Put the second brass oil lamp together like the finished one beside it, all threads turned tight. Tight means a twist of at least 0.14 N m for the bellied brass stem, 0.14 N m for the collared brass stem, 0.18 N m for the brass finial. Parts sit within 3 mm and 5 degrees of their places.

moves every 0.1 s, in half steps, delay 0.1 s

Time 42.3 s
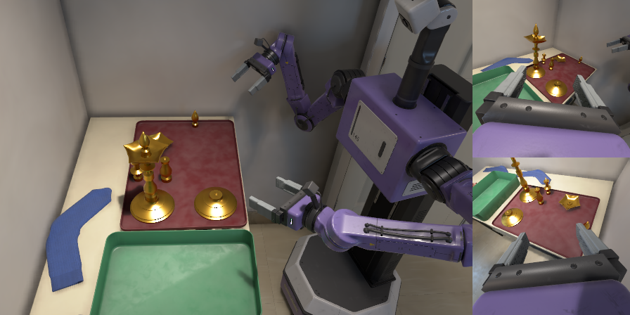C542 R513691562432554450440498580094e585737582 L526678420427518566568505574094e647650366

hold
R500494500 L500494500
R500480500e500480502 L500480500e500480500
R500462500e500462500 L500462500e500462500
R500452500e502450496 L500450500e500450500
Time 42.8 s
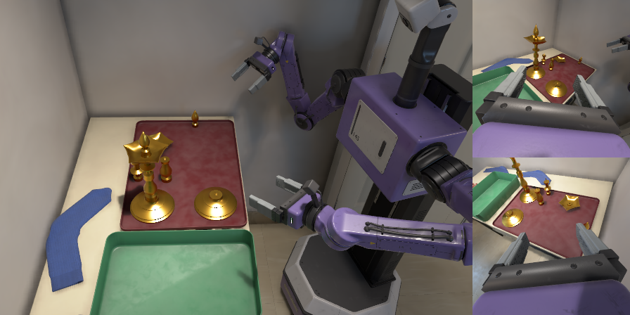C542 R513689562432554450440498580094e585736583 L526676420427518566568505574094e647649367

R502454500e502454494 L502454500e500452498
R502466500e502466496 L500468500e500464500
hold
L500496500
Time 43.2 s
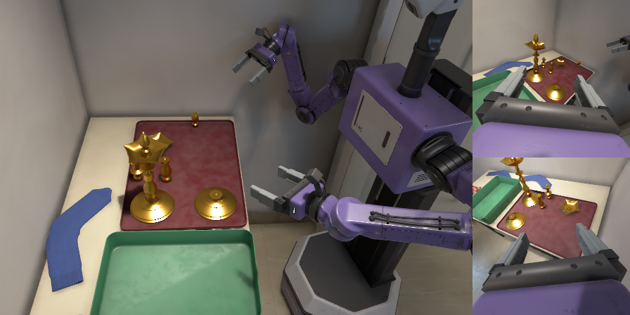C542 R513681563432554450440498580094e585728582 L526668420427518566568505574094e647640366

hold
hold
hold
L500500500
B502500506
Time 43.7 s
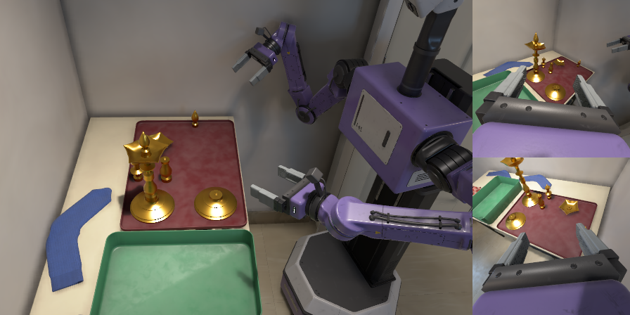C542 R513681563432554450440498580094e585727582 L526668420427518566568505574094e647640366

B506500518
R498500498 B511500534
R496500494 L498502496 B515501548
L500502494 B519501560
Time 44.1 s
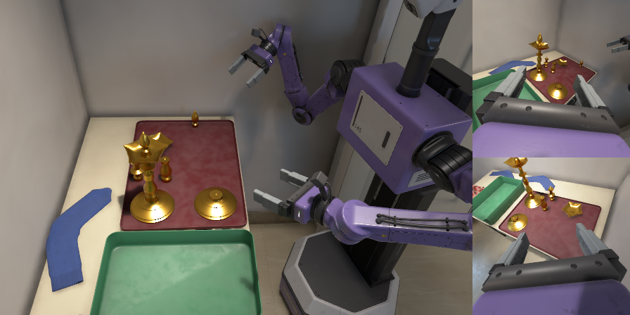C542 R508681556435554447436498577094e579727579 L528668414424518562564506577094e651640366

B522501568
B523502573
R500500498 B524502576
B524502574
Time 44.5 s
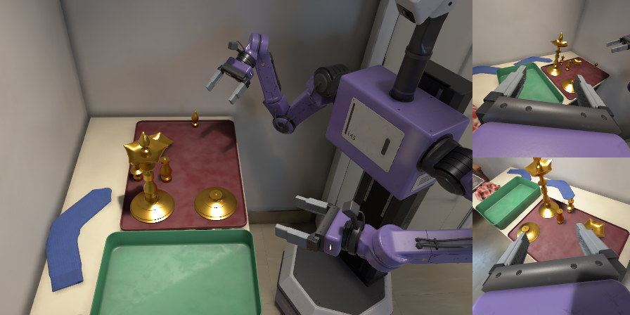C542 R491681525446554435422498563094e557727561 L539668390413518547548505587094e668640366

B522502567
B519501561
B516501550
B512501538
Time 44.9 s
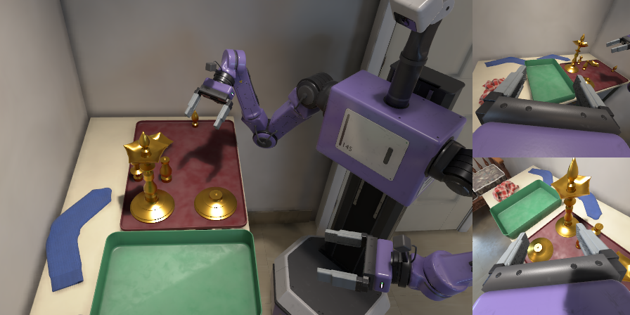C542 R481681489460554426411498546094e537727539 L554668366406518528530505595094e686640370

R500500504 B508500523
L498498502
R500500506 L498498504
L498498504
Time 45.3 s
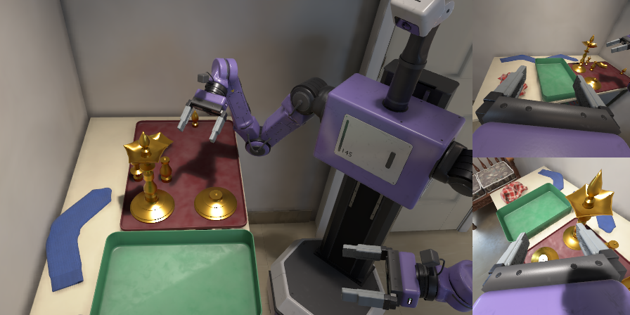C542 R479681475466554423408498539094e531727529 L561668358404518521522505597094e692640373

hold
hold
hold
hold
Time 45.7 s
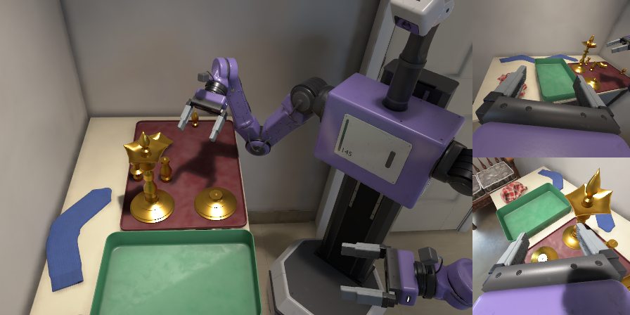C542 R479681476466554423408498539094e531727529 L561668359404518521522505597094e692640372

R500498502
hold
hold
hold
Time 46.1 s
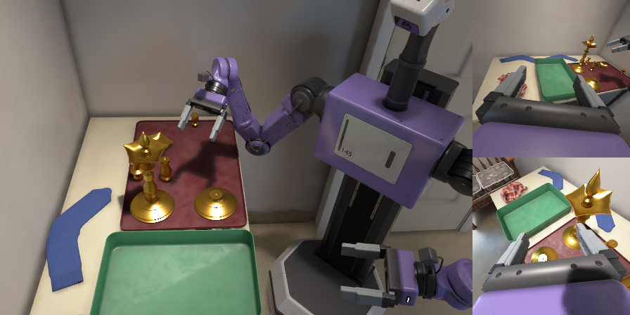C542 R479681476466554423408498539094e531727529 L561668359404518521522505597094e692640372

R494508504503504490495
R485518509507510480485
R477528514512518469500
R471536518515524463488
R464544523519532455500
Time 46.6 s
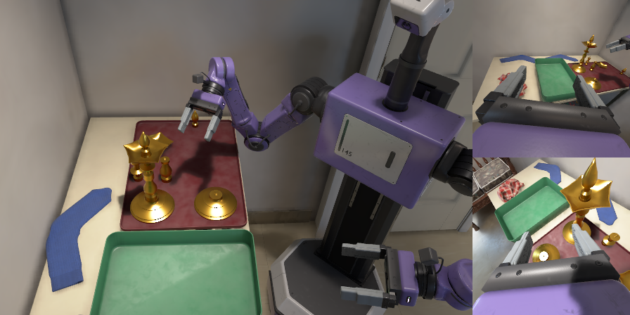C542 R476684478468560427411506544079e530725535 L561668359404518521522505597094e692640372

R458550527522538449487
R456552529526544448500
R456552529528548450500
R456552531529550454500
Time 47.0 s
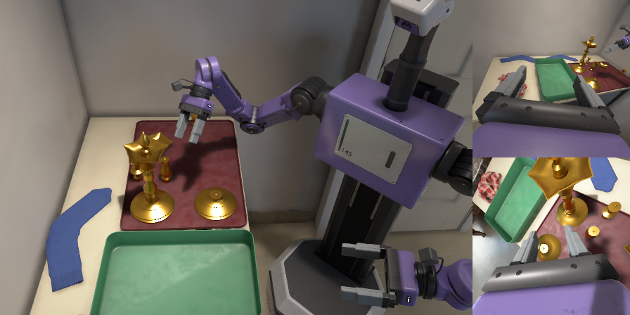C542 R469692482475578443428524565054e525714547 L561668359404518521522505597094e692640372

R456552531529552456500
R455552533531554460500e464392548
R455550533533556464497e463372543
R455548533536558469500e460362529
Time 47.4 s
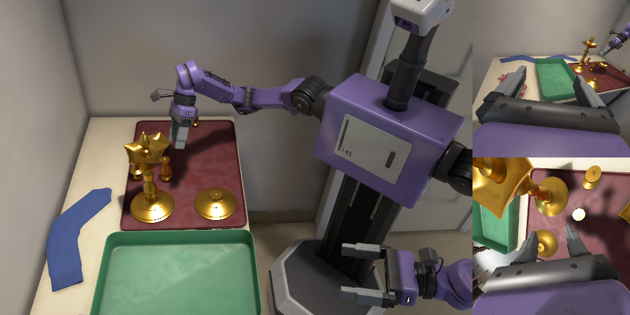C542 R461702488485593465461527588054e518698557 L561668359404518521522505597094e692640372

R458546531536556473500e460376505
R462542525532550478500e461400485
R466538522527542484500e468426478
R479536515519530491500e479456482
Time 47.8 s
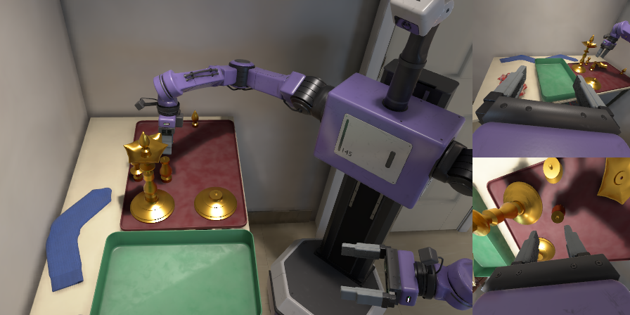C542 R453711494496599491498509600051e511675559 L561668359404518521522505597094e692640372

R489534509512516497500
R496522504
R498510502502502500500
R500502500
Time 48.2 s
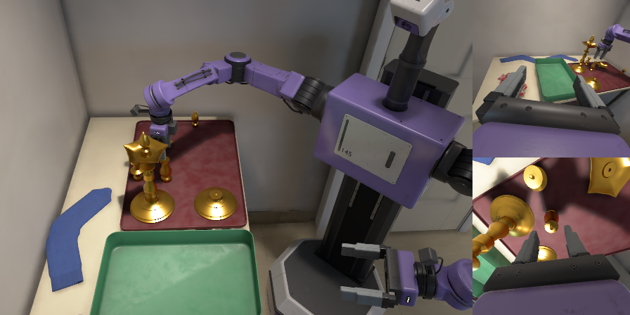C542 R450717496500600500513500599051e508669557 L561668359404518521522505597094e692640372

hold
hold
R502520500498500500500
R502540500
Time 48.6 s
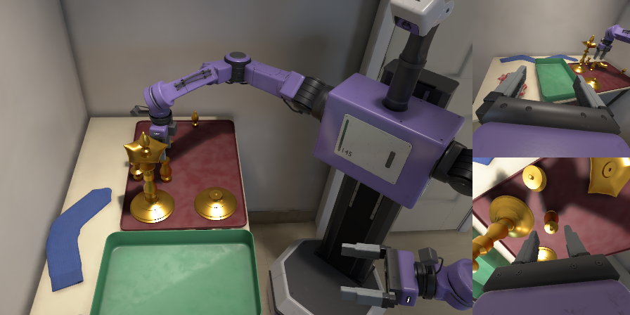C542 R450718496500600500513500599051e508669557 L561668359404518521522505597094e692640372

R502558500
R500560500
R500552500
R500538500
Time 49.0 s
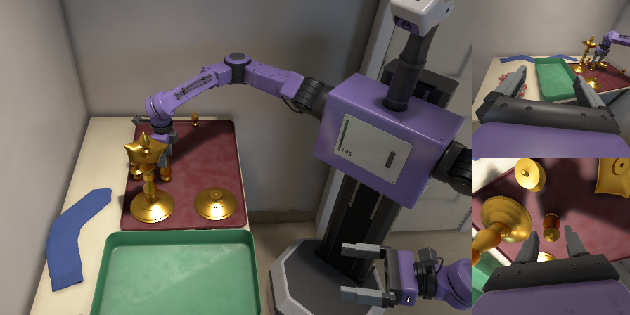C542 R451728496500600500513500599051e508669557 L561668359404518521522505597094e692640372

R500520500
R500508500500500500460
R500500500500500500460
R500500500500500500460
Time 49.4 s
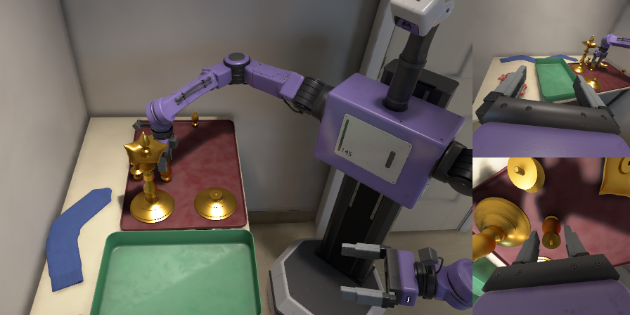C542 R450731496500600500513500599034e508670557 L561668359404518521522505597094e692640372

R500500500500500500490
R500498500500498500490
R500484500500494500490
R504466500500486500500
R520448503500474500500
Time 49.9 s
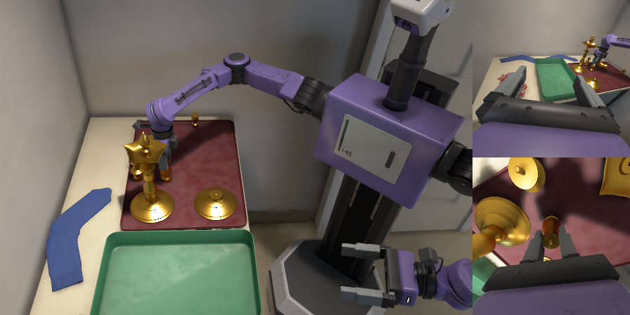C542 R450731496500600500512500599031e508670557 L561668359404518521522505597094e692640372

R541440509500460500500
R567432517500446500500
R583432520500434500500
R595434511500420500500
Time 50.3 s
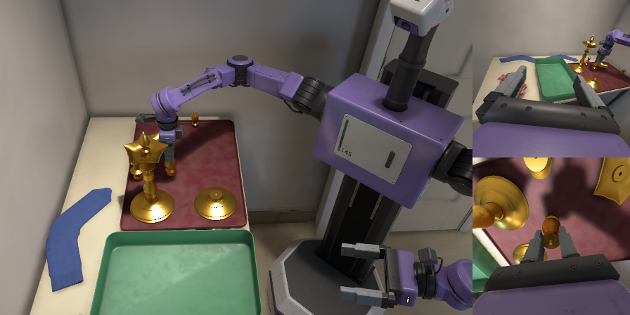C542 R457722497500600500489500599032e512674560 L561668359404518521522505597094e692640372

R601444493500406500500
R597456467500394500500
R588470446500388500500
R577484427500386500500
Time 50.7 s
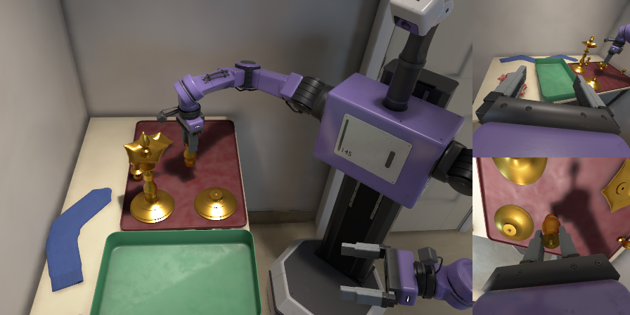C542 R474711497500600500438500579032e517680565 L561668359404518521522505597094e692640372

R570494415500386498500e464460475
R565498410500388498500e454438465
R561500412500394500500
R554504424498406500500
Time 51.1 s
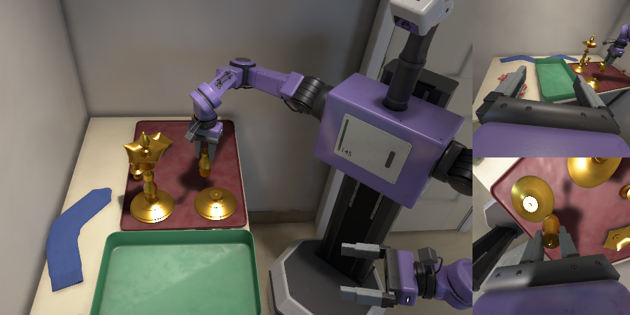C542 R487710482500600500402500519032e511674560 L561668359404518521522505597094e692640372

R543508437498424500500
R527516460498450500500
R513522481
R506516494500492500500
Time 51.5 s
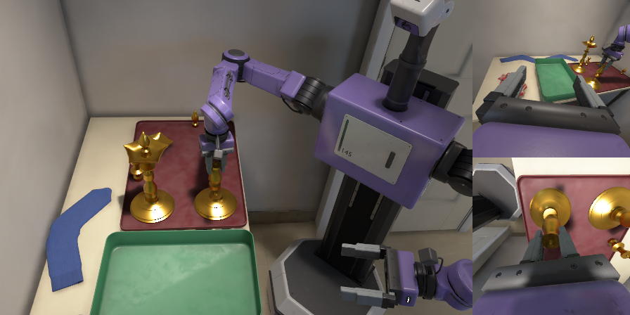C542 R495712470500600500405500469032e505664553 L561668359404518521522505597094e692640372

hold
hold
hold
R500502502
R500508504
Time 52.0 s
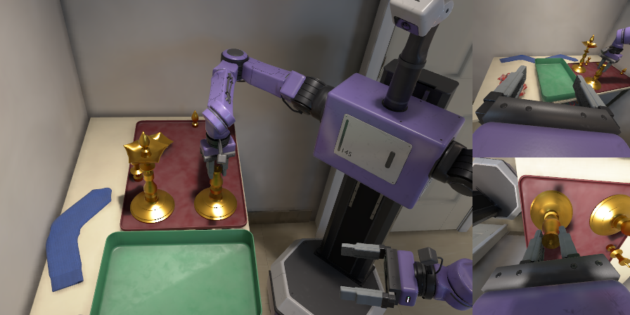C542 R495714470500600500406500466031e505664553 L561668359404518521522505597094e692640372

R502512504
R502510502
R502508500
R500508500
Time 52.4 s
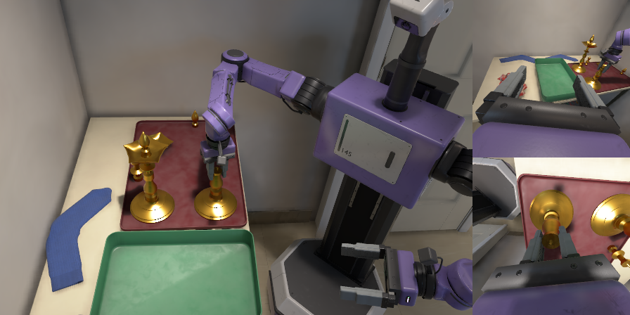C542 R495717470500600500406500466031e505665553 L561668359404518521522505597094e692640372

R502508500
R502508500
R502506500
hold
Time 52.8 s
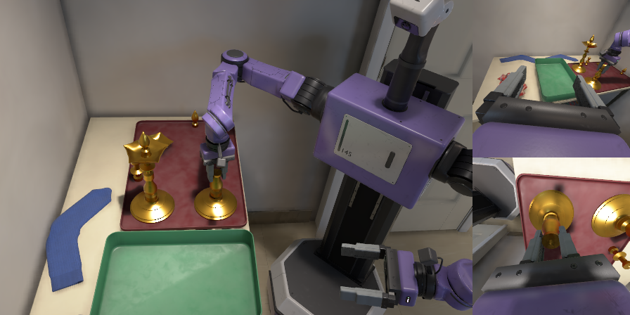C542 R495718470500600500406500466032e505665553 L561668359404518521522505597094e692640372

hold
hold
R502504500500550500500
R502504500500600500500
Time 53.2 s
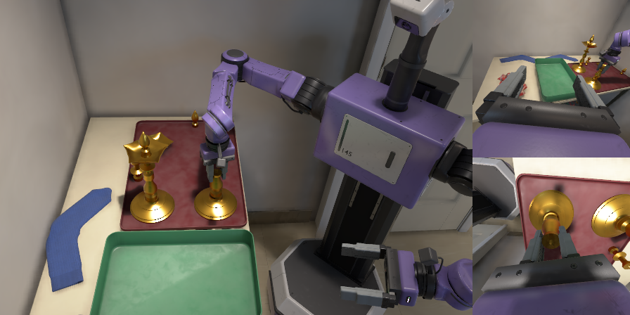C542 R495718470500600500406500466031e505665553 L561668359404518521522505597094e692640372

R502504500500636500500
R502504500500642500500
R502504500500642500500
R502504500500642500500
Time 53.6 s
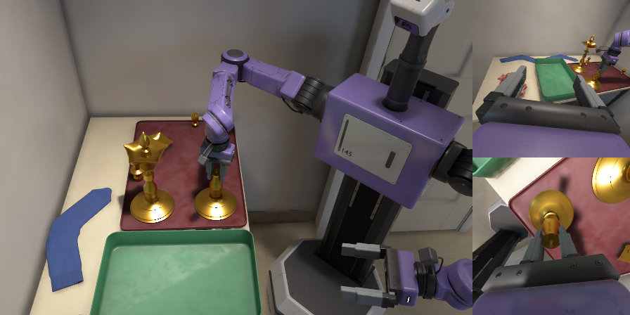C542 R495718470500600500407500536031e505665553 L561668359404518521522505597094e692640372

R502504500500642500500
R502504500500644500500
R502504500500644498500
R502504500500644498500
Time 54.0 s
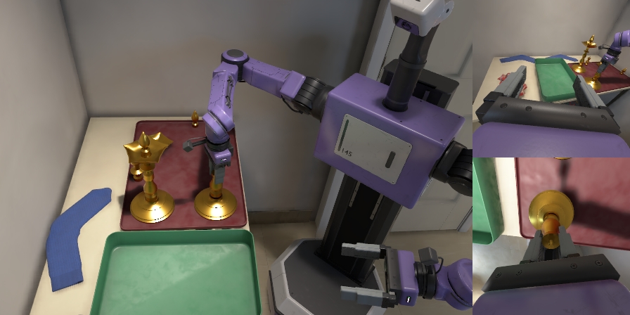C542 R495718470500600500469500595031e505665553 L561668359404518521522505597094e692640372

R502504498500642498500
R502504498500642500500
R502504498500642500500
R502504498500644500500
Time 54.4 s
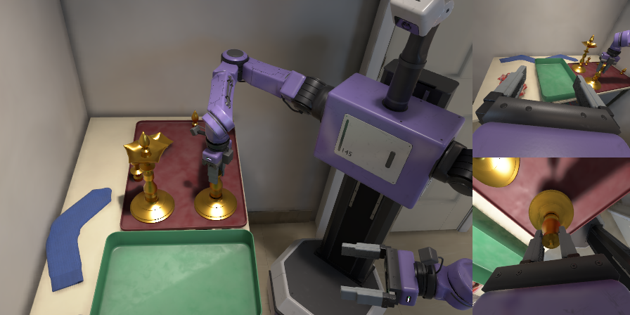C542 R495718470500600500555500583031e505665553 L561668359404518521522506597094e692640372

R502504498500644500500
R502504498500644500500
R502504498500642500500
R502504498500642500500
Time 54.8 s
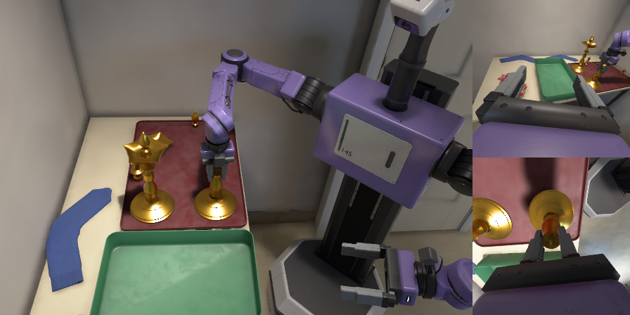C542 R495719470500600500600500509031e505665553 L561668359404518521522506597094e692640372

R502504498500642500500
R502504498500644500500
R502504498500644500500
R500504498500644500500
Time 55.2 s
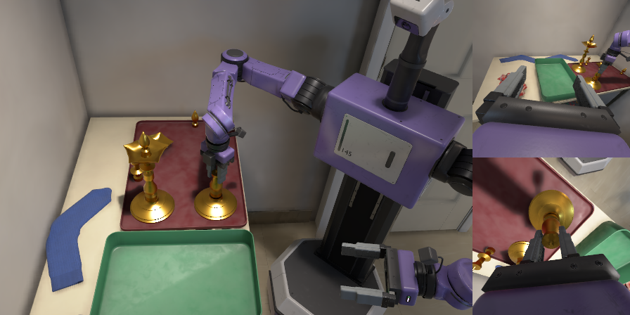C542 R495719470500600500569500428031e505665553 L561668359404518521522506597094e692640372

R500504498498642500500
R500504498500642500500
R500504498500644500500
R500504498498636500500
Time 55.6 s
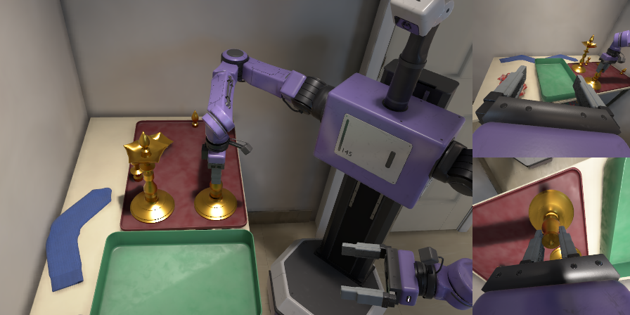C542 R495719470500600500487500401031e505665553 L561668359404518521522506597094e692640372

R500504498498594500500
hold
hold
hold
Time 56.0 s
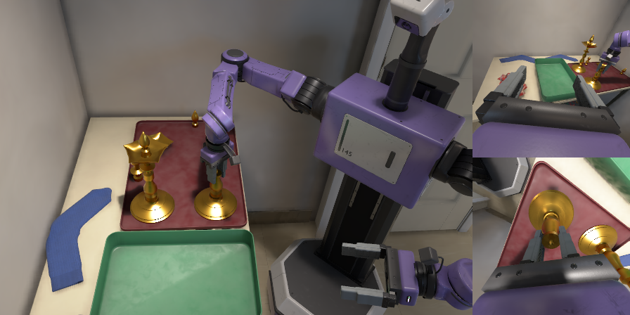C542 R495719470500600500431500428031e505665553 L561668359404518521522506597094e692640372

R500504498500502500500
hold
hold
R500506498500450500510
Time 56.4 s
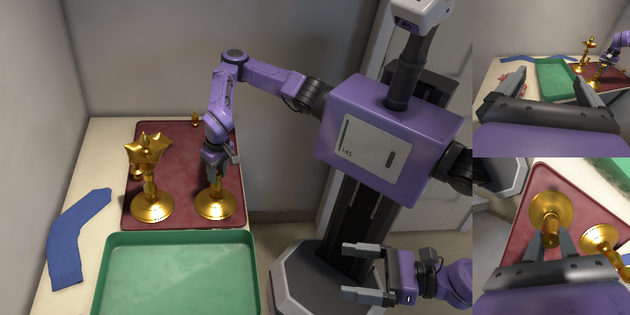C542 R495719470500600500430500428031e505665553 L561668359404518521522506597094e692640372

R500504498500400500500
R500504498500366500500
R500500500500360500500
R502500502500358500500
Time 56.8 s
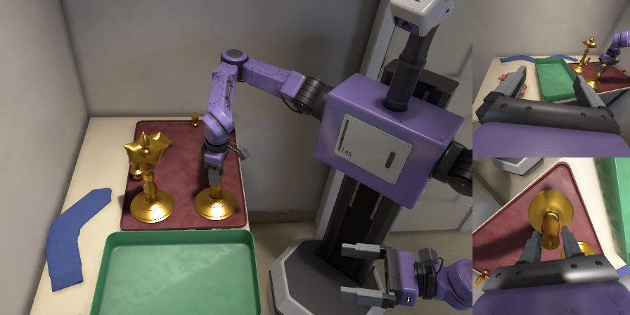C542 R495719469500600500483500402041e505665553 L561668359404518521522505597094e692640372

R502500502500358500500
R500500500500358500500
R500500500500358500500
R500500500500358500500
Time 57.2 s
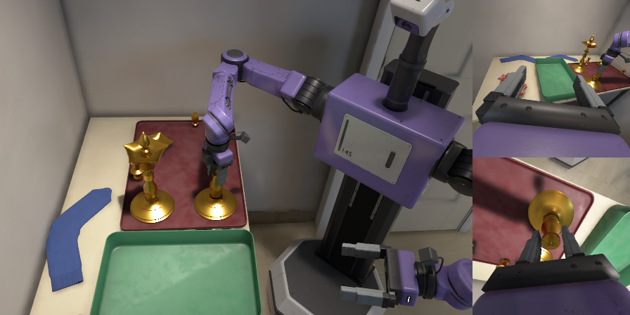C542 R495719470500600500566500425041e505665553 L561668359404518521522505597094e692640372

R500500500500358500500
R500500500500358500500
R500500500500360500500
R500500500500360500500
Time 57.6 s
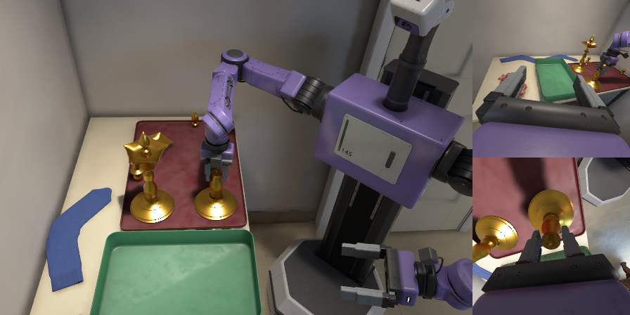C542 R495719470500600500600500505041e505665553 L561668359404518521522505597094e692640372

R500500500500358500500
R500500500500358500500
R500500500500358500500
R500500500500358500500
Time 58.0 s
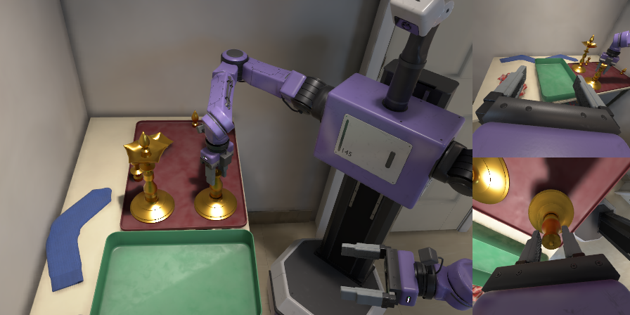C542 R495719470501600500558500581041e505665553 L561668359404518521522505597094e692640372

R500498500500358500500
R500498500500358500500
R500500500498358500500
R500500500498358500500
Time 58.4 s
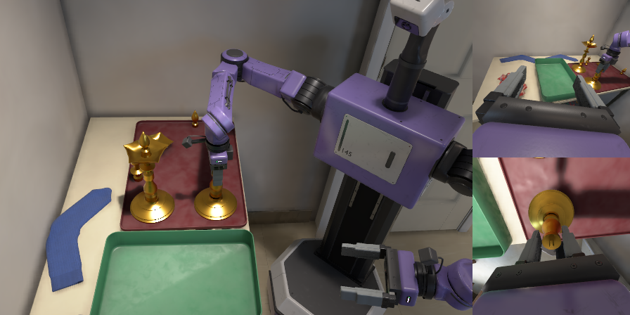C542 R495719470500600501473500596041e505664553 L561668359404518521522505597094e692640372

R500500500500360500500
R500500500500360500500
R500500500500366500500
R500500500500408500500
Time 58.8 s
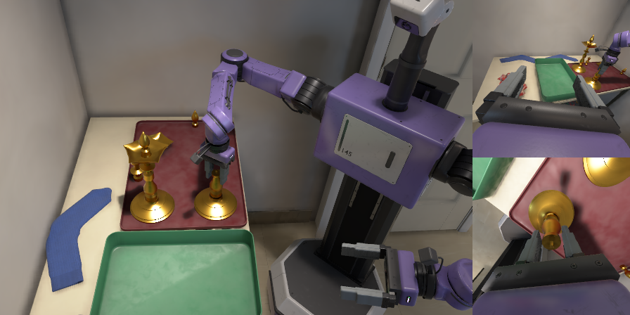C542 R495719470500600500408500539041e505664553 L561668359404518521522505597094e692640372

R500500500500456500500
hold
hold
hold
R500500500500550500479
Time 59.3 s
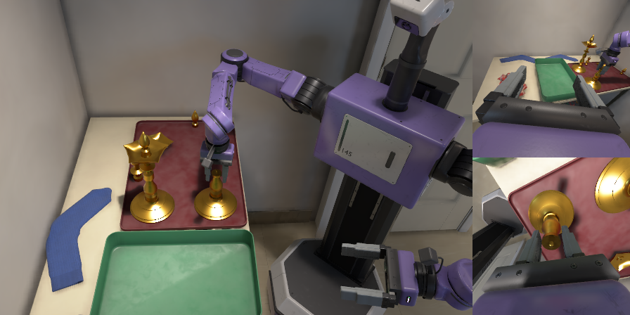C542 R495719470500600500401500510041e505664553 L561668359404518521522505597094e692640372

R500500500500600500500
R500500500500634500500
R500500500500640500500
R502500500500642500500
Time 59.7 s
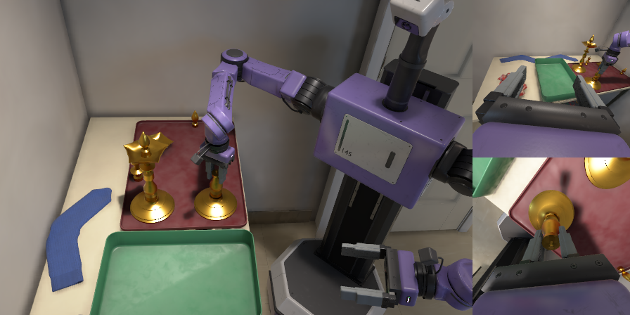C542 R495719470500600500417500556032e505664553 L561668359404518521522505597094e692640372

R502502500500642500500
R502502500500642500500
R502502500500642500500
R502502500500642500500
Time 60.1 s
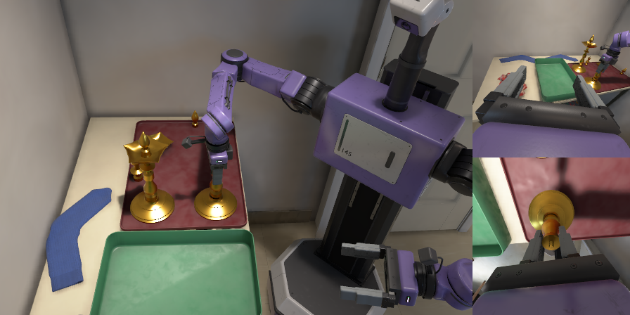C542 R495719470501600500492500600032e505665553 L561668359404518521522505597094e692640372

R502502498502640500500
R502502498502640500500
R502502498502642500500
R502502498500642500500
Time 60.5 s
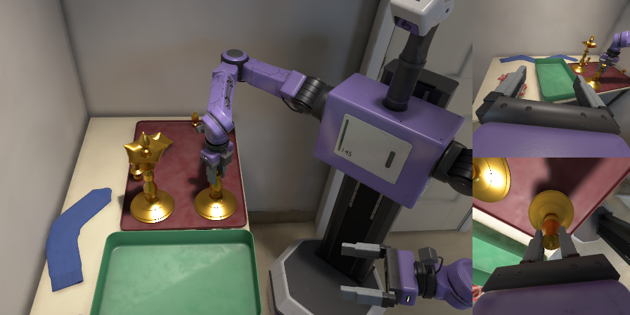C542 R495719470500600500573500569032e505665553 L561668359404518521522506597094e692640372

R502502498500642500500
R500502498500642500500
R500502498500642500500
R500502498500642500500
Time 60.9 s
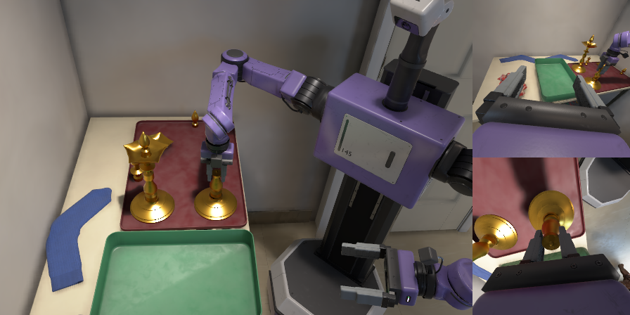C542 R495719470500600500599500486032e505665553 L561668359404518521522506597094e692640372

R500502498500642500500
R500502498500642500500
R498502498500642500500
R498502498500642500500
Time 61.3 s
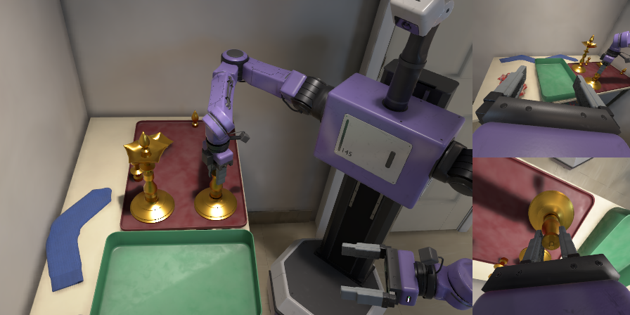C542 R495720470500600500551500414032e505665553 L561668359404518521522506597094e692640372

R498502498500642500500
R498502500500642500500
R498502500500634500500
R498502500500592500500
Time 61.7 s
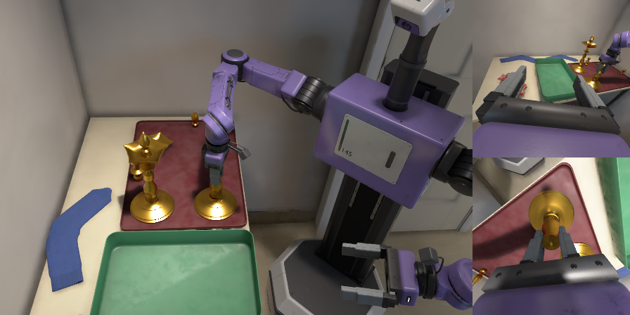C542 R495720470500600500464500407032e505665553 L561668359404518521522505597094e692640372

R498502500500544500500
hold
hold
hold
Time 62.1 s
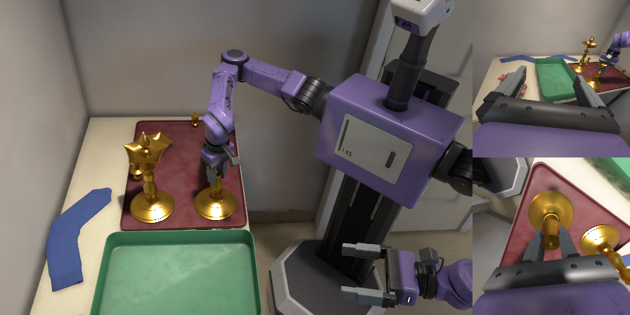C542 R495720470500600500430500428032e505665553 L561668359404518521522505597094e692640372

R498500500500450500510
R498500500500400500500
R500498500500366500500
R502498502500360500500
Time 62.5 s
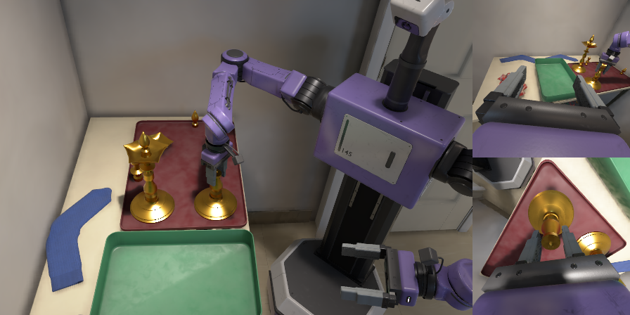C542 R495720470500600500452500412042e505665553 L561668359404518521522505597094e692640372

R502498502500358500500
R500500500500358500500
R500500500500358500500
R500500500500358500500
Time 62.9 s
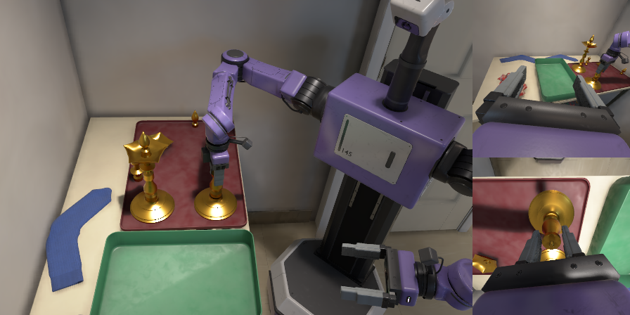C542 R495719470500600500538500407042e505665553 L561668359404518521522505597094e692640372

R500500500500358500500
R500500500500358500500
R500500500500358500500
R500500500500358500500
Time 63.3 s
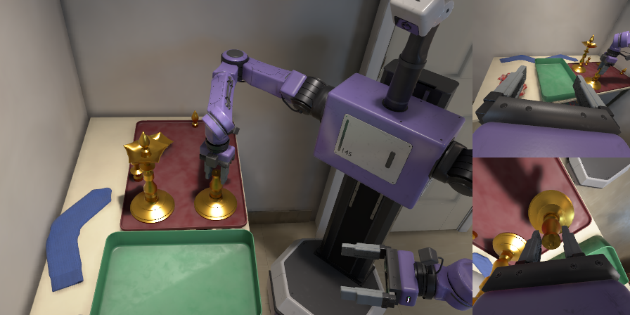C542 R495719470500600500596500472042e505665553 L561668359404518521522505597094e692640372

R500500500500360500500
R500500500500360500500
R500500500500358500500
R500500500500358500500
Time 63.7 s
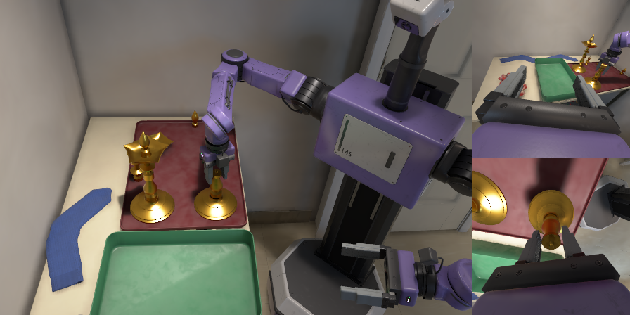C542 R495719470500600500582500557042e505665553 L561668359404518521522505597094e692640372

R500500500498358500500
R500500500498358500500
R500500500498358500500
R500500500500358502500
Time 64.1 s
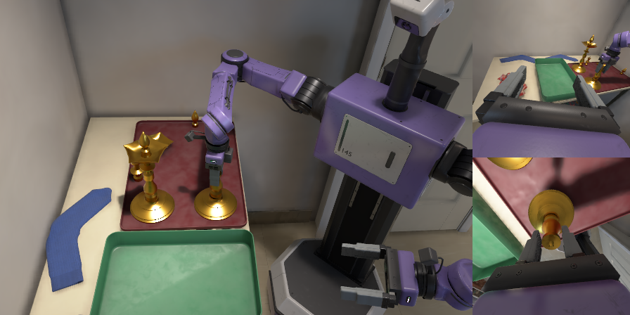C542 R495720470501600500506500600042e505665553 L561668359404518521522505597094e692640372

R500500500500360502500
R500500500500358500500
R500500500500358500500
R500500500500366500500
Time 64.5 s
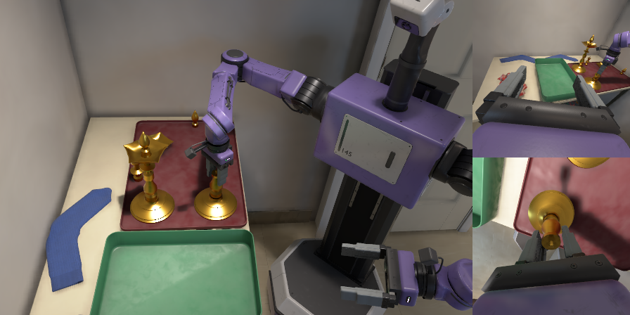C542 R495720470500600500426500567042e505665553 L561668359404518521522505597094e692640372

R500500500500408500500
hold
hold
hold
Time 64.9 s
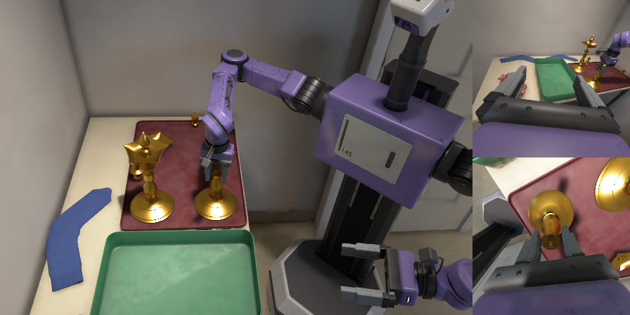C542 R495720470500600500401500511042e505665553 L561668359404518521522505597094e692640372

hold
R500498500500550500479
R500500500500600500500
R500500500500634500500
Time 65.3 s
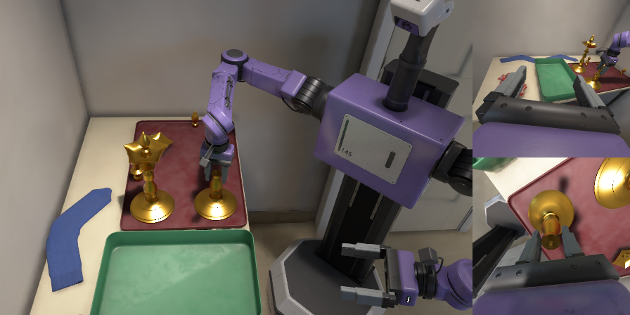C542 R495719470500600500404500527031e505665553 L561668359404518521522505597094e692640372

R500500500500640500500
R500502500500642500500
R500502500500642500500
R500502500500642500500
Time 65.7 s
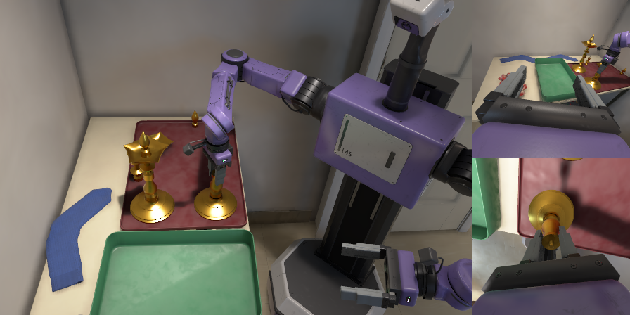C542 R495720470500600500459500591032e505665553 L561668359404518521522505597094e692640372

R500502500500642500500
R500502500500642500500
R500502500500642500500
R500502500500642500500
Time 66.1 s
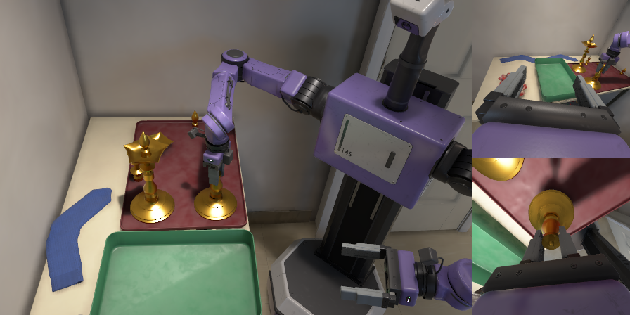C542 R495720470500600500546500589032e505665553 L561668359404518521522505597094e692640372

R500502500500642500500
R500502500500640500500
R500502500500640498500
R500502500500642498500
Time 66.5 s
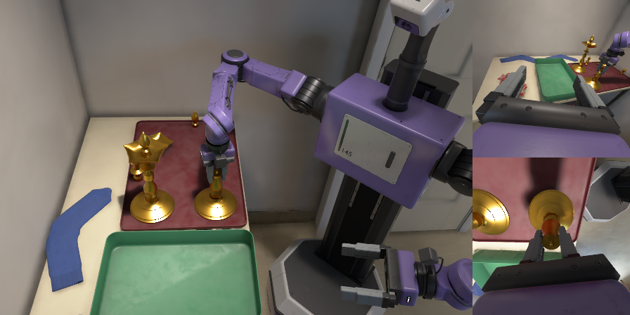C542 R495720470500600500598500520032e505665553 L561668359404518521522505597094e692640372

R500502500500642498500
R500502500500642498500
R500502500500642498500
R500502500500642498500
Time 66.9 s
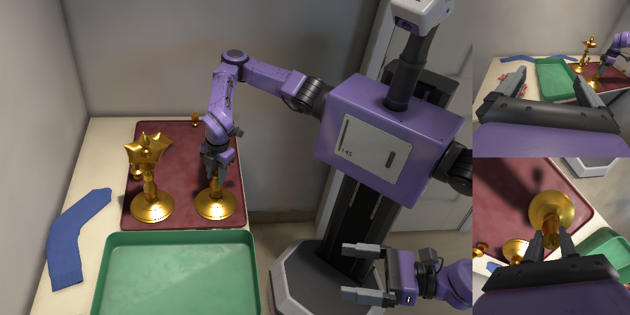C542 R495720470500600500576500436032e505665553 L561668359404518521522505597094e692640372

R500502500500642498500
R500502500500642500500
R500502500500642500500
R500502500500642500500
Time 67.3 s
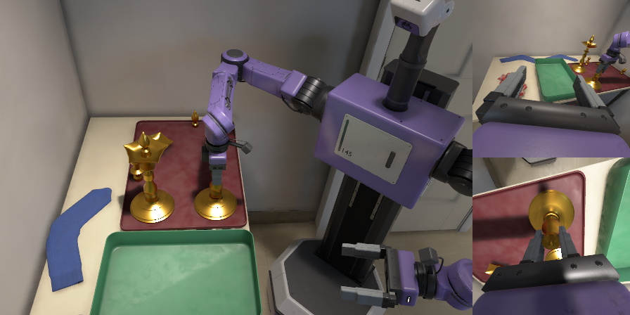C542 R495720470500600500497500400032e505665553 L561668359404518521522505597094e692640372

R500502500500634500500
R500502500500592500500
R500502500500544500500
hold
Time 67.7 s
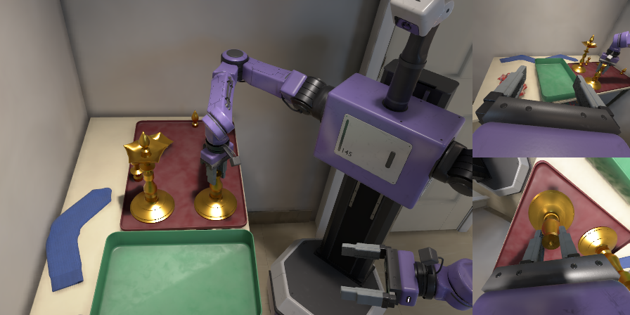C542 R495720470500600500431500427032e505665553 L561668359404518521522505597094e692640372

hold
hold
R500500500500450500510
R500500500500400500500
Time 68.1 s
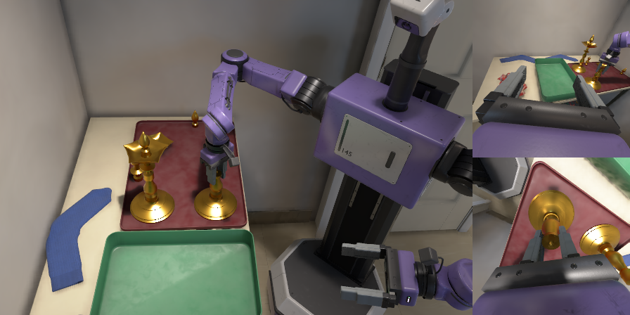C542 R495720470500600500431500428032e505665553 L561668359404518521522505597094e692640372

R500500500500364500500
R500498502500358500500
R500498502500358500500
R500500500498358500500
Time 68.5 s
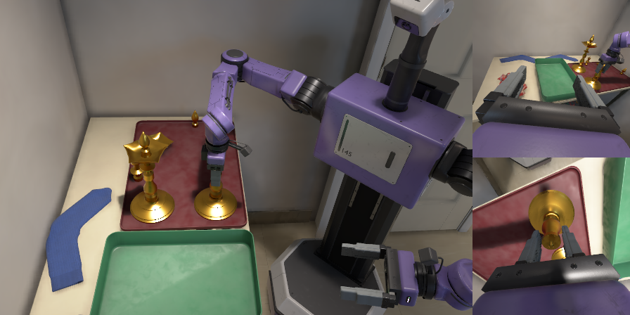C542 R495720470500600500505500400042e505665553 L561668359404518521522505597094e692640372

R500500500498358500500
R500500500500358500500
R500500500500358502500
R500500500500358502500
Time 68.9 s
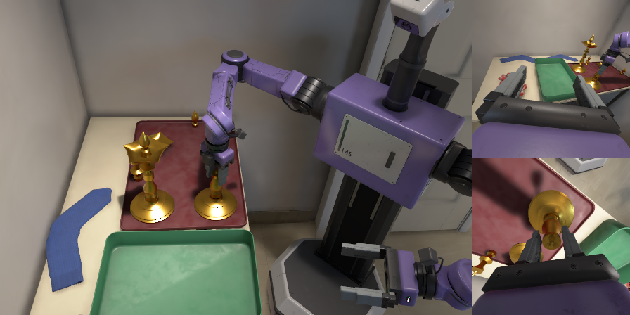C542 R495720470500600500581500442042e505666554 L561668359404518521522505597094e692640372

R500500500500360500500
R500500500500360500500
R500500500500358500500
R502500500500358502500
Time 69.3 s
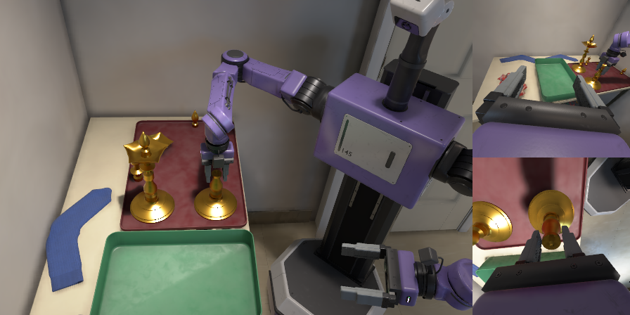C542 R495720470500600499596500527042e505665553 L561668359404518521522505597094e692640372

R500500500500358502500
R500500500500358502500
R500500500500358500500
R500500500500358500500
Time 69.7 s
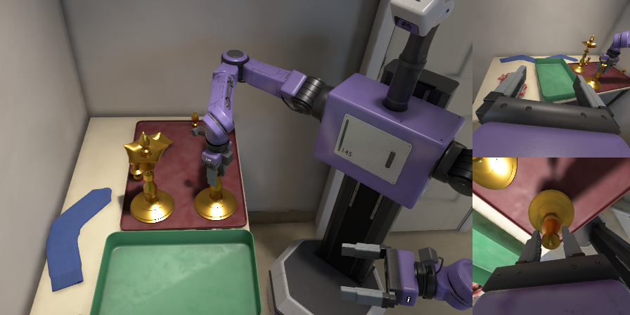C542 R495720470500600499539500592042e505666554 L561668359404518521522505597094e692640372

R500500500500360500500
R500500500500360500500
R500500500500358502500
R500500500500366502500
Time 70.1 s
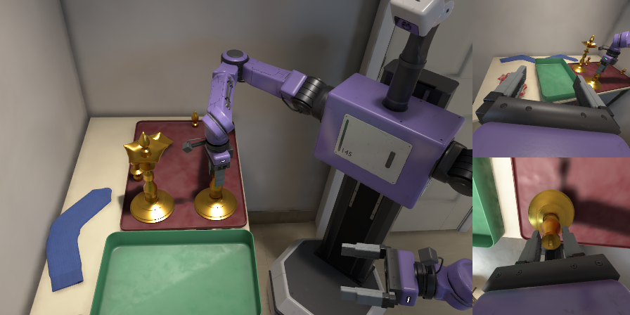C542 R495720470500600500452500588042e505665553 L561668359404518521522505597094e692640372

R500500500500408500500
R500500500500456500500
hold
hold
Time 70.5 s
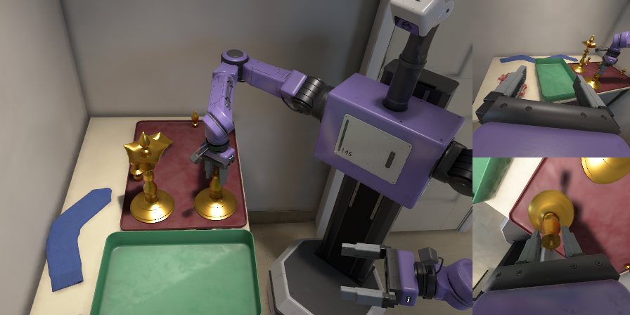C542 R495720470500600500415500552042e505665553 L561668359404518521522505597094e692640372

hold
R500498500500550500479
R500500500500600500500
R500500500500634500500
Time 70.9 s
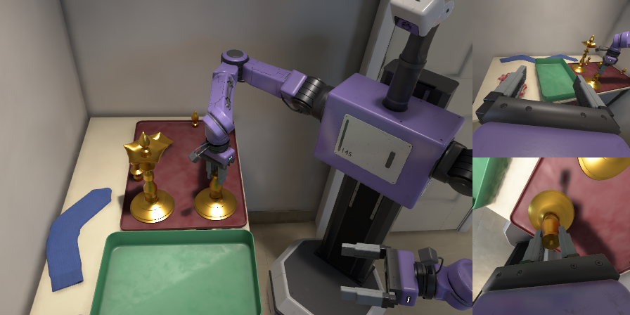C542 R495720470500600500425500566031e505665553 L561668359404518521522505597094e692640372

R500500500500640500500
R500500500500642500500
R500500500500642500500
R500502500500642500500
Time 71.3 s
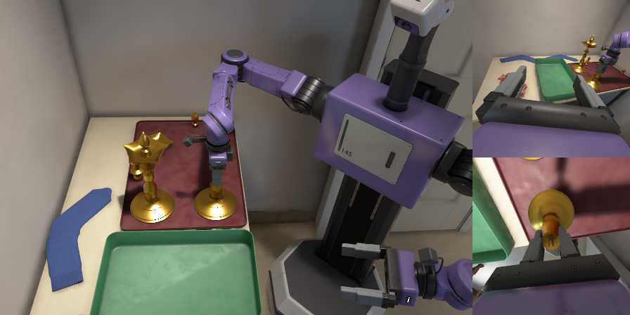C542 R495720470500600500503500600032e505665553 L561668359404518521522505597094e692640372

R500502502500642500500
R500502502500642500500
R500502502500642500500
R500502502498642500500
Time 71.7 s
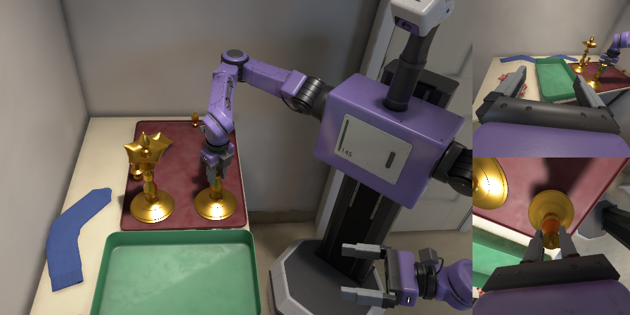C542 R495720470500600500580500560032e505665553 L561668359404518521522505597094e692640372

R500502502498642500500
R500502502500642500500
R500502502500640500500
R500502502500640500500
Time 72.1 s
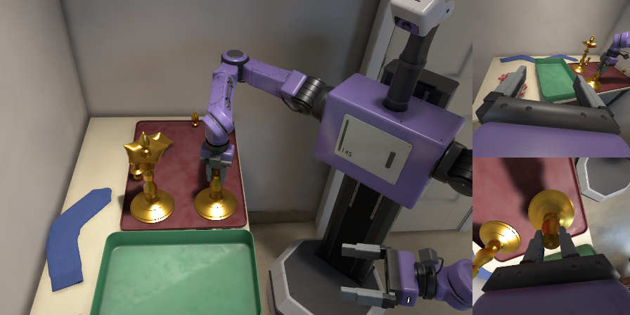C542 R495720470500600500597500475032e505665553 L561668359404518521522505597094e692640372

R502502502500642500500
R502502502500642498500
R502502502500642498500
R502502502500642500500
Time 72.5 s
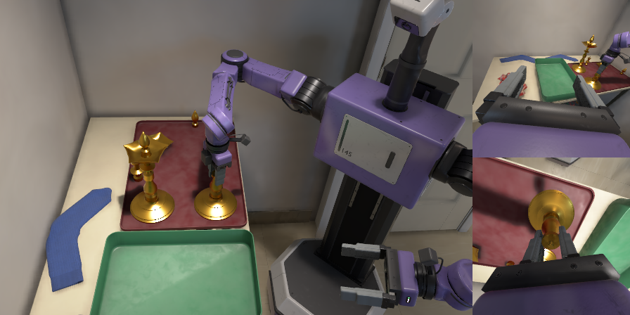C542 R495720470500600500541500409032e505665553 L561668359404518521522505597094e692640372

R502502502500642500500
R502502500500642500500
R502502500500634500500
R502502500500592500500
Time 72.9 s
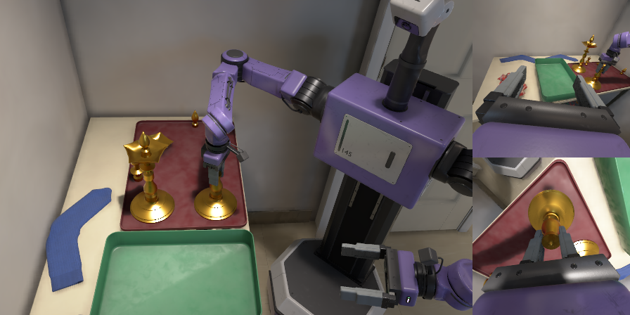C542 R495720470500600500454500411032e505665553 L561668359404518521522505597094e692640372

hold
hold
hold
R502502500500500500500
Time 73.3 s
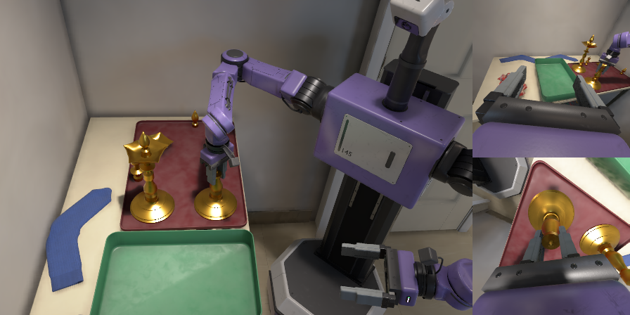C542 R495720470500600500430500429032e505665553 L561668359404518521522505597094e692640372

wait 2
R502500500500450500510
R502500500500400500500
R500498500500364500500
R500498500500358500500
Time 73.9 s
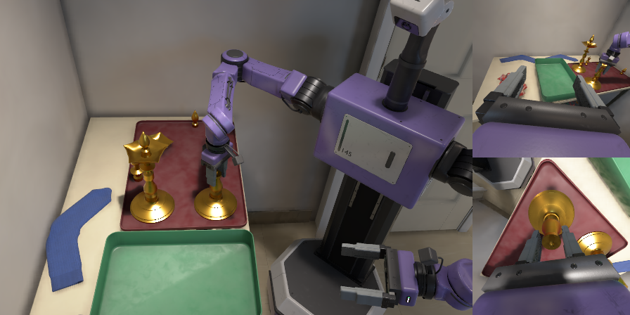C542 R495720470500600500451500413042e505665553 L561668359404518521522505597094e692640372

R500498500500358500500
R500500500500358500500
R500500500500358500500
R500500500500358500500
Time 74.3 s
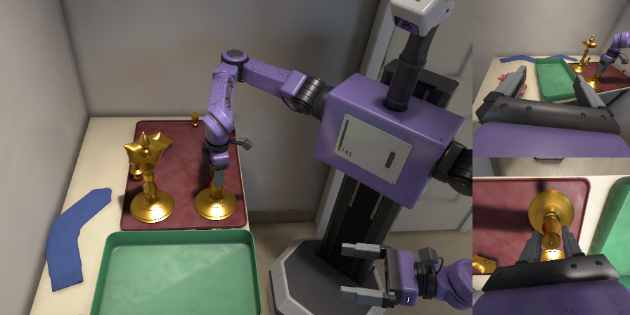C542 R495720470500600500538500407042e505665553 L561668359404518521522505597094e692640372

R500500500500358500500
R500500500500358500500
R500500500500358500500
R500500500500358500500
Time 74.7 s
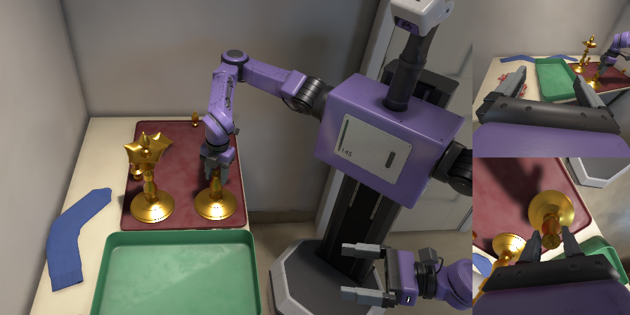C542 R495720470500600500596500472042e505665553 L561668359404518521522505597094e692640372

R500500500500358500500
R500500500500360500500
R500500500500360500500
R500500500500358500500
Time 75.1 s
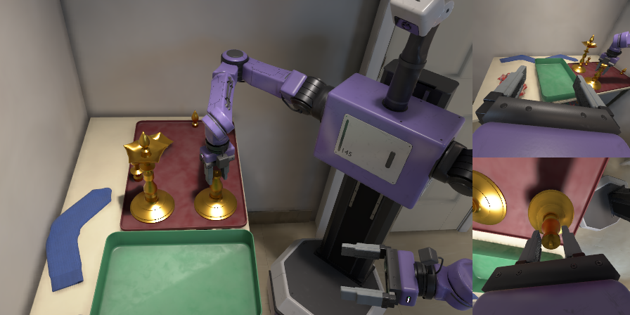C542 R495720470501600500582500558042e505665553 L561668359404518521522505597094e692640372

R500500500500358500500
R500500500498358500500
R500500500498358500500
R500500500498358502500
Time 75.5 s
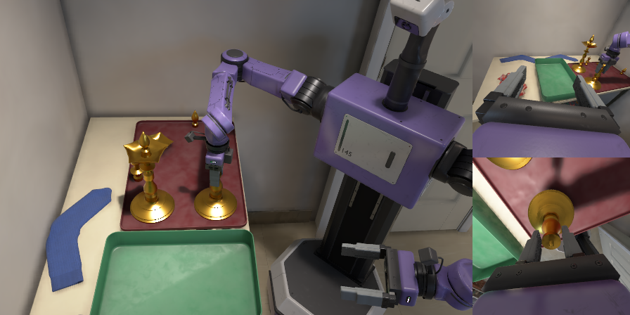C542 R495720470501600500506500600042e505665553 L561668359404518521522505597094e692640372

R500500500500358502500
R500500500500358502500
R500498500500360500500
R500500500500360500500
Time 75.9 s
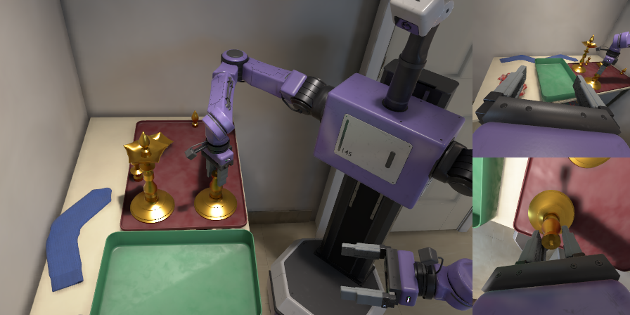C542 R495720470500600500426500567042e505665553 L561668359404518521522505597094e692640372

R500500500500358500500
R500500500500366500500
R500500500500408500500
R500500500500456500500
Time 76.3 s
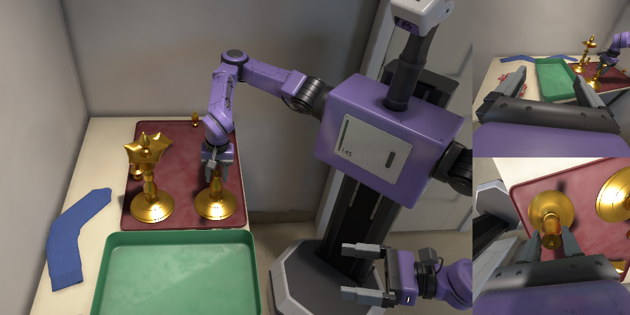C542 R495720470500600500401500485042e505665553 L561668359404518521522505597094e692640372

hold
hold
hold
R500500500500548500479
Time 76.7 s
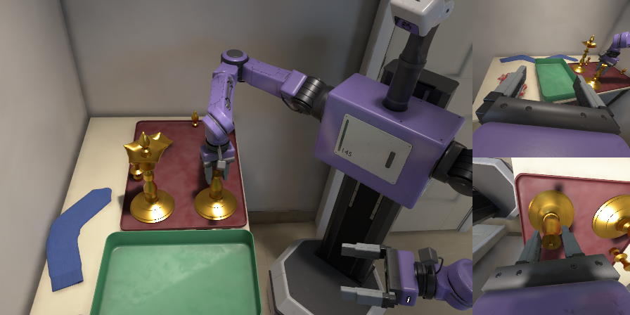C542 R495720470500600500406500466042e505665553 L561668359404518521522505597094e692640372

R500500500500598500500
R500500500500632500500
R500502500500638500500
R500504500500638500500
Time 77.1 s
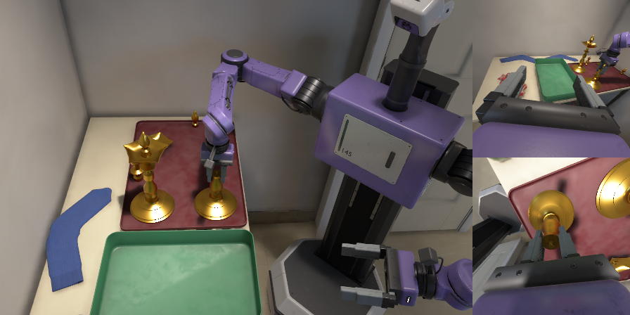C542 R495720470500600500401500513032e505665553 L561668359404518521522505597094e692640372

R500506500500638500500
R500508500500638500500
R500510500500638500500
R500510500500638500500
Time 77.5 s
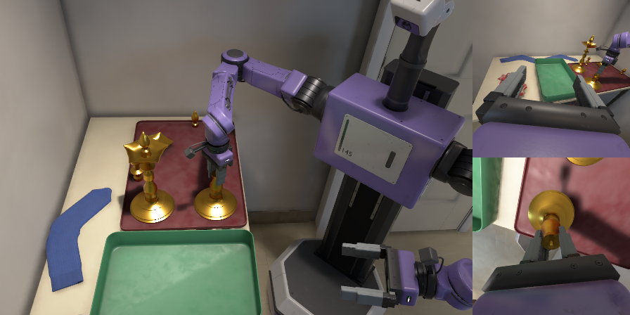C542 R495720470500600500447500584032e505665553 L561668359404518521522506597094e692640372

R500510500500638498500
R502510500500638498500
R502510500500638498500
R500510500500638500500
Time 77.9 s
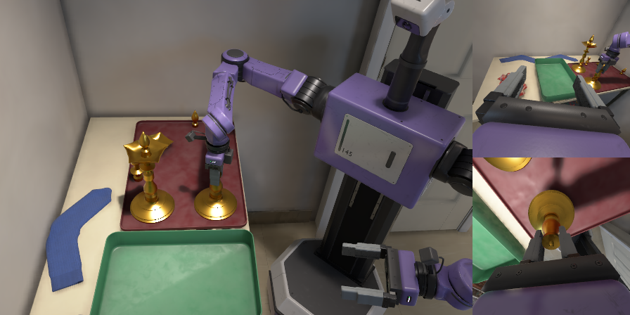C542 R495720470500600500530500595032e505665553 L561668359404518521522506597094e692640372

R500510500500638500500
R500510500500638500500
R500510500500638498500
R500510500500638498500
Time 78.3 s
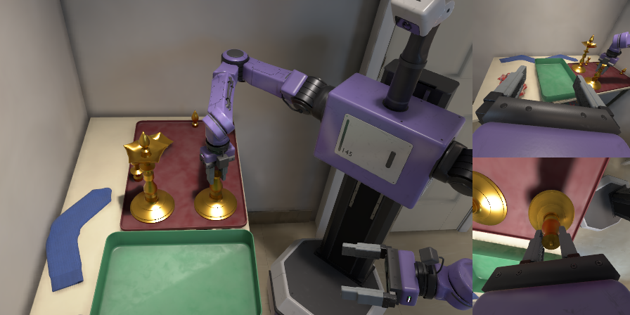C542 R495720470500600500593500538032e505665553 L561668359404518521522506597094e692640372

R500510500500638498500
R500510500500638498500
R500510500500634498500
R500508500500614500500
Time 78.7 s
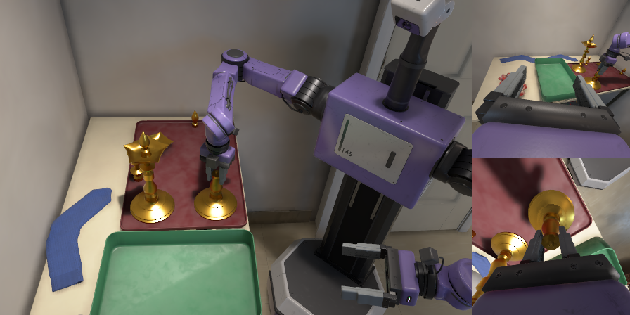C542 R495720470500600500589500454032e505665553 L561668359404518521522506597094e692640372

R500508500500588500500
R502506500500562500500
R502506500500546498500
R502506500500534498500
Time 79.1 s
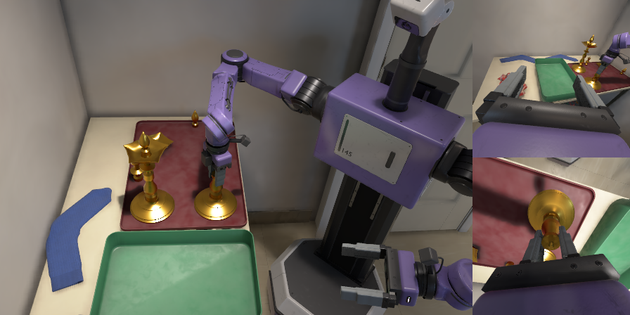C542 R495721470500600500547500412032e505665553 L561668359404518521522505597094e692640372

R502504500500524498500
hold
R500504500
R500504500500502500500
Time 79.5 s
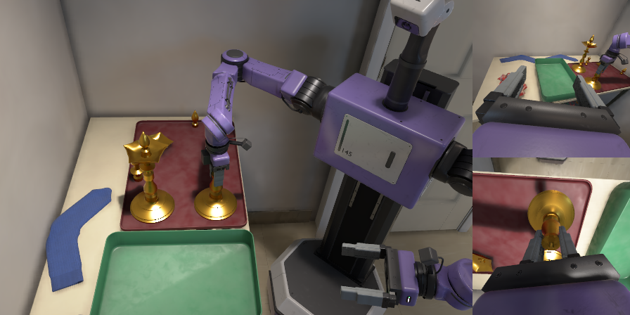C542 R495721470500600500532500405032e505665553 L561668359404518521522505597094e692640372

hold
hold
R500504500500528500500
R500506500500556500500
R500506500500578500500
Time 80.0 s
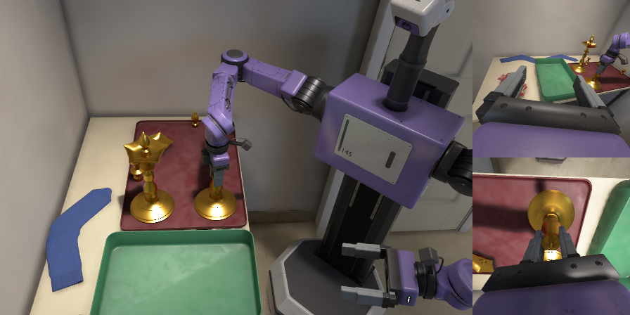C542 R495721470500600500528500404032e505665553 L561668359404518521522505597094e692640372

R502506500500580500500
R502506500500576498500
R502506500500570498500
R500504500500558498500
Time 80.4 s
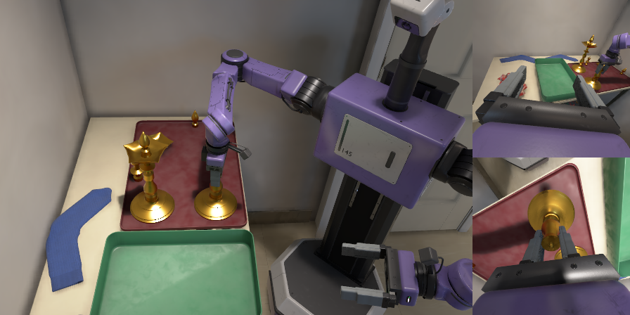C542 R495721470500600500481500402032e505665553 L561668359404518521522505597094e692640372

R500504500500544500500
R500504500500532500500
R500504500500524500500
R500502500500514500500
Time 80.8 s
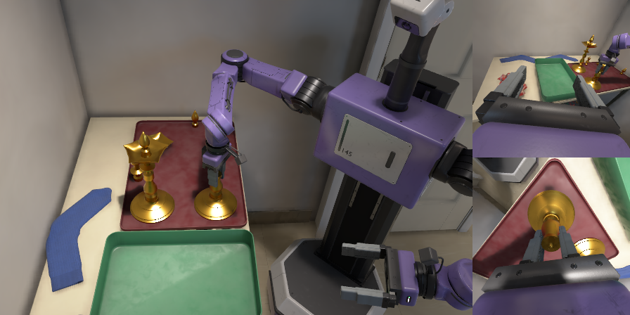C542 R495722470500600500453500412032e505665553 L561668359404518521522505597094e692640372

hold
hold
hold
R500502500500502500512
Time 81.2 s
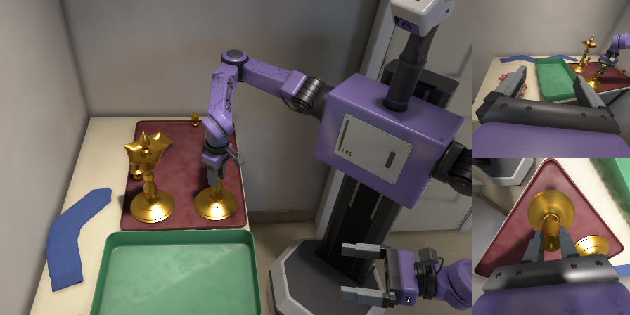C542 R495722470500600500448500415032e505665553 L561668359404518521522505597094e692640372

hold
R500502500
hold
R500488500500496500510
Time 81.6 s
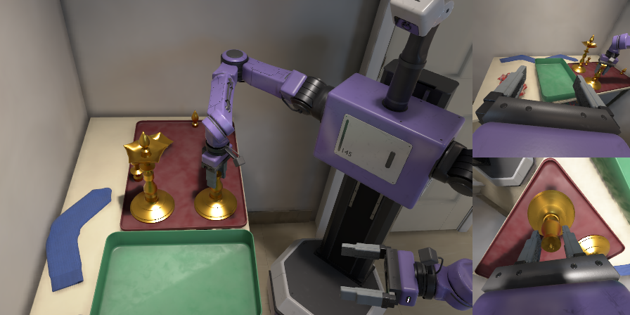C542 R495722470500600500447500415044e505665553 L561668359404518521522505597094e692640372

R500466500500490500500
R494442504500478502500
R483426513500460506500
R462432525501438512500
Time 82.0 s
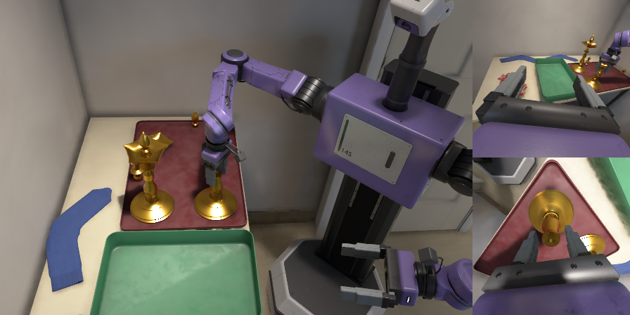C542 R495717470500600500452500412054e505665553 L561668359404518521522505597094e692640372

R439456542505416520500e518528527
R420480554508400525500e528536534
R411494562514392529500e534548535
R409496562518392529500e534554531
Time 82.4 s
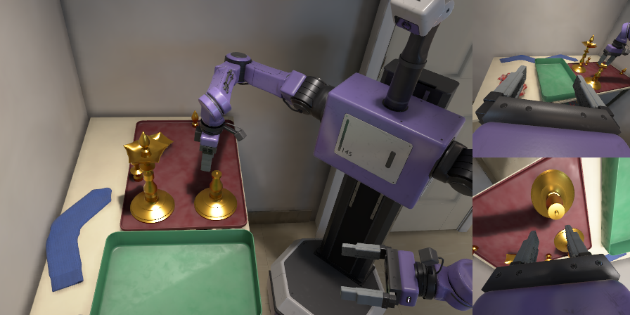C542 R486707476489599499499499400054e508670557 L561668359404518521522505597094e692640372

R409496560524392532500e536550531
R409498562528394532500
R409498562534396533500
R409496560538396531500
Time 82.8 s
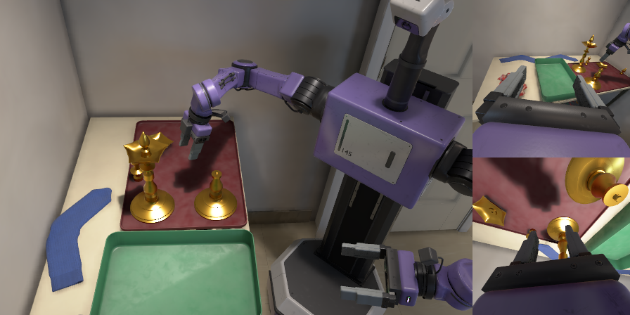C542 R469707488472596498561516422054e515679563 L561668359404518521522505597094e692640372

R408498557542396529500
R404504551547394521500
R401510541549392510500e491500491
R404518523549396494500e467444492
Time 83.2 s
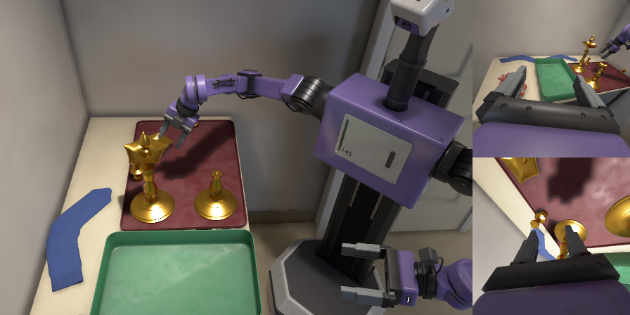C542 R453706498458591497589541481054e520689564 L561668359404518521522505597094e692640372

R414526504542404479500e445400480
R425530486533416466500e433378459
R436532473523426458500
R444528470515436457500
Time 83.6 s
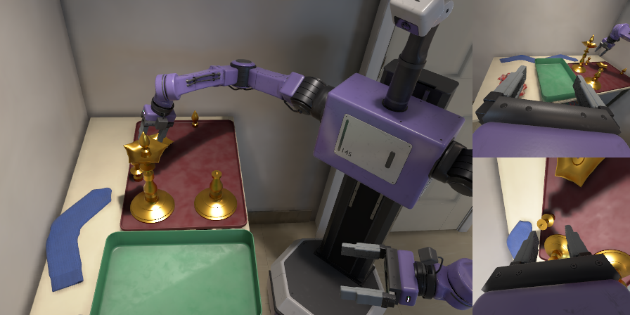C542 R437711501470595498584527546054e511674560 L561668359404518521522506597094e692640372

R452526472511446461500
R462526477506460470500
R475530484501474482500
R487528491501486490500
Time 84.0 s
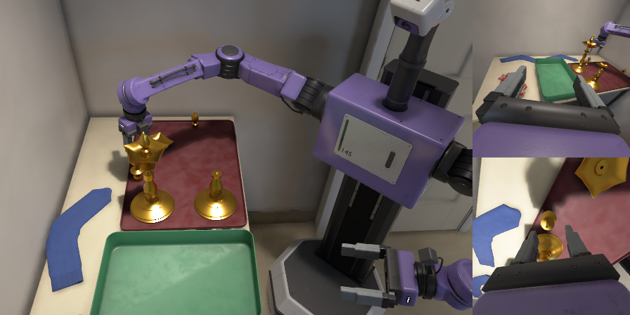C542 R428716496496600500566503575054e500656543 L561668359404518521522505597094e692640372

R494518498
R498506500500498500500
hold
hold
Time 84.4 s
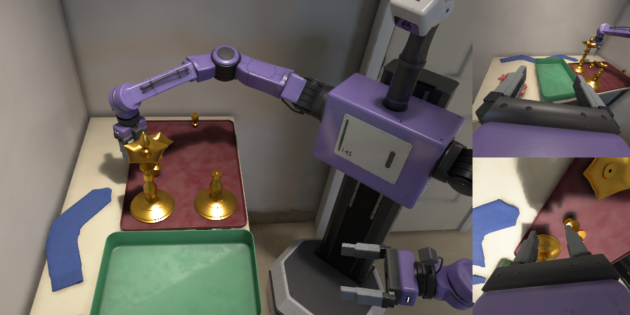C542 R426720495501600500561499579054e497655537 L561668359404518521522505597094e692640372

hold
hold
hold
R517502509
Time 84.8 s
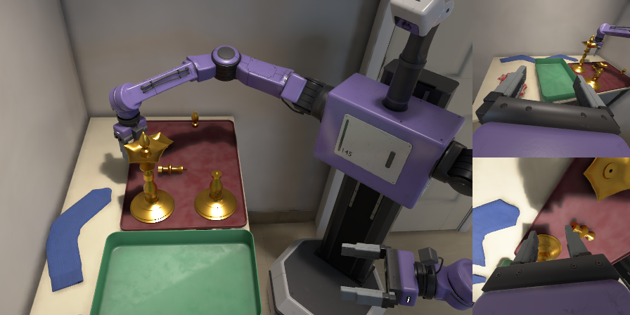C542 R426719495500600500561500579054e498655537 L561668359404518521522505597094e692640372

R539502521
R562502533
R571504537
R564518533
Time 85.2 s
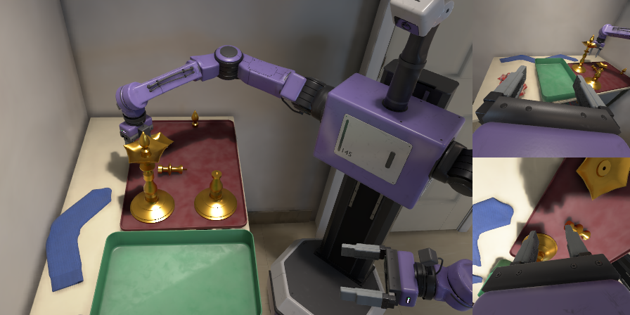C542 R432720498500600500561500579054e501658545 L561668359404518521522505597094e692640372

R548536524
R527554514
R512562505
R502554502
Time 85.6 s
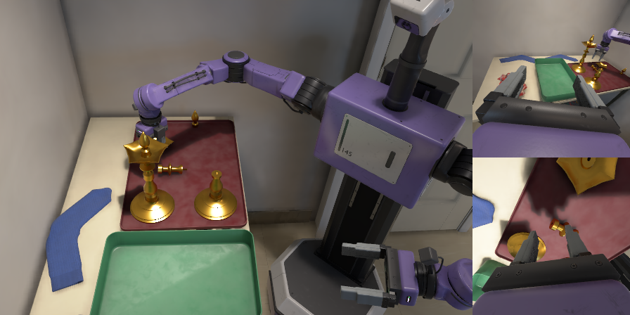C542 R441725502500600500561500579054e507668555 L561668359404518521522505597094e692640372

R500540500
R500522500
R500508500500500500460
R500500500500500500460
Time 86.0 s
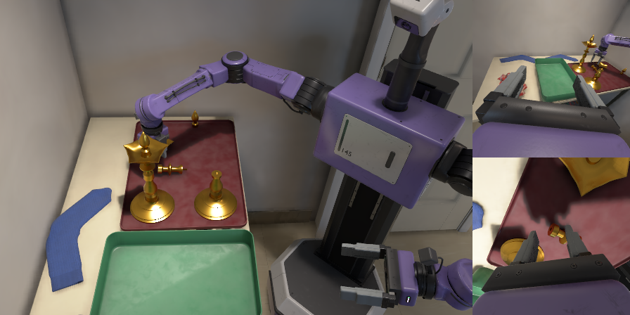C542 R442733502500600500561500579054e506668555 L561668359404518521522505597094e692640372

R500500500500500500460
R500500500500500500481
hold
hold
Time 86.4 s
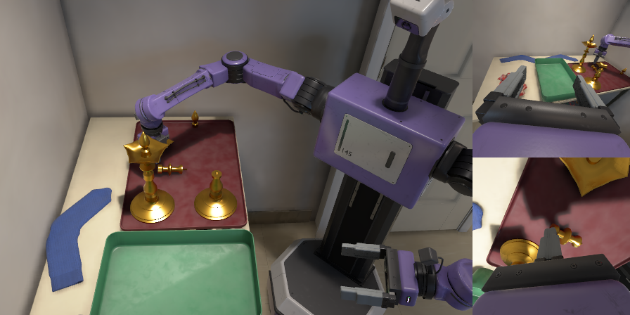C542 R441734502500600500561500579000e506667555 L561668359404518521522505597094e692640372

R500496500
R500482500500496500500
R502462500500490500500
R506440496500478500500
R517424491500462500500
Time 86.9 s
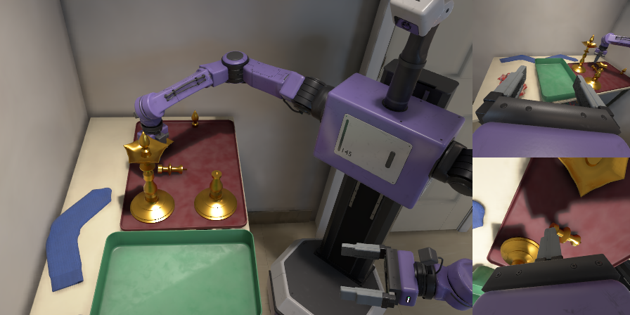C542 R441731503500600500559500581000e506668555 L561668359404518521522505597094e692640372

R540418477500434500500
R563420462500406500500
R580426452500388500500
R586430448500380500500
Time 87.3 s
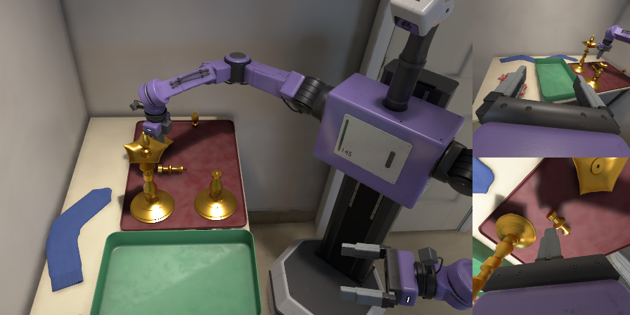C542 R448717499500600500526500597000e508669557 L561668359404518521522505597094e692640372

R588432446500378498500
R588430446500376498500
R590432446500376498500
R590432446500376498500
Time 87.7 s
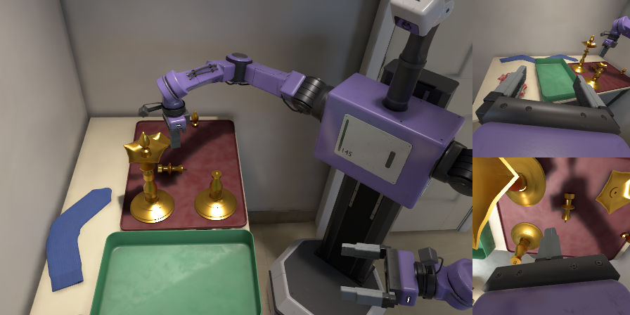C542 R463704489500600500452500588000e508669557 L561668359404518521522505597094e692640372

R590438446500378498500
R588444446500378500500
R588460448500378500500
R584474452500382498500
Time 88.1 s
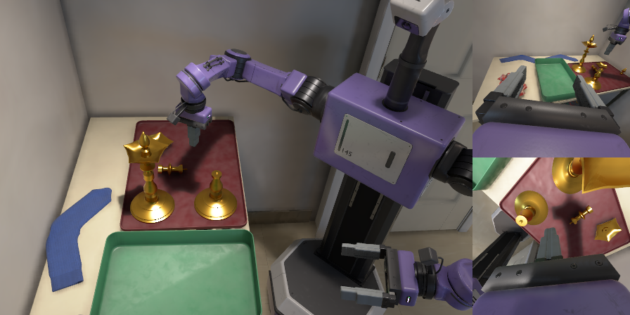C542 R479692479499600500404499529000e506664554 L561668359404518521522505597094e692640372

R573492457502396498500
R561506464500414498500
R540520475500442498500
R523528488500470498500
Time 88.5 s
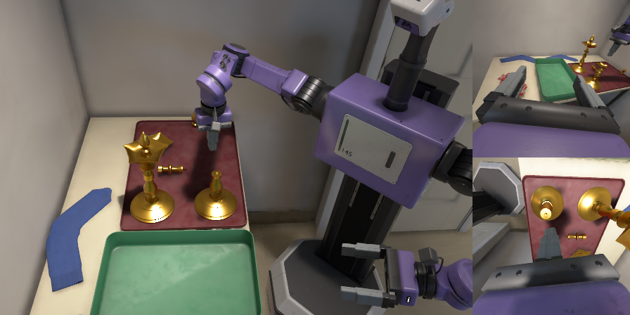C542 R492689471499600500407499463000e504658551 L561668359404518521522505597094e692640372

R508522497500490498500
hold
R500502500
hold
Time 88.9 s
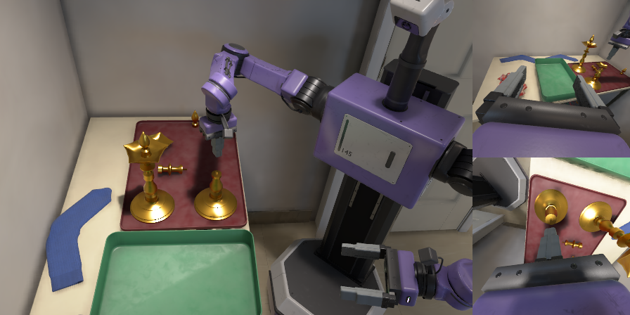C542 R495693470500600500413500451000e504658551 L561668359404518521522505597094e692640372

hold
R489508507498512506510
R477518514495526512523
R462530525493542518500
R452538533490554521520
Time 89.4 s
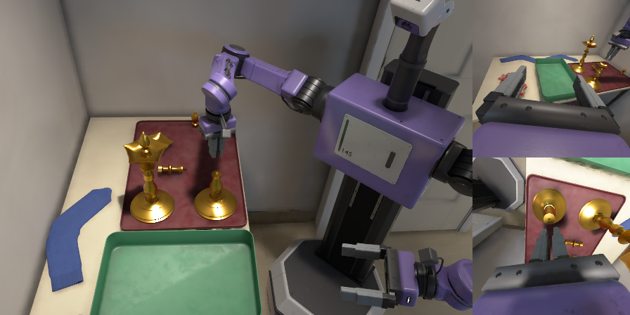C542 R493694471497600499410497457023e504660552 L561668359404518521522505597094e692640372

R441546542486568527500e533564543
R435550545480576531520
R428554551474582532500
R426554551470582532504
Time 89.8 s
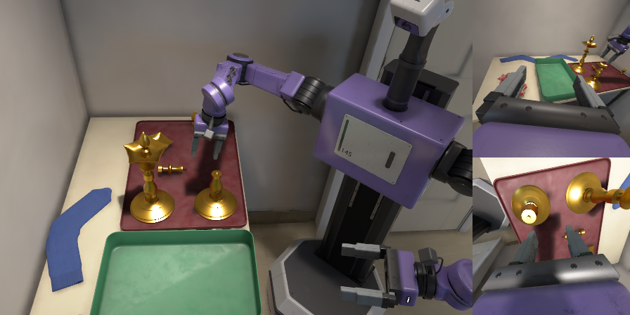C542 R483702478480598495402480496064e510672559 L561668359404518521522505597094e692640372

R426556551464582531500
R426554551460580531500
R426554551454578531500
R426552551450574528500
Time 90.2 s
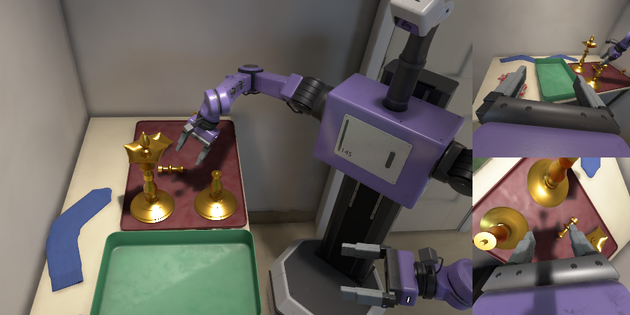C542 R470713487458590491420468550068e522686567 L561668359404518521522505597094e692640372

R428552551446570528500
R430550549444566526500
R437546545446558524500
R445542538450548520500
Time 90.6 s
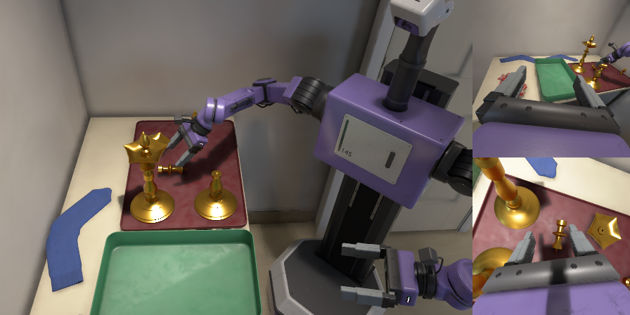C542 R457722497438578487457480588068e538701569 L561668359404518521522505597094e692640372

R464540525465532515500
R479536513481516509500
R492524503494506504500
R498512500498502502500
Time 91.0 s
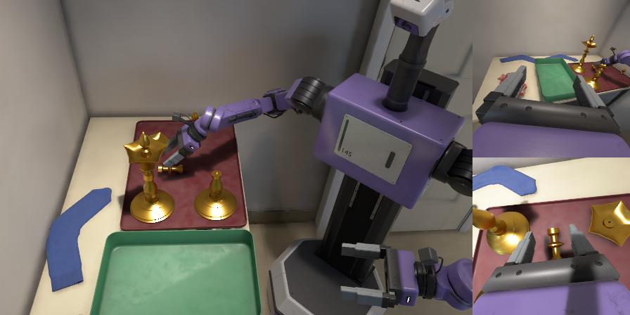C542 R449730502428568486480500598068e548709567 L561668359404518521522505597094e692640372

hold
hold
hold
R500520502
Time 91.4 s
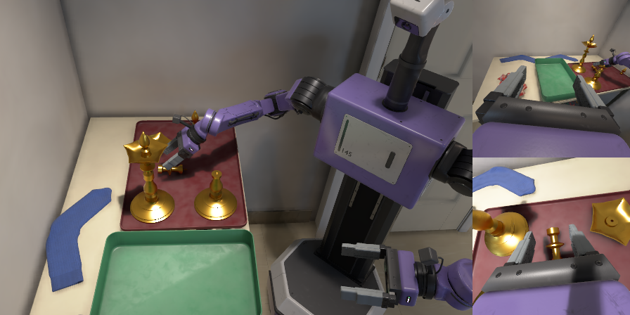C542 R449731502427567486481500598068e549710567 L561668359404518521522505597094e692640372

R500542502
R500556502
R500554500
R500548500
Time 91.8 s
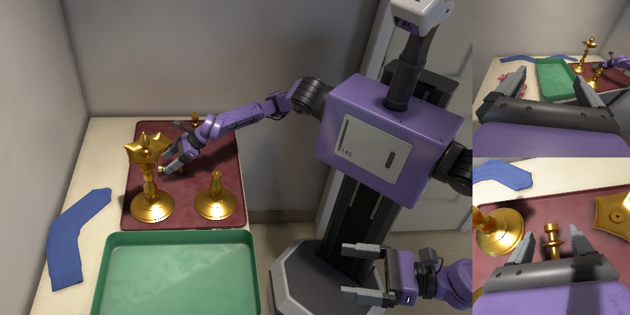C542 R449738502427567486481500598068e550711567 L561668359404518521522505597094e692640372

R500538500
R500522500
R502508500500500500460
R502502500500500500460
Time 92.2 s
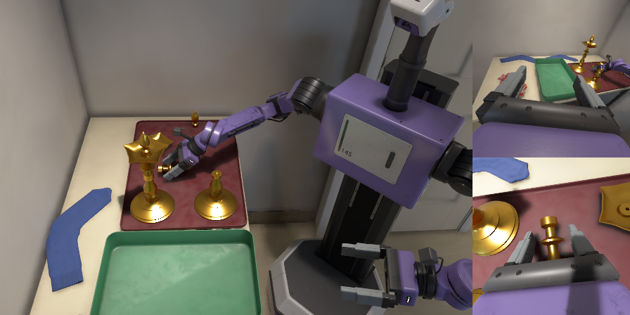C542 R449745502427567486481500598068e552712566 L561668359404518521522505597094e692640372

R500500500500500500460
R500500500500500500490
R500498500500500500490
R500484500498500498490
R500466500494502496500
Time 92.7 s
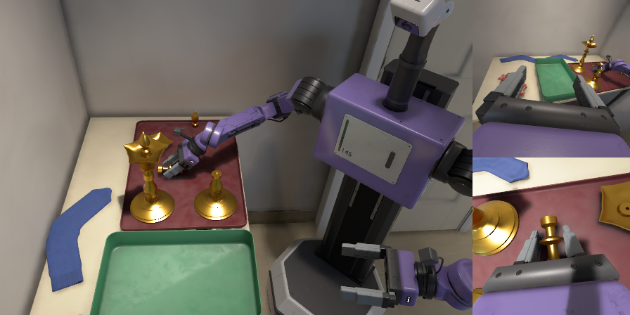C542 R449745502427567486481500598046e552712566 L561668359404518521522505597094e692640372

R502442500489506491500
R508430501479510484500
R514440505466516469500
R520458507453522458500
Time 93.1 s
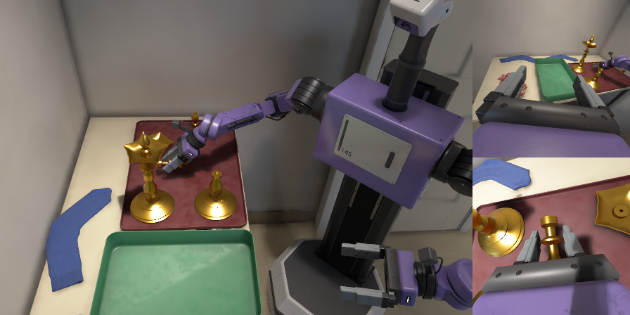C542 R449737502430570483484508598046e550711567 L561668359404518521522505597094e692640372

R523478510446528448500
R525486510446532444500
R525492510448534440500
R525496512452536438500
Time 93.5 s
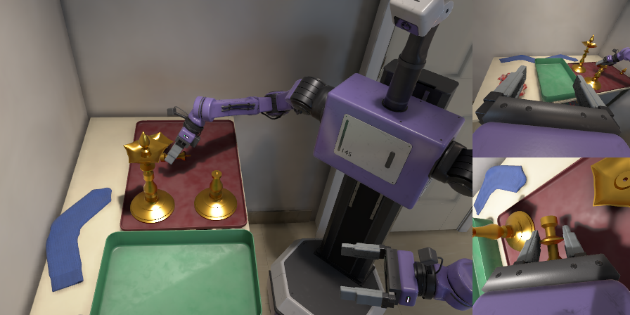C542 R453732504449580469507540591046e548710567 L561668359404518521522505597094e692640372

R525498512455536437500
R527498512459536435500
R527498512461536433500
R527498512463536431500
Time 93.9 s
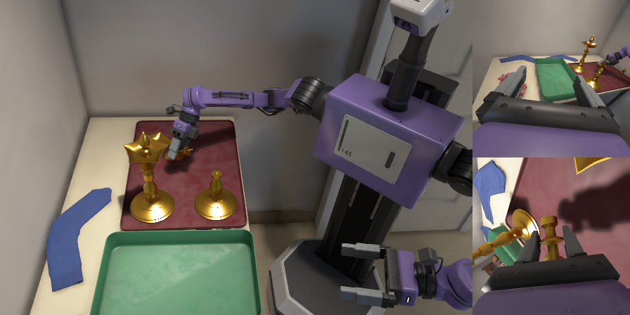C542 R458731506473584453544554571046e545707568 L561668359404518521522505597094e692640372

R527496512467534427500
R527496512471532426500
R527496514475530426500
R525500514479530428500
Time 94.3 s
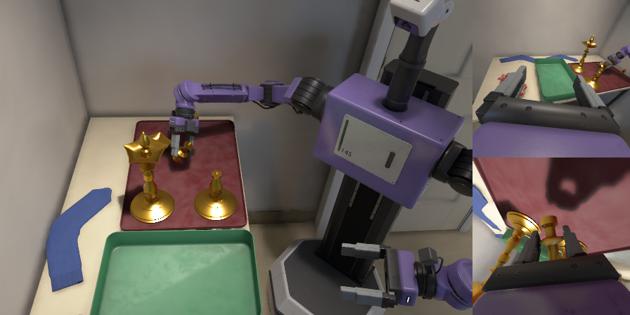C542 R463731508498579438579539547046e542701571 L561668359404518521522505597094e692640372

R521506512483524435500
R517516509488518445500
R512524507493512465500
R506528502497506484500
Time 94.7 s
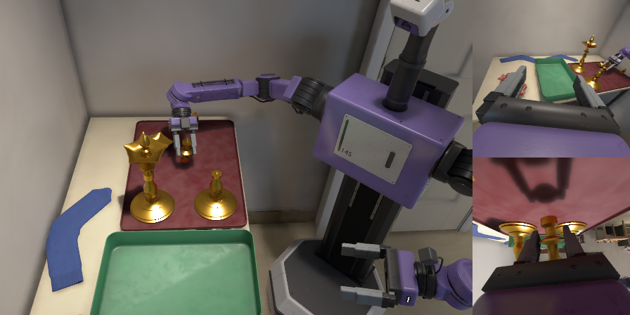C542 R467732510518567428595507530046e538695572 L561668359404518521522505597094e692640372

R502520500
hold
R502500500500500500500
hold
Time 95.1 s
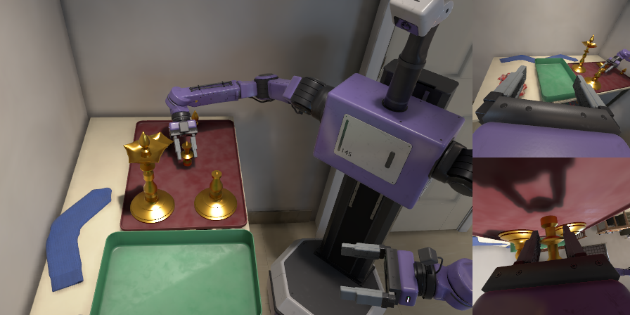C542 R468737510521565427596500528046e537696572 L561668359404518521522505597094e692640372

hold
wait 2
R500508500498500500500
R500520500
R500524502
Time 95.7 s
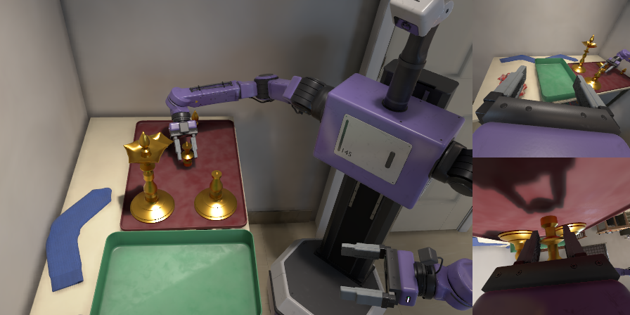C542 R468738510521564426596500528046e537696572 L561668359404518521522505597094e692640372

R500518502
R500512502
R500510500
hold
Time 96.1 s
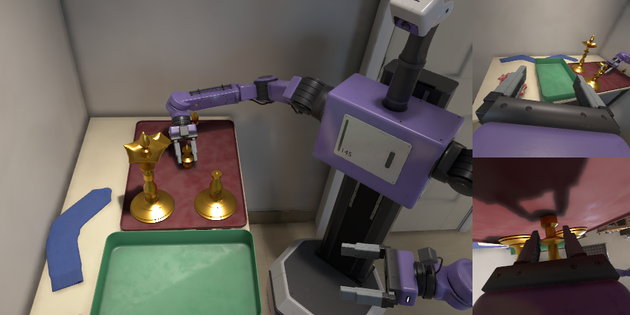C542 R468741510521564426596500528046e537697571 L561668359404518521522505597094e692640372

R502504500500500500520
hold
hold
R500500500
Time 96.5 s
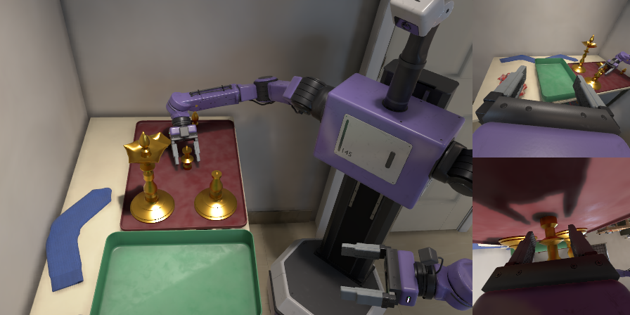C542 R468742510521564426596500528066e537698571 L561668359404518521522505597094e692640372

hold
R500498500506500502500
R500496500516500505500
R500492500525500508500
R500490502533500510500
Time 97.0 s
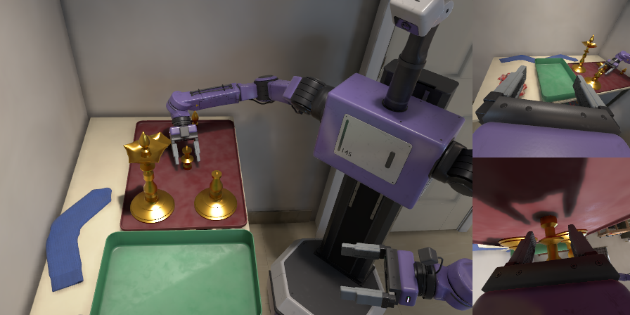C542 R468742511520569430596500528066e538697571 L561668359404518521522505597094e692640372

R500486502541500513500e496484506
R500484502547500515500e492488501
R498482502551500516500e486492497
R498482504553500516500e480482499
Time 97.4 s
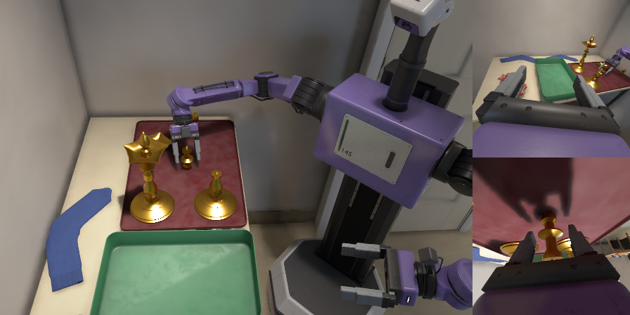C542 R468739511514586451596501528066e537694573 L561668359404518521522505597094e692640372

R498480506551500516500e472476496
R498480506549500514500e470476494
R498482504543500513500e469476492
R498484504537500511500e470474494
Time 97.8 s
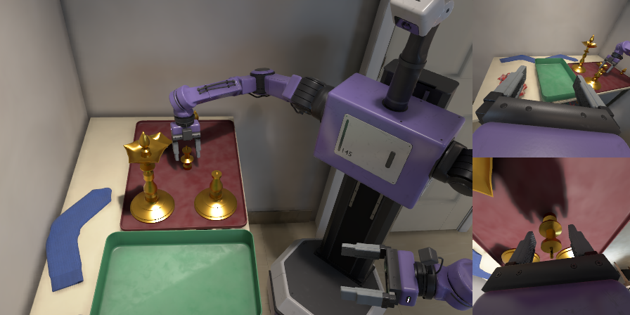C542 R468736512505598481596500528066e533690572 L561668359404518521522505597094e692640372

R500488504529500508500e476478494
R500490502522500506500e482488495
hold
R500498500
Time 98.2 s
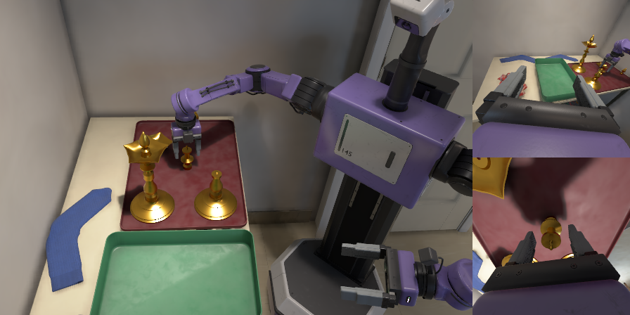C542 R467734512500600498596500528066e528687571 L561668359404518521522505597094e692640372

hold
R500500500500500500500
hold
R500500500500500500460
R500500500500500500460
R500500500500500500460
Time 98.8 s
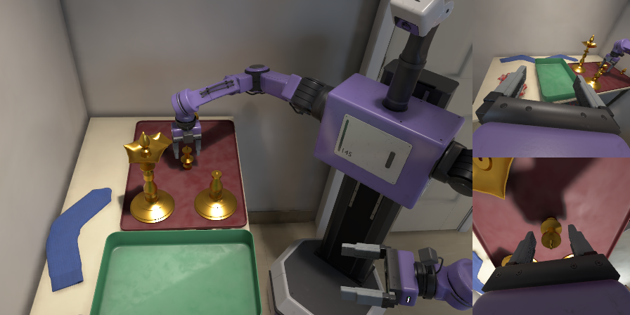C542 R467733512500600499596500528052e528687571 L561668359404518521522505597094e692640372

R500500500500500500490
R500496500500498500490
R502482500500488500490
R502464498500474500500
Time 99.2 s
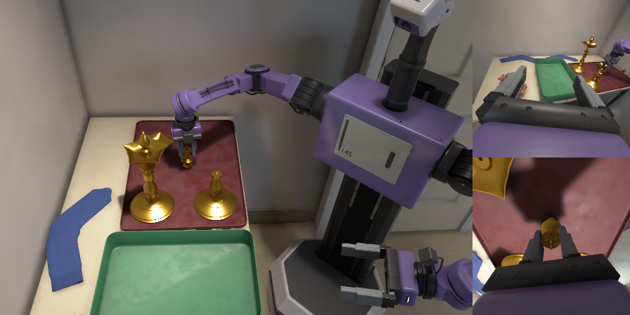C542 R467733512500600499596500528034e528687571 L561668359404518521522505597094e692640372

R509450487500450502500
R518444473500426502500
R527444460500404502500
R534446450502390500500
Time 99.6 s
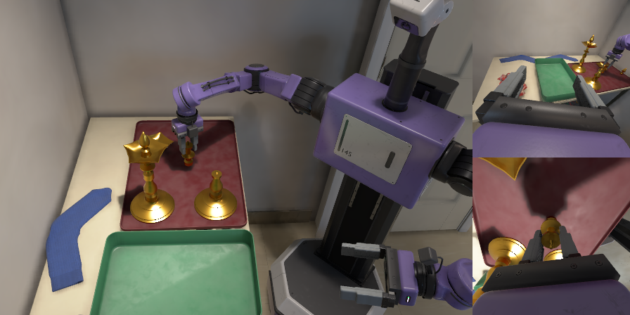C542 R469725509500600499580501560034e526686570 L561668359404518521522505597094e692640372

R536448446502382500500
R536448444500380500500
R538448445500380500500
R538450445500380500500
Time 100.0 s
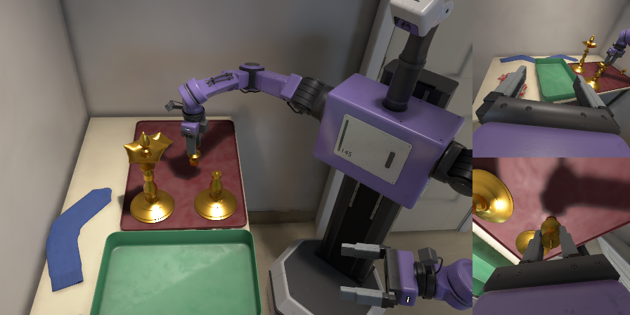C542 R476716500500600500519500598034e521683567 L561668359404518521522505597094e692640372

R538450447500380500500
R536448446500380500500
R536448446500380500500e464456473
R536448444500380500500
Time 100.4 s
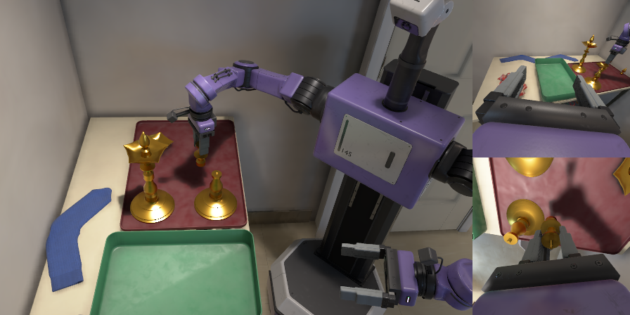C542 R482707490500600500445500584034e515679563 L561668359404518521522505597094e692640372

R538448445500380500500
R538448445500380500500
R536450446500382500500
R534452448500384498500
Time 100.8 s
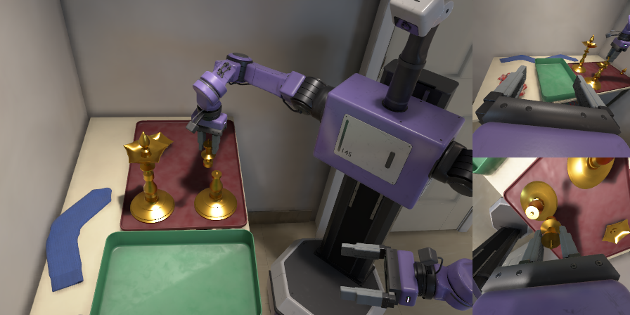C542 R489698479499600501402499522034e509670558 L561668359404518521522505597094e692640372

R531458454500396498500
R527468462500412500500
R518490473498442500500
R511510485498468500500
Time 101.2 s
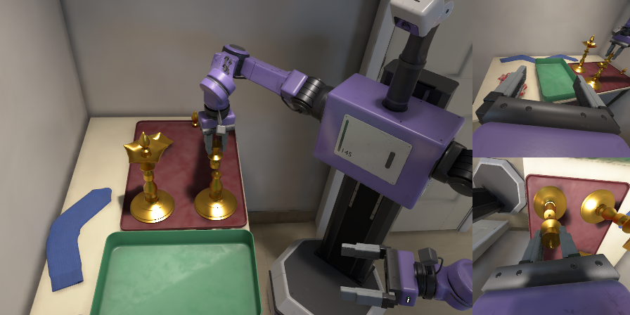C542 R494691471499600501408500460034e504659552 L561668359404518521522505597094e692640372

R504514496
R500508500500496500500
hold
hold
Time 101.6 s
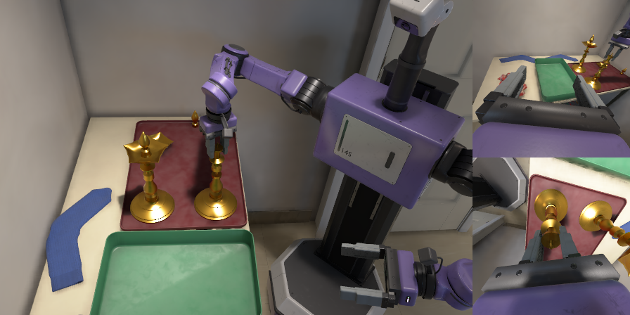C542 R495693470500600500412500452034e504659551 L561668359404518521522505597094e692640372

hold
R502502500
R502508500
R502510500
R500508500
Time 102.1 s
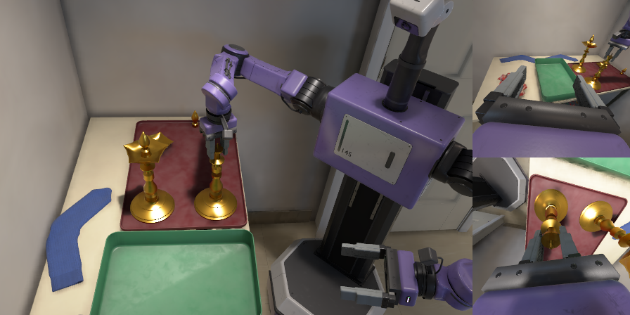C542 R495694470500600500412500452034e504659551 L561668359404518521522505597094e692640372

R500508500
R500508500
R502510500
R502508500
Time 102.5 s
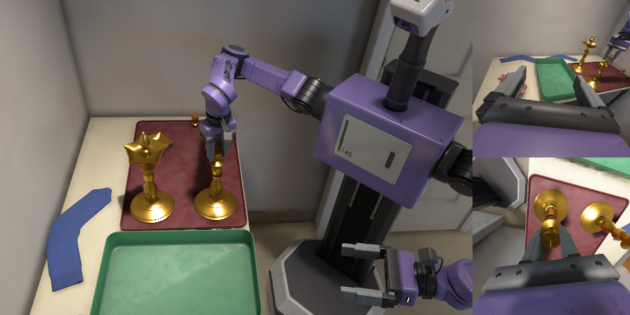C542 R495696470500600500412500452034e504660551 L561668359404518521522505597094e692640372

hold
R500500500
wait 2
R500500500500550500500
R500500500500600500500
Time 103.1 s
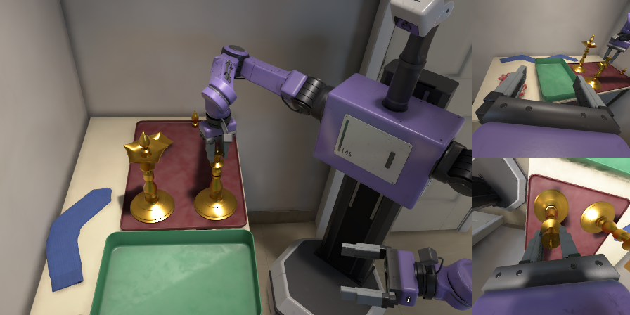C542 R495697470500600500412500452034e504660551 L561668359404518521522505597094e692640372

R500500500500634500500
R500500500500640500500
R500500500500642500500
R500500500500642500500
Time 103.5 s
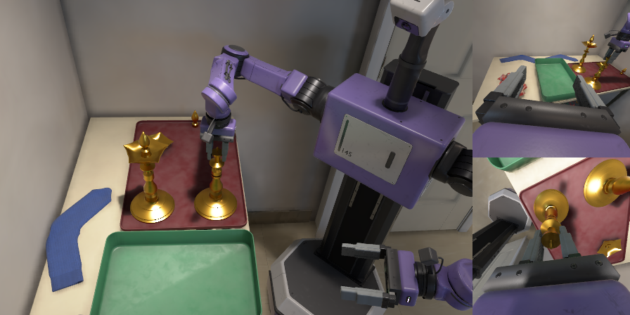C542 R495697470500600500402500521034e504660551 L561668359404518521522505597094e692640372

R500500500500642500500
R500500500500642502500
R500500500500642502500
R500500500500640500500
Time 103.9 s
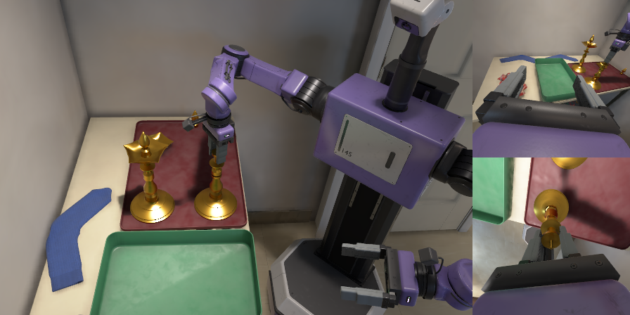C542 R495697470500600500456500590034e504660551 L561668359404518521522505597094e692640372

R500500500500640500500
R500500500500642500500
R500500500500642500500
R500500500500642500500
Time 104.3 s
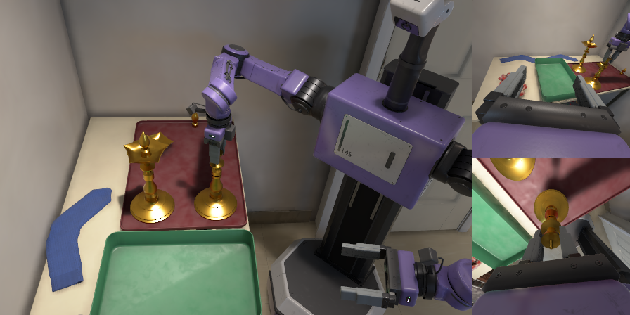C542 R495697470500600500542500591034e504659551 L561668359404518521522505597094e692640372

R500500500500642500500
R500500500500642500500e498508500 Le500498500
R500500500500642500500
R500500500500642500500
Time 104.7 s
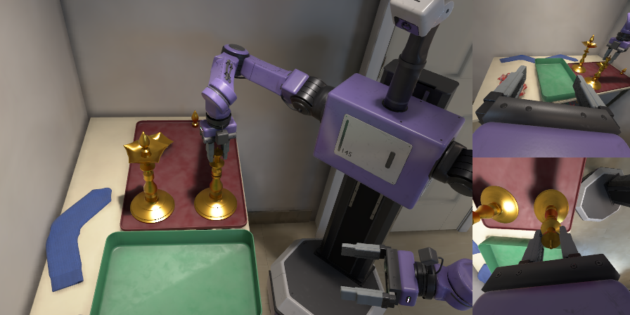C542 R495697470500600500597500524034e504659551 L561668359404518521522505597094e692640372

R500500500500642500500
R500500500500642502500
R500500500500642502500
R500500500500642502500
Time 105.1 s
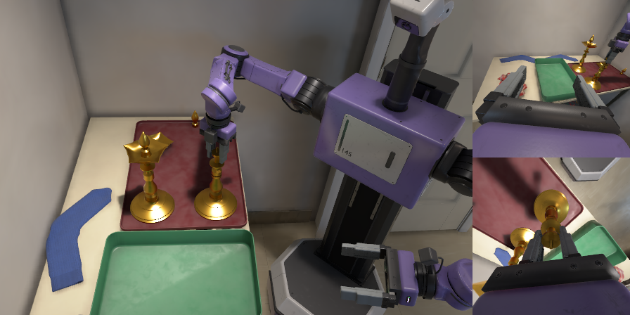C542 R495697470500600500579500439034e504660551 L561668359404518521522505597094e692640372

R500500500500642502500
R500500500500640500500
R502500500500640500500
R502500500500634500500
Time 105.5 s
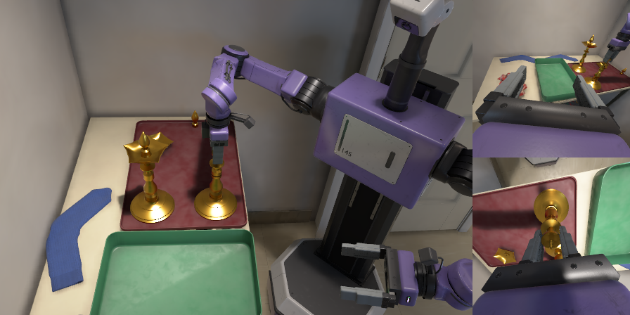C542 R495697470500600500501500400034e504660551 L561668359404518521522505597094e692640372

R502500500500592500500
R500500500500544500500
R500500500500512500500
hold
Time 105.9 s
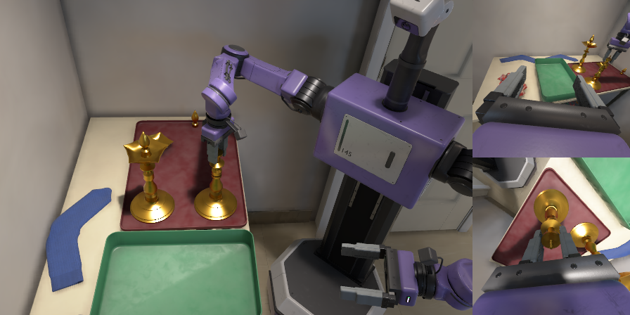C542 R495697470500600500443500418034e504660551 L561668359404518521522505597094e692640372

hold
R500502500500450500510
R500500500500400500500
R500500500500364500500
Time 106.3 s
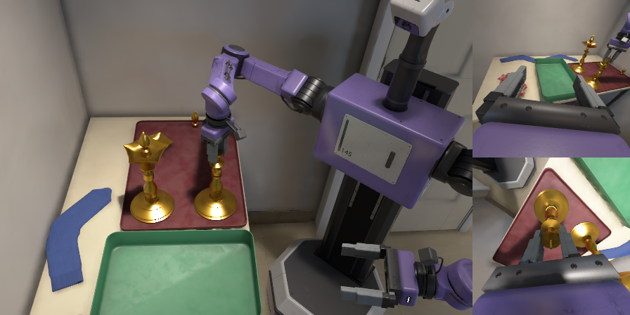C542 R495697470500600500448500415037e504660551 L561668359404518521522505597094e692640372

R500498500500360500500
R502500500500358500500
R502500500500358500500
R500500498500358500500
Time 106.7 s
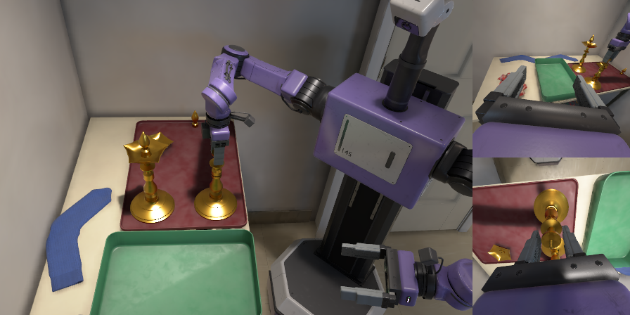C542 R495697470500600500531500405044e504660551 L561668359404518521522505597094e692640373

R500500498500358500500
R500500500502358500500
R500500500502358500500
R500500500500360500500
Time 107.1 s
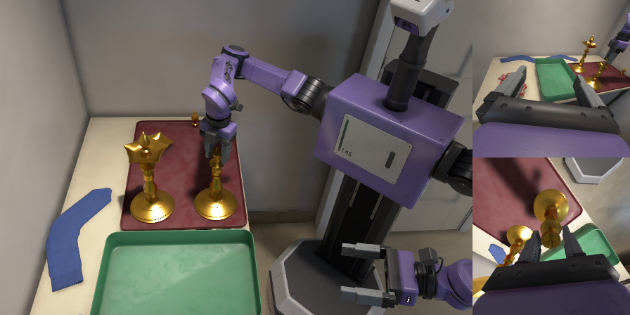C542 R495697470500600500594500466044e504660551 L561668359404518521522505597094e692640373

R500500500500360500500
R500500500500358500500
R500498500500358500500
R500498500500358500500
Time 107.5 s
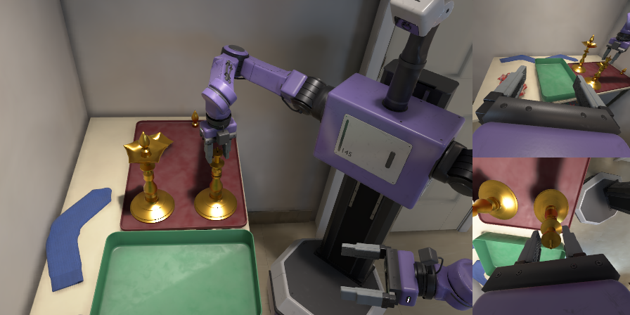C542 R495697470500600500586500552044e504660551 L561668359404518521522505597094e692640373

R500500500500358500500
R500502500500358500500
R500500500500358500500
R500500500500360500500
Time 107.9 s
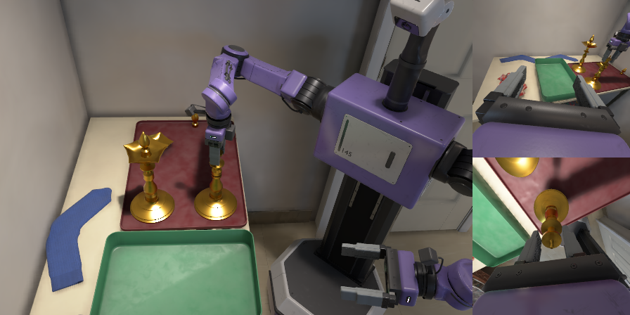C542 R495697470500600500513500599044e504660551 L561668359404518521522505597094e692640373

R500498500500360500500
R500500500500358500500
R500500500500358500500
R500500502500358500500
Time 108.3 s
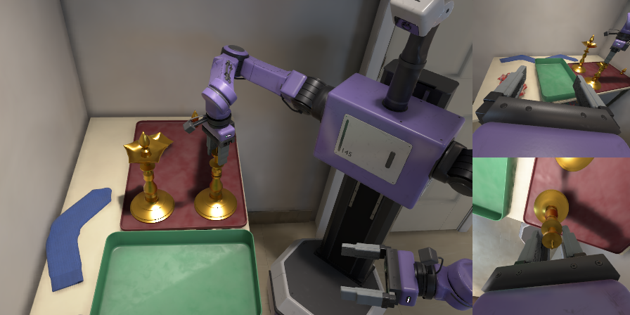C542 R495697470500600500431500572044e504660551 L561668359404518521522505597094e692640373

R500500502500366498500
R500500500500408498500
R500500500500456500500
hold
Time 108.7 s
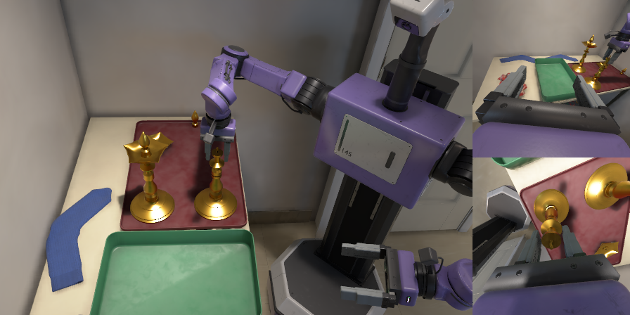C542 R495697470500600500400500500044e504660551 L561668359404518521522505597094e692640373

hold
hold
R500500500500550500479
R500500500500600500500
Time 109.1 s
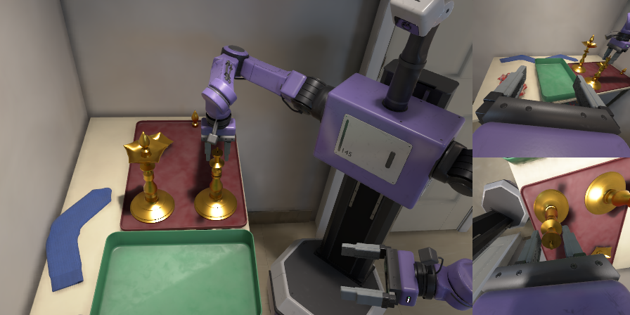C542 R495697470500600500400500495044e504660551 L561668359404518521522505597094e692640373

R500500500500634500500
R500500500500640500500
R500500500500642500500
R500502500500642500500
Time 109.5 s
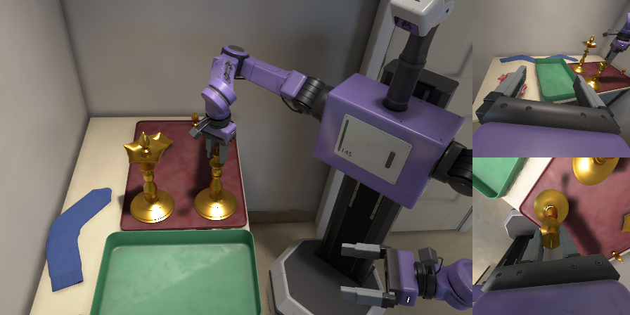C542 R495697470500600500421500561033e504660551 L561668359404518521522505597094e692640372

R500502500500642500500
R502502500500642500500
R502502500500642500500
R500502498500642500500
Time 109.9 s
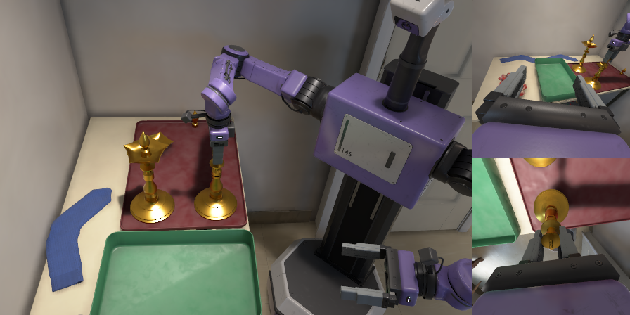C542 R495697470500600500499500600033e504660551 L561668359404518521522505597094e692640372

R500502498500642500500
R500502498500642500500
R500502498500642500500
R500502500500642500500
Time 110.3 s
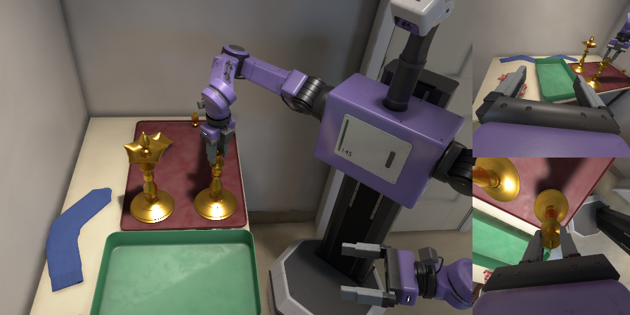C542 R495697470500600500577500563033e504660551 L561668359404518521522506597094e692640372

R500502500500642500500
R500502498500642500500
R500502498500642500500
R500502498500640500500
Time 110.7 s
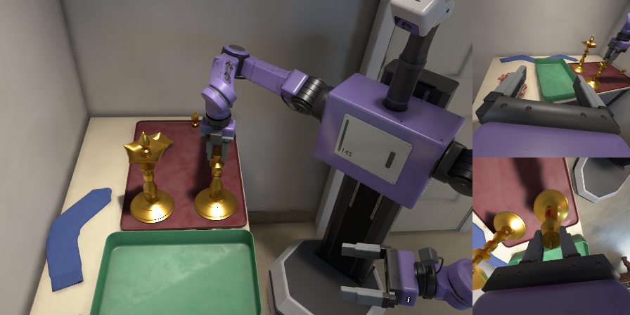C542 R495697470500600500598500479033e504660551 L561668359404518521522505597094e692640372

R500502498500640500500
R500502498500642500500
R500502500500642500500
R500502500500642500500
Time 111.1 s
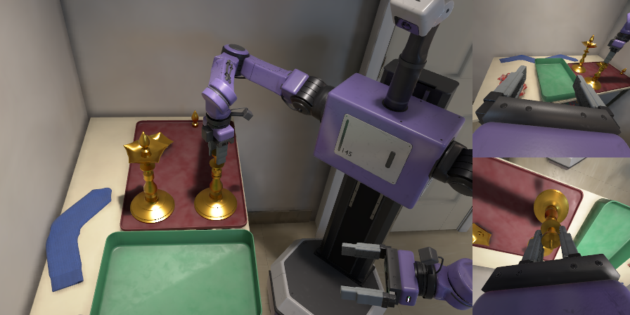C542 R495697470500600500545500411033e504659551 L561668359404518521522506597094e692640372

R500502500500642500500
R500502500500634500500
R500502500500592500500
R500502500500544500500
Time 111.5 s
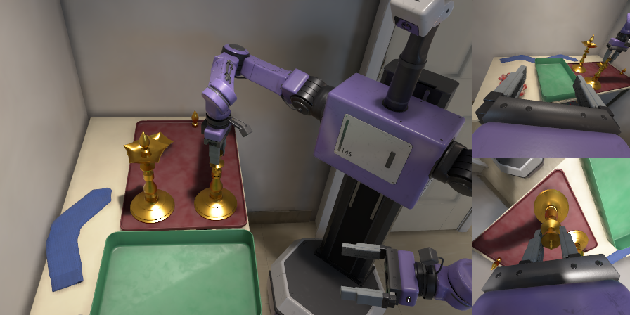C542 R495697470500600500459500409033e504659551 L561668359404518521522505597094e692640373

hold
hold
hold
R500500500500450500510
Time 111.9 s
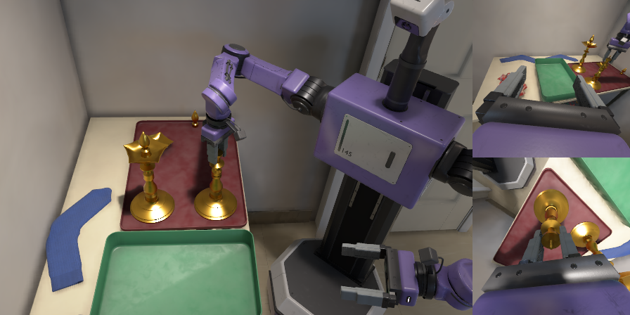C542 R495698470500600500442500419033e504659551 L561668359404518521522505597094e692640373

R500500500500400500500e496506498
R500500500500364500500
R500500500500358500500
R500498500500358500500
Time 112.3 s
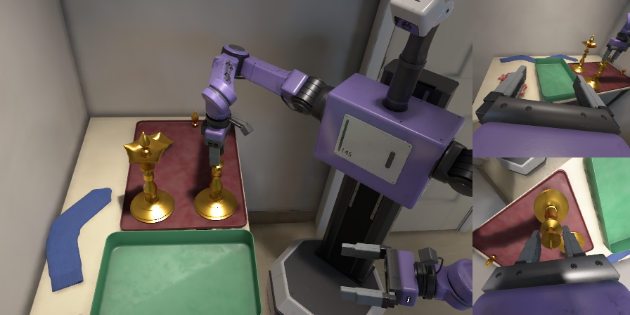C542 R495698470500600500487500401043e504660551 L561668359404518521522505597094e692640373

R500500500500358500500
R500500500500358500500
R500500500500358500500
R500500500500360500500
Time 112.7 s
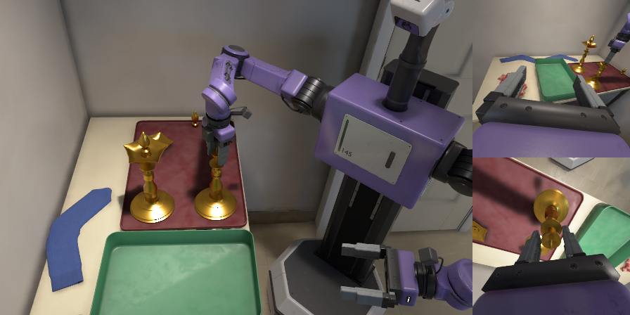C542 R495698470500600500570500428043e504660551 L561668359404518521522505597094e692640373

R500500500502360500500
R500500500502358500500
R500500500500358500500
R500500500500358500500
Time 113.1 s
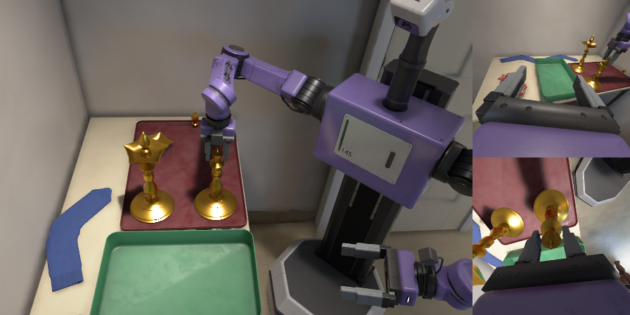C542 R495698470500600500600500509043e504660551 L561668359404518521522505597094e692640372

R500500500500358500500
R500498500500358500500
R500500500500358500500
R500500500500360500500
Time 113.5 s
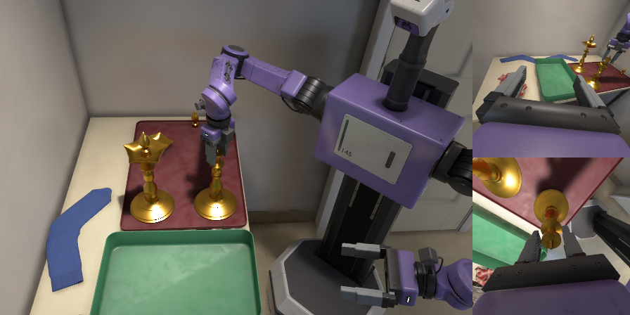C542 R495697470500600500555500584043e504660551 L561668359404518521522505597094e692640372

R500500500500360500500
R500500500500358500500
R500500500500358500500
R500500500500358500500
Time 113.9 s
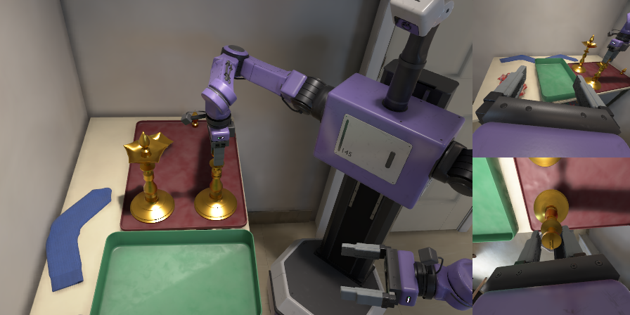C542 R495697470500600500469500595043e504660551 L561668359404518521522505597094e692640372

R500500500500358500500
R500500500500358500500
R500500500500366500500
R500500500500408500500
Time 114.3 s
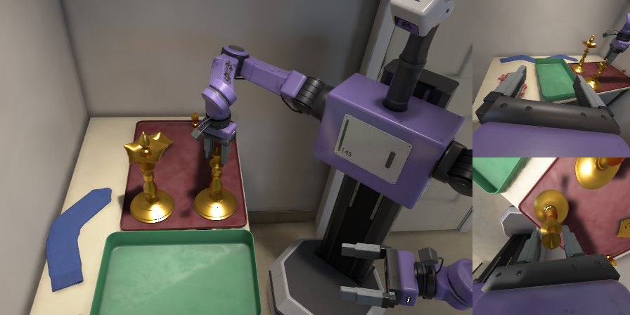C542 R495698470500600500406500535043e504660551 L561668359404518521522505597094e692640372

hold
hold
hold
R502500500500500500500
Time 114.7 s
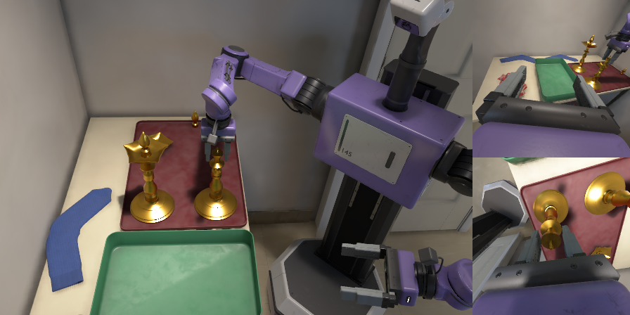C542 R495698470500600500400500495043e504660551 L561668359404518521522505597094e692640372

R502500500500508500479
R500500500500550500500
R500500500500598500500
R500500500500630500500
R500500500500640500500
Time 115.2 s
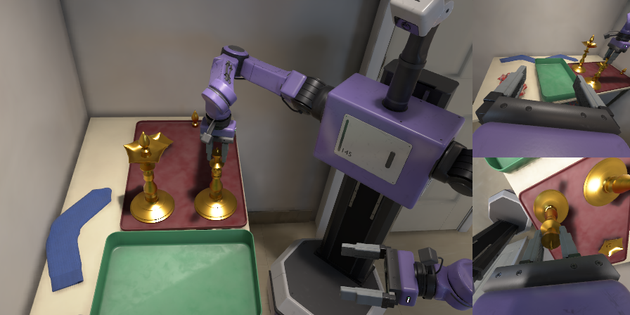C542 R495698470500600500402500522033e504660551 L561668359404518521522505597094e692640372

R500500500500642500500
R500500500500642500500
R502502500500642500500
R502502500500642500500
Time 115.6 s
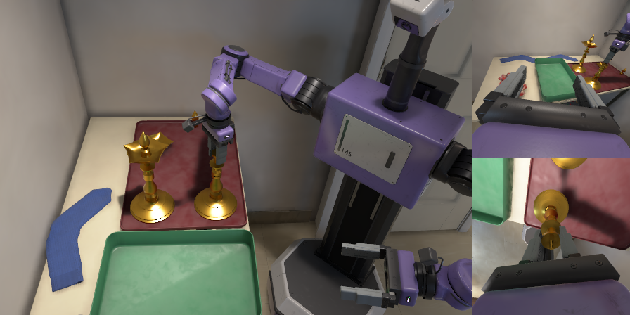C542 R495698470500600500456500590033e504660551 L561668359404518521522505597094e692640372

R502502500500640500500
R500502500500640500500
R500502500500642502500
R500502500500642502500
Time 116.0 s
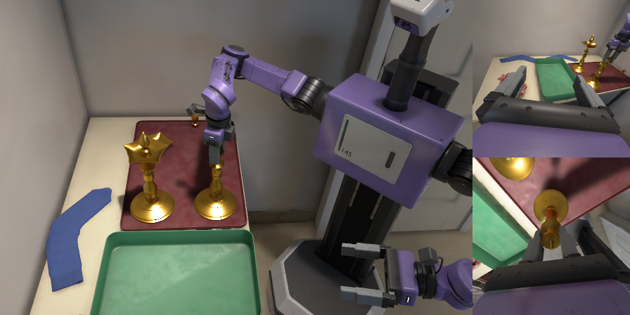C542 R495698470500600500542500591033e504660551 L561668359404518521522505597094e692640372

R500502500500642502500
R500502498498642500500
R500502498498642500500
R500502498500642502500
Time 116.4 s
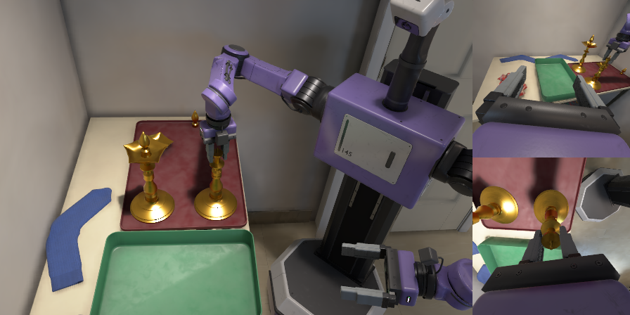C542 R495698470500600500597500524033e504660551 L561668359404518521522505597094e692640372

R500502500500642502500
R500502500500642500500
R500502500500642500500
R500502500500640500500
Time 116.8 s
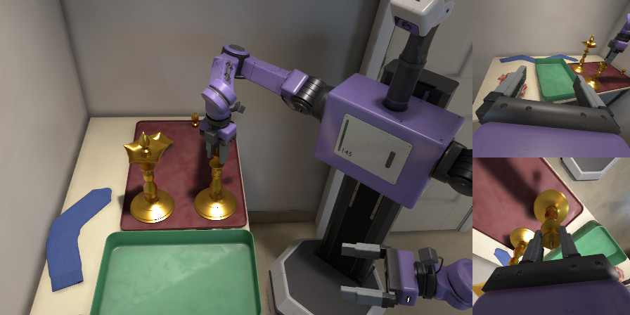C542 R495698470500600500579500439033e504660552 L561668359404518521522505597094e692640372

R500502500500640500500
R498502500500642500500
R498502500500642500500
R498502500500634500500
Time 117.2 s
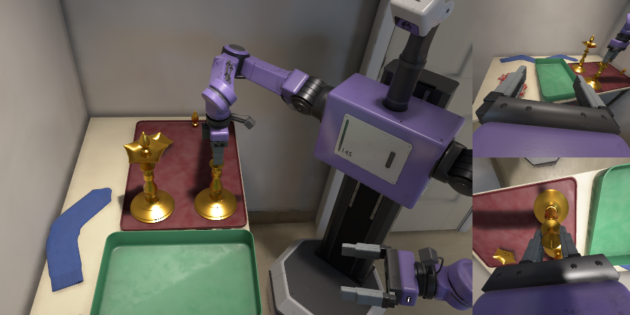C542 R495698470500600500502500400033e504660552 L561668359404518521522505597094e692640373

R500502500500592500500
hold
R500502500500512500500
hold
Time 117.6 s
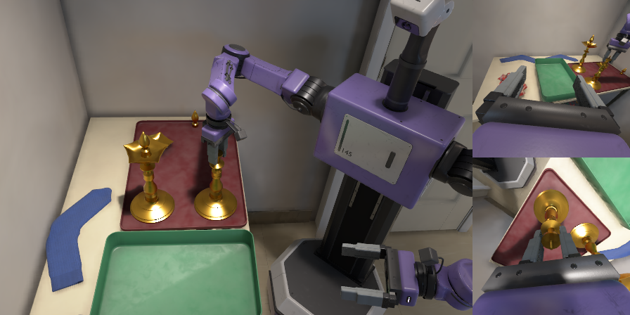C542 R495698470500600500443500418033e504659552 L561668359404518521522505597094e692640373

hold
R500500500500450500510
R500500500500398500500e496506500
R500498500500364500500
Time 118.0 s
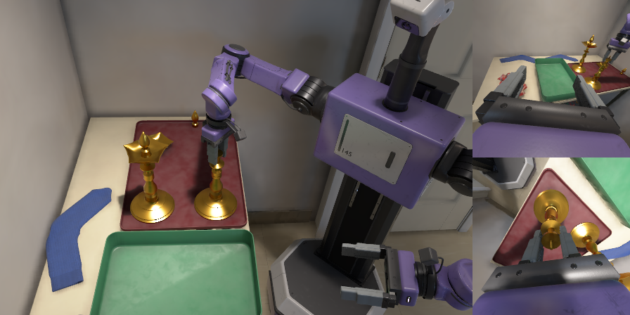C542 R495698470500600500447500415044e504659552 L561668359404518521522505597094e692640372

R500500502500358500500
R500498502500358500500
R500500500500358500500
R500500500500358500500
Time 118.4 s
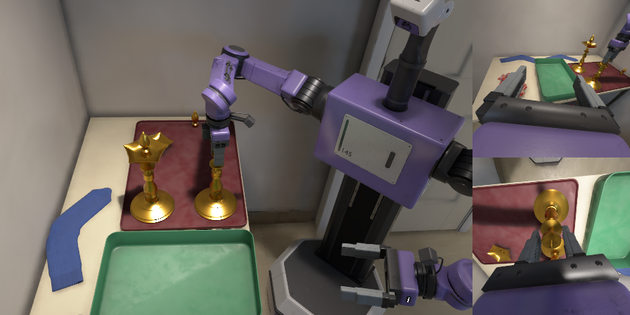C542 R495698470500600500532500405043e504660552 L561668359404518521522505597094e692640372

R500500500500360500500
R500500500500360500500
R502500500500358500500
R502500500500358500500
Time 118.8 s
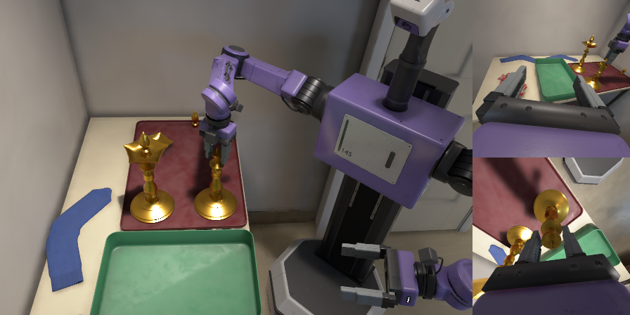C542 R495698470500600500594500465043e504660552 L561668359404518521522505597094e692640372

R500500500500358500500
R500500500500358500500
R500500500500358500500
R500498500500358500500
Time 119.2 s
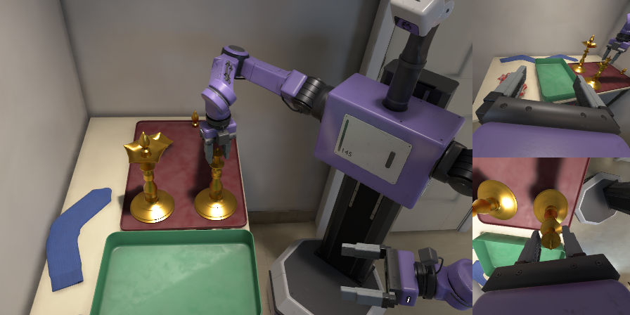C542 R495698470501600500586499552043e504660551 L561668359404518521522505597094e692640372

R500498500500358500500
R500500500500358500500
R500500500500360500500
R500500500498360500500
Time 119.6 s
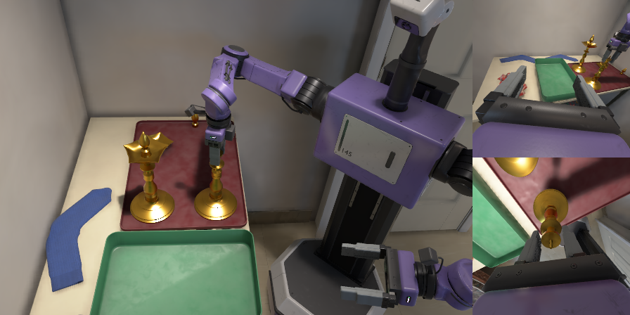C542 R495698470500600501513499599043e504660551 L561668359404518521522505597094e692640372

R500500500498358500500
R500500500498358500500
R500500500500366500500
R500500500500408500500
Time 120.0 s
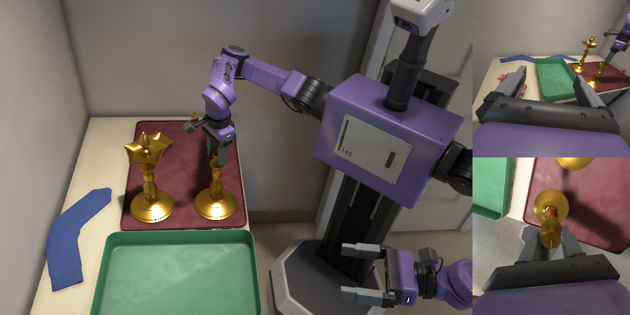C542 R495698470500600500431500572043e504660551 L561668359404518521522505597094e692640372

hold
hold
hold
R500500500500500500500
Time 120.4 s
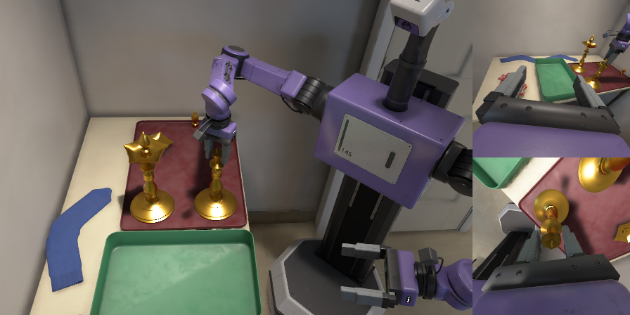C542 R495698470500600500408500539043e504660551 L561668359404518521522505597094e692640372

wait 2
R500500500500550500479
R500500500500600500500
R500500500500634500500
R502500500500640500500
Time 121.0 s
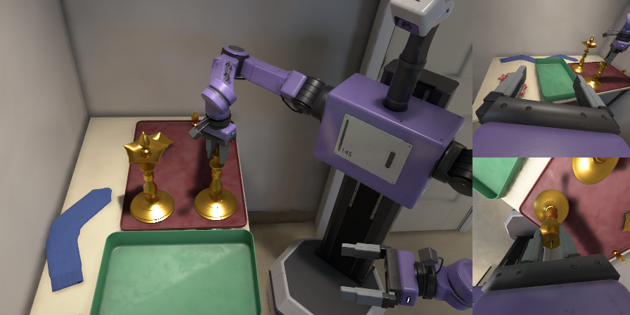C542 R495698470500600500421500562033e504660551 L561668359404518521522505597094e692640372

R502500500500642500500
R500502500500642500500
R500502500502642500500
R500502500502642500500
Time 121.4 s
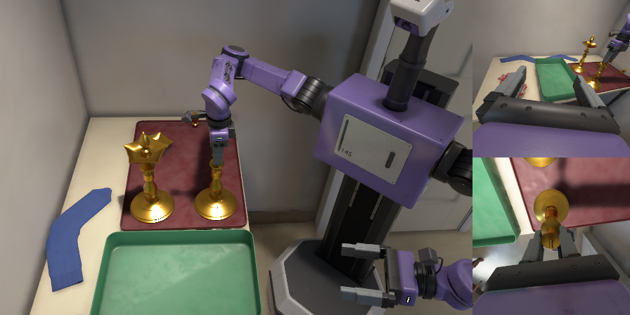C542 R495698470500600500499500600034e504660552 L561668359404518521522505597094e692640372

R500502502502642500500
R502502502502642500500
R502502502502642500500
R502502500500642500500
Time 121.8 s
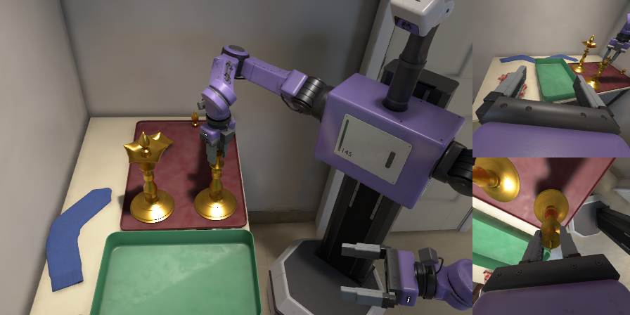C542 R495698470500600500577500563034e504660552 L561668359404518521522505597094e692640372

R502502500500642498500
R500502500500640500500
R502502500500640500500
R502502500500642500500
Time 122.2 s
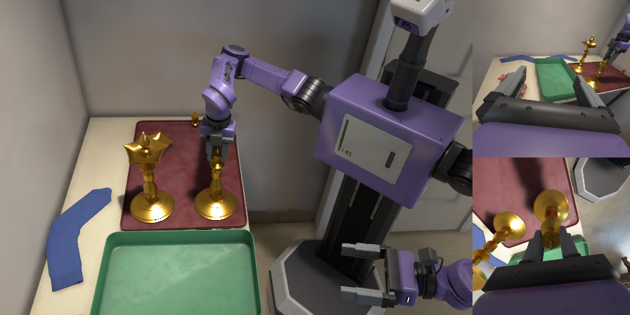C542 R495698470500600500598500479034e504660551 L561668359404518521522505597094e692640372

R502502502500642500500
R500502502500642500500
R502502500500642500500
R502502500500642500500
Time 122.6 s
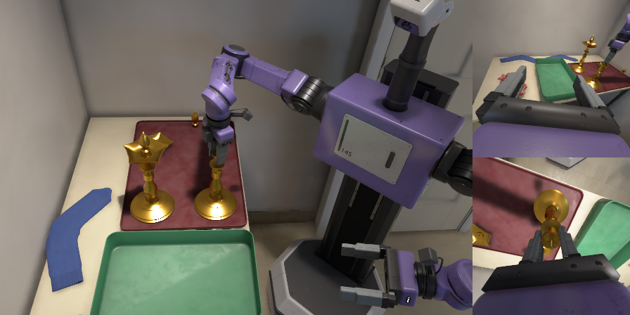C542 R495698470500600500545500411034e504660552 L561668359404518521522505597094e692640372

R502502500500642500500
R500502500500634500500
R502502500500592500500
R502502502500544500500
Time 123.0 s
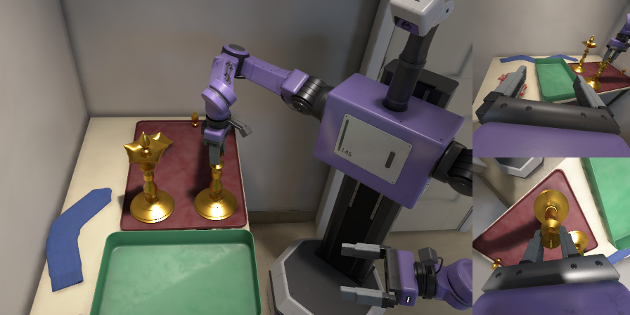C542 R495698470500600500459500409034e504659552 L561668359404518521522505597094e692640372

hold
hold
hold
R500500500500450500510
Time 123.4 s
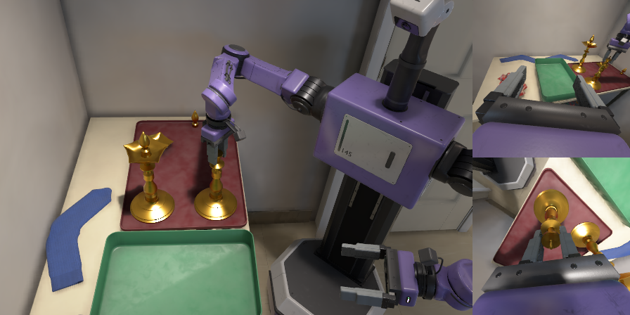C542 R495698470500600500442500419034e504660552 L561668359404518521522505597094e692640372

R500500500500400500500
R500500500500364500500e496504498
R500498500500358500500
R500500500500358500500
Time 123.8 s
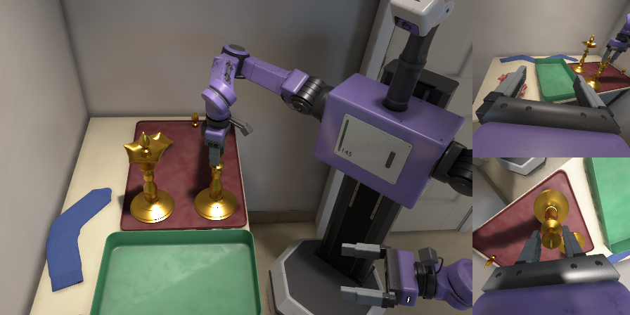C542 R495698470500600500487500401044e504660552 L561668359404518521522505597094e692640373

R500500500500358500500
R502500500500358500500
R502500500500358500500
R500500500500358500500
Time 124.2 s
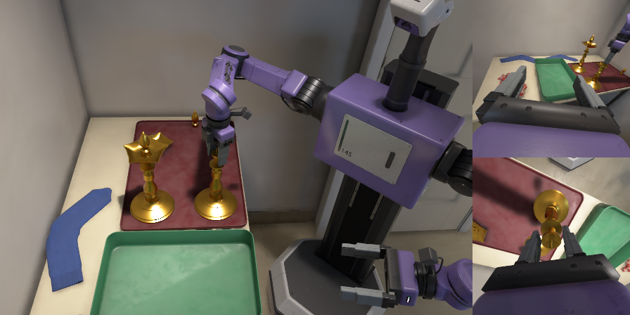C542 R495698470500600500570500428044e504660552 L561668359404518521522505597094e692640373

R500500500500358500500
R500500500500360500500
R500500500500360500500
R500500500500358500500
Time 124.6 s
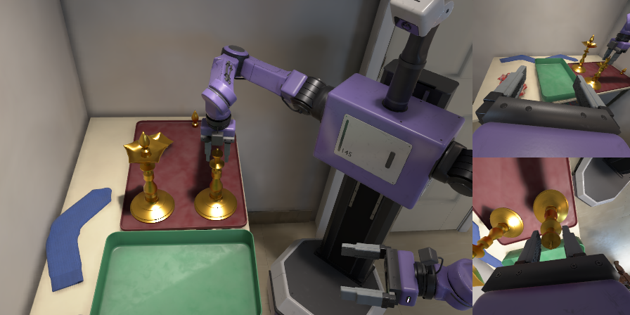C542 R495698470500600500600500509044e504660551 L561668359404518521522505597094e692640373

R500500500500358500500
R500500500500358500500
R500500500500358500500
R500498500500358500500
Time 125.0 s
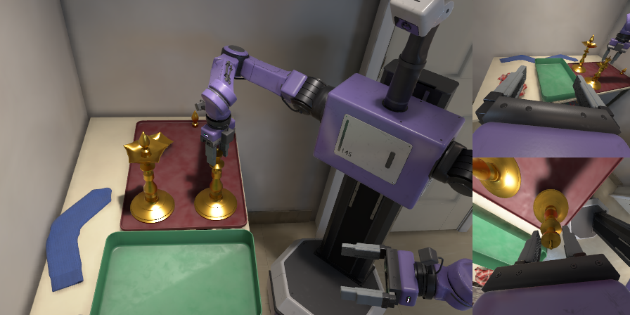C542 R495698470500600500555500584044e504660551 L561668359404518521522505597094e692640373

R500498500500358500500
R500500500500360500500
R500500500500360500500
R500500500500358500500
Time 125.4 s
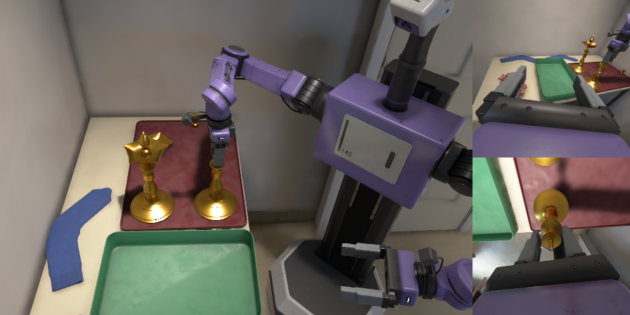C542 R495698470500600501469499595044e504660551 L561668359404518521522505597094e692640373

R500500500500358498500
R500500500500358498500
R500500500498358498500
R500500500498358500500
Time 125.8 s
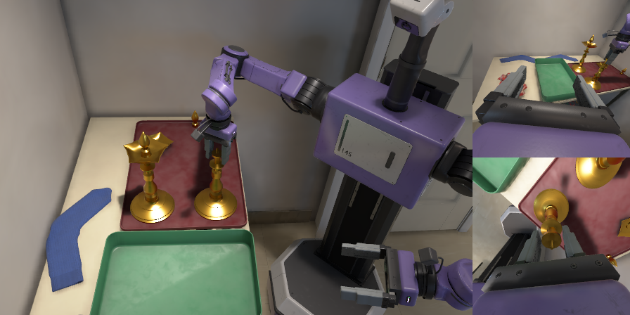C542 R495698470500600501406500535044e504660551 L561668359404518521522505597094e692640373

R500500500500368500500
R500500500500408500500
hold
hold
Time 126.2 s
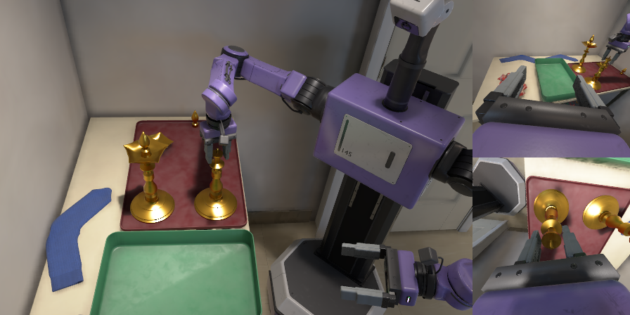C542 R495698470500600500410500457044e504660551 L561668359404518521522505597094e692640373

hold
R500500500500500500500
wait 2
R502500500500548500479
R502500500500598500500
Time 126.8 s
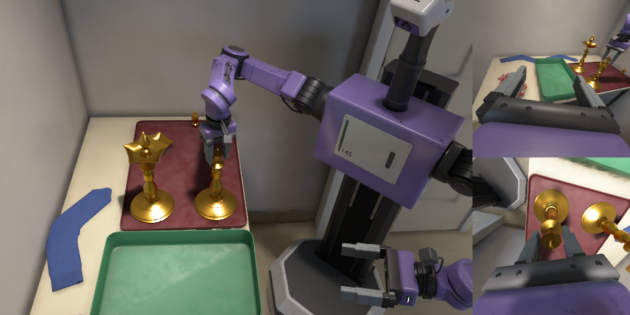C542 R495698470500600500412500452044e504660551 L561668359404518521522505597094e692640373

R500502500500632500500
R500502500500636500500
R502504502500638500500
R502506502500638500500
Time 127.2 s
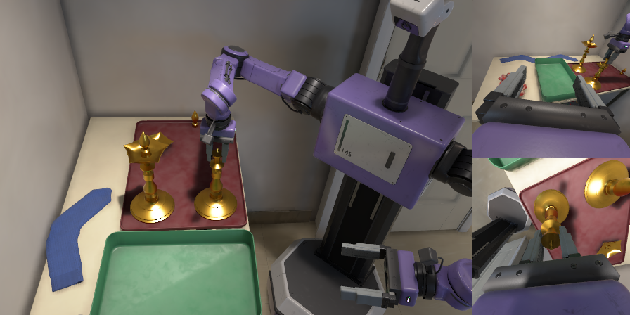C542 R495698470500600500402500519033e504660551 L561668359404518521522505597094e692640373

R502508500500638500500
R502510500502638500500
R502510500502638500500
R502510500500638500500
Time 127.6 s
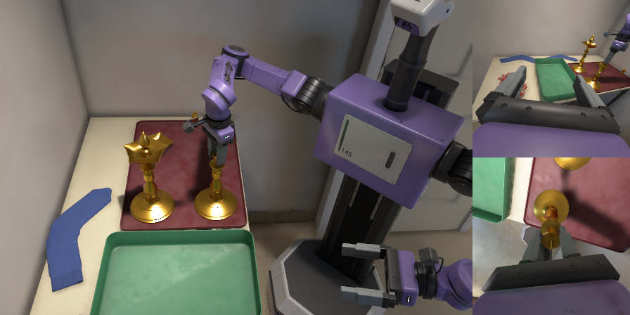C542 R495698470500600500452500588033e504660551 L561668359404518521522505597094e692640372

R502510500500638500500
R502510500500638500500
R502510500500638498500
R502510500500638498500
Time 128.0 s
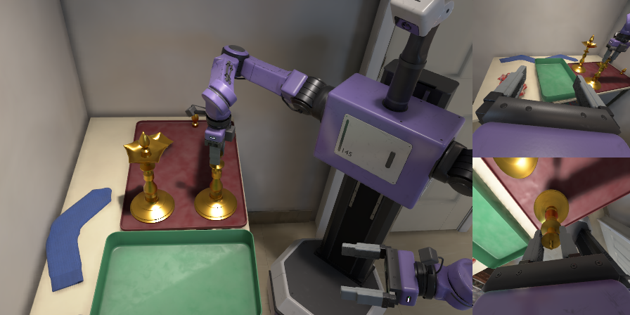C542 R495698470500600500536500593033e504660551 L561668359404518521522505597094e692640372

R502510500500638500500
R502510500500638500500
R502510500500638500500
R502510500500638498500
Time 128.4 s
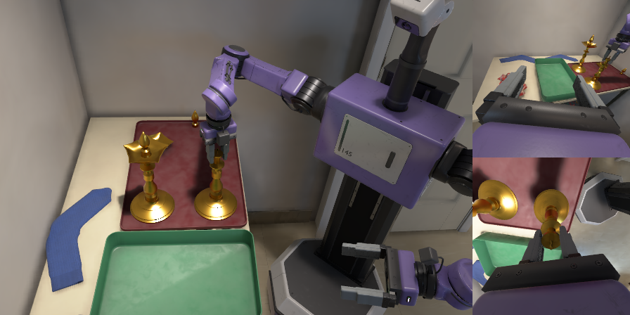C542 R495698470500600500595500532033e504660552 L561668359404518521522505597094e692640373

R502510500500638498500
R500510500500634498500
R500510500500614498500
R500508500500588500500
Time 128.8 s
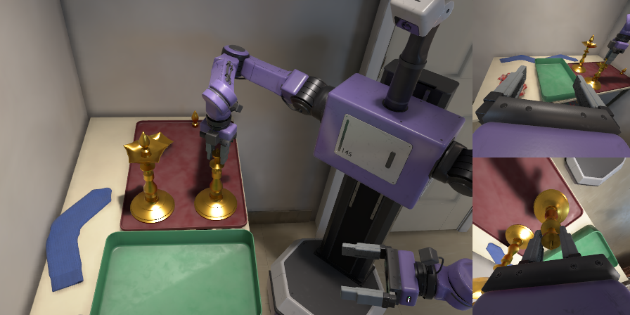C542 R495699470500600500586500449034e504660552 L561668359404518521522505597094e692640373

R502506500500562500500
R502504500500546500500
R500504500500532498500
R500504500500524500500
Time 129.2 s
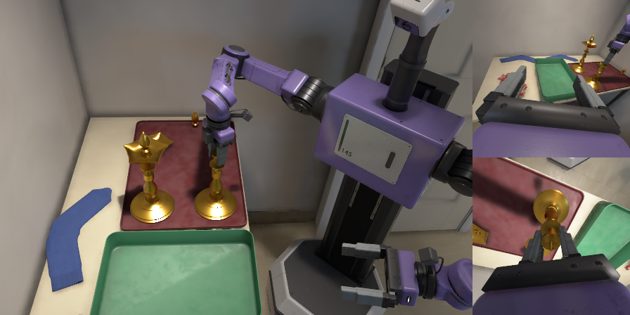C542 R495699470500600500555500417034e504660552 L561668359404518521522505597094e692640373

R500504500500514500500
hold
hold
hold
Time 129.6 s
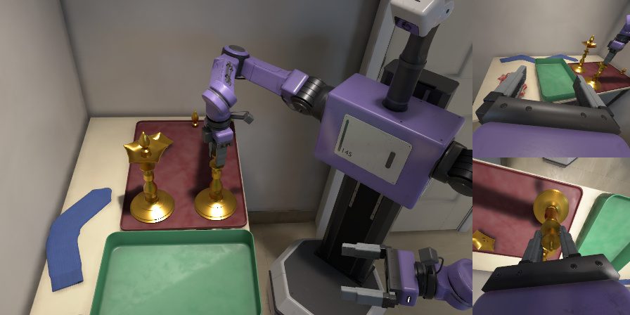C542 R495699470500600500546500411034e504660552 L561668359404518521522505597094e692640373

R500504500500502500512
hold
R500502500
hold
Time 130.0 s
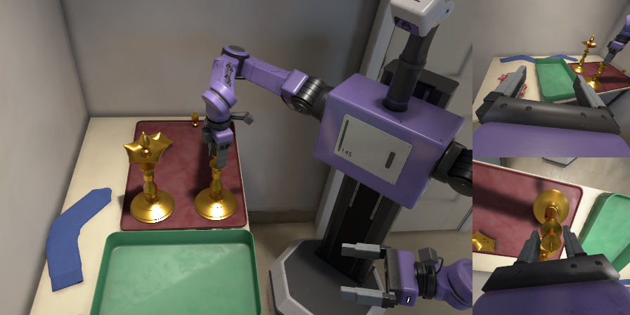C542 R495700470500600500546500411046e504661552 L561668359404518521522505597094e692640373

R500486500500496500492
R500466500502492500500
R496442504502486502500
R489424511502476506500e497484492
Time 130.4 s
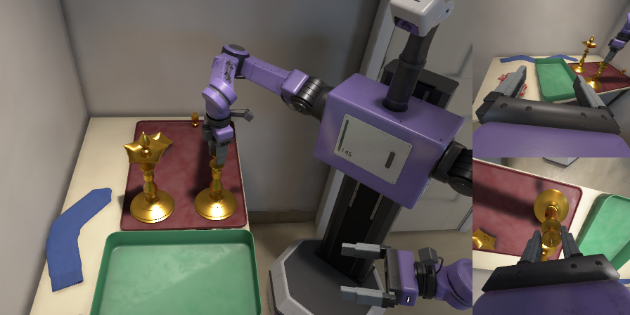C542 R495696470500600500548500412038e504659551 L561668359404518521522505597094e692640373

R470426532503458510500
R443448562507436513500
R421478587509420515500
R411504598513412517500
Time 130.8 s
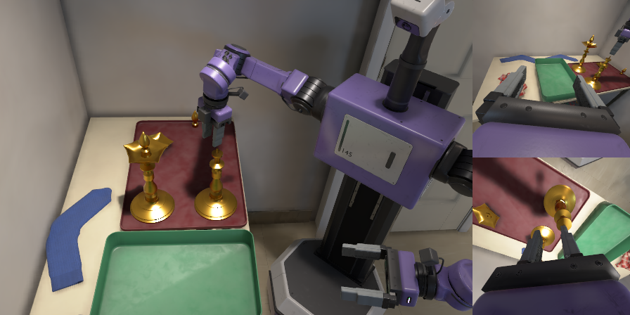C542 R489684477493600502571506430038e505659552 L561668359404518521522505597094e692640373

R409524598517410517500e535570545
R413540594519412517500e541566541
R417556590523416518500e549568544
R421568587523418518500e552574536
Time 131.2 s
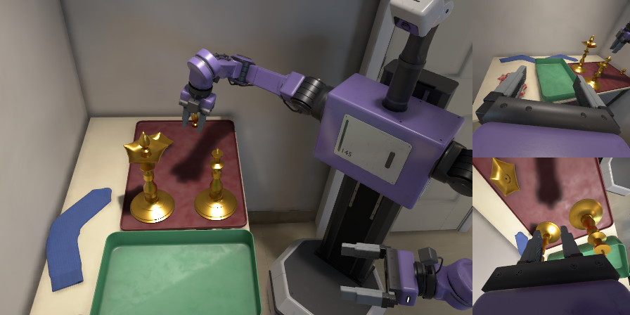C542 R473688494482598503596519480038e511672560 L561668359404518521522505597094e692640373

R424578585525420516500e552580526
R426582583527422514500e555580520
R428584579529422514500e553574514
R428584577531424514500e554574508
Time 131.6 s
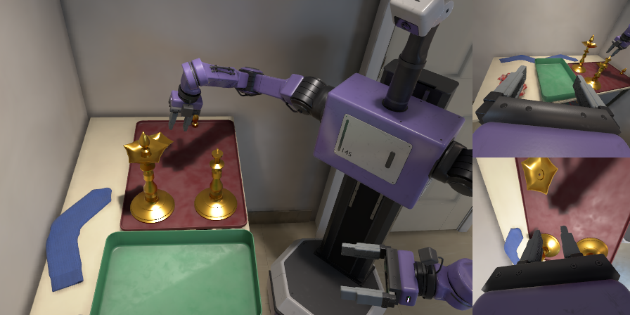C542 R459702510471595506591526531038e520686565 L561668359404518521522505597094e692640373

R428582579533424514500e550580496
R428582579535426515500
R428582579537426513500
R430582577539428513500
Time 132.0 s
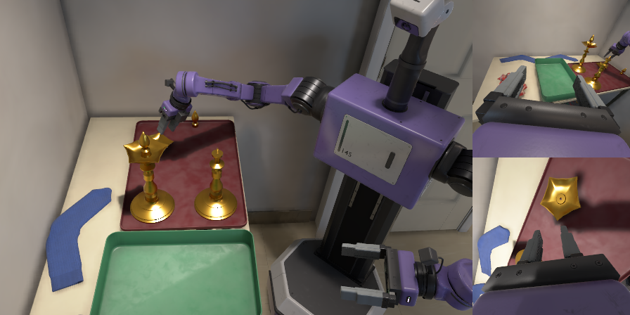C542 R446717524460591508564522574038e529700565 L561668359404518521522505597094e692640373

R435576571539434511500
R443568564535442511500
R456558549527456508500
R474552530518472505500
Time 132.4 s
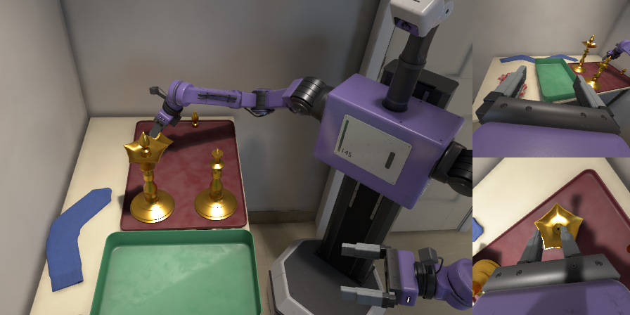C542 R435730537451587510529505596038e535707563 L561668359404518521522505597094e692640373

R487538513
hold
R500506500500498502500
hold
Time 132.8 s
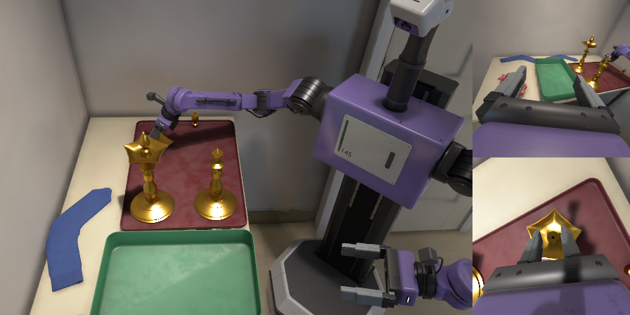C542 R432736540449585511521500598038e536708564 L561668359404518521522505597094e692640373

hold
hold
R498518500
R498534498
R498544498
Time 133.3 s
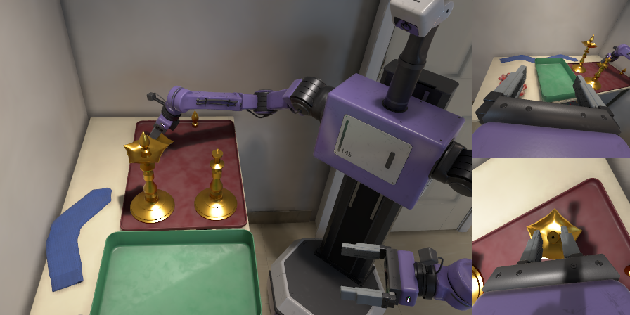C542 R432737540449585510520500598038e537708564 L561668359404518521522505597094e692640373

R498542500
R500536500
R500528500
R500518500
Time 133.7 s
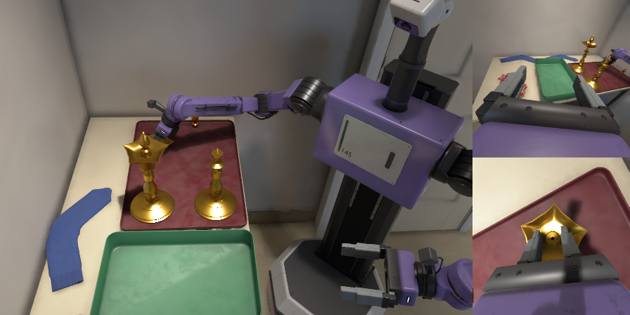C542 R432745539449585510520500598038e538709563 L561668359404518521522505597094e692640373

R500508500500500500462
hold
R500504500
hold
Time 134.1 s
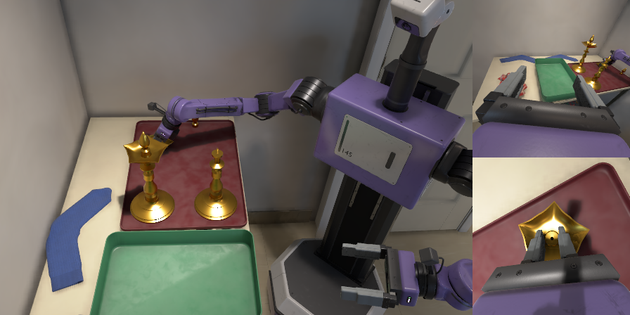C542 R432746539449585510520500598029e538710563 L561668359404518521522505597094e692640373

R500502500
R500486500500496498500
R504468496500490496500
R515444481502480494500
R535432462503472492500
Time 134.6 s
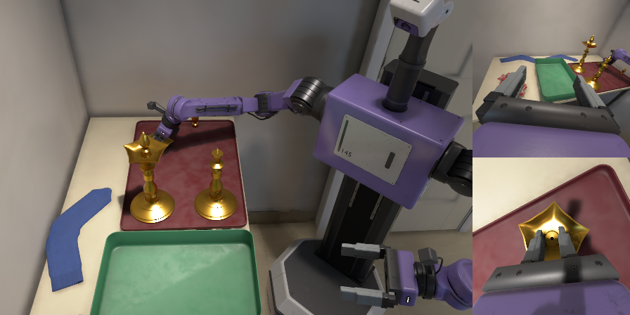C542 R432744539449586509518500598029e538709564 L561668359404518521522505597094e692640373

R552420442503464490500
R563416428503460488500
R568414421503456488500
R570416419501454488500
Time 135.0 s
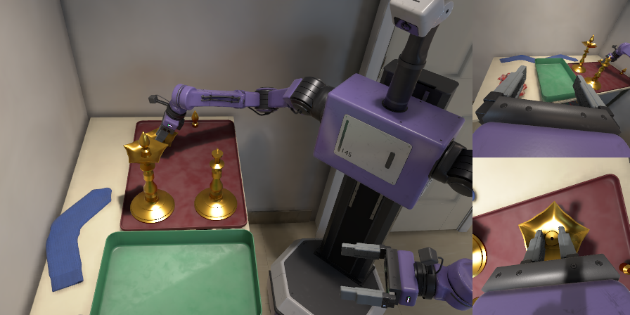C542 R440731530453588501497498600029e538706566 L561668359404518521522505597094e692640373

R572414417501454490500
R574414417501454492500
R572414417498452494500
R572414417496452496500
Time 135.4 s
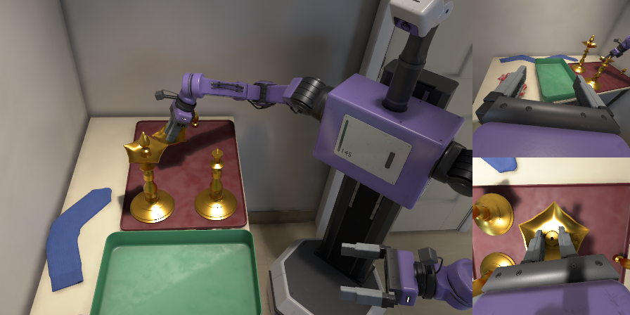C542 R453716515460591489469498595029e535700568 L561668359404518521522505597094e692640373

R572414417496452496500
R574412417496454498500
R574412419496454500500
R574412419494452502500
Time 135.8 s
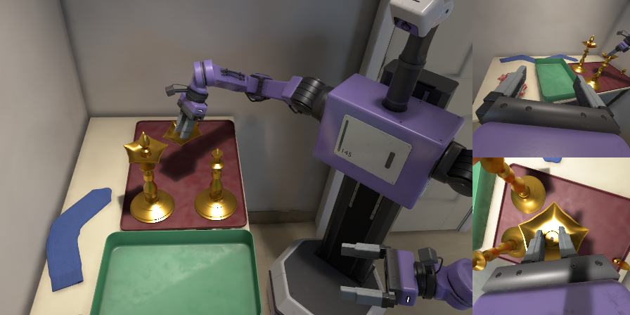C542 R466701500467592477442501582029e529693569 L561668359404518521522505597094e692640373

R574414417492452503500
R574418415492452503500
R577430413490450505500
R579444411489450507500
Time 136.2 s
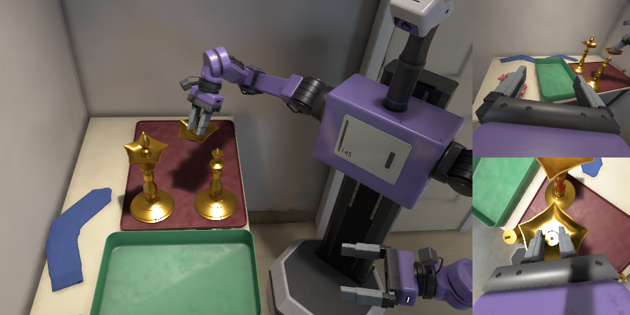C542 R479686485475590464421502561029e521685567 L561668359404518521522505597094e692640373

R574468417489452509500
R563492430489460509500
R541516455492474505500
R522526478494486502500
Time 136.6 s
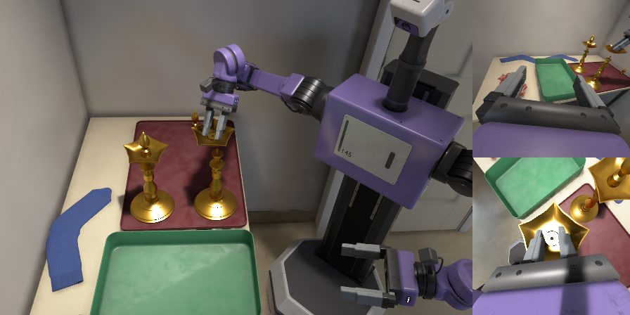C542 R492679470482587453407500536029e515680563 L561668359404518521522505597094e692640373

R506520494
hold
hold
hold
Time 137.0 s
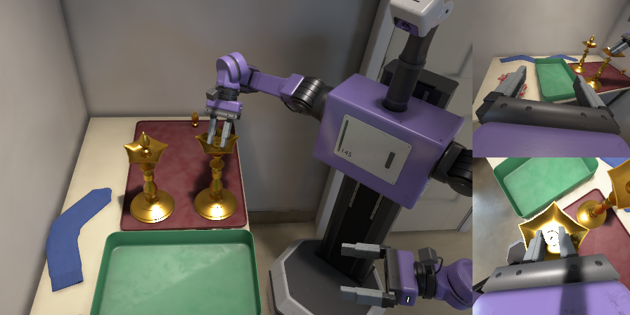C542 R494683467485585450405500530029e516682563 L561668359404518521522505597094e692640373

R502504500
R502510502
R502514502
R502512500
R502512500
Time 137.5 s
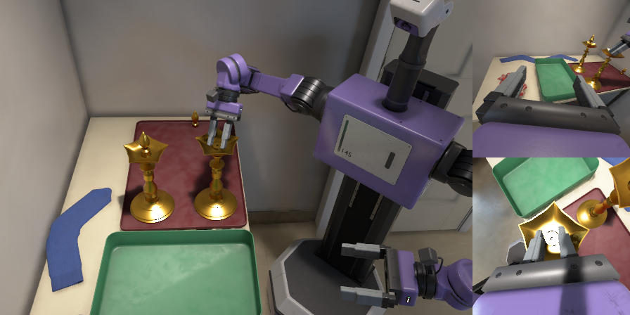C542 R494684468485585450405500530029e517684564 L561668359404518521522505597094e692640373

R502510500
R500508500
hold
hold
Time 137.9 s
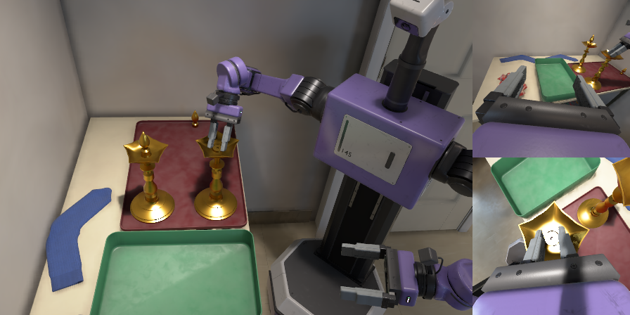C542 R495686467485585450405500530029e518685564 L561668359404518521522505597094e692640373

hold
R502504500
R502512500
R502518500
R500516500
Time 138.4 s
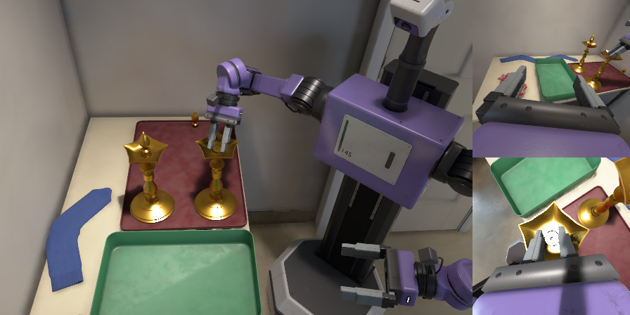C542 R495688468485585450405500530029e519686564 L561668359404518521522505597094e692640373

R500510500
hold
hold
hold
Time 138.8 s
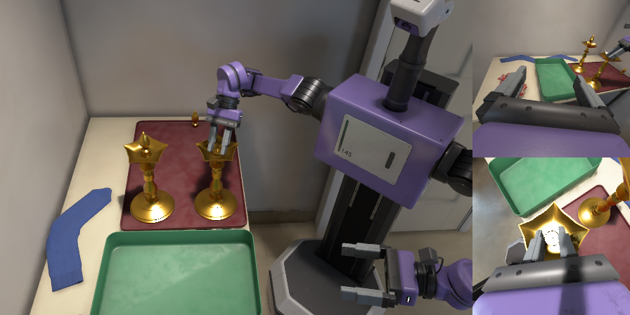C542 R495690467484585450405500530029e520687565 L561668359404518521522505597094e692640373

R500502500500500500511
hold
hold
hold
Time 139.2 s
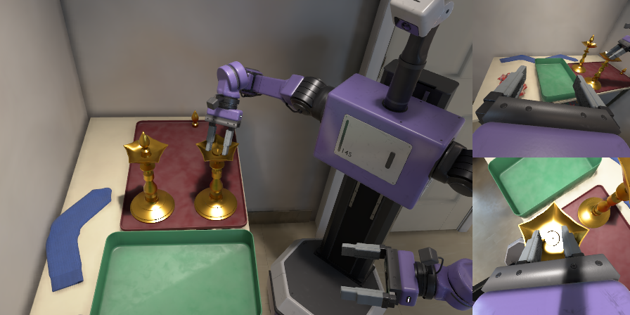C542 R495690468484585450405500530040e520687565 L561668359404518521522505597094e692640373

R500500500502500500510
R500480500502504498500
R499462508504506494500
R491456535505512490500
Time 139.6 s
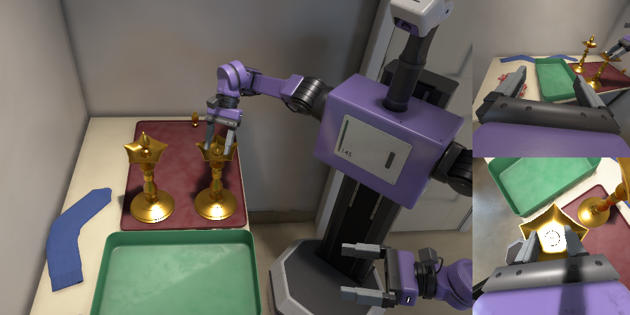C542 R495688468484586451405500531050e519686564 L561668359404518521522505597094e692640373

R483466571507518486500
R474482602509522485500
R469496622513526483500
R466512630513528483500
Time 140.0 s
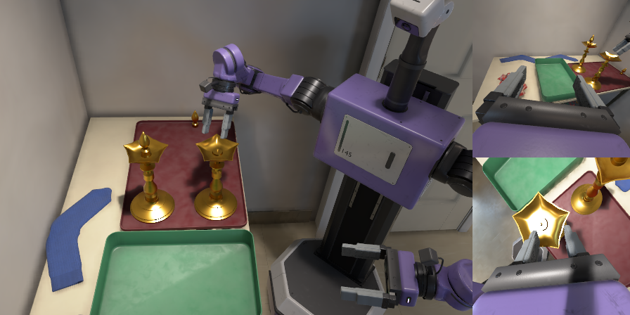C542 R492682481486589456409507542050e520685566 L561668359404518521522505597094e692640373

R466526630515528483500
R467538628515528483500
R469548626515530483500
R469556624515530485500
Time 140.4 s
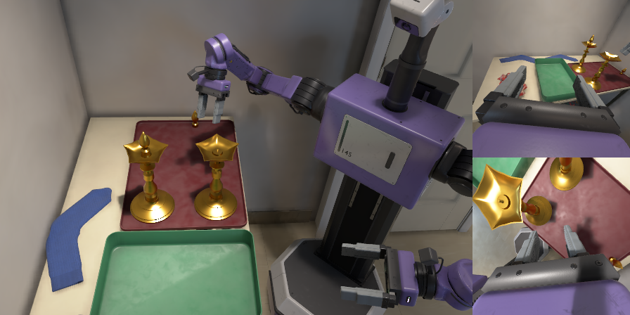C542 R486687504489593466419512557050e531689572 L561668359404518521522505597094e692640373

R469560622517530485500
R469562622517530487500
R471562622517532487500
R471562622517532489500
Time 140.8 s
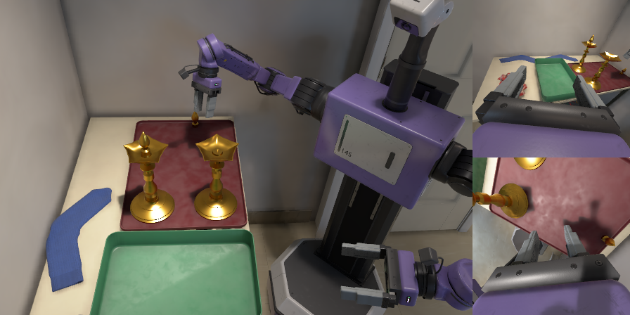C542 R480698526493597476433513573050e542692576 L561668359404518521522505597094e692640373

R471562622517532489500
R471562622519530489500
R471562620519530491500e514510499
R471562620519530491500e508510497
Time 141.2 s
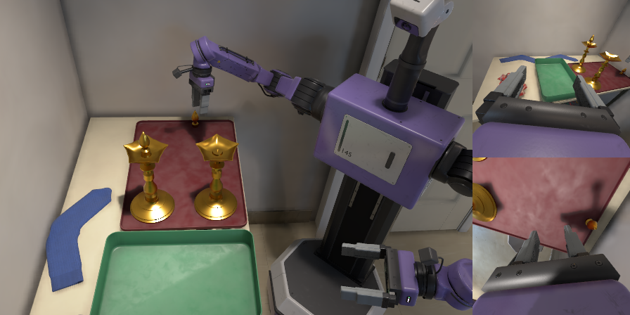C542 R475709548496599487449510585050e548694577 L561668359404518521522505597094e692640373

R471560618517530493500e501516492
R474556606516528495500e497514492
R477550589514524497500e495514492
R486544559510516497500e495518490
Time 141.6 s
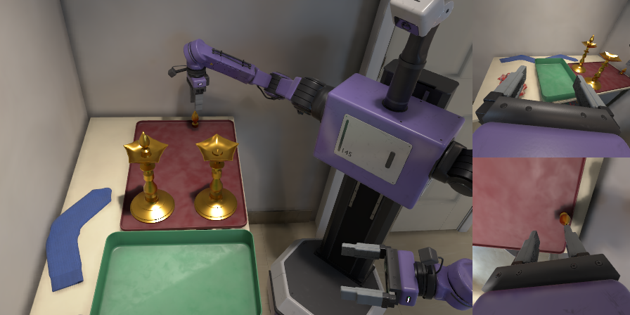C542 R470719569499600496466503594050e548696576 L561668359404518521522505597094e692640373

R492540533506508498500
R497526514504504500500
R500514504
hold
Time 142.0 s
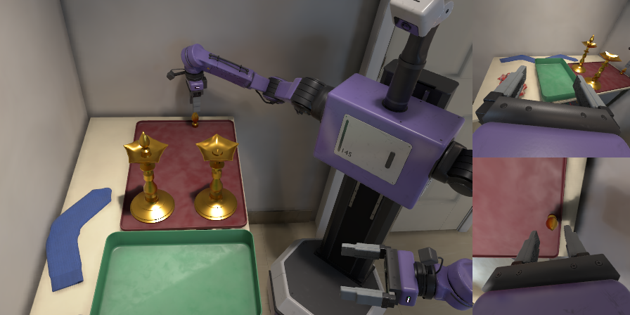C542 R469725575500600500471500596050e547700573 L561668359404518521522505597094e692640373

hold
hold
R500522502e504508496
R500546502e509518491
R500568502e509534481
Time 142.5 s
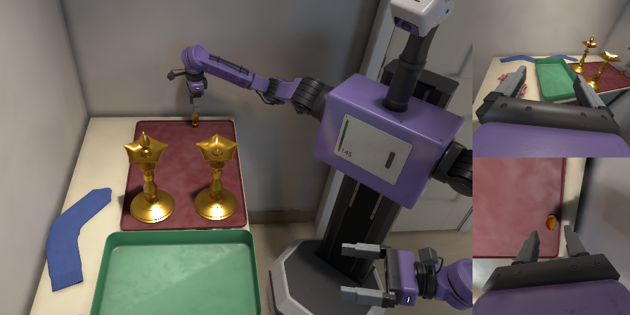C542 R469726575500600500471500596050e548701573 L561668359404518521522505597094e692640373

R500570500
R500562500
R500546500
R500524500
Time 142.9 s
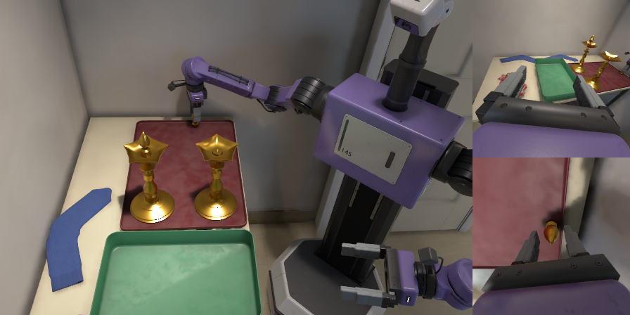C542 R469739575500600500471500596050e549707569 L561668359404518521522505597094e692640373

R500510500500500500460
R500502500500500500460
R500500500500500500460
R500500500500500500490
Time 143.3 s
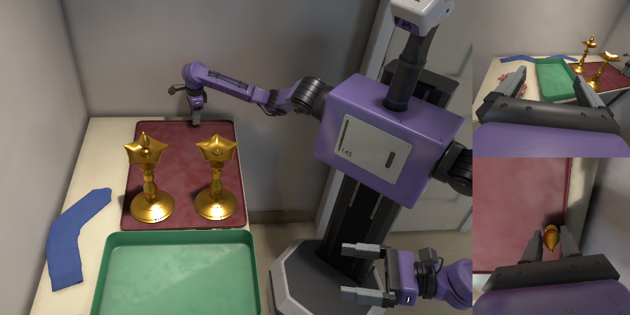C542 R469742575500600500471500596030e549710567 L561668359404518521522505597094e692640373

R500496500500498500490
R500482500500494500490
R500464496500486500500
R502446476500476500500
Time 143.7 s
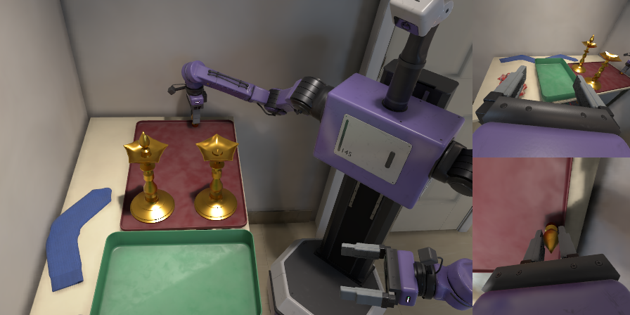C542 R469740575500600500469500595030e549709568 L561668359404518521522505597094e692640372

R506436450500466500500
R506430422500456500500
R507430402500450500500
R508428392500446498500
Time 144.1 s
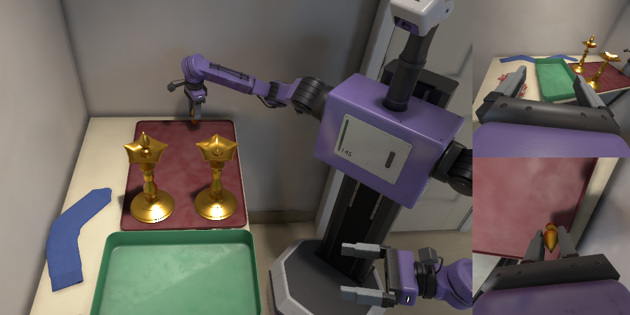C542 R469729565500600501448499586030e549703572 L561668359404518521522505597094e692640372

R508428390500446498500
R510426390498446498500
R510428388498446500500
R508426388498444500500
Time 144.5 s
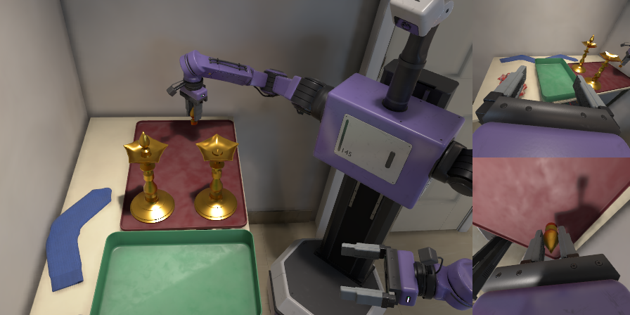C542 R471716546500600501423500564030e544693576 L561668359404518521522505597094e692640372

R508426388498444500500
R508426388498444498500
R510428388500446498500
R510428388500446500500e424454464
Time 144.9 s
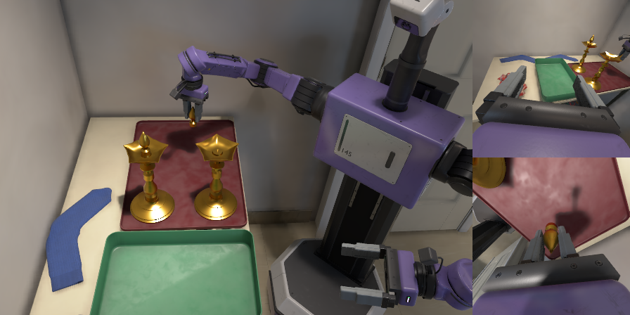C542 R472703525500600500406500533030e533682575 L561668359404518521522505597094e692640372

R508426388500446500500
R508426390498446500500
R508428390498446500500
R510428390498446500500
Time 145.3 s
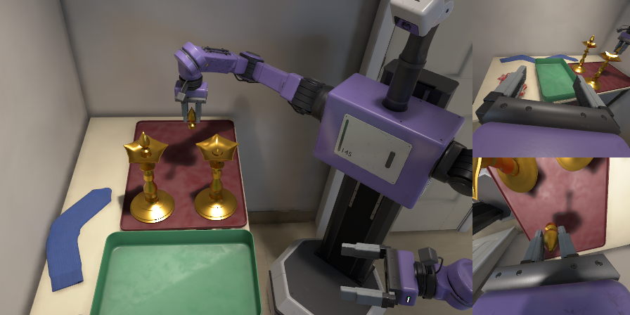C542 R473690505501600501400501499030e519673567 L561668359404518521522505597094e692640372

R514428391500444500500
R526432392500444500500
R542442397498444500500
R567460411498448500500e474454450
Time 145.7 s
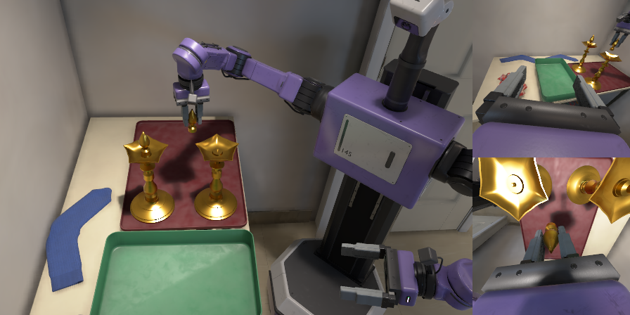C542 R476677485501600501407501464030e506662555 L561668359404518521522505597094e692640372

R585478428498452500500e485462465
R588494448498460500500
R577508463498470500500
R550520478500482500500
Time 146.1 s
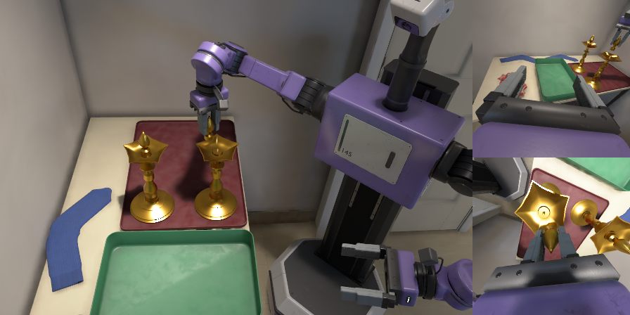C542 R490674472500600500421500439030e502655547 L561668359404518521522505597094e692640372

R525528490
R508522499
hold
hold
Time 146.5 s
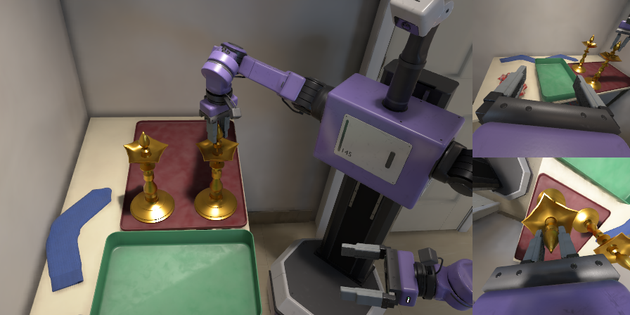C542 R495678470500600501424500434030e502655546 L561668359404518521522505597094e692640372

hold
hold
R500504500
R500510500
R500514500
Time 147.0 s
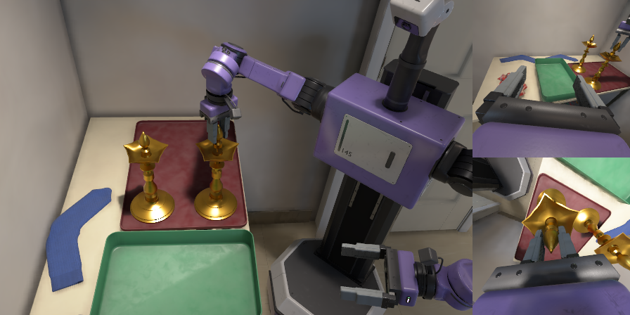C542 R495678470500600501424500435030e502656547 L561668359404518521522505597094e692640372

R500512500
R500510500
R500510500
R502510500
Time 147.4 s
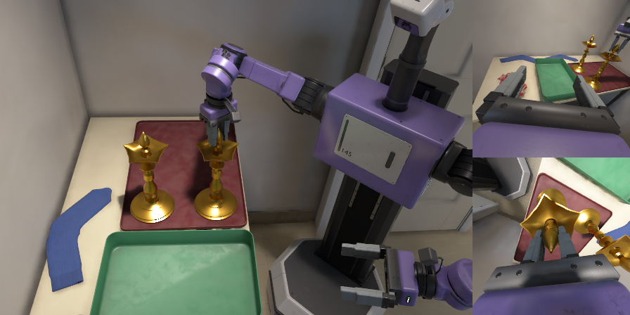C542 R495681470500600501424500435030e502656547 L561668359404518521522505597094e692640372

R502510500
R500506500
hold
hold
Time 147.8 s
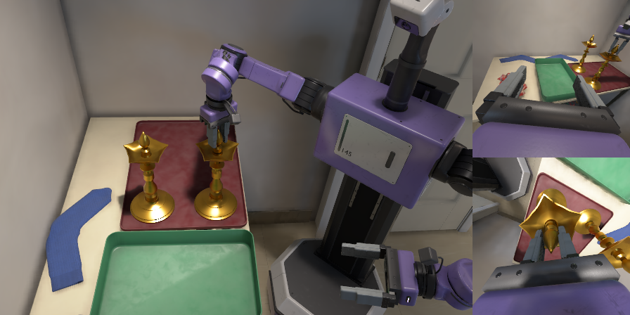C542 R495682470500600500424500435030e502657548 L561668359404518521522505597094e692640372

hold
R500502500500550500500
R500502500500600500500
R500502500500634500500
R500502500500640500500
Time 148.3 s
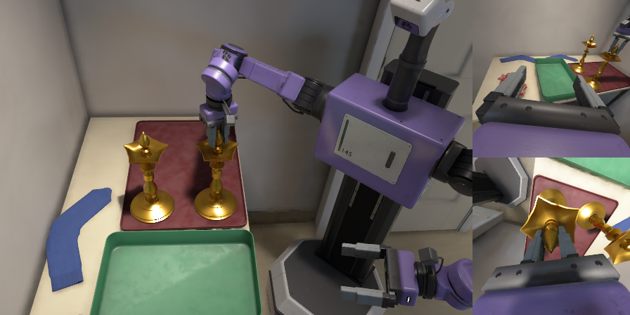C542 R495682470500600501410500457030e502657548 L561668359404518521522505597094e692640372

R500502500500642500500
R500502500500642500500
R500502500500642502500
R500502500500642502500
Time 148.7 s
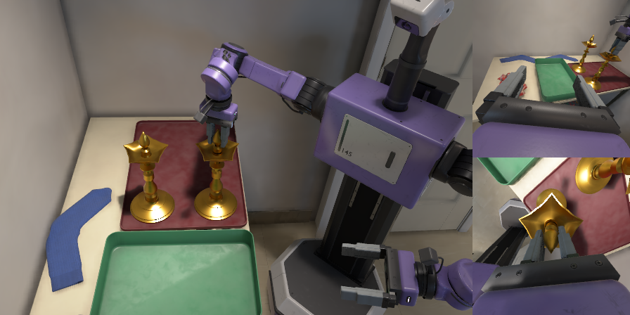C542 R495682470501600500410500543030e502656548 L561668359404518521522505597094e692640372

R500502500500642500500
R500502500500642500500
R500502500502642500500
R500502502502642500500
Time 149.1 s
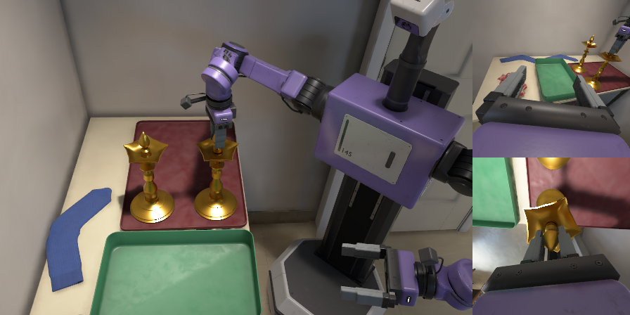C542 R495682470500600500478500597030e503656549 L561668359404518521522505597094e692640372

R500502502500642500500
R500502502500642500500
R500502502502640500500
R500502500502640500500
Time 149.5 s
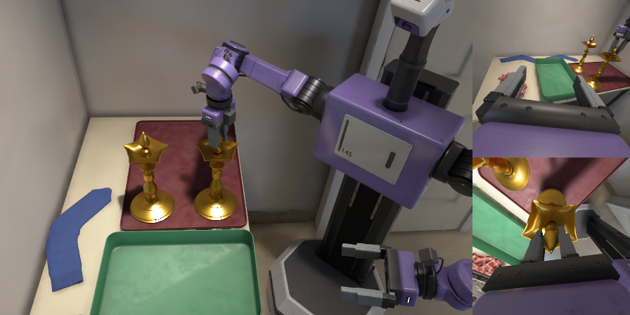C542 R495682470500600500562500578030e503655549 L561668359404518521522505597094e692640372

R500502500500642500500
R500502500500642500500
R500502502500642500500
R500502500500642500500
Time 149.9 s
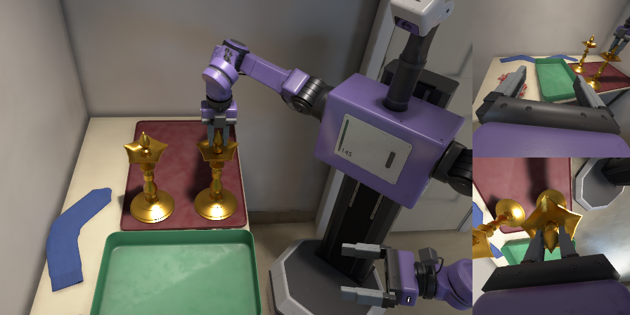C542 R495682470500600500600500500030e503654549 L561668359404518521522505597094e692640372

R500502500500642500500e498508500
R500502500500642500500
R500502500500642500500
R500502500500642500500
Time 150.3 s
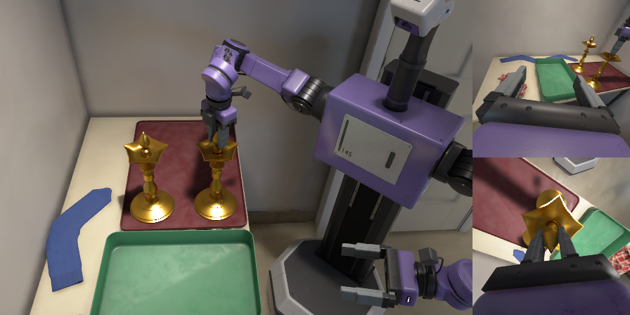C542 R495683470500600500563500422030e503654549 L561668359404518521522505597094e692640373

R500502500500642500500
R500502500500632500500
R500502500500592500500
hold
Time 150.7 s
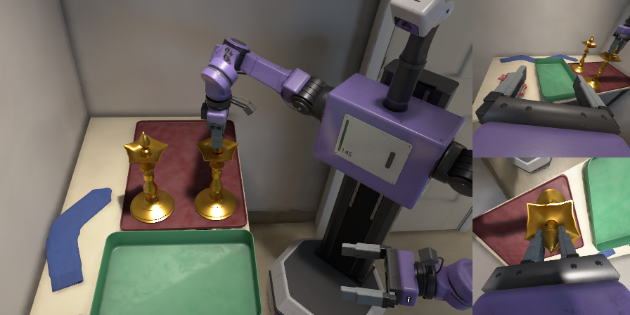C542 R495683470500600500479500402030e504653549 L561668359404518521522505597094e692640373

hold
hold
hold
R500502500500450500510
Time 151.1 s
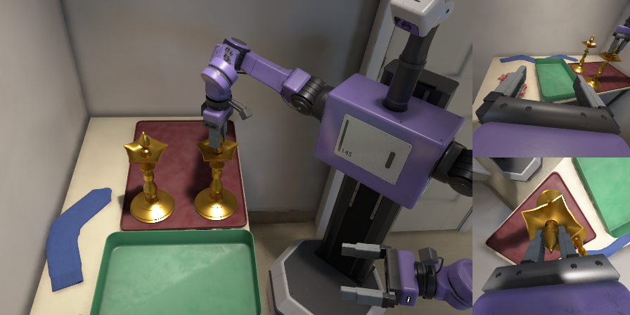C542 R495683470500600500461500408030e504653549 L561668359404518521522505597094e692640373

R500502500500400500500
R500500500500364500500
R500498500500358500500
R500498500500358500500
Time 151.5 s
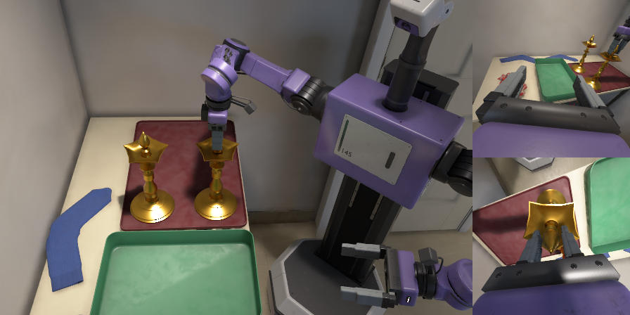C542 R495683470500600500508500400040e504653549 L561668359404518521522505597094e692640373

R500500500500358500500
R500500500498358500500
R500500500498358500500
R500500500500360500500
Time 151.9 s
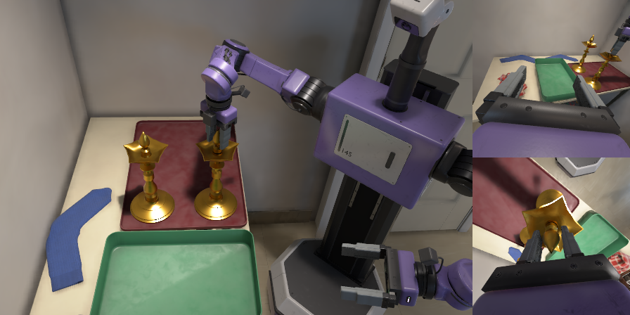C542 R495683470500600500583500445040e503654549 L561668359404518521522505597094e692640373

R500500500500360500500
R500500500500358500500
R500500500500358500500
R500500500500358502500
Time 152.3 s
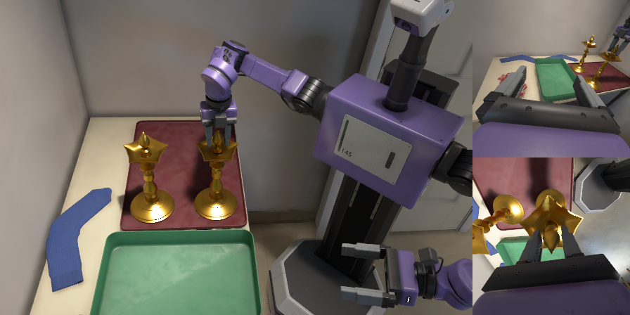C542 R495683470501600500595499530040e503655549 L561668359404518521522505597094e692640373

R500500500500358502500
R500500500500358500500
R502500500500360500500
R500500500500360500500
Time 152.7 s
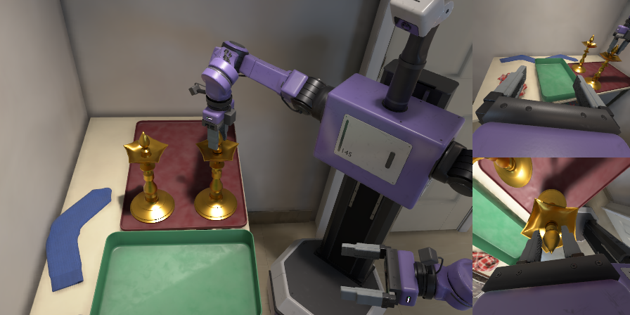C542 R495683470500600500535500594040e503655549 L561668359404518521522505597094e692640373

R500500500500358500500
R500500500500358500500
R500500500500358500500
R500500500500358500500
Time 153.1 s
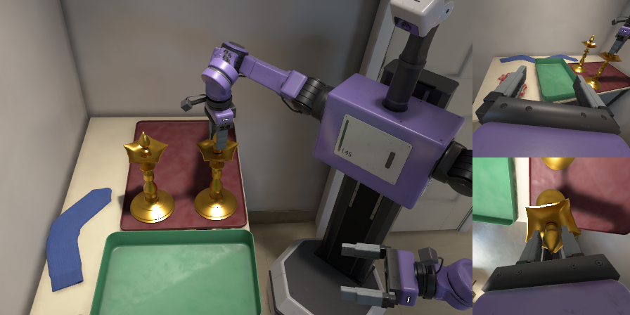C542 R495683470500600500449500586040e503656548 L561668359404518521522505597094e692640373

R500500500500358500500
R500500500500360500500
R500500500500368500500
R500500500500408500500
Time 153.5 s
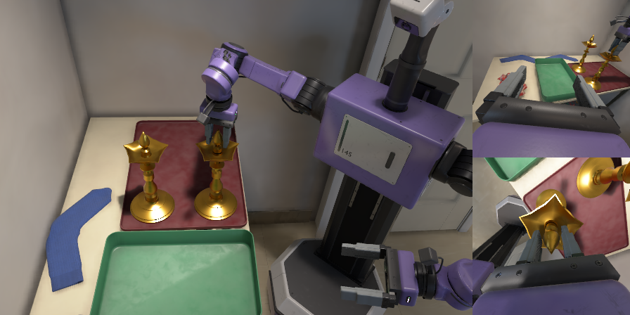C542 R495683470500600500401500514040e503656548 L561668359404518521522505597094e692640373

hold
hold
hold
hold
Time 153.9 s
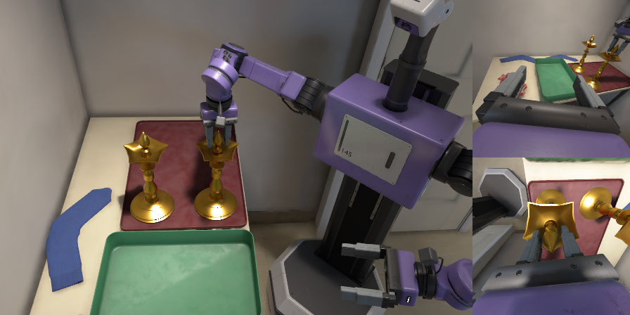C542 R495683470500600500403500474040e503656548 L561668359404518521522505597094e692640373

R500500500500550500479
R500500500500598500500
R500500500500634500500
R500500500500640500500
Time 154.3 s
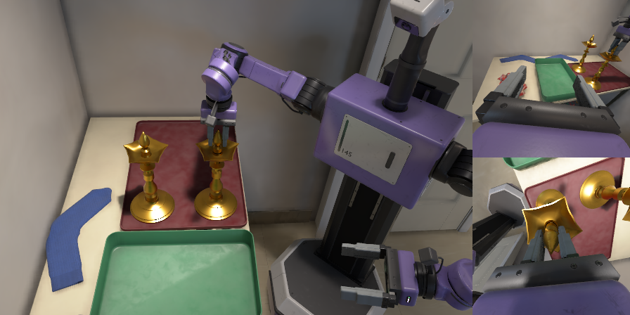C542 R495683470500600500401500511030e503656548 L561668359404518521522505597094e692640373

R500500500500642500500
R500500500498642500500
R500502500498642500500
R502502500500642500500
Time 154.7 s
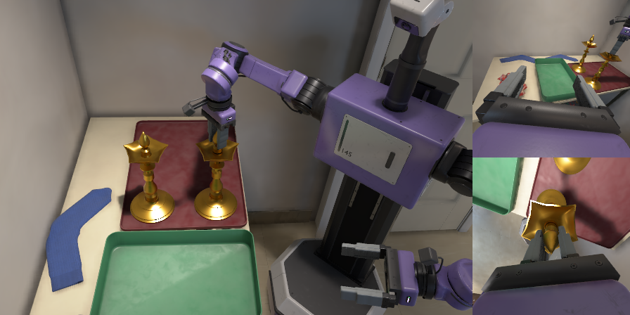C542 R495683470500600500447500585030e503655548 L561668359404518521522505597094e692640373

R502502500500642498500
R500502500500642498500
R500502500500642500500
R500502500500642500500
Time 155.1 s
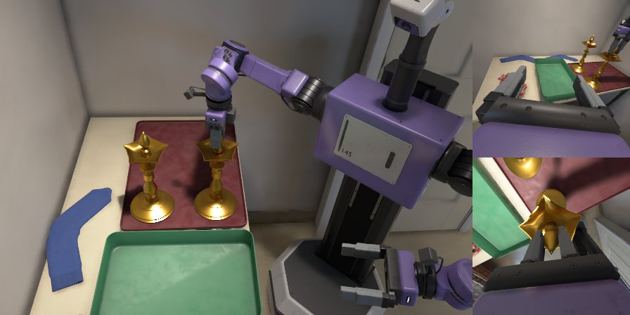C542 R495683470500600500533500594030e503655549 L561668359404518521522505597094e692640373

R500502500500642500500
R500502498500642500500
R500502498500642500500
R500502498500642500500e500502502
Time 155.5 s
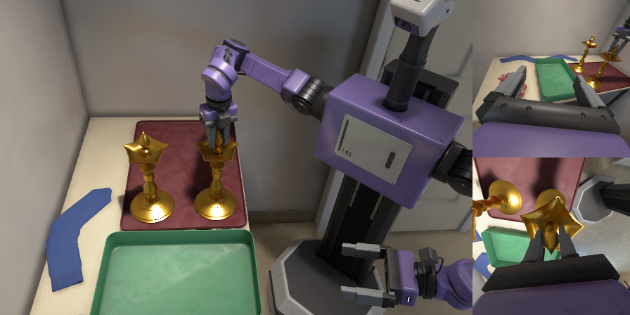C542 R495683470500600500594500533030e504654549 L561668359404518521522505597094e692640373

R500502500500640500500
R500502500500640500500
R500502498500642500500e500502502
R500502498500642500500
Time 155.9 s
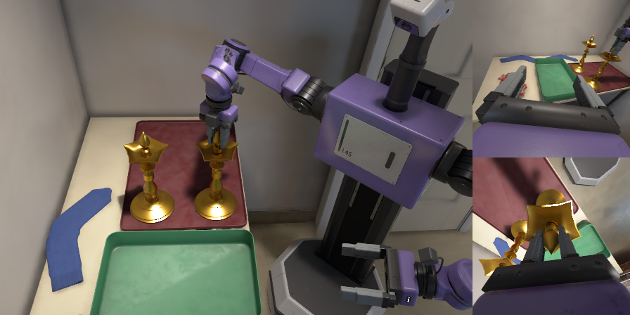C542 R495683470500600500585500447030e504654549 L561668359404518521522505597094e692640373

R500502500500642500500
R500502500500642500500e500504502
R500502500500642500500
R500502500500634500500
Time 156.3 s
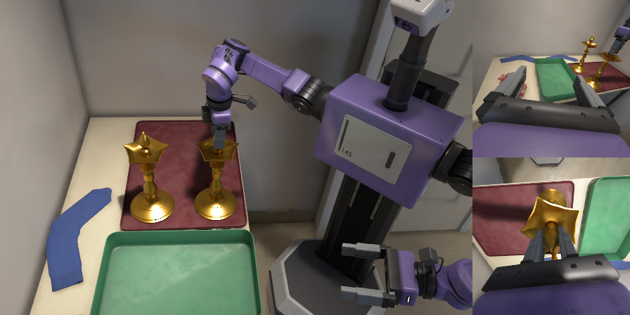C542 R495683470500600500512500401030e504654549 L561668359404518521522505597094e692640373

R500502500500592500500
R500502500500544500500
hold
hold
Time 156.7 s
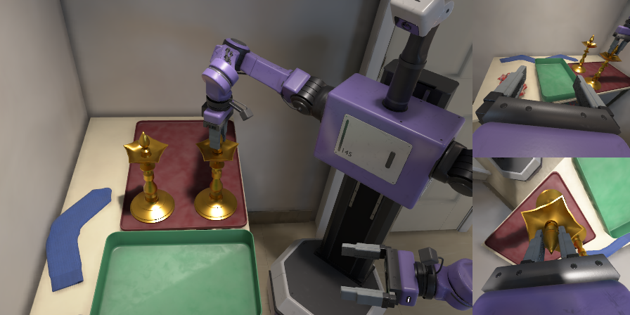C542 R495683470500600500461500408030e504653549 L561668359404518521522505597094e692640373

hold
R498500500500450500510
R498500500500400500500
R498500500500364500500
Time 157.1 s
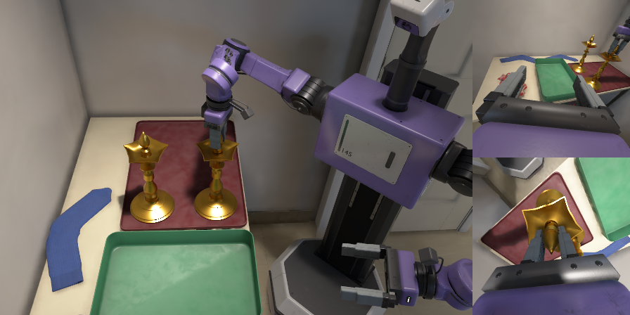C542 R495683470500600500476500403040e504653549 L561668359404518521522505597094e692640373

R500500500500358500500
R500498500500358500500
R500498500500358500500
R500500500500360500500
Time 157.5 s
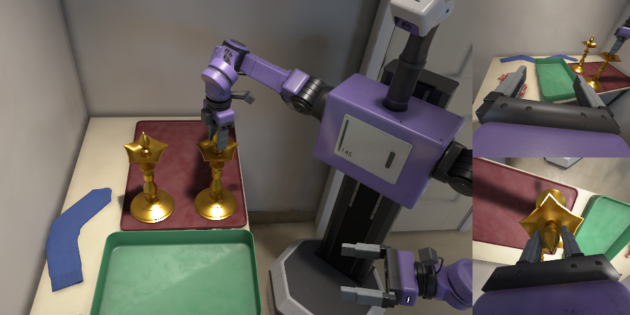C542 R495683470500600500560500420040e503654549 L561668359404518521522505597094e692640373

R500500502500360500500
R500500502500358500500
R500500500500358500500
R500500500500358500500
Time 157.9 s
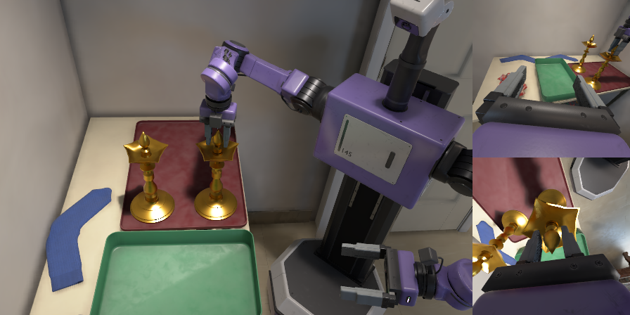C542 R495683470500600500600500497040e503655549 L561668359404518521522505597094e692640373

R500500500500358500500
R500500500500358500500
R502500500500358500500
R502500500498360500500
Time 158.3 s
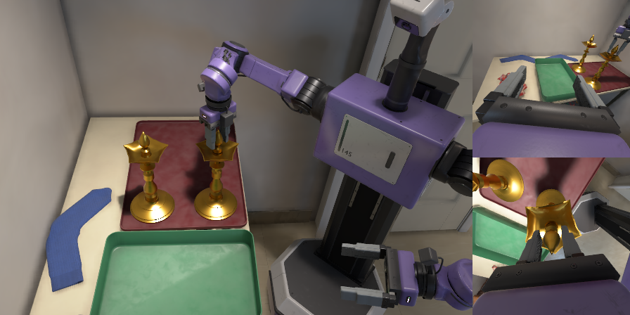C542 R495683470501600500564500576040e503655549 L561668359404518521522505597094e692640373

R500500500498358500500
R500500500498358500500
R500500500500358500500
R500500500500360502500
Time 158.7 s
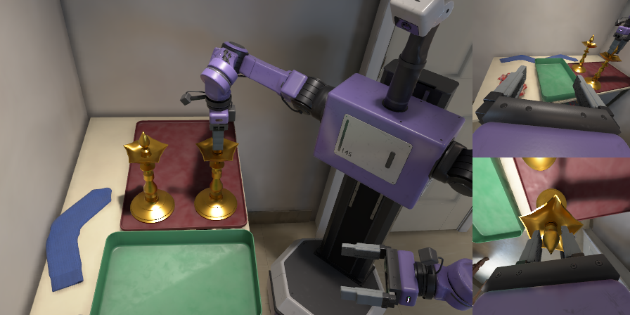C542 R495683470501600500480501598040e503656549 L561668359404518521522505597094e692640373

R500500500500360502500
R500500500498358500500
R500500500500358500500
R500500500500358500500
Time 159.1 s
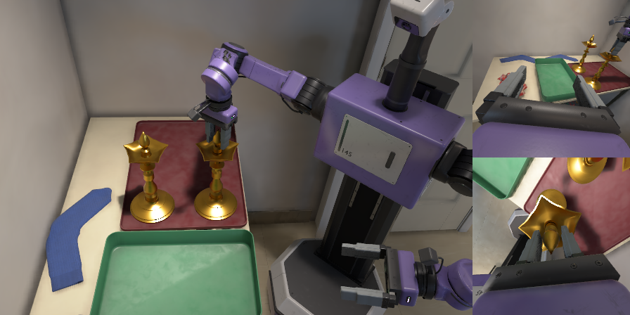C542 R495683470500600500411500546040e503656549 L561668359404518521522505597094e692640373

R500500500500366500500
R500500500500408500500
R500500500500456500500
hold
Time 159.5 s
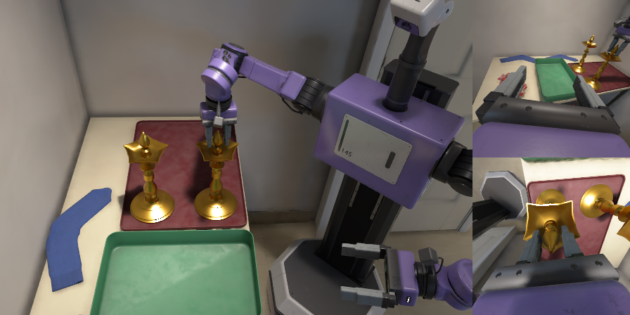C542 R495683470500600500403500475040e503657548 L561668359404518521522505597094e692640373

hold
hold
R500500500500550500479
R500500500500600500500
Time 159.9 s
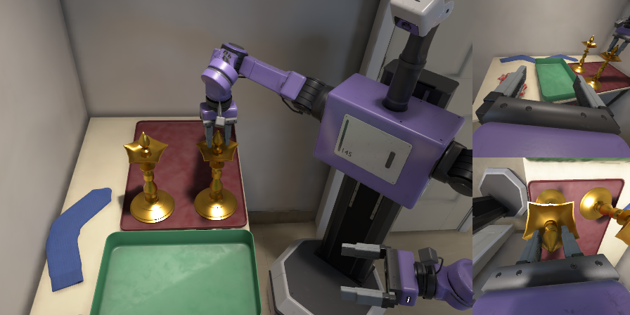C542 R495683470500600500403500475040e503657548 L561668359404518521522505597094e692640373

R500500500500634500500
R500500500500640500500
R500500500500642500500
R500502500500642500500
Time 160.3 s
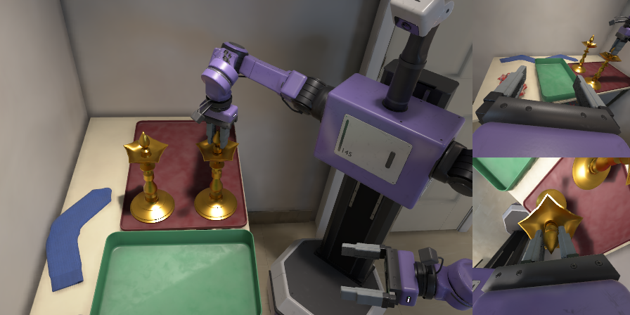C542 R495683470500600500415500553030e503656549 L561668359404518521522505597094e692640373

R500502500500642500500
R500502500500642500500
R500502500500642500500
R500502500500642500500
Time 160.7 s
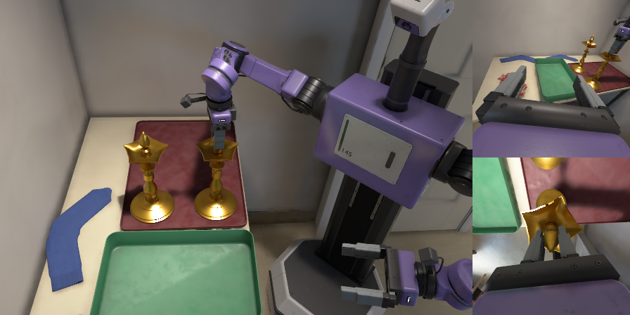C542 R495683470500600500488500599030e503655549 L561668359404518521522505597094e692640373

R500502500500642500500
R498502500500642500500
R498502500500642500500
R500502500500642500500
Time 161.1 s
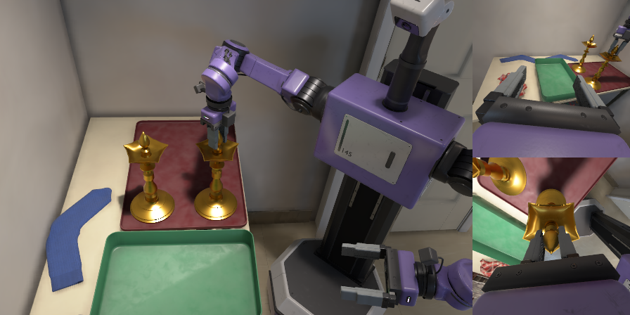C542 R495683470500600500570500571030e503654549 L561668359404518521522505597094e692640373

R500502500500642500500
R500502500500642500500
R500502500500642500500e498508500
R500502500500642500500
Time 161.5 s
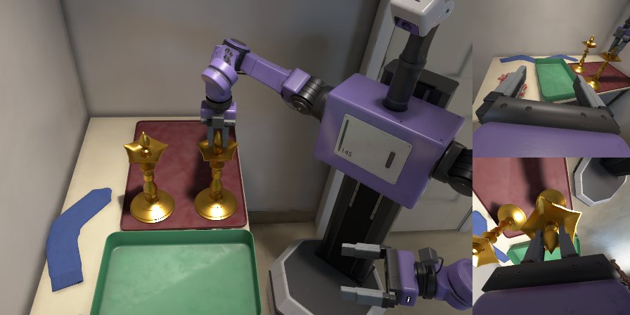C542 R495683470500600500599500489030e504653549 L561668359404518521522505597094e692640373

R498502500500642500500
R500502500500642500500
R500502500500642500500
R500502500500640500500
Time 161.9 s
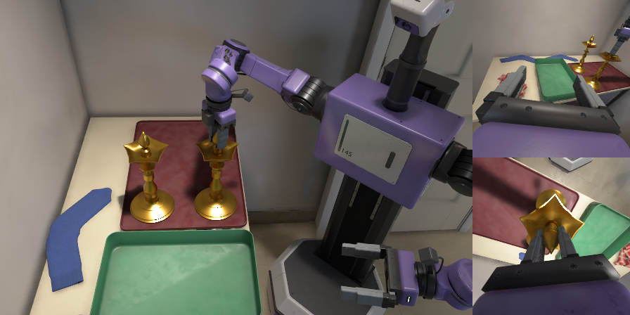C542 R495683470500600500553500415030e504654549 L561668359404518521522505597094e692640373

R498502500500640500500e500504502
R500502500500634500500
R500502500500592500500
R500502500500546500500
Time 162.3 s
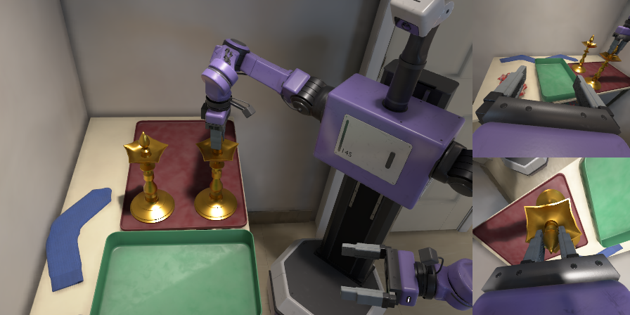C542 R495683470500600500471500404030e504654549 L561668359404518521522505597094e692640373

hold
hold
hold
R500502500500448500510
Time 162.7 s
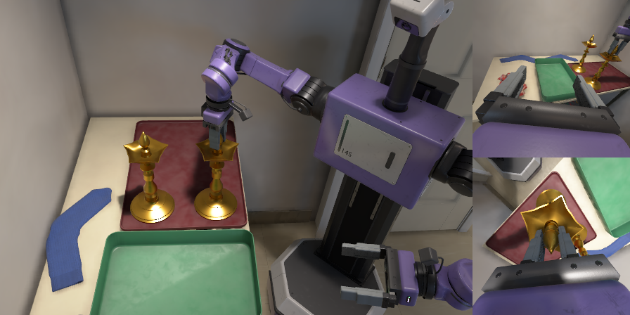C542 R495683470500600500460500408030e504654549 L561668359404518521522505597094e692640373

R500500500500398500500
R500498502500364500500
R500498502500358500500
R500500500500358500500
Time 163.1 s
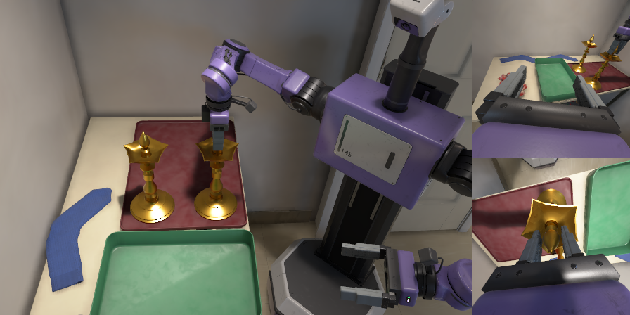C542 R495683470500600500519500402040e504654549 L561668359404518521522505597094e692640373

R500500500500358500500
R500500500500360500500
R500500500500360500500
R500500500500358500500
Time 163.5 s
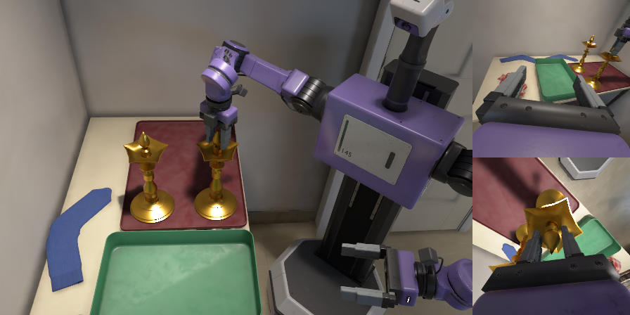C542 R495683470500600500589500454040e503655549 L561668359404518521522505597094e692640373

R500500500500358500500
R500500500500358500500
R500500500500358500500
R500500500500358500500
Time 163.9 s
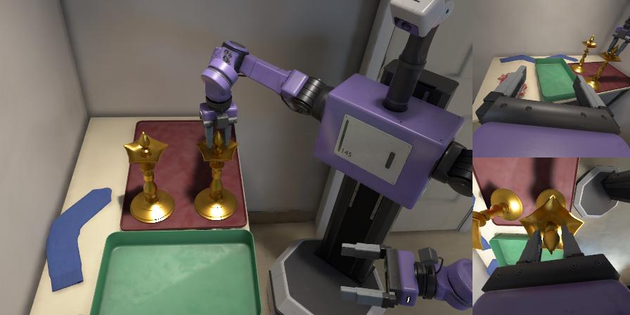C542 R495683470500600500591500541040e503655549 L561668359404518521522505597094e692640373

R500500500498358500500
R500500500498358500500
R500500500500360500500
R500500500500360500500
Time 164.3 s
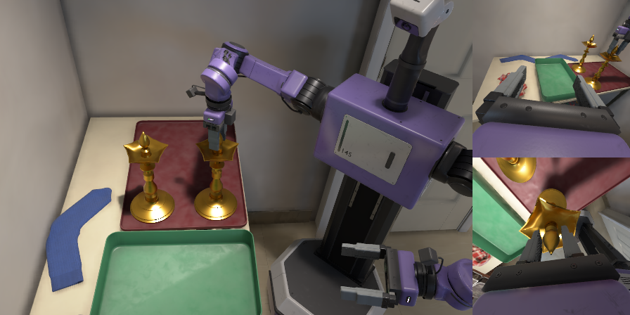C542 R495683470501600499525500597040e503656549 L561668359404518521522505597094e692640373

R500500500500358500500
R500500500498358500500
R500500502498358500500
R500498500498358502500
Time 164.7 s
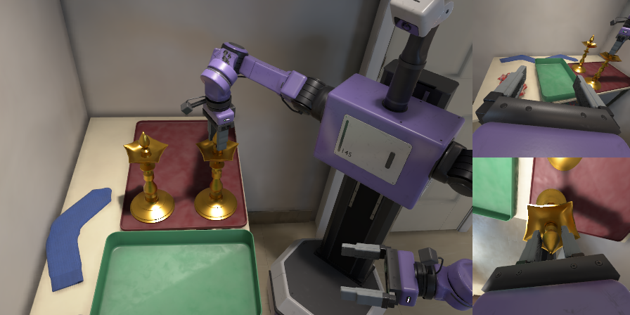C542 R495683470501600500440501580040e503656549 L561668359404518521522505597094e692640373

R500500500500366502500
R500500500500408502500
R502500500500456500500
hold
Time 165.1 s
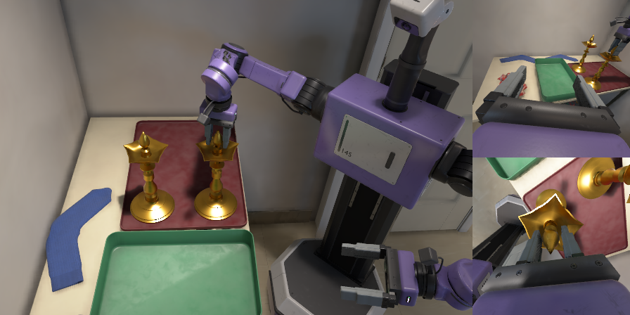C542 R495683470500600500402500520040e503657549 L561668359404518521522505597094e692640373

hold
hold
R500500500500550500479
R500500500500600500500
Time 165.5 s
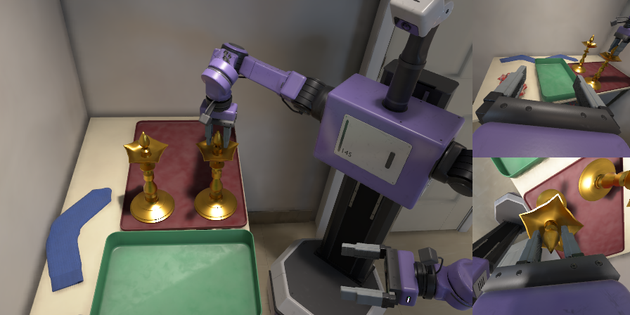C542 R495683470500600500402500519040e503657549 L561668359404518521522505597094e692640373

R500500500500634500500
R500502500500640498500
R498502500500642498500
R498502500500642498500
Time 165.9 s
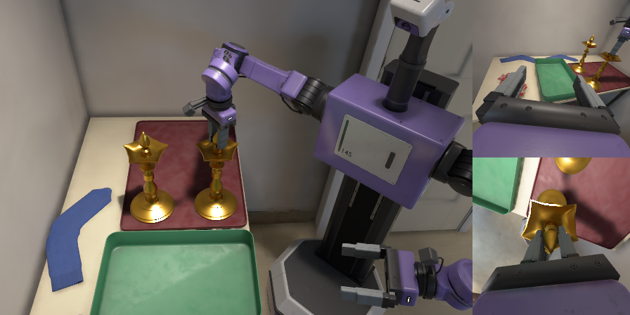C542 R495683470500600499446501584030e503656549 L561668359404518521522505597094e692640373

R498502500502642500500
R498502502502642500500
R498502502500642500500
R498502502500642500500
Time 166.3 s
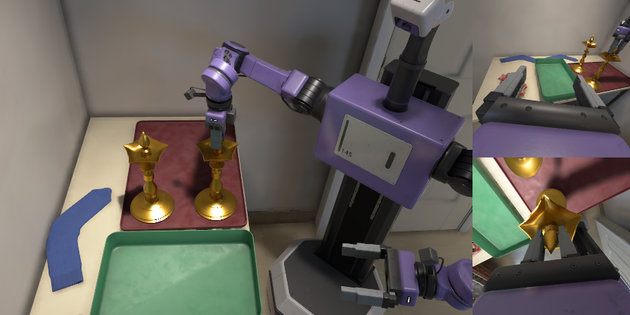C542 R495683470500600499533500595030e503656549 L561668359404518521522505597094e692640373

R498502502502642498500
R498502502500642498500
R500504502500642498500
R500504502500642498500
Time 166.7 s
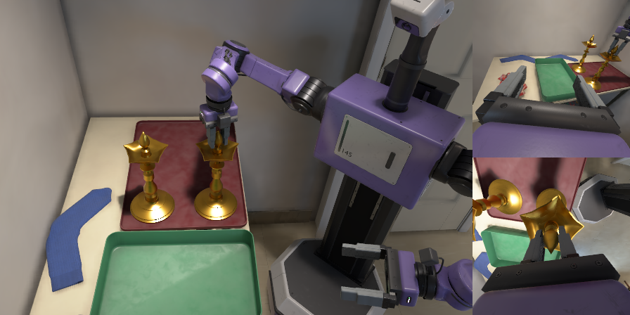C542 R495683470500600499594500533030e504655549 L561668359404518521522505597094e692640373

R500504502502642498500
R500504502502642498500e498500498
R500504502500642498500
R500504502500642498500
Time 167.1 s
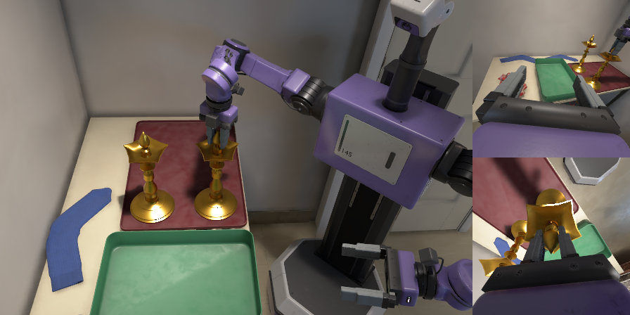C542 R495683470500600500585500447030e504654549 L561668359404518521522505597094e692640373

R500504502500642498500
R500504502500640498500
R500504502500640498500e500506502
R500504502500634500500
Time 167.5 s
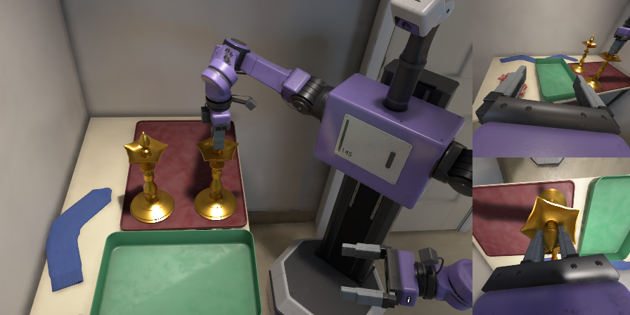C542 R495683470500600500512500401030e504653550 L561668359404518521522505597094e692640372

R500504500500592500500
R500504500500544500500
hold
hold
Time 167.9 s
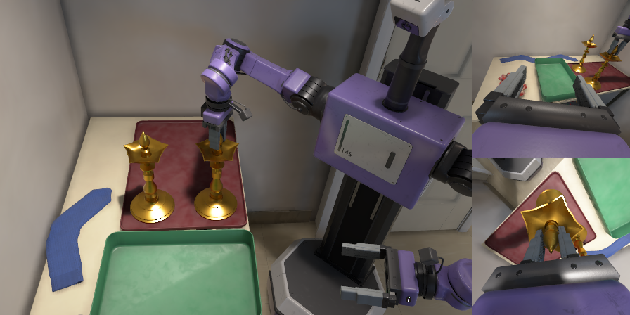C542 R495683470500600500461500408030e504653549 L561668359404518521522505597094e692640373

hold
R500502500500450500510
R500500500500400500500
R500500500498364500500
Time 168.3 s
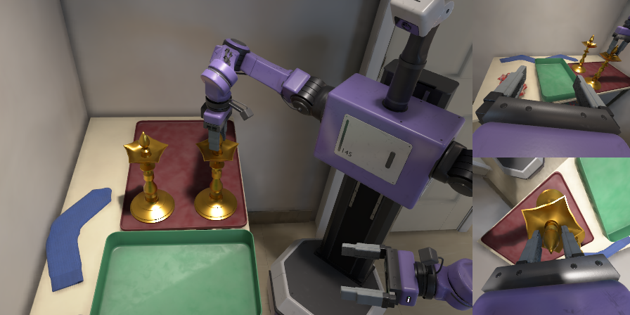C542 R495684470500600500476500403040e504654549 L561668359404518521522505597094e692640373

R502498500498360500500
R502500500500358500500
R500498500500358500500
R500500500500358500500
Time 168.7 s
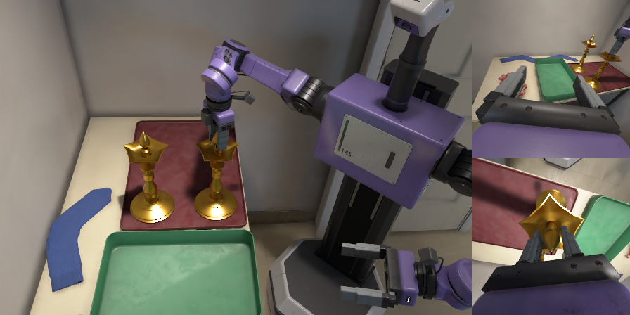C542 R495684470500600500560500420040e504654549 L561668359404518521522505597094e692640373

R500500500500360500500
R500500500500360500500
R500500500500358500500
R500500500500358500500
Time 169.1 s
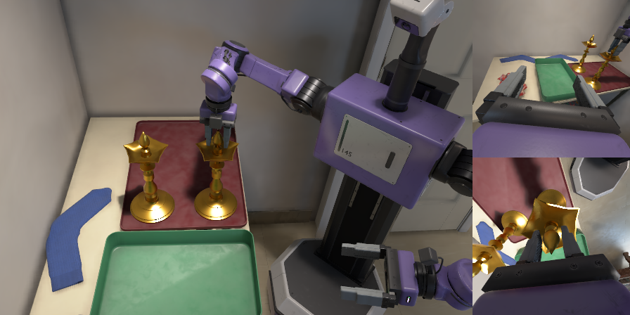C542 R495683470501600500600499497040e503655549 L561668359404518521522505597094e692640373

R500500500500358500500
R500500500500360500500
R500500500498360500500
R500500500498358500500
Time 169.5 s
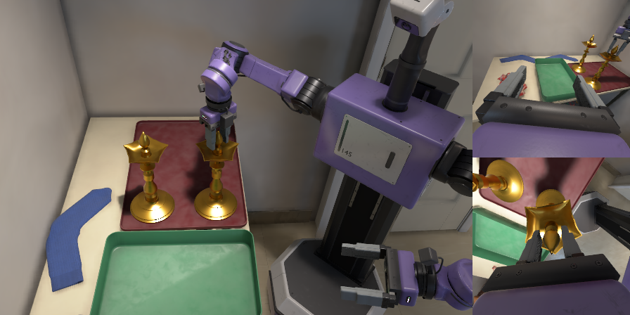C542 R495684470500600500565499576040e503655549 L561668359404518521522505597094e692640373

R500500500500358500500
R500500500500358500500
R502500500500358500500
R500500500500358500500
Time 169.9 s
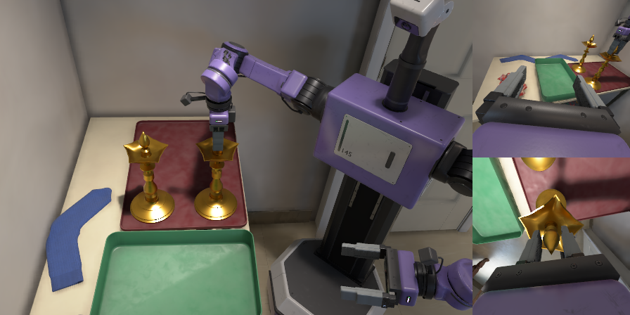C542 R495684470500600500481500598040e503656549 L561668359404518521522505597094e692640373

R500500500500360500500
R500500500500360500500
R500500500498360500500
R500500500498358500500
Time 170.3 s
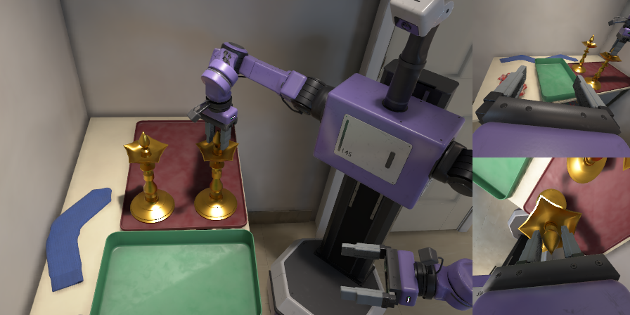C542 R495684470500600501412500547040e503656548 L561668359404518521522505597094e692640373

R500500500500358500500
R500500500500358500500
R500500500500366500500
R500500500500408498500
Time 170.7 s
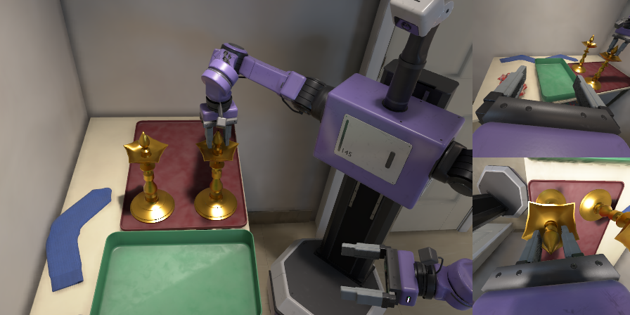C542 R495684470500600500408500460040e503657548 L561668359404518521522505597094e692640373

hold
R500500500500490500500
hold
hold
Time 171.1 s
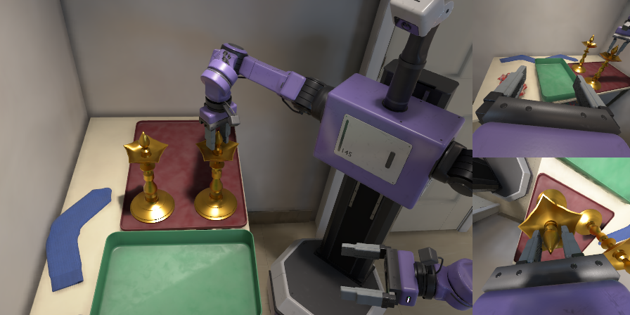C542 R495684470500600500424500435040e503657548 L561668359404518521522505597094e692640373

R502498500500546500479
R502500500500592500500
R500502500500624500500
R500504500500630500500
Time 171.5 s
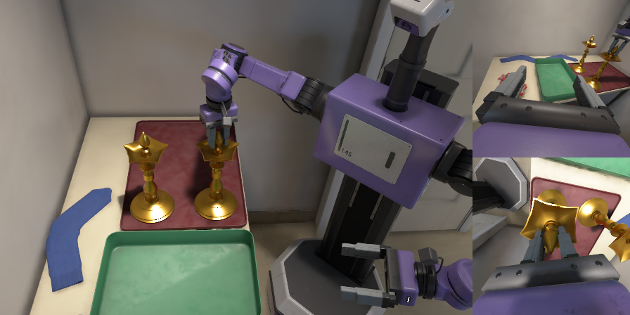C542 R495683470500600500406500465030e503657548 L561668359404518521522505597094e692640373

R500506500500632500500
R500506500500632500500
R500508500500632500500
R500510500500632498500
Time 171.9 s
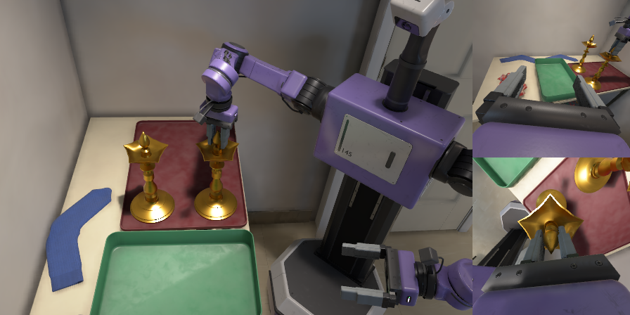C542 R495684470500600500411500546030e503656549 L561668359404518521522505597094e692640373

R500510500500632498500
R500510500500632498500
R500510500502630498500
R500510500500630498500
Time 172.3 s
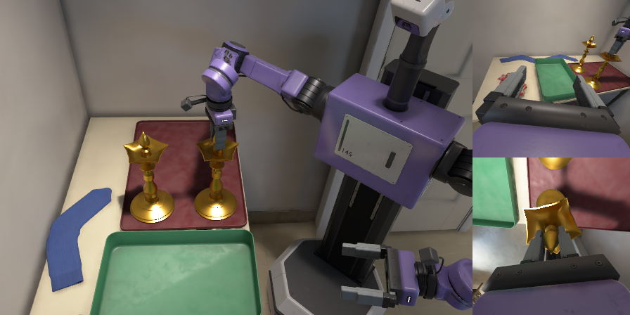C542 R495684470500600500474500597030e503656549 L561668359404518521522505597094e692640373

R500510500500632500500
R500510500500632500500
R500510500502632498500
R500510500500632498500
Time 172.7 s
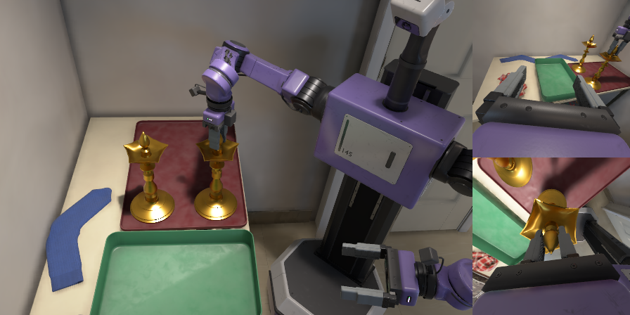C542 R495684470500600500554500584030e503655549 L561668359404518521522505597094e692640373

R500510500500632498500
R500510500500630498500
R500510500500630498500
R500510500502632498500e498506500
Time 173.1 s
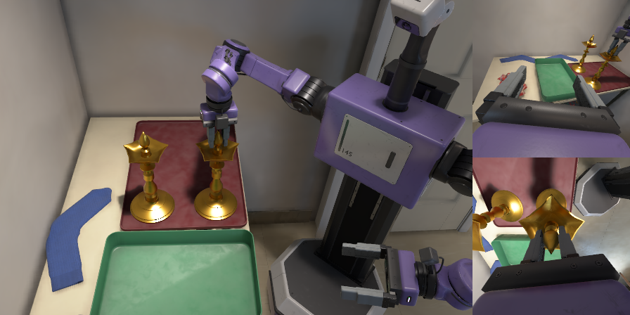C542 R495684470500600500599500517030e504654549 L561668359404518521522506597094e692640373

R500510500502632498500
R500510500500628498500
R500510500500608500500
R500508500500586500500
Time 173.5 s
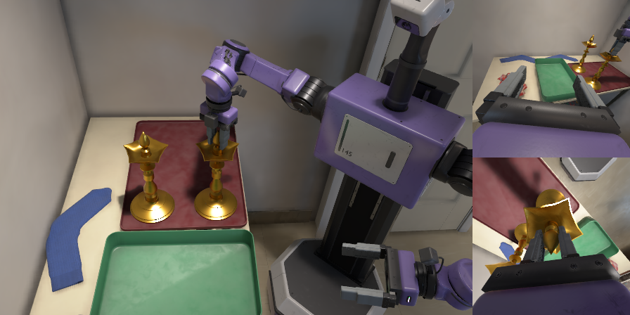C542 R495684470500600500580500440031e503654549 L561668359404518521522505597094e692640372

R500506502500562498500
R500506500500546498500
R500504500500532500500
R500504500500524500500
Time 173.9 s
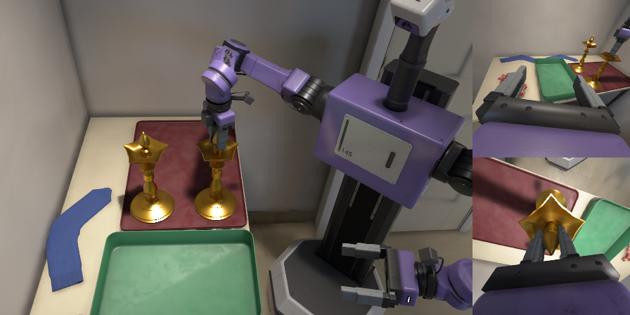C542 R495684470500600500553500415031e504654550 L561668359404518521522505597094e692640373

hold
hold
hold
R500504500500502500512
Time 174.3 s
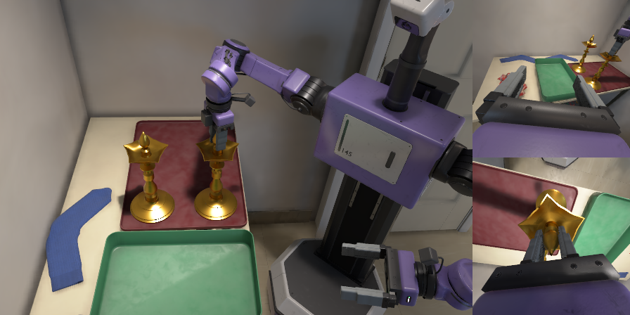C542 R495684470500600500546500411030e504654550 L561668359404518521522505597094e692640373

hold
hold
hold
R500496500500500500540
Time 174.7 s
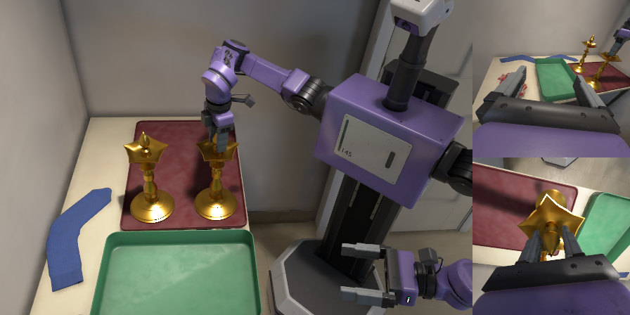C542 R495685470500600500545500411042e504654550 L561668359404518521522505597094e692640372

R500478500500498500540
R500456500500496500514e497488492
R500430502498494502500e499480492
R497418510494486504500
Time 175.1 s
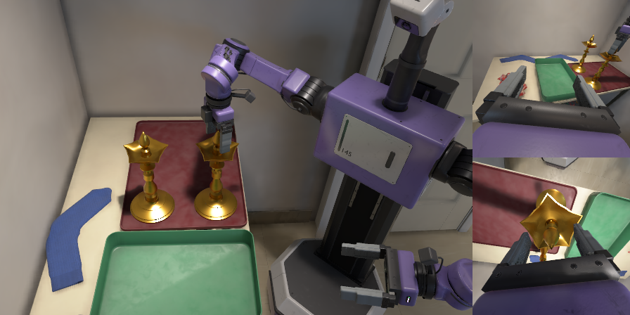C542 R495680470500600500547500412085e504653549 L561668359404518521522505597094e692640372

R491424535483464509500
R485444563475442514500
R482470583468426522500
R479488589468422528500e538626555
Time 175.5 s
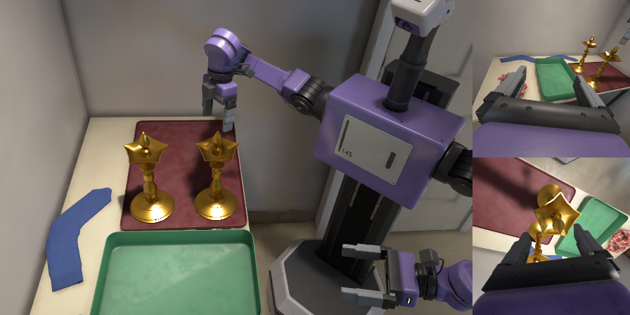C542 R494667477495599488567494426085e505656552 L561668359404518521522505597094e692640373

R480498583472426530500e545614545
R482498575478436530500e549592540
R488498559484450527500e542568529
R491498545488462523500e535548521
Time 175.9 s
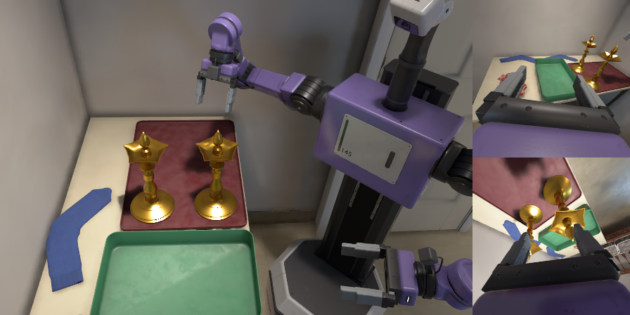C542 R490666492488593466593499464085e513677561 L561668359404518521522505597094e692640372

R494500528493478514500
R495500512498490506500
R498502502
hold
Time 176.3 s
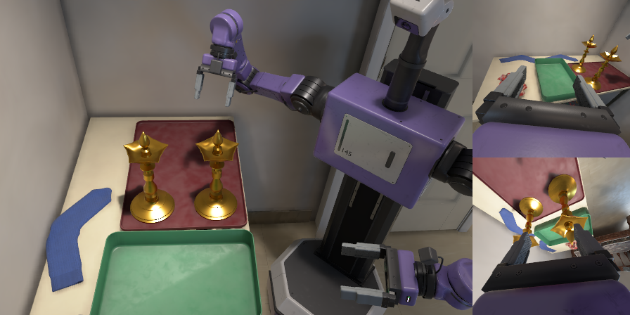C542 R489666497485590460597506476085e517684564 L561668359404518521522506597094e692640372

hold
hold
hold
hold
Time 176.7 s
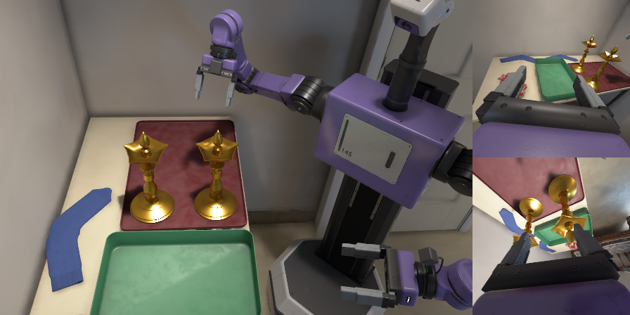C542 R489666497485591460597506476085e517684564 L561668359404518521522505597094e692640372

hold
hold
hold
hold
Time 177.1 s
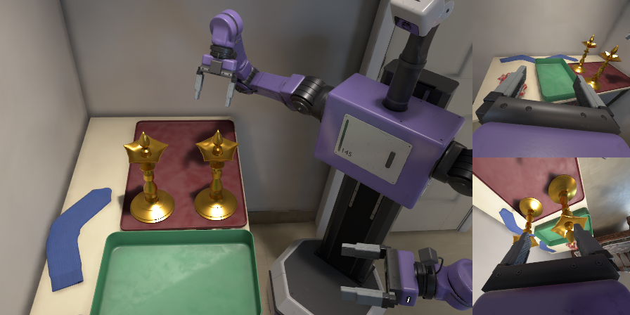C542 R489666496485591460597506476085e517684564 L561668359404518521522505597094e692640372

done
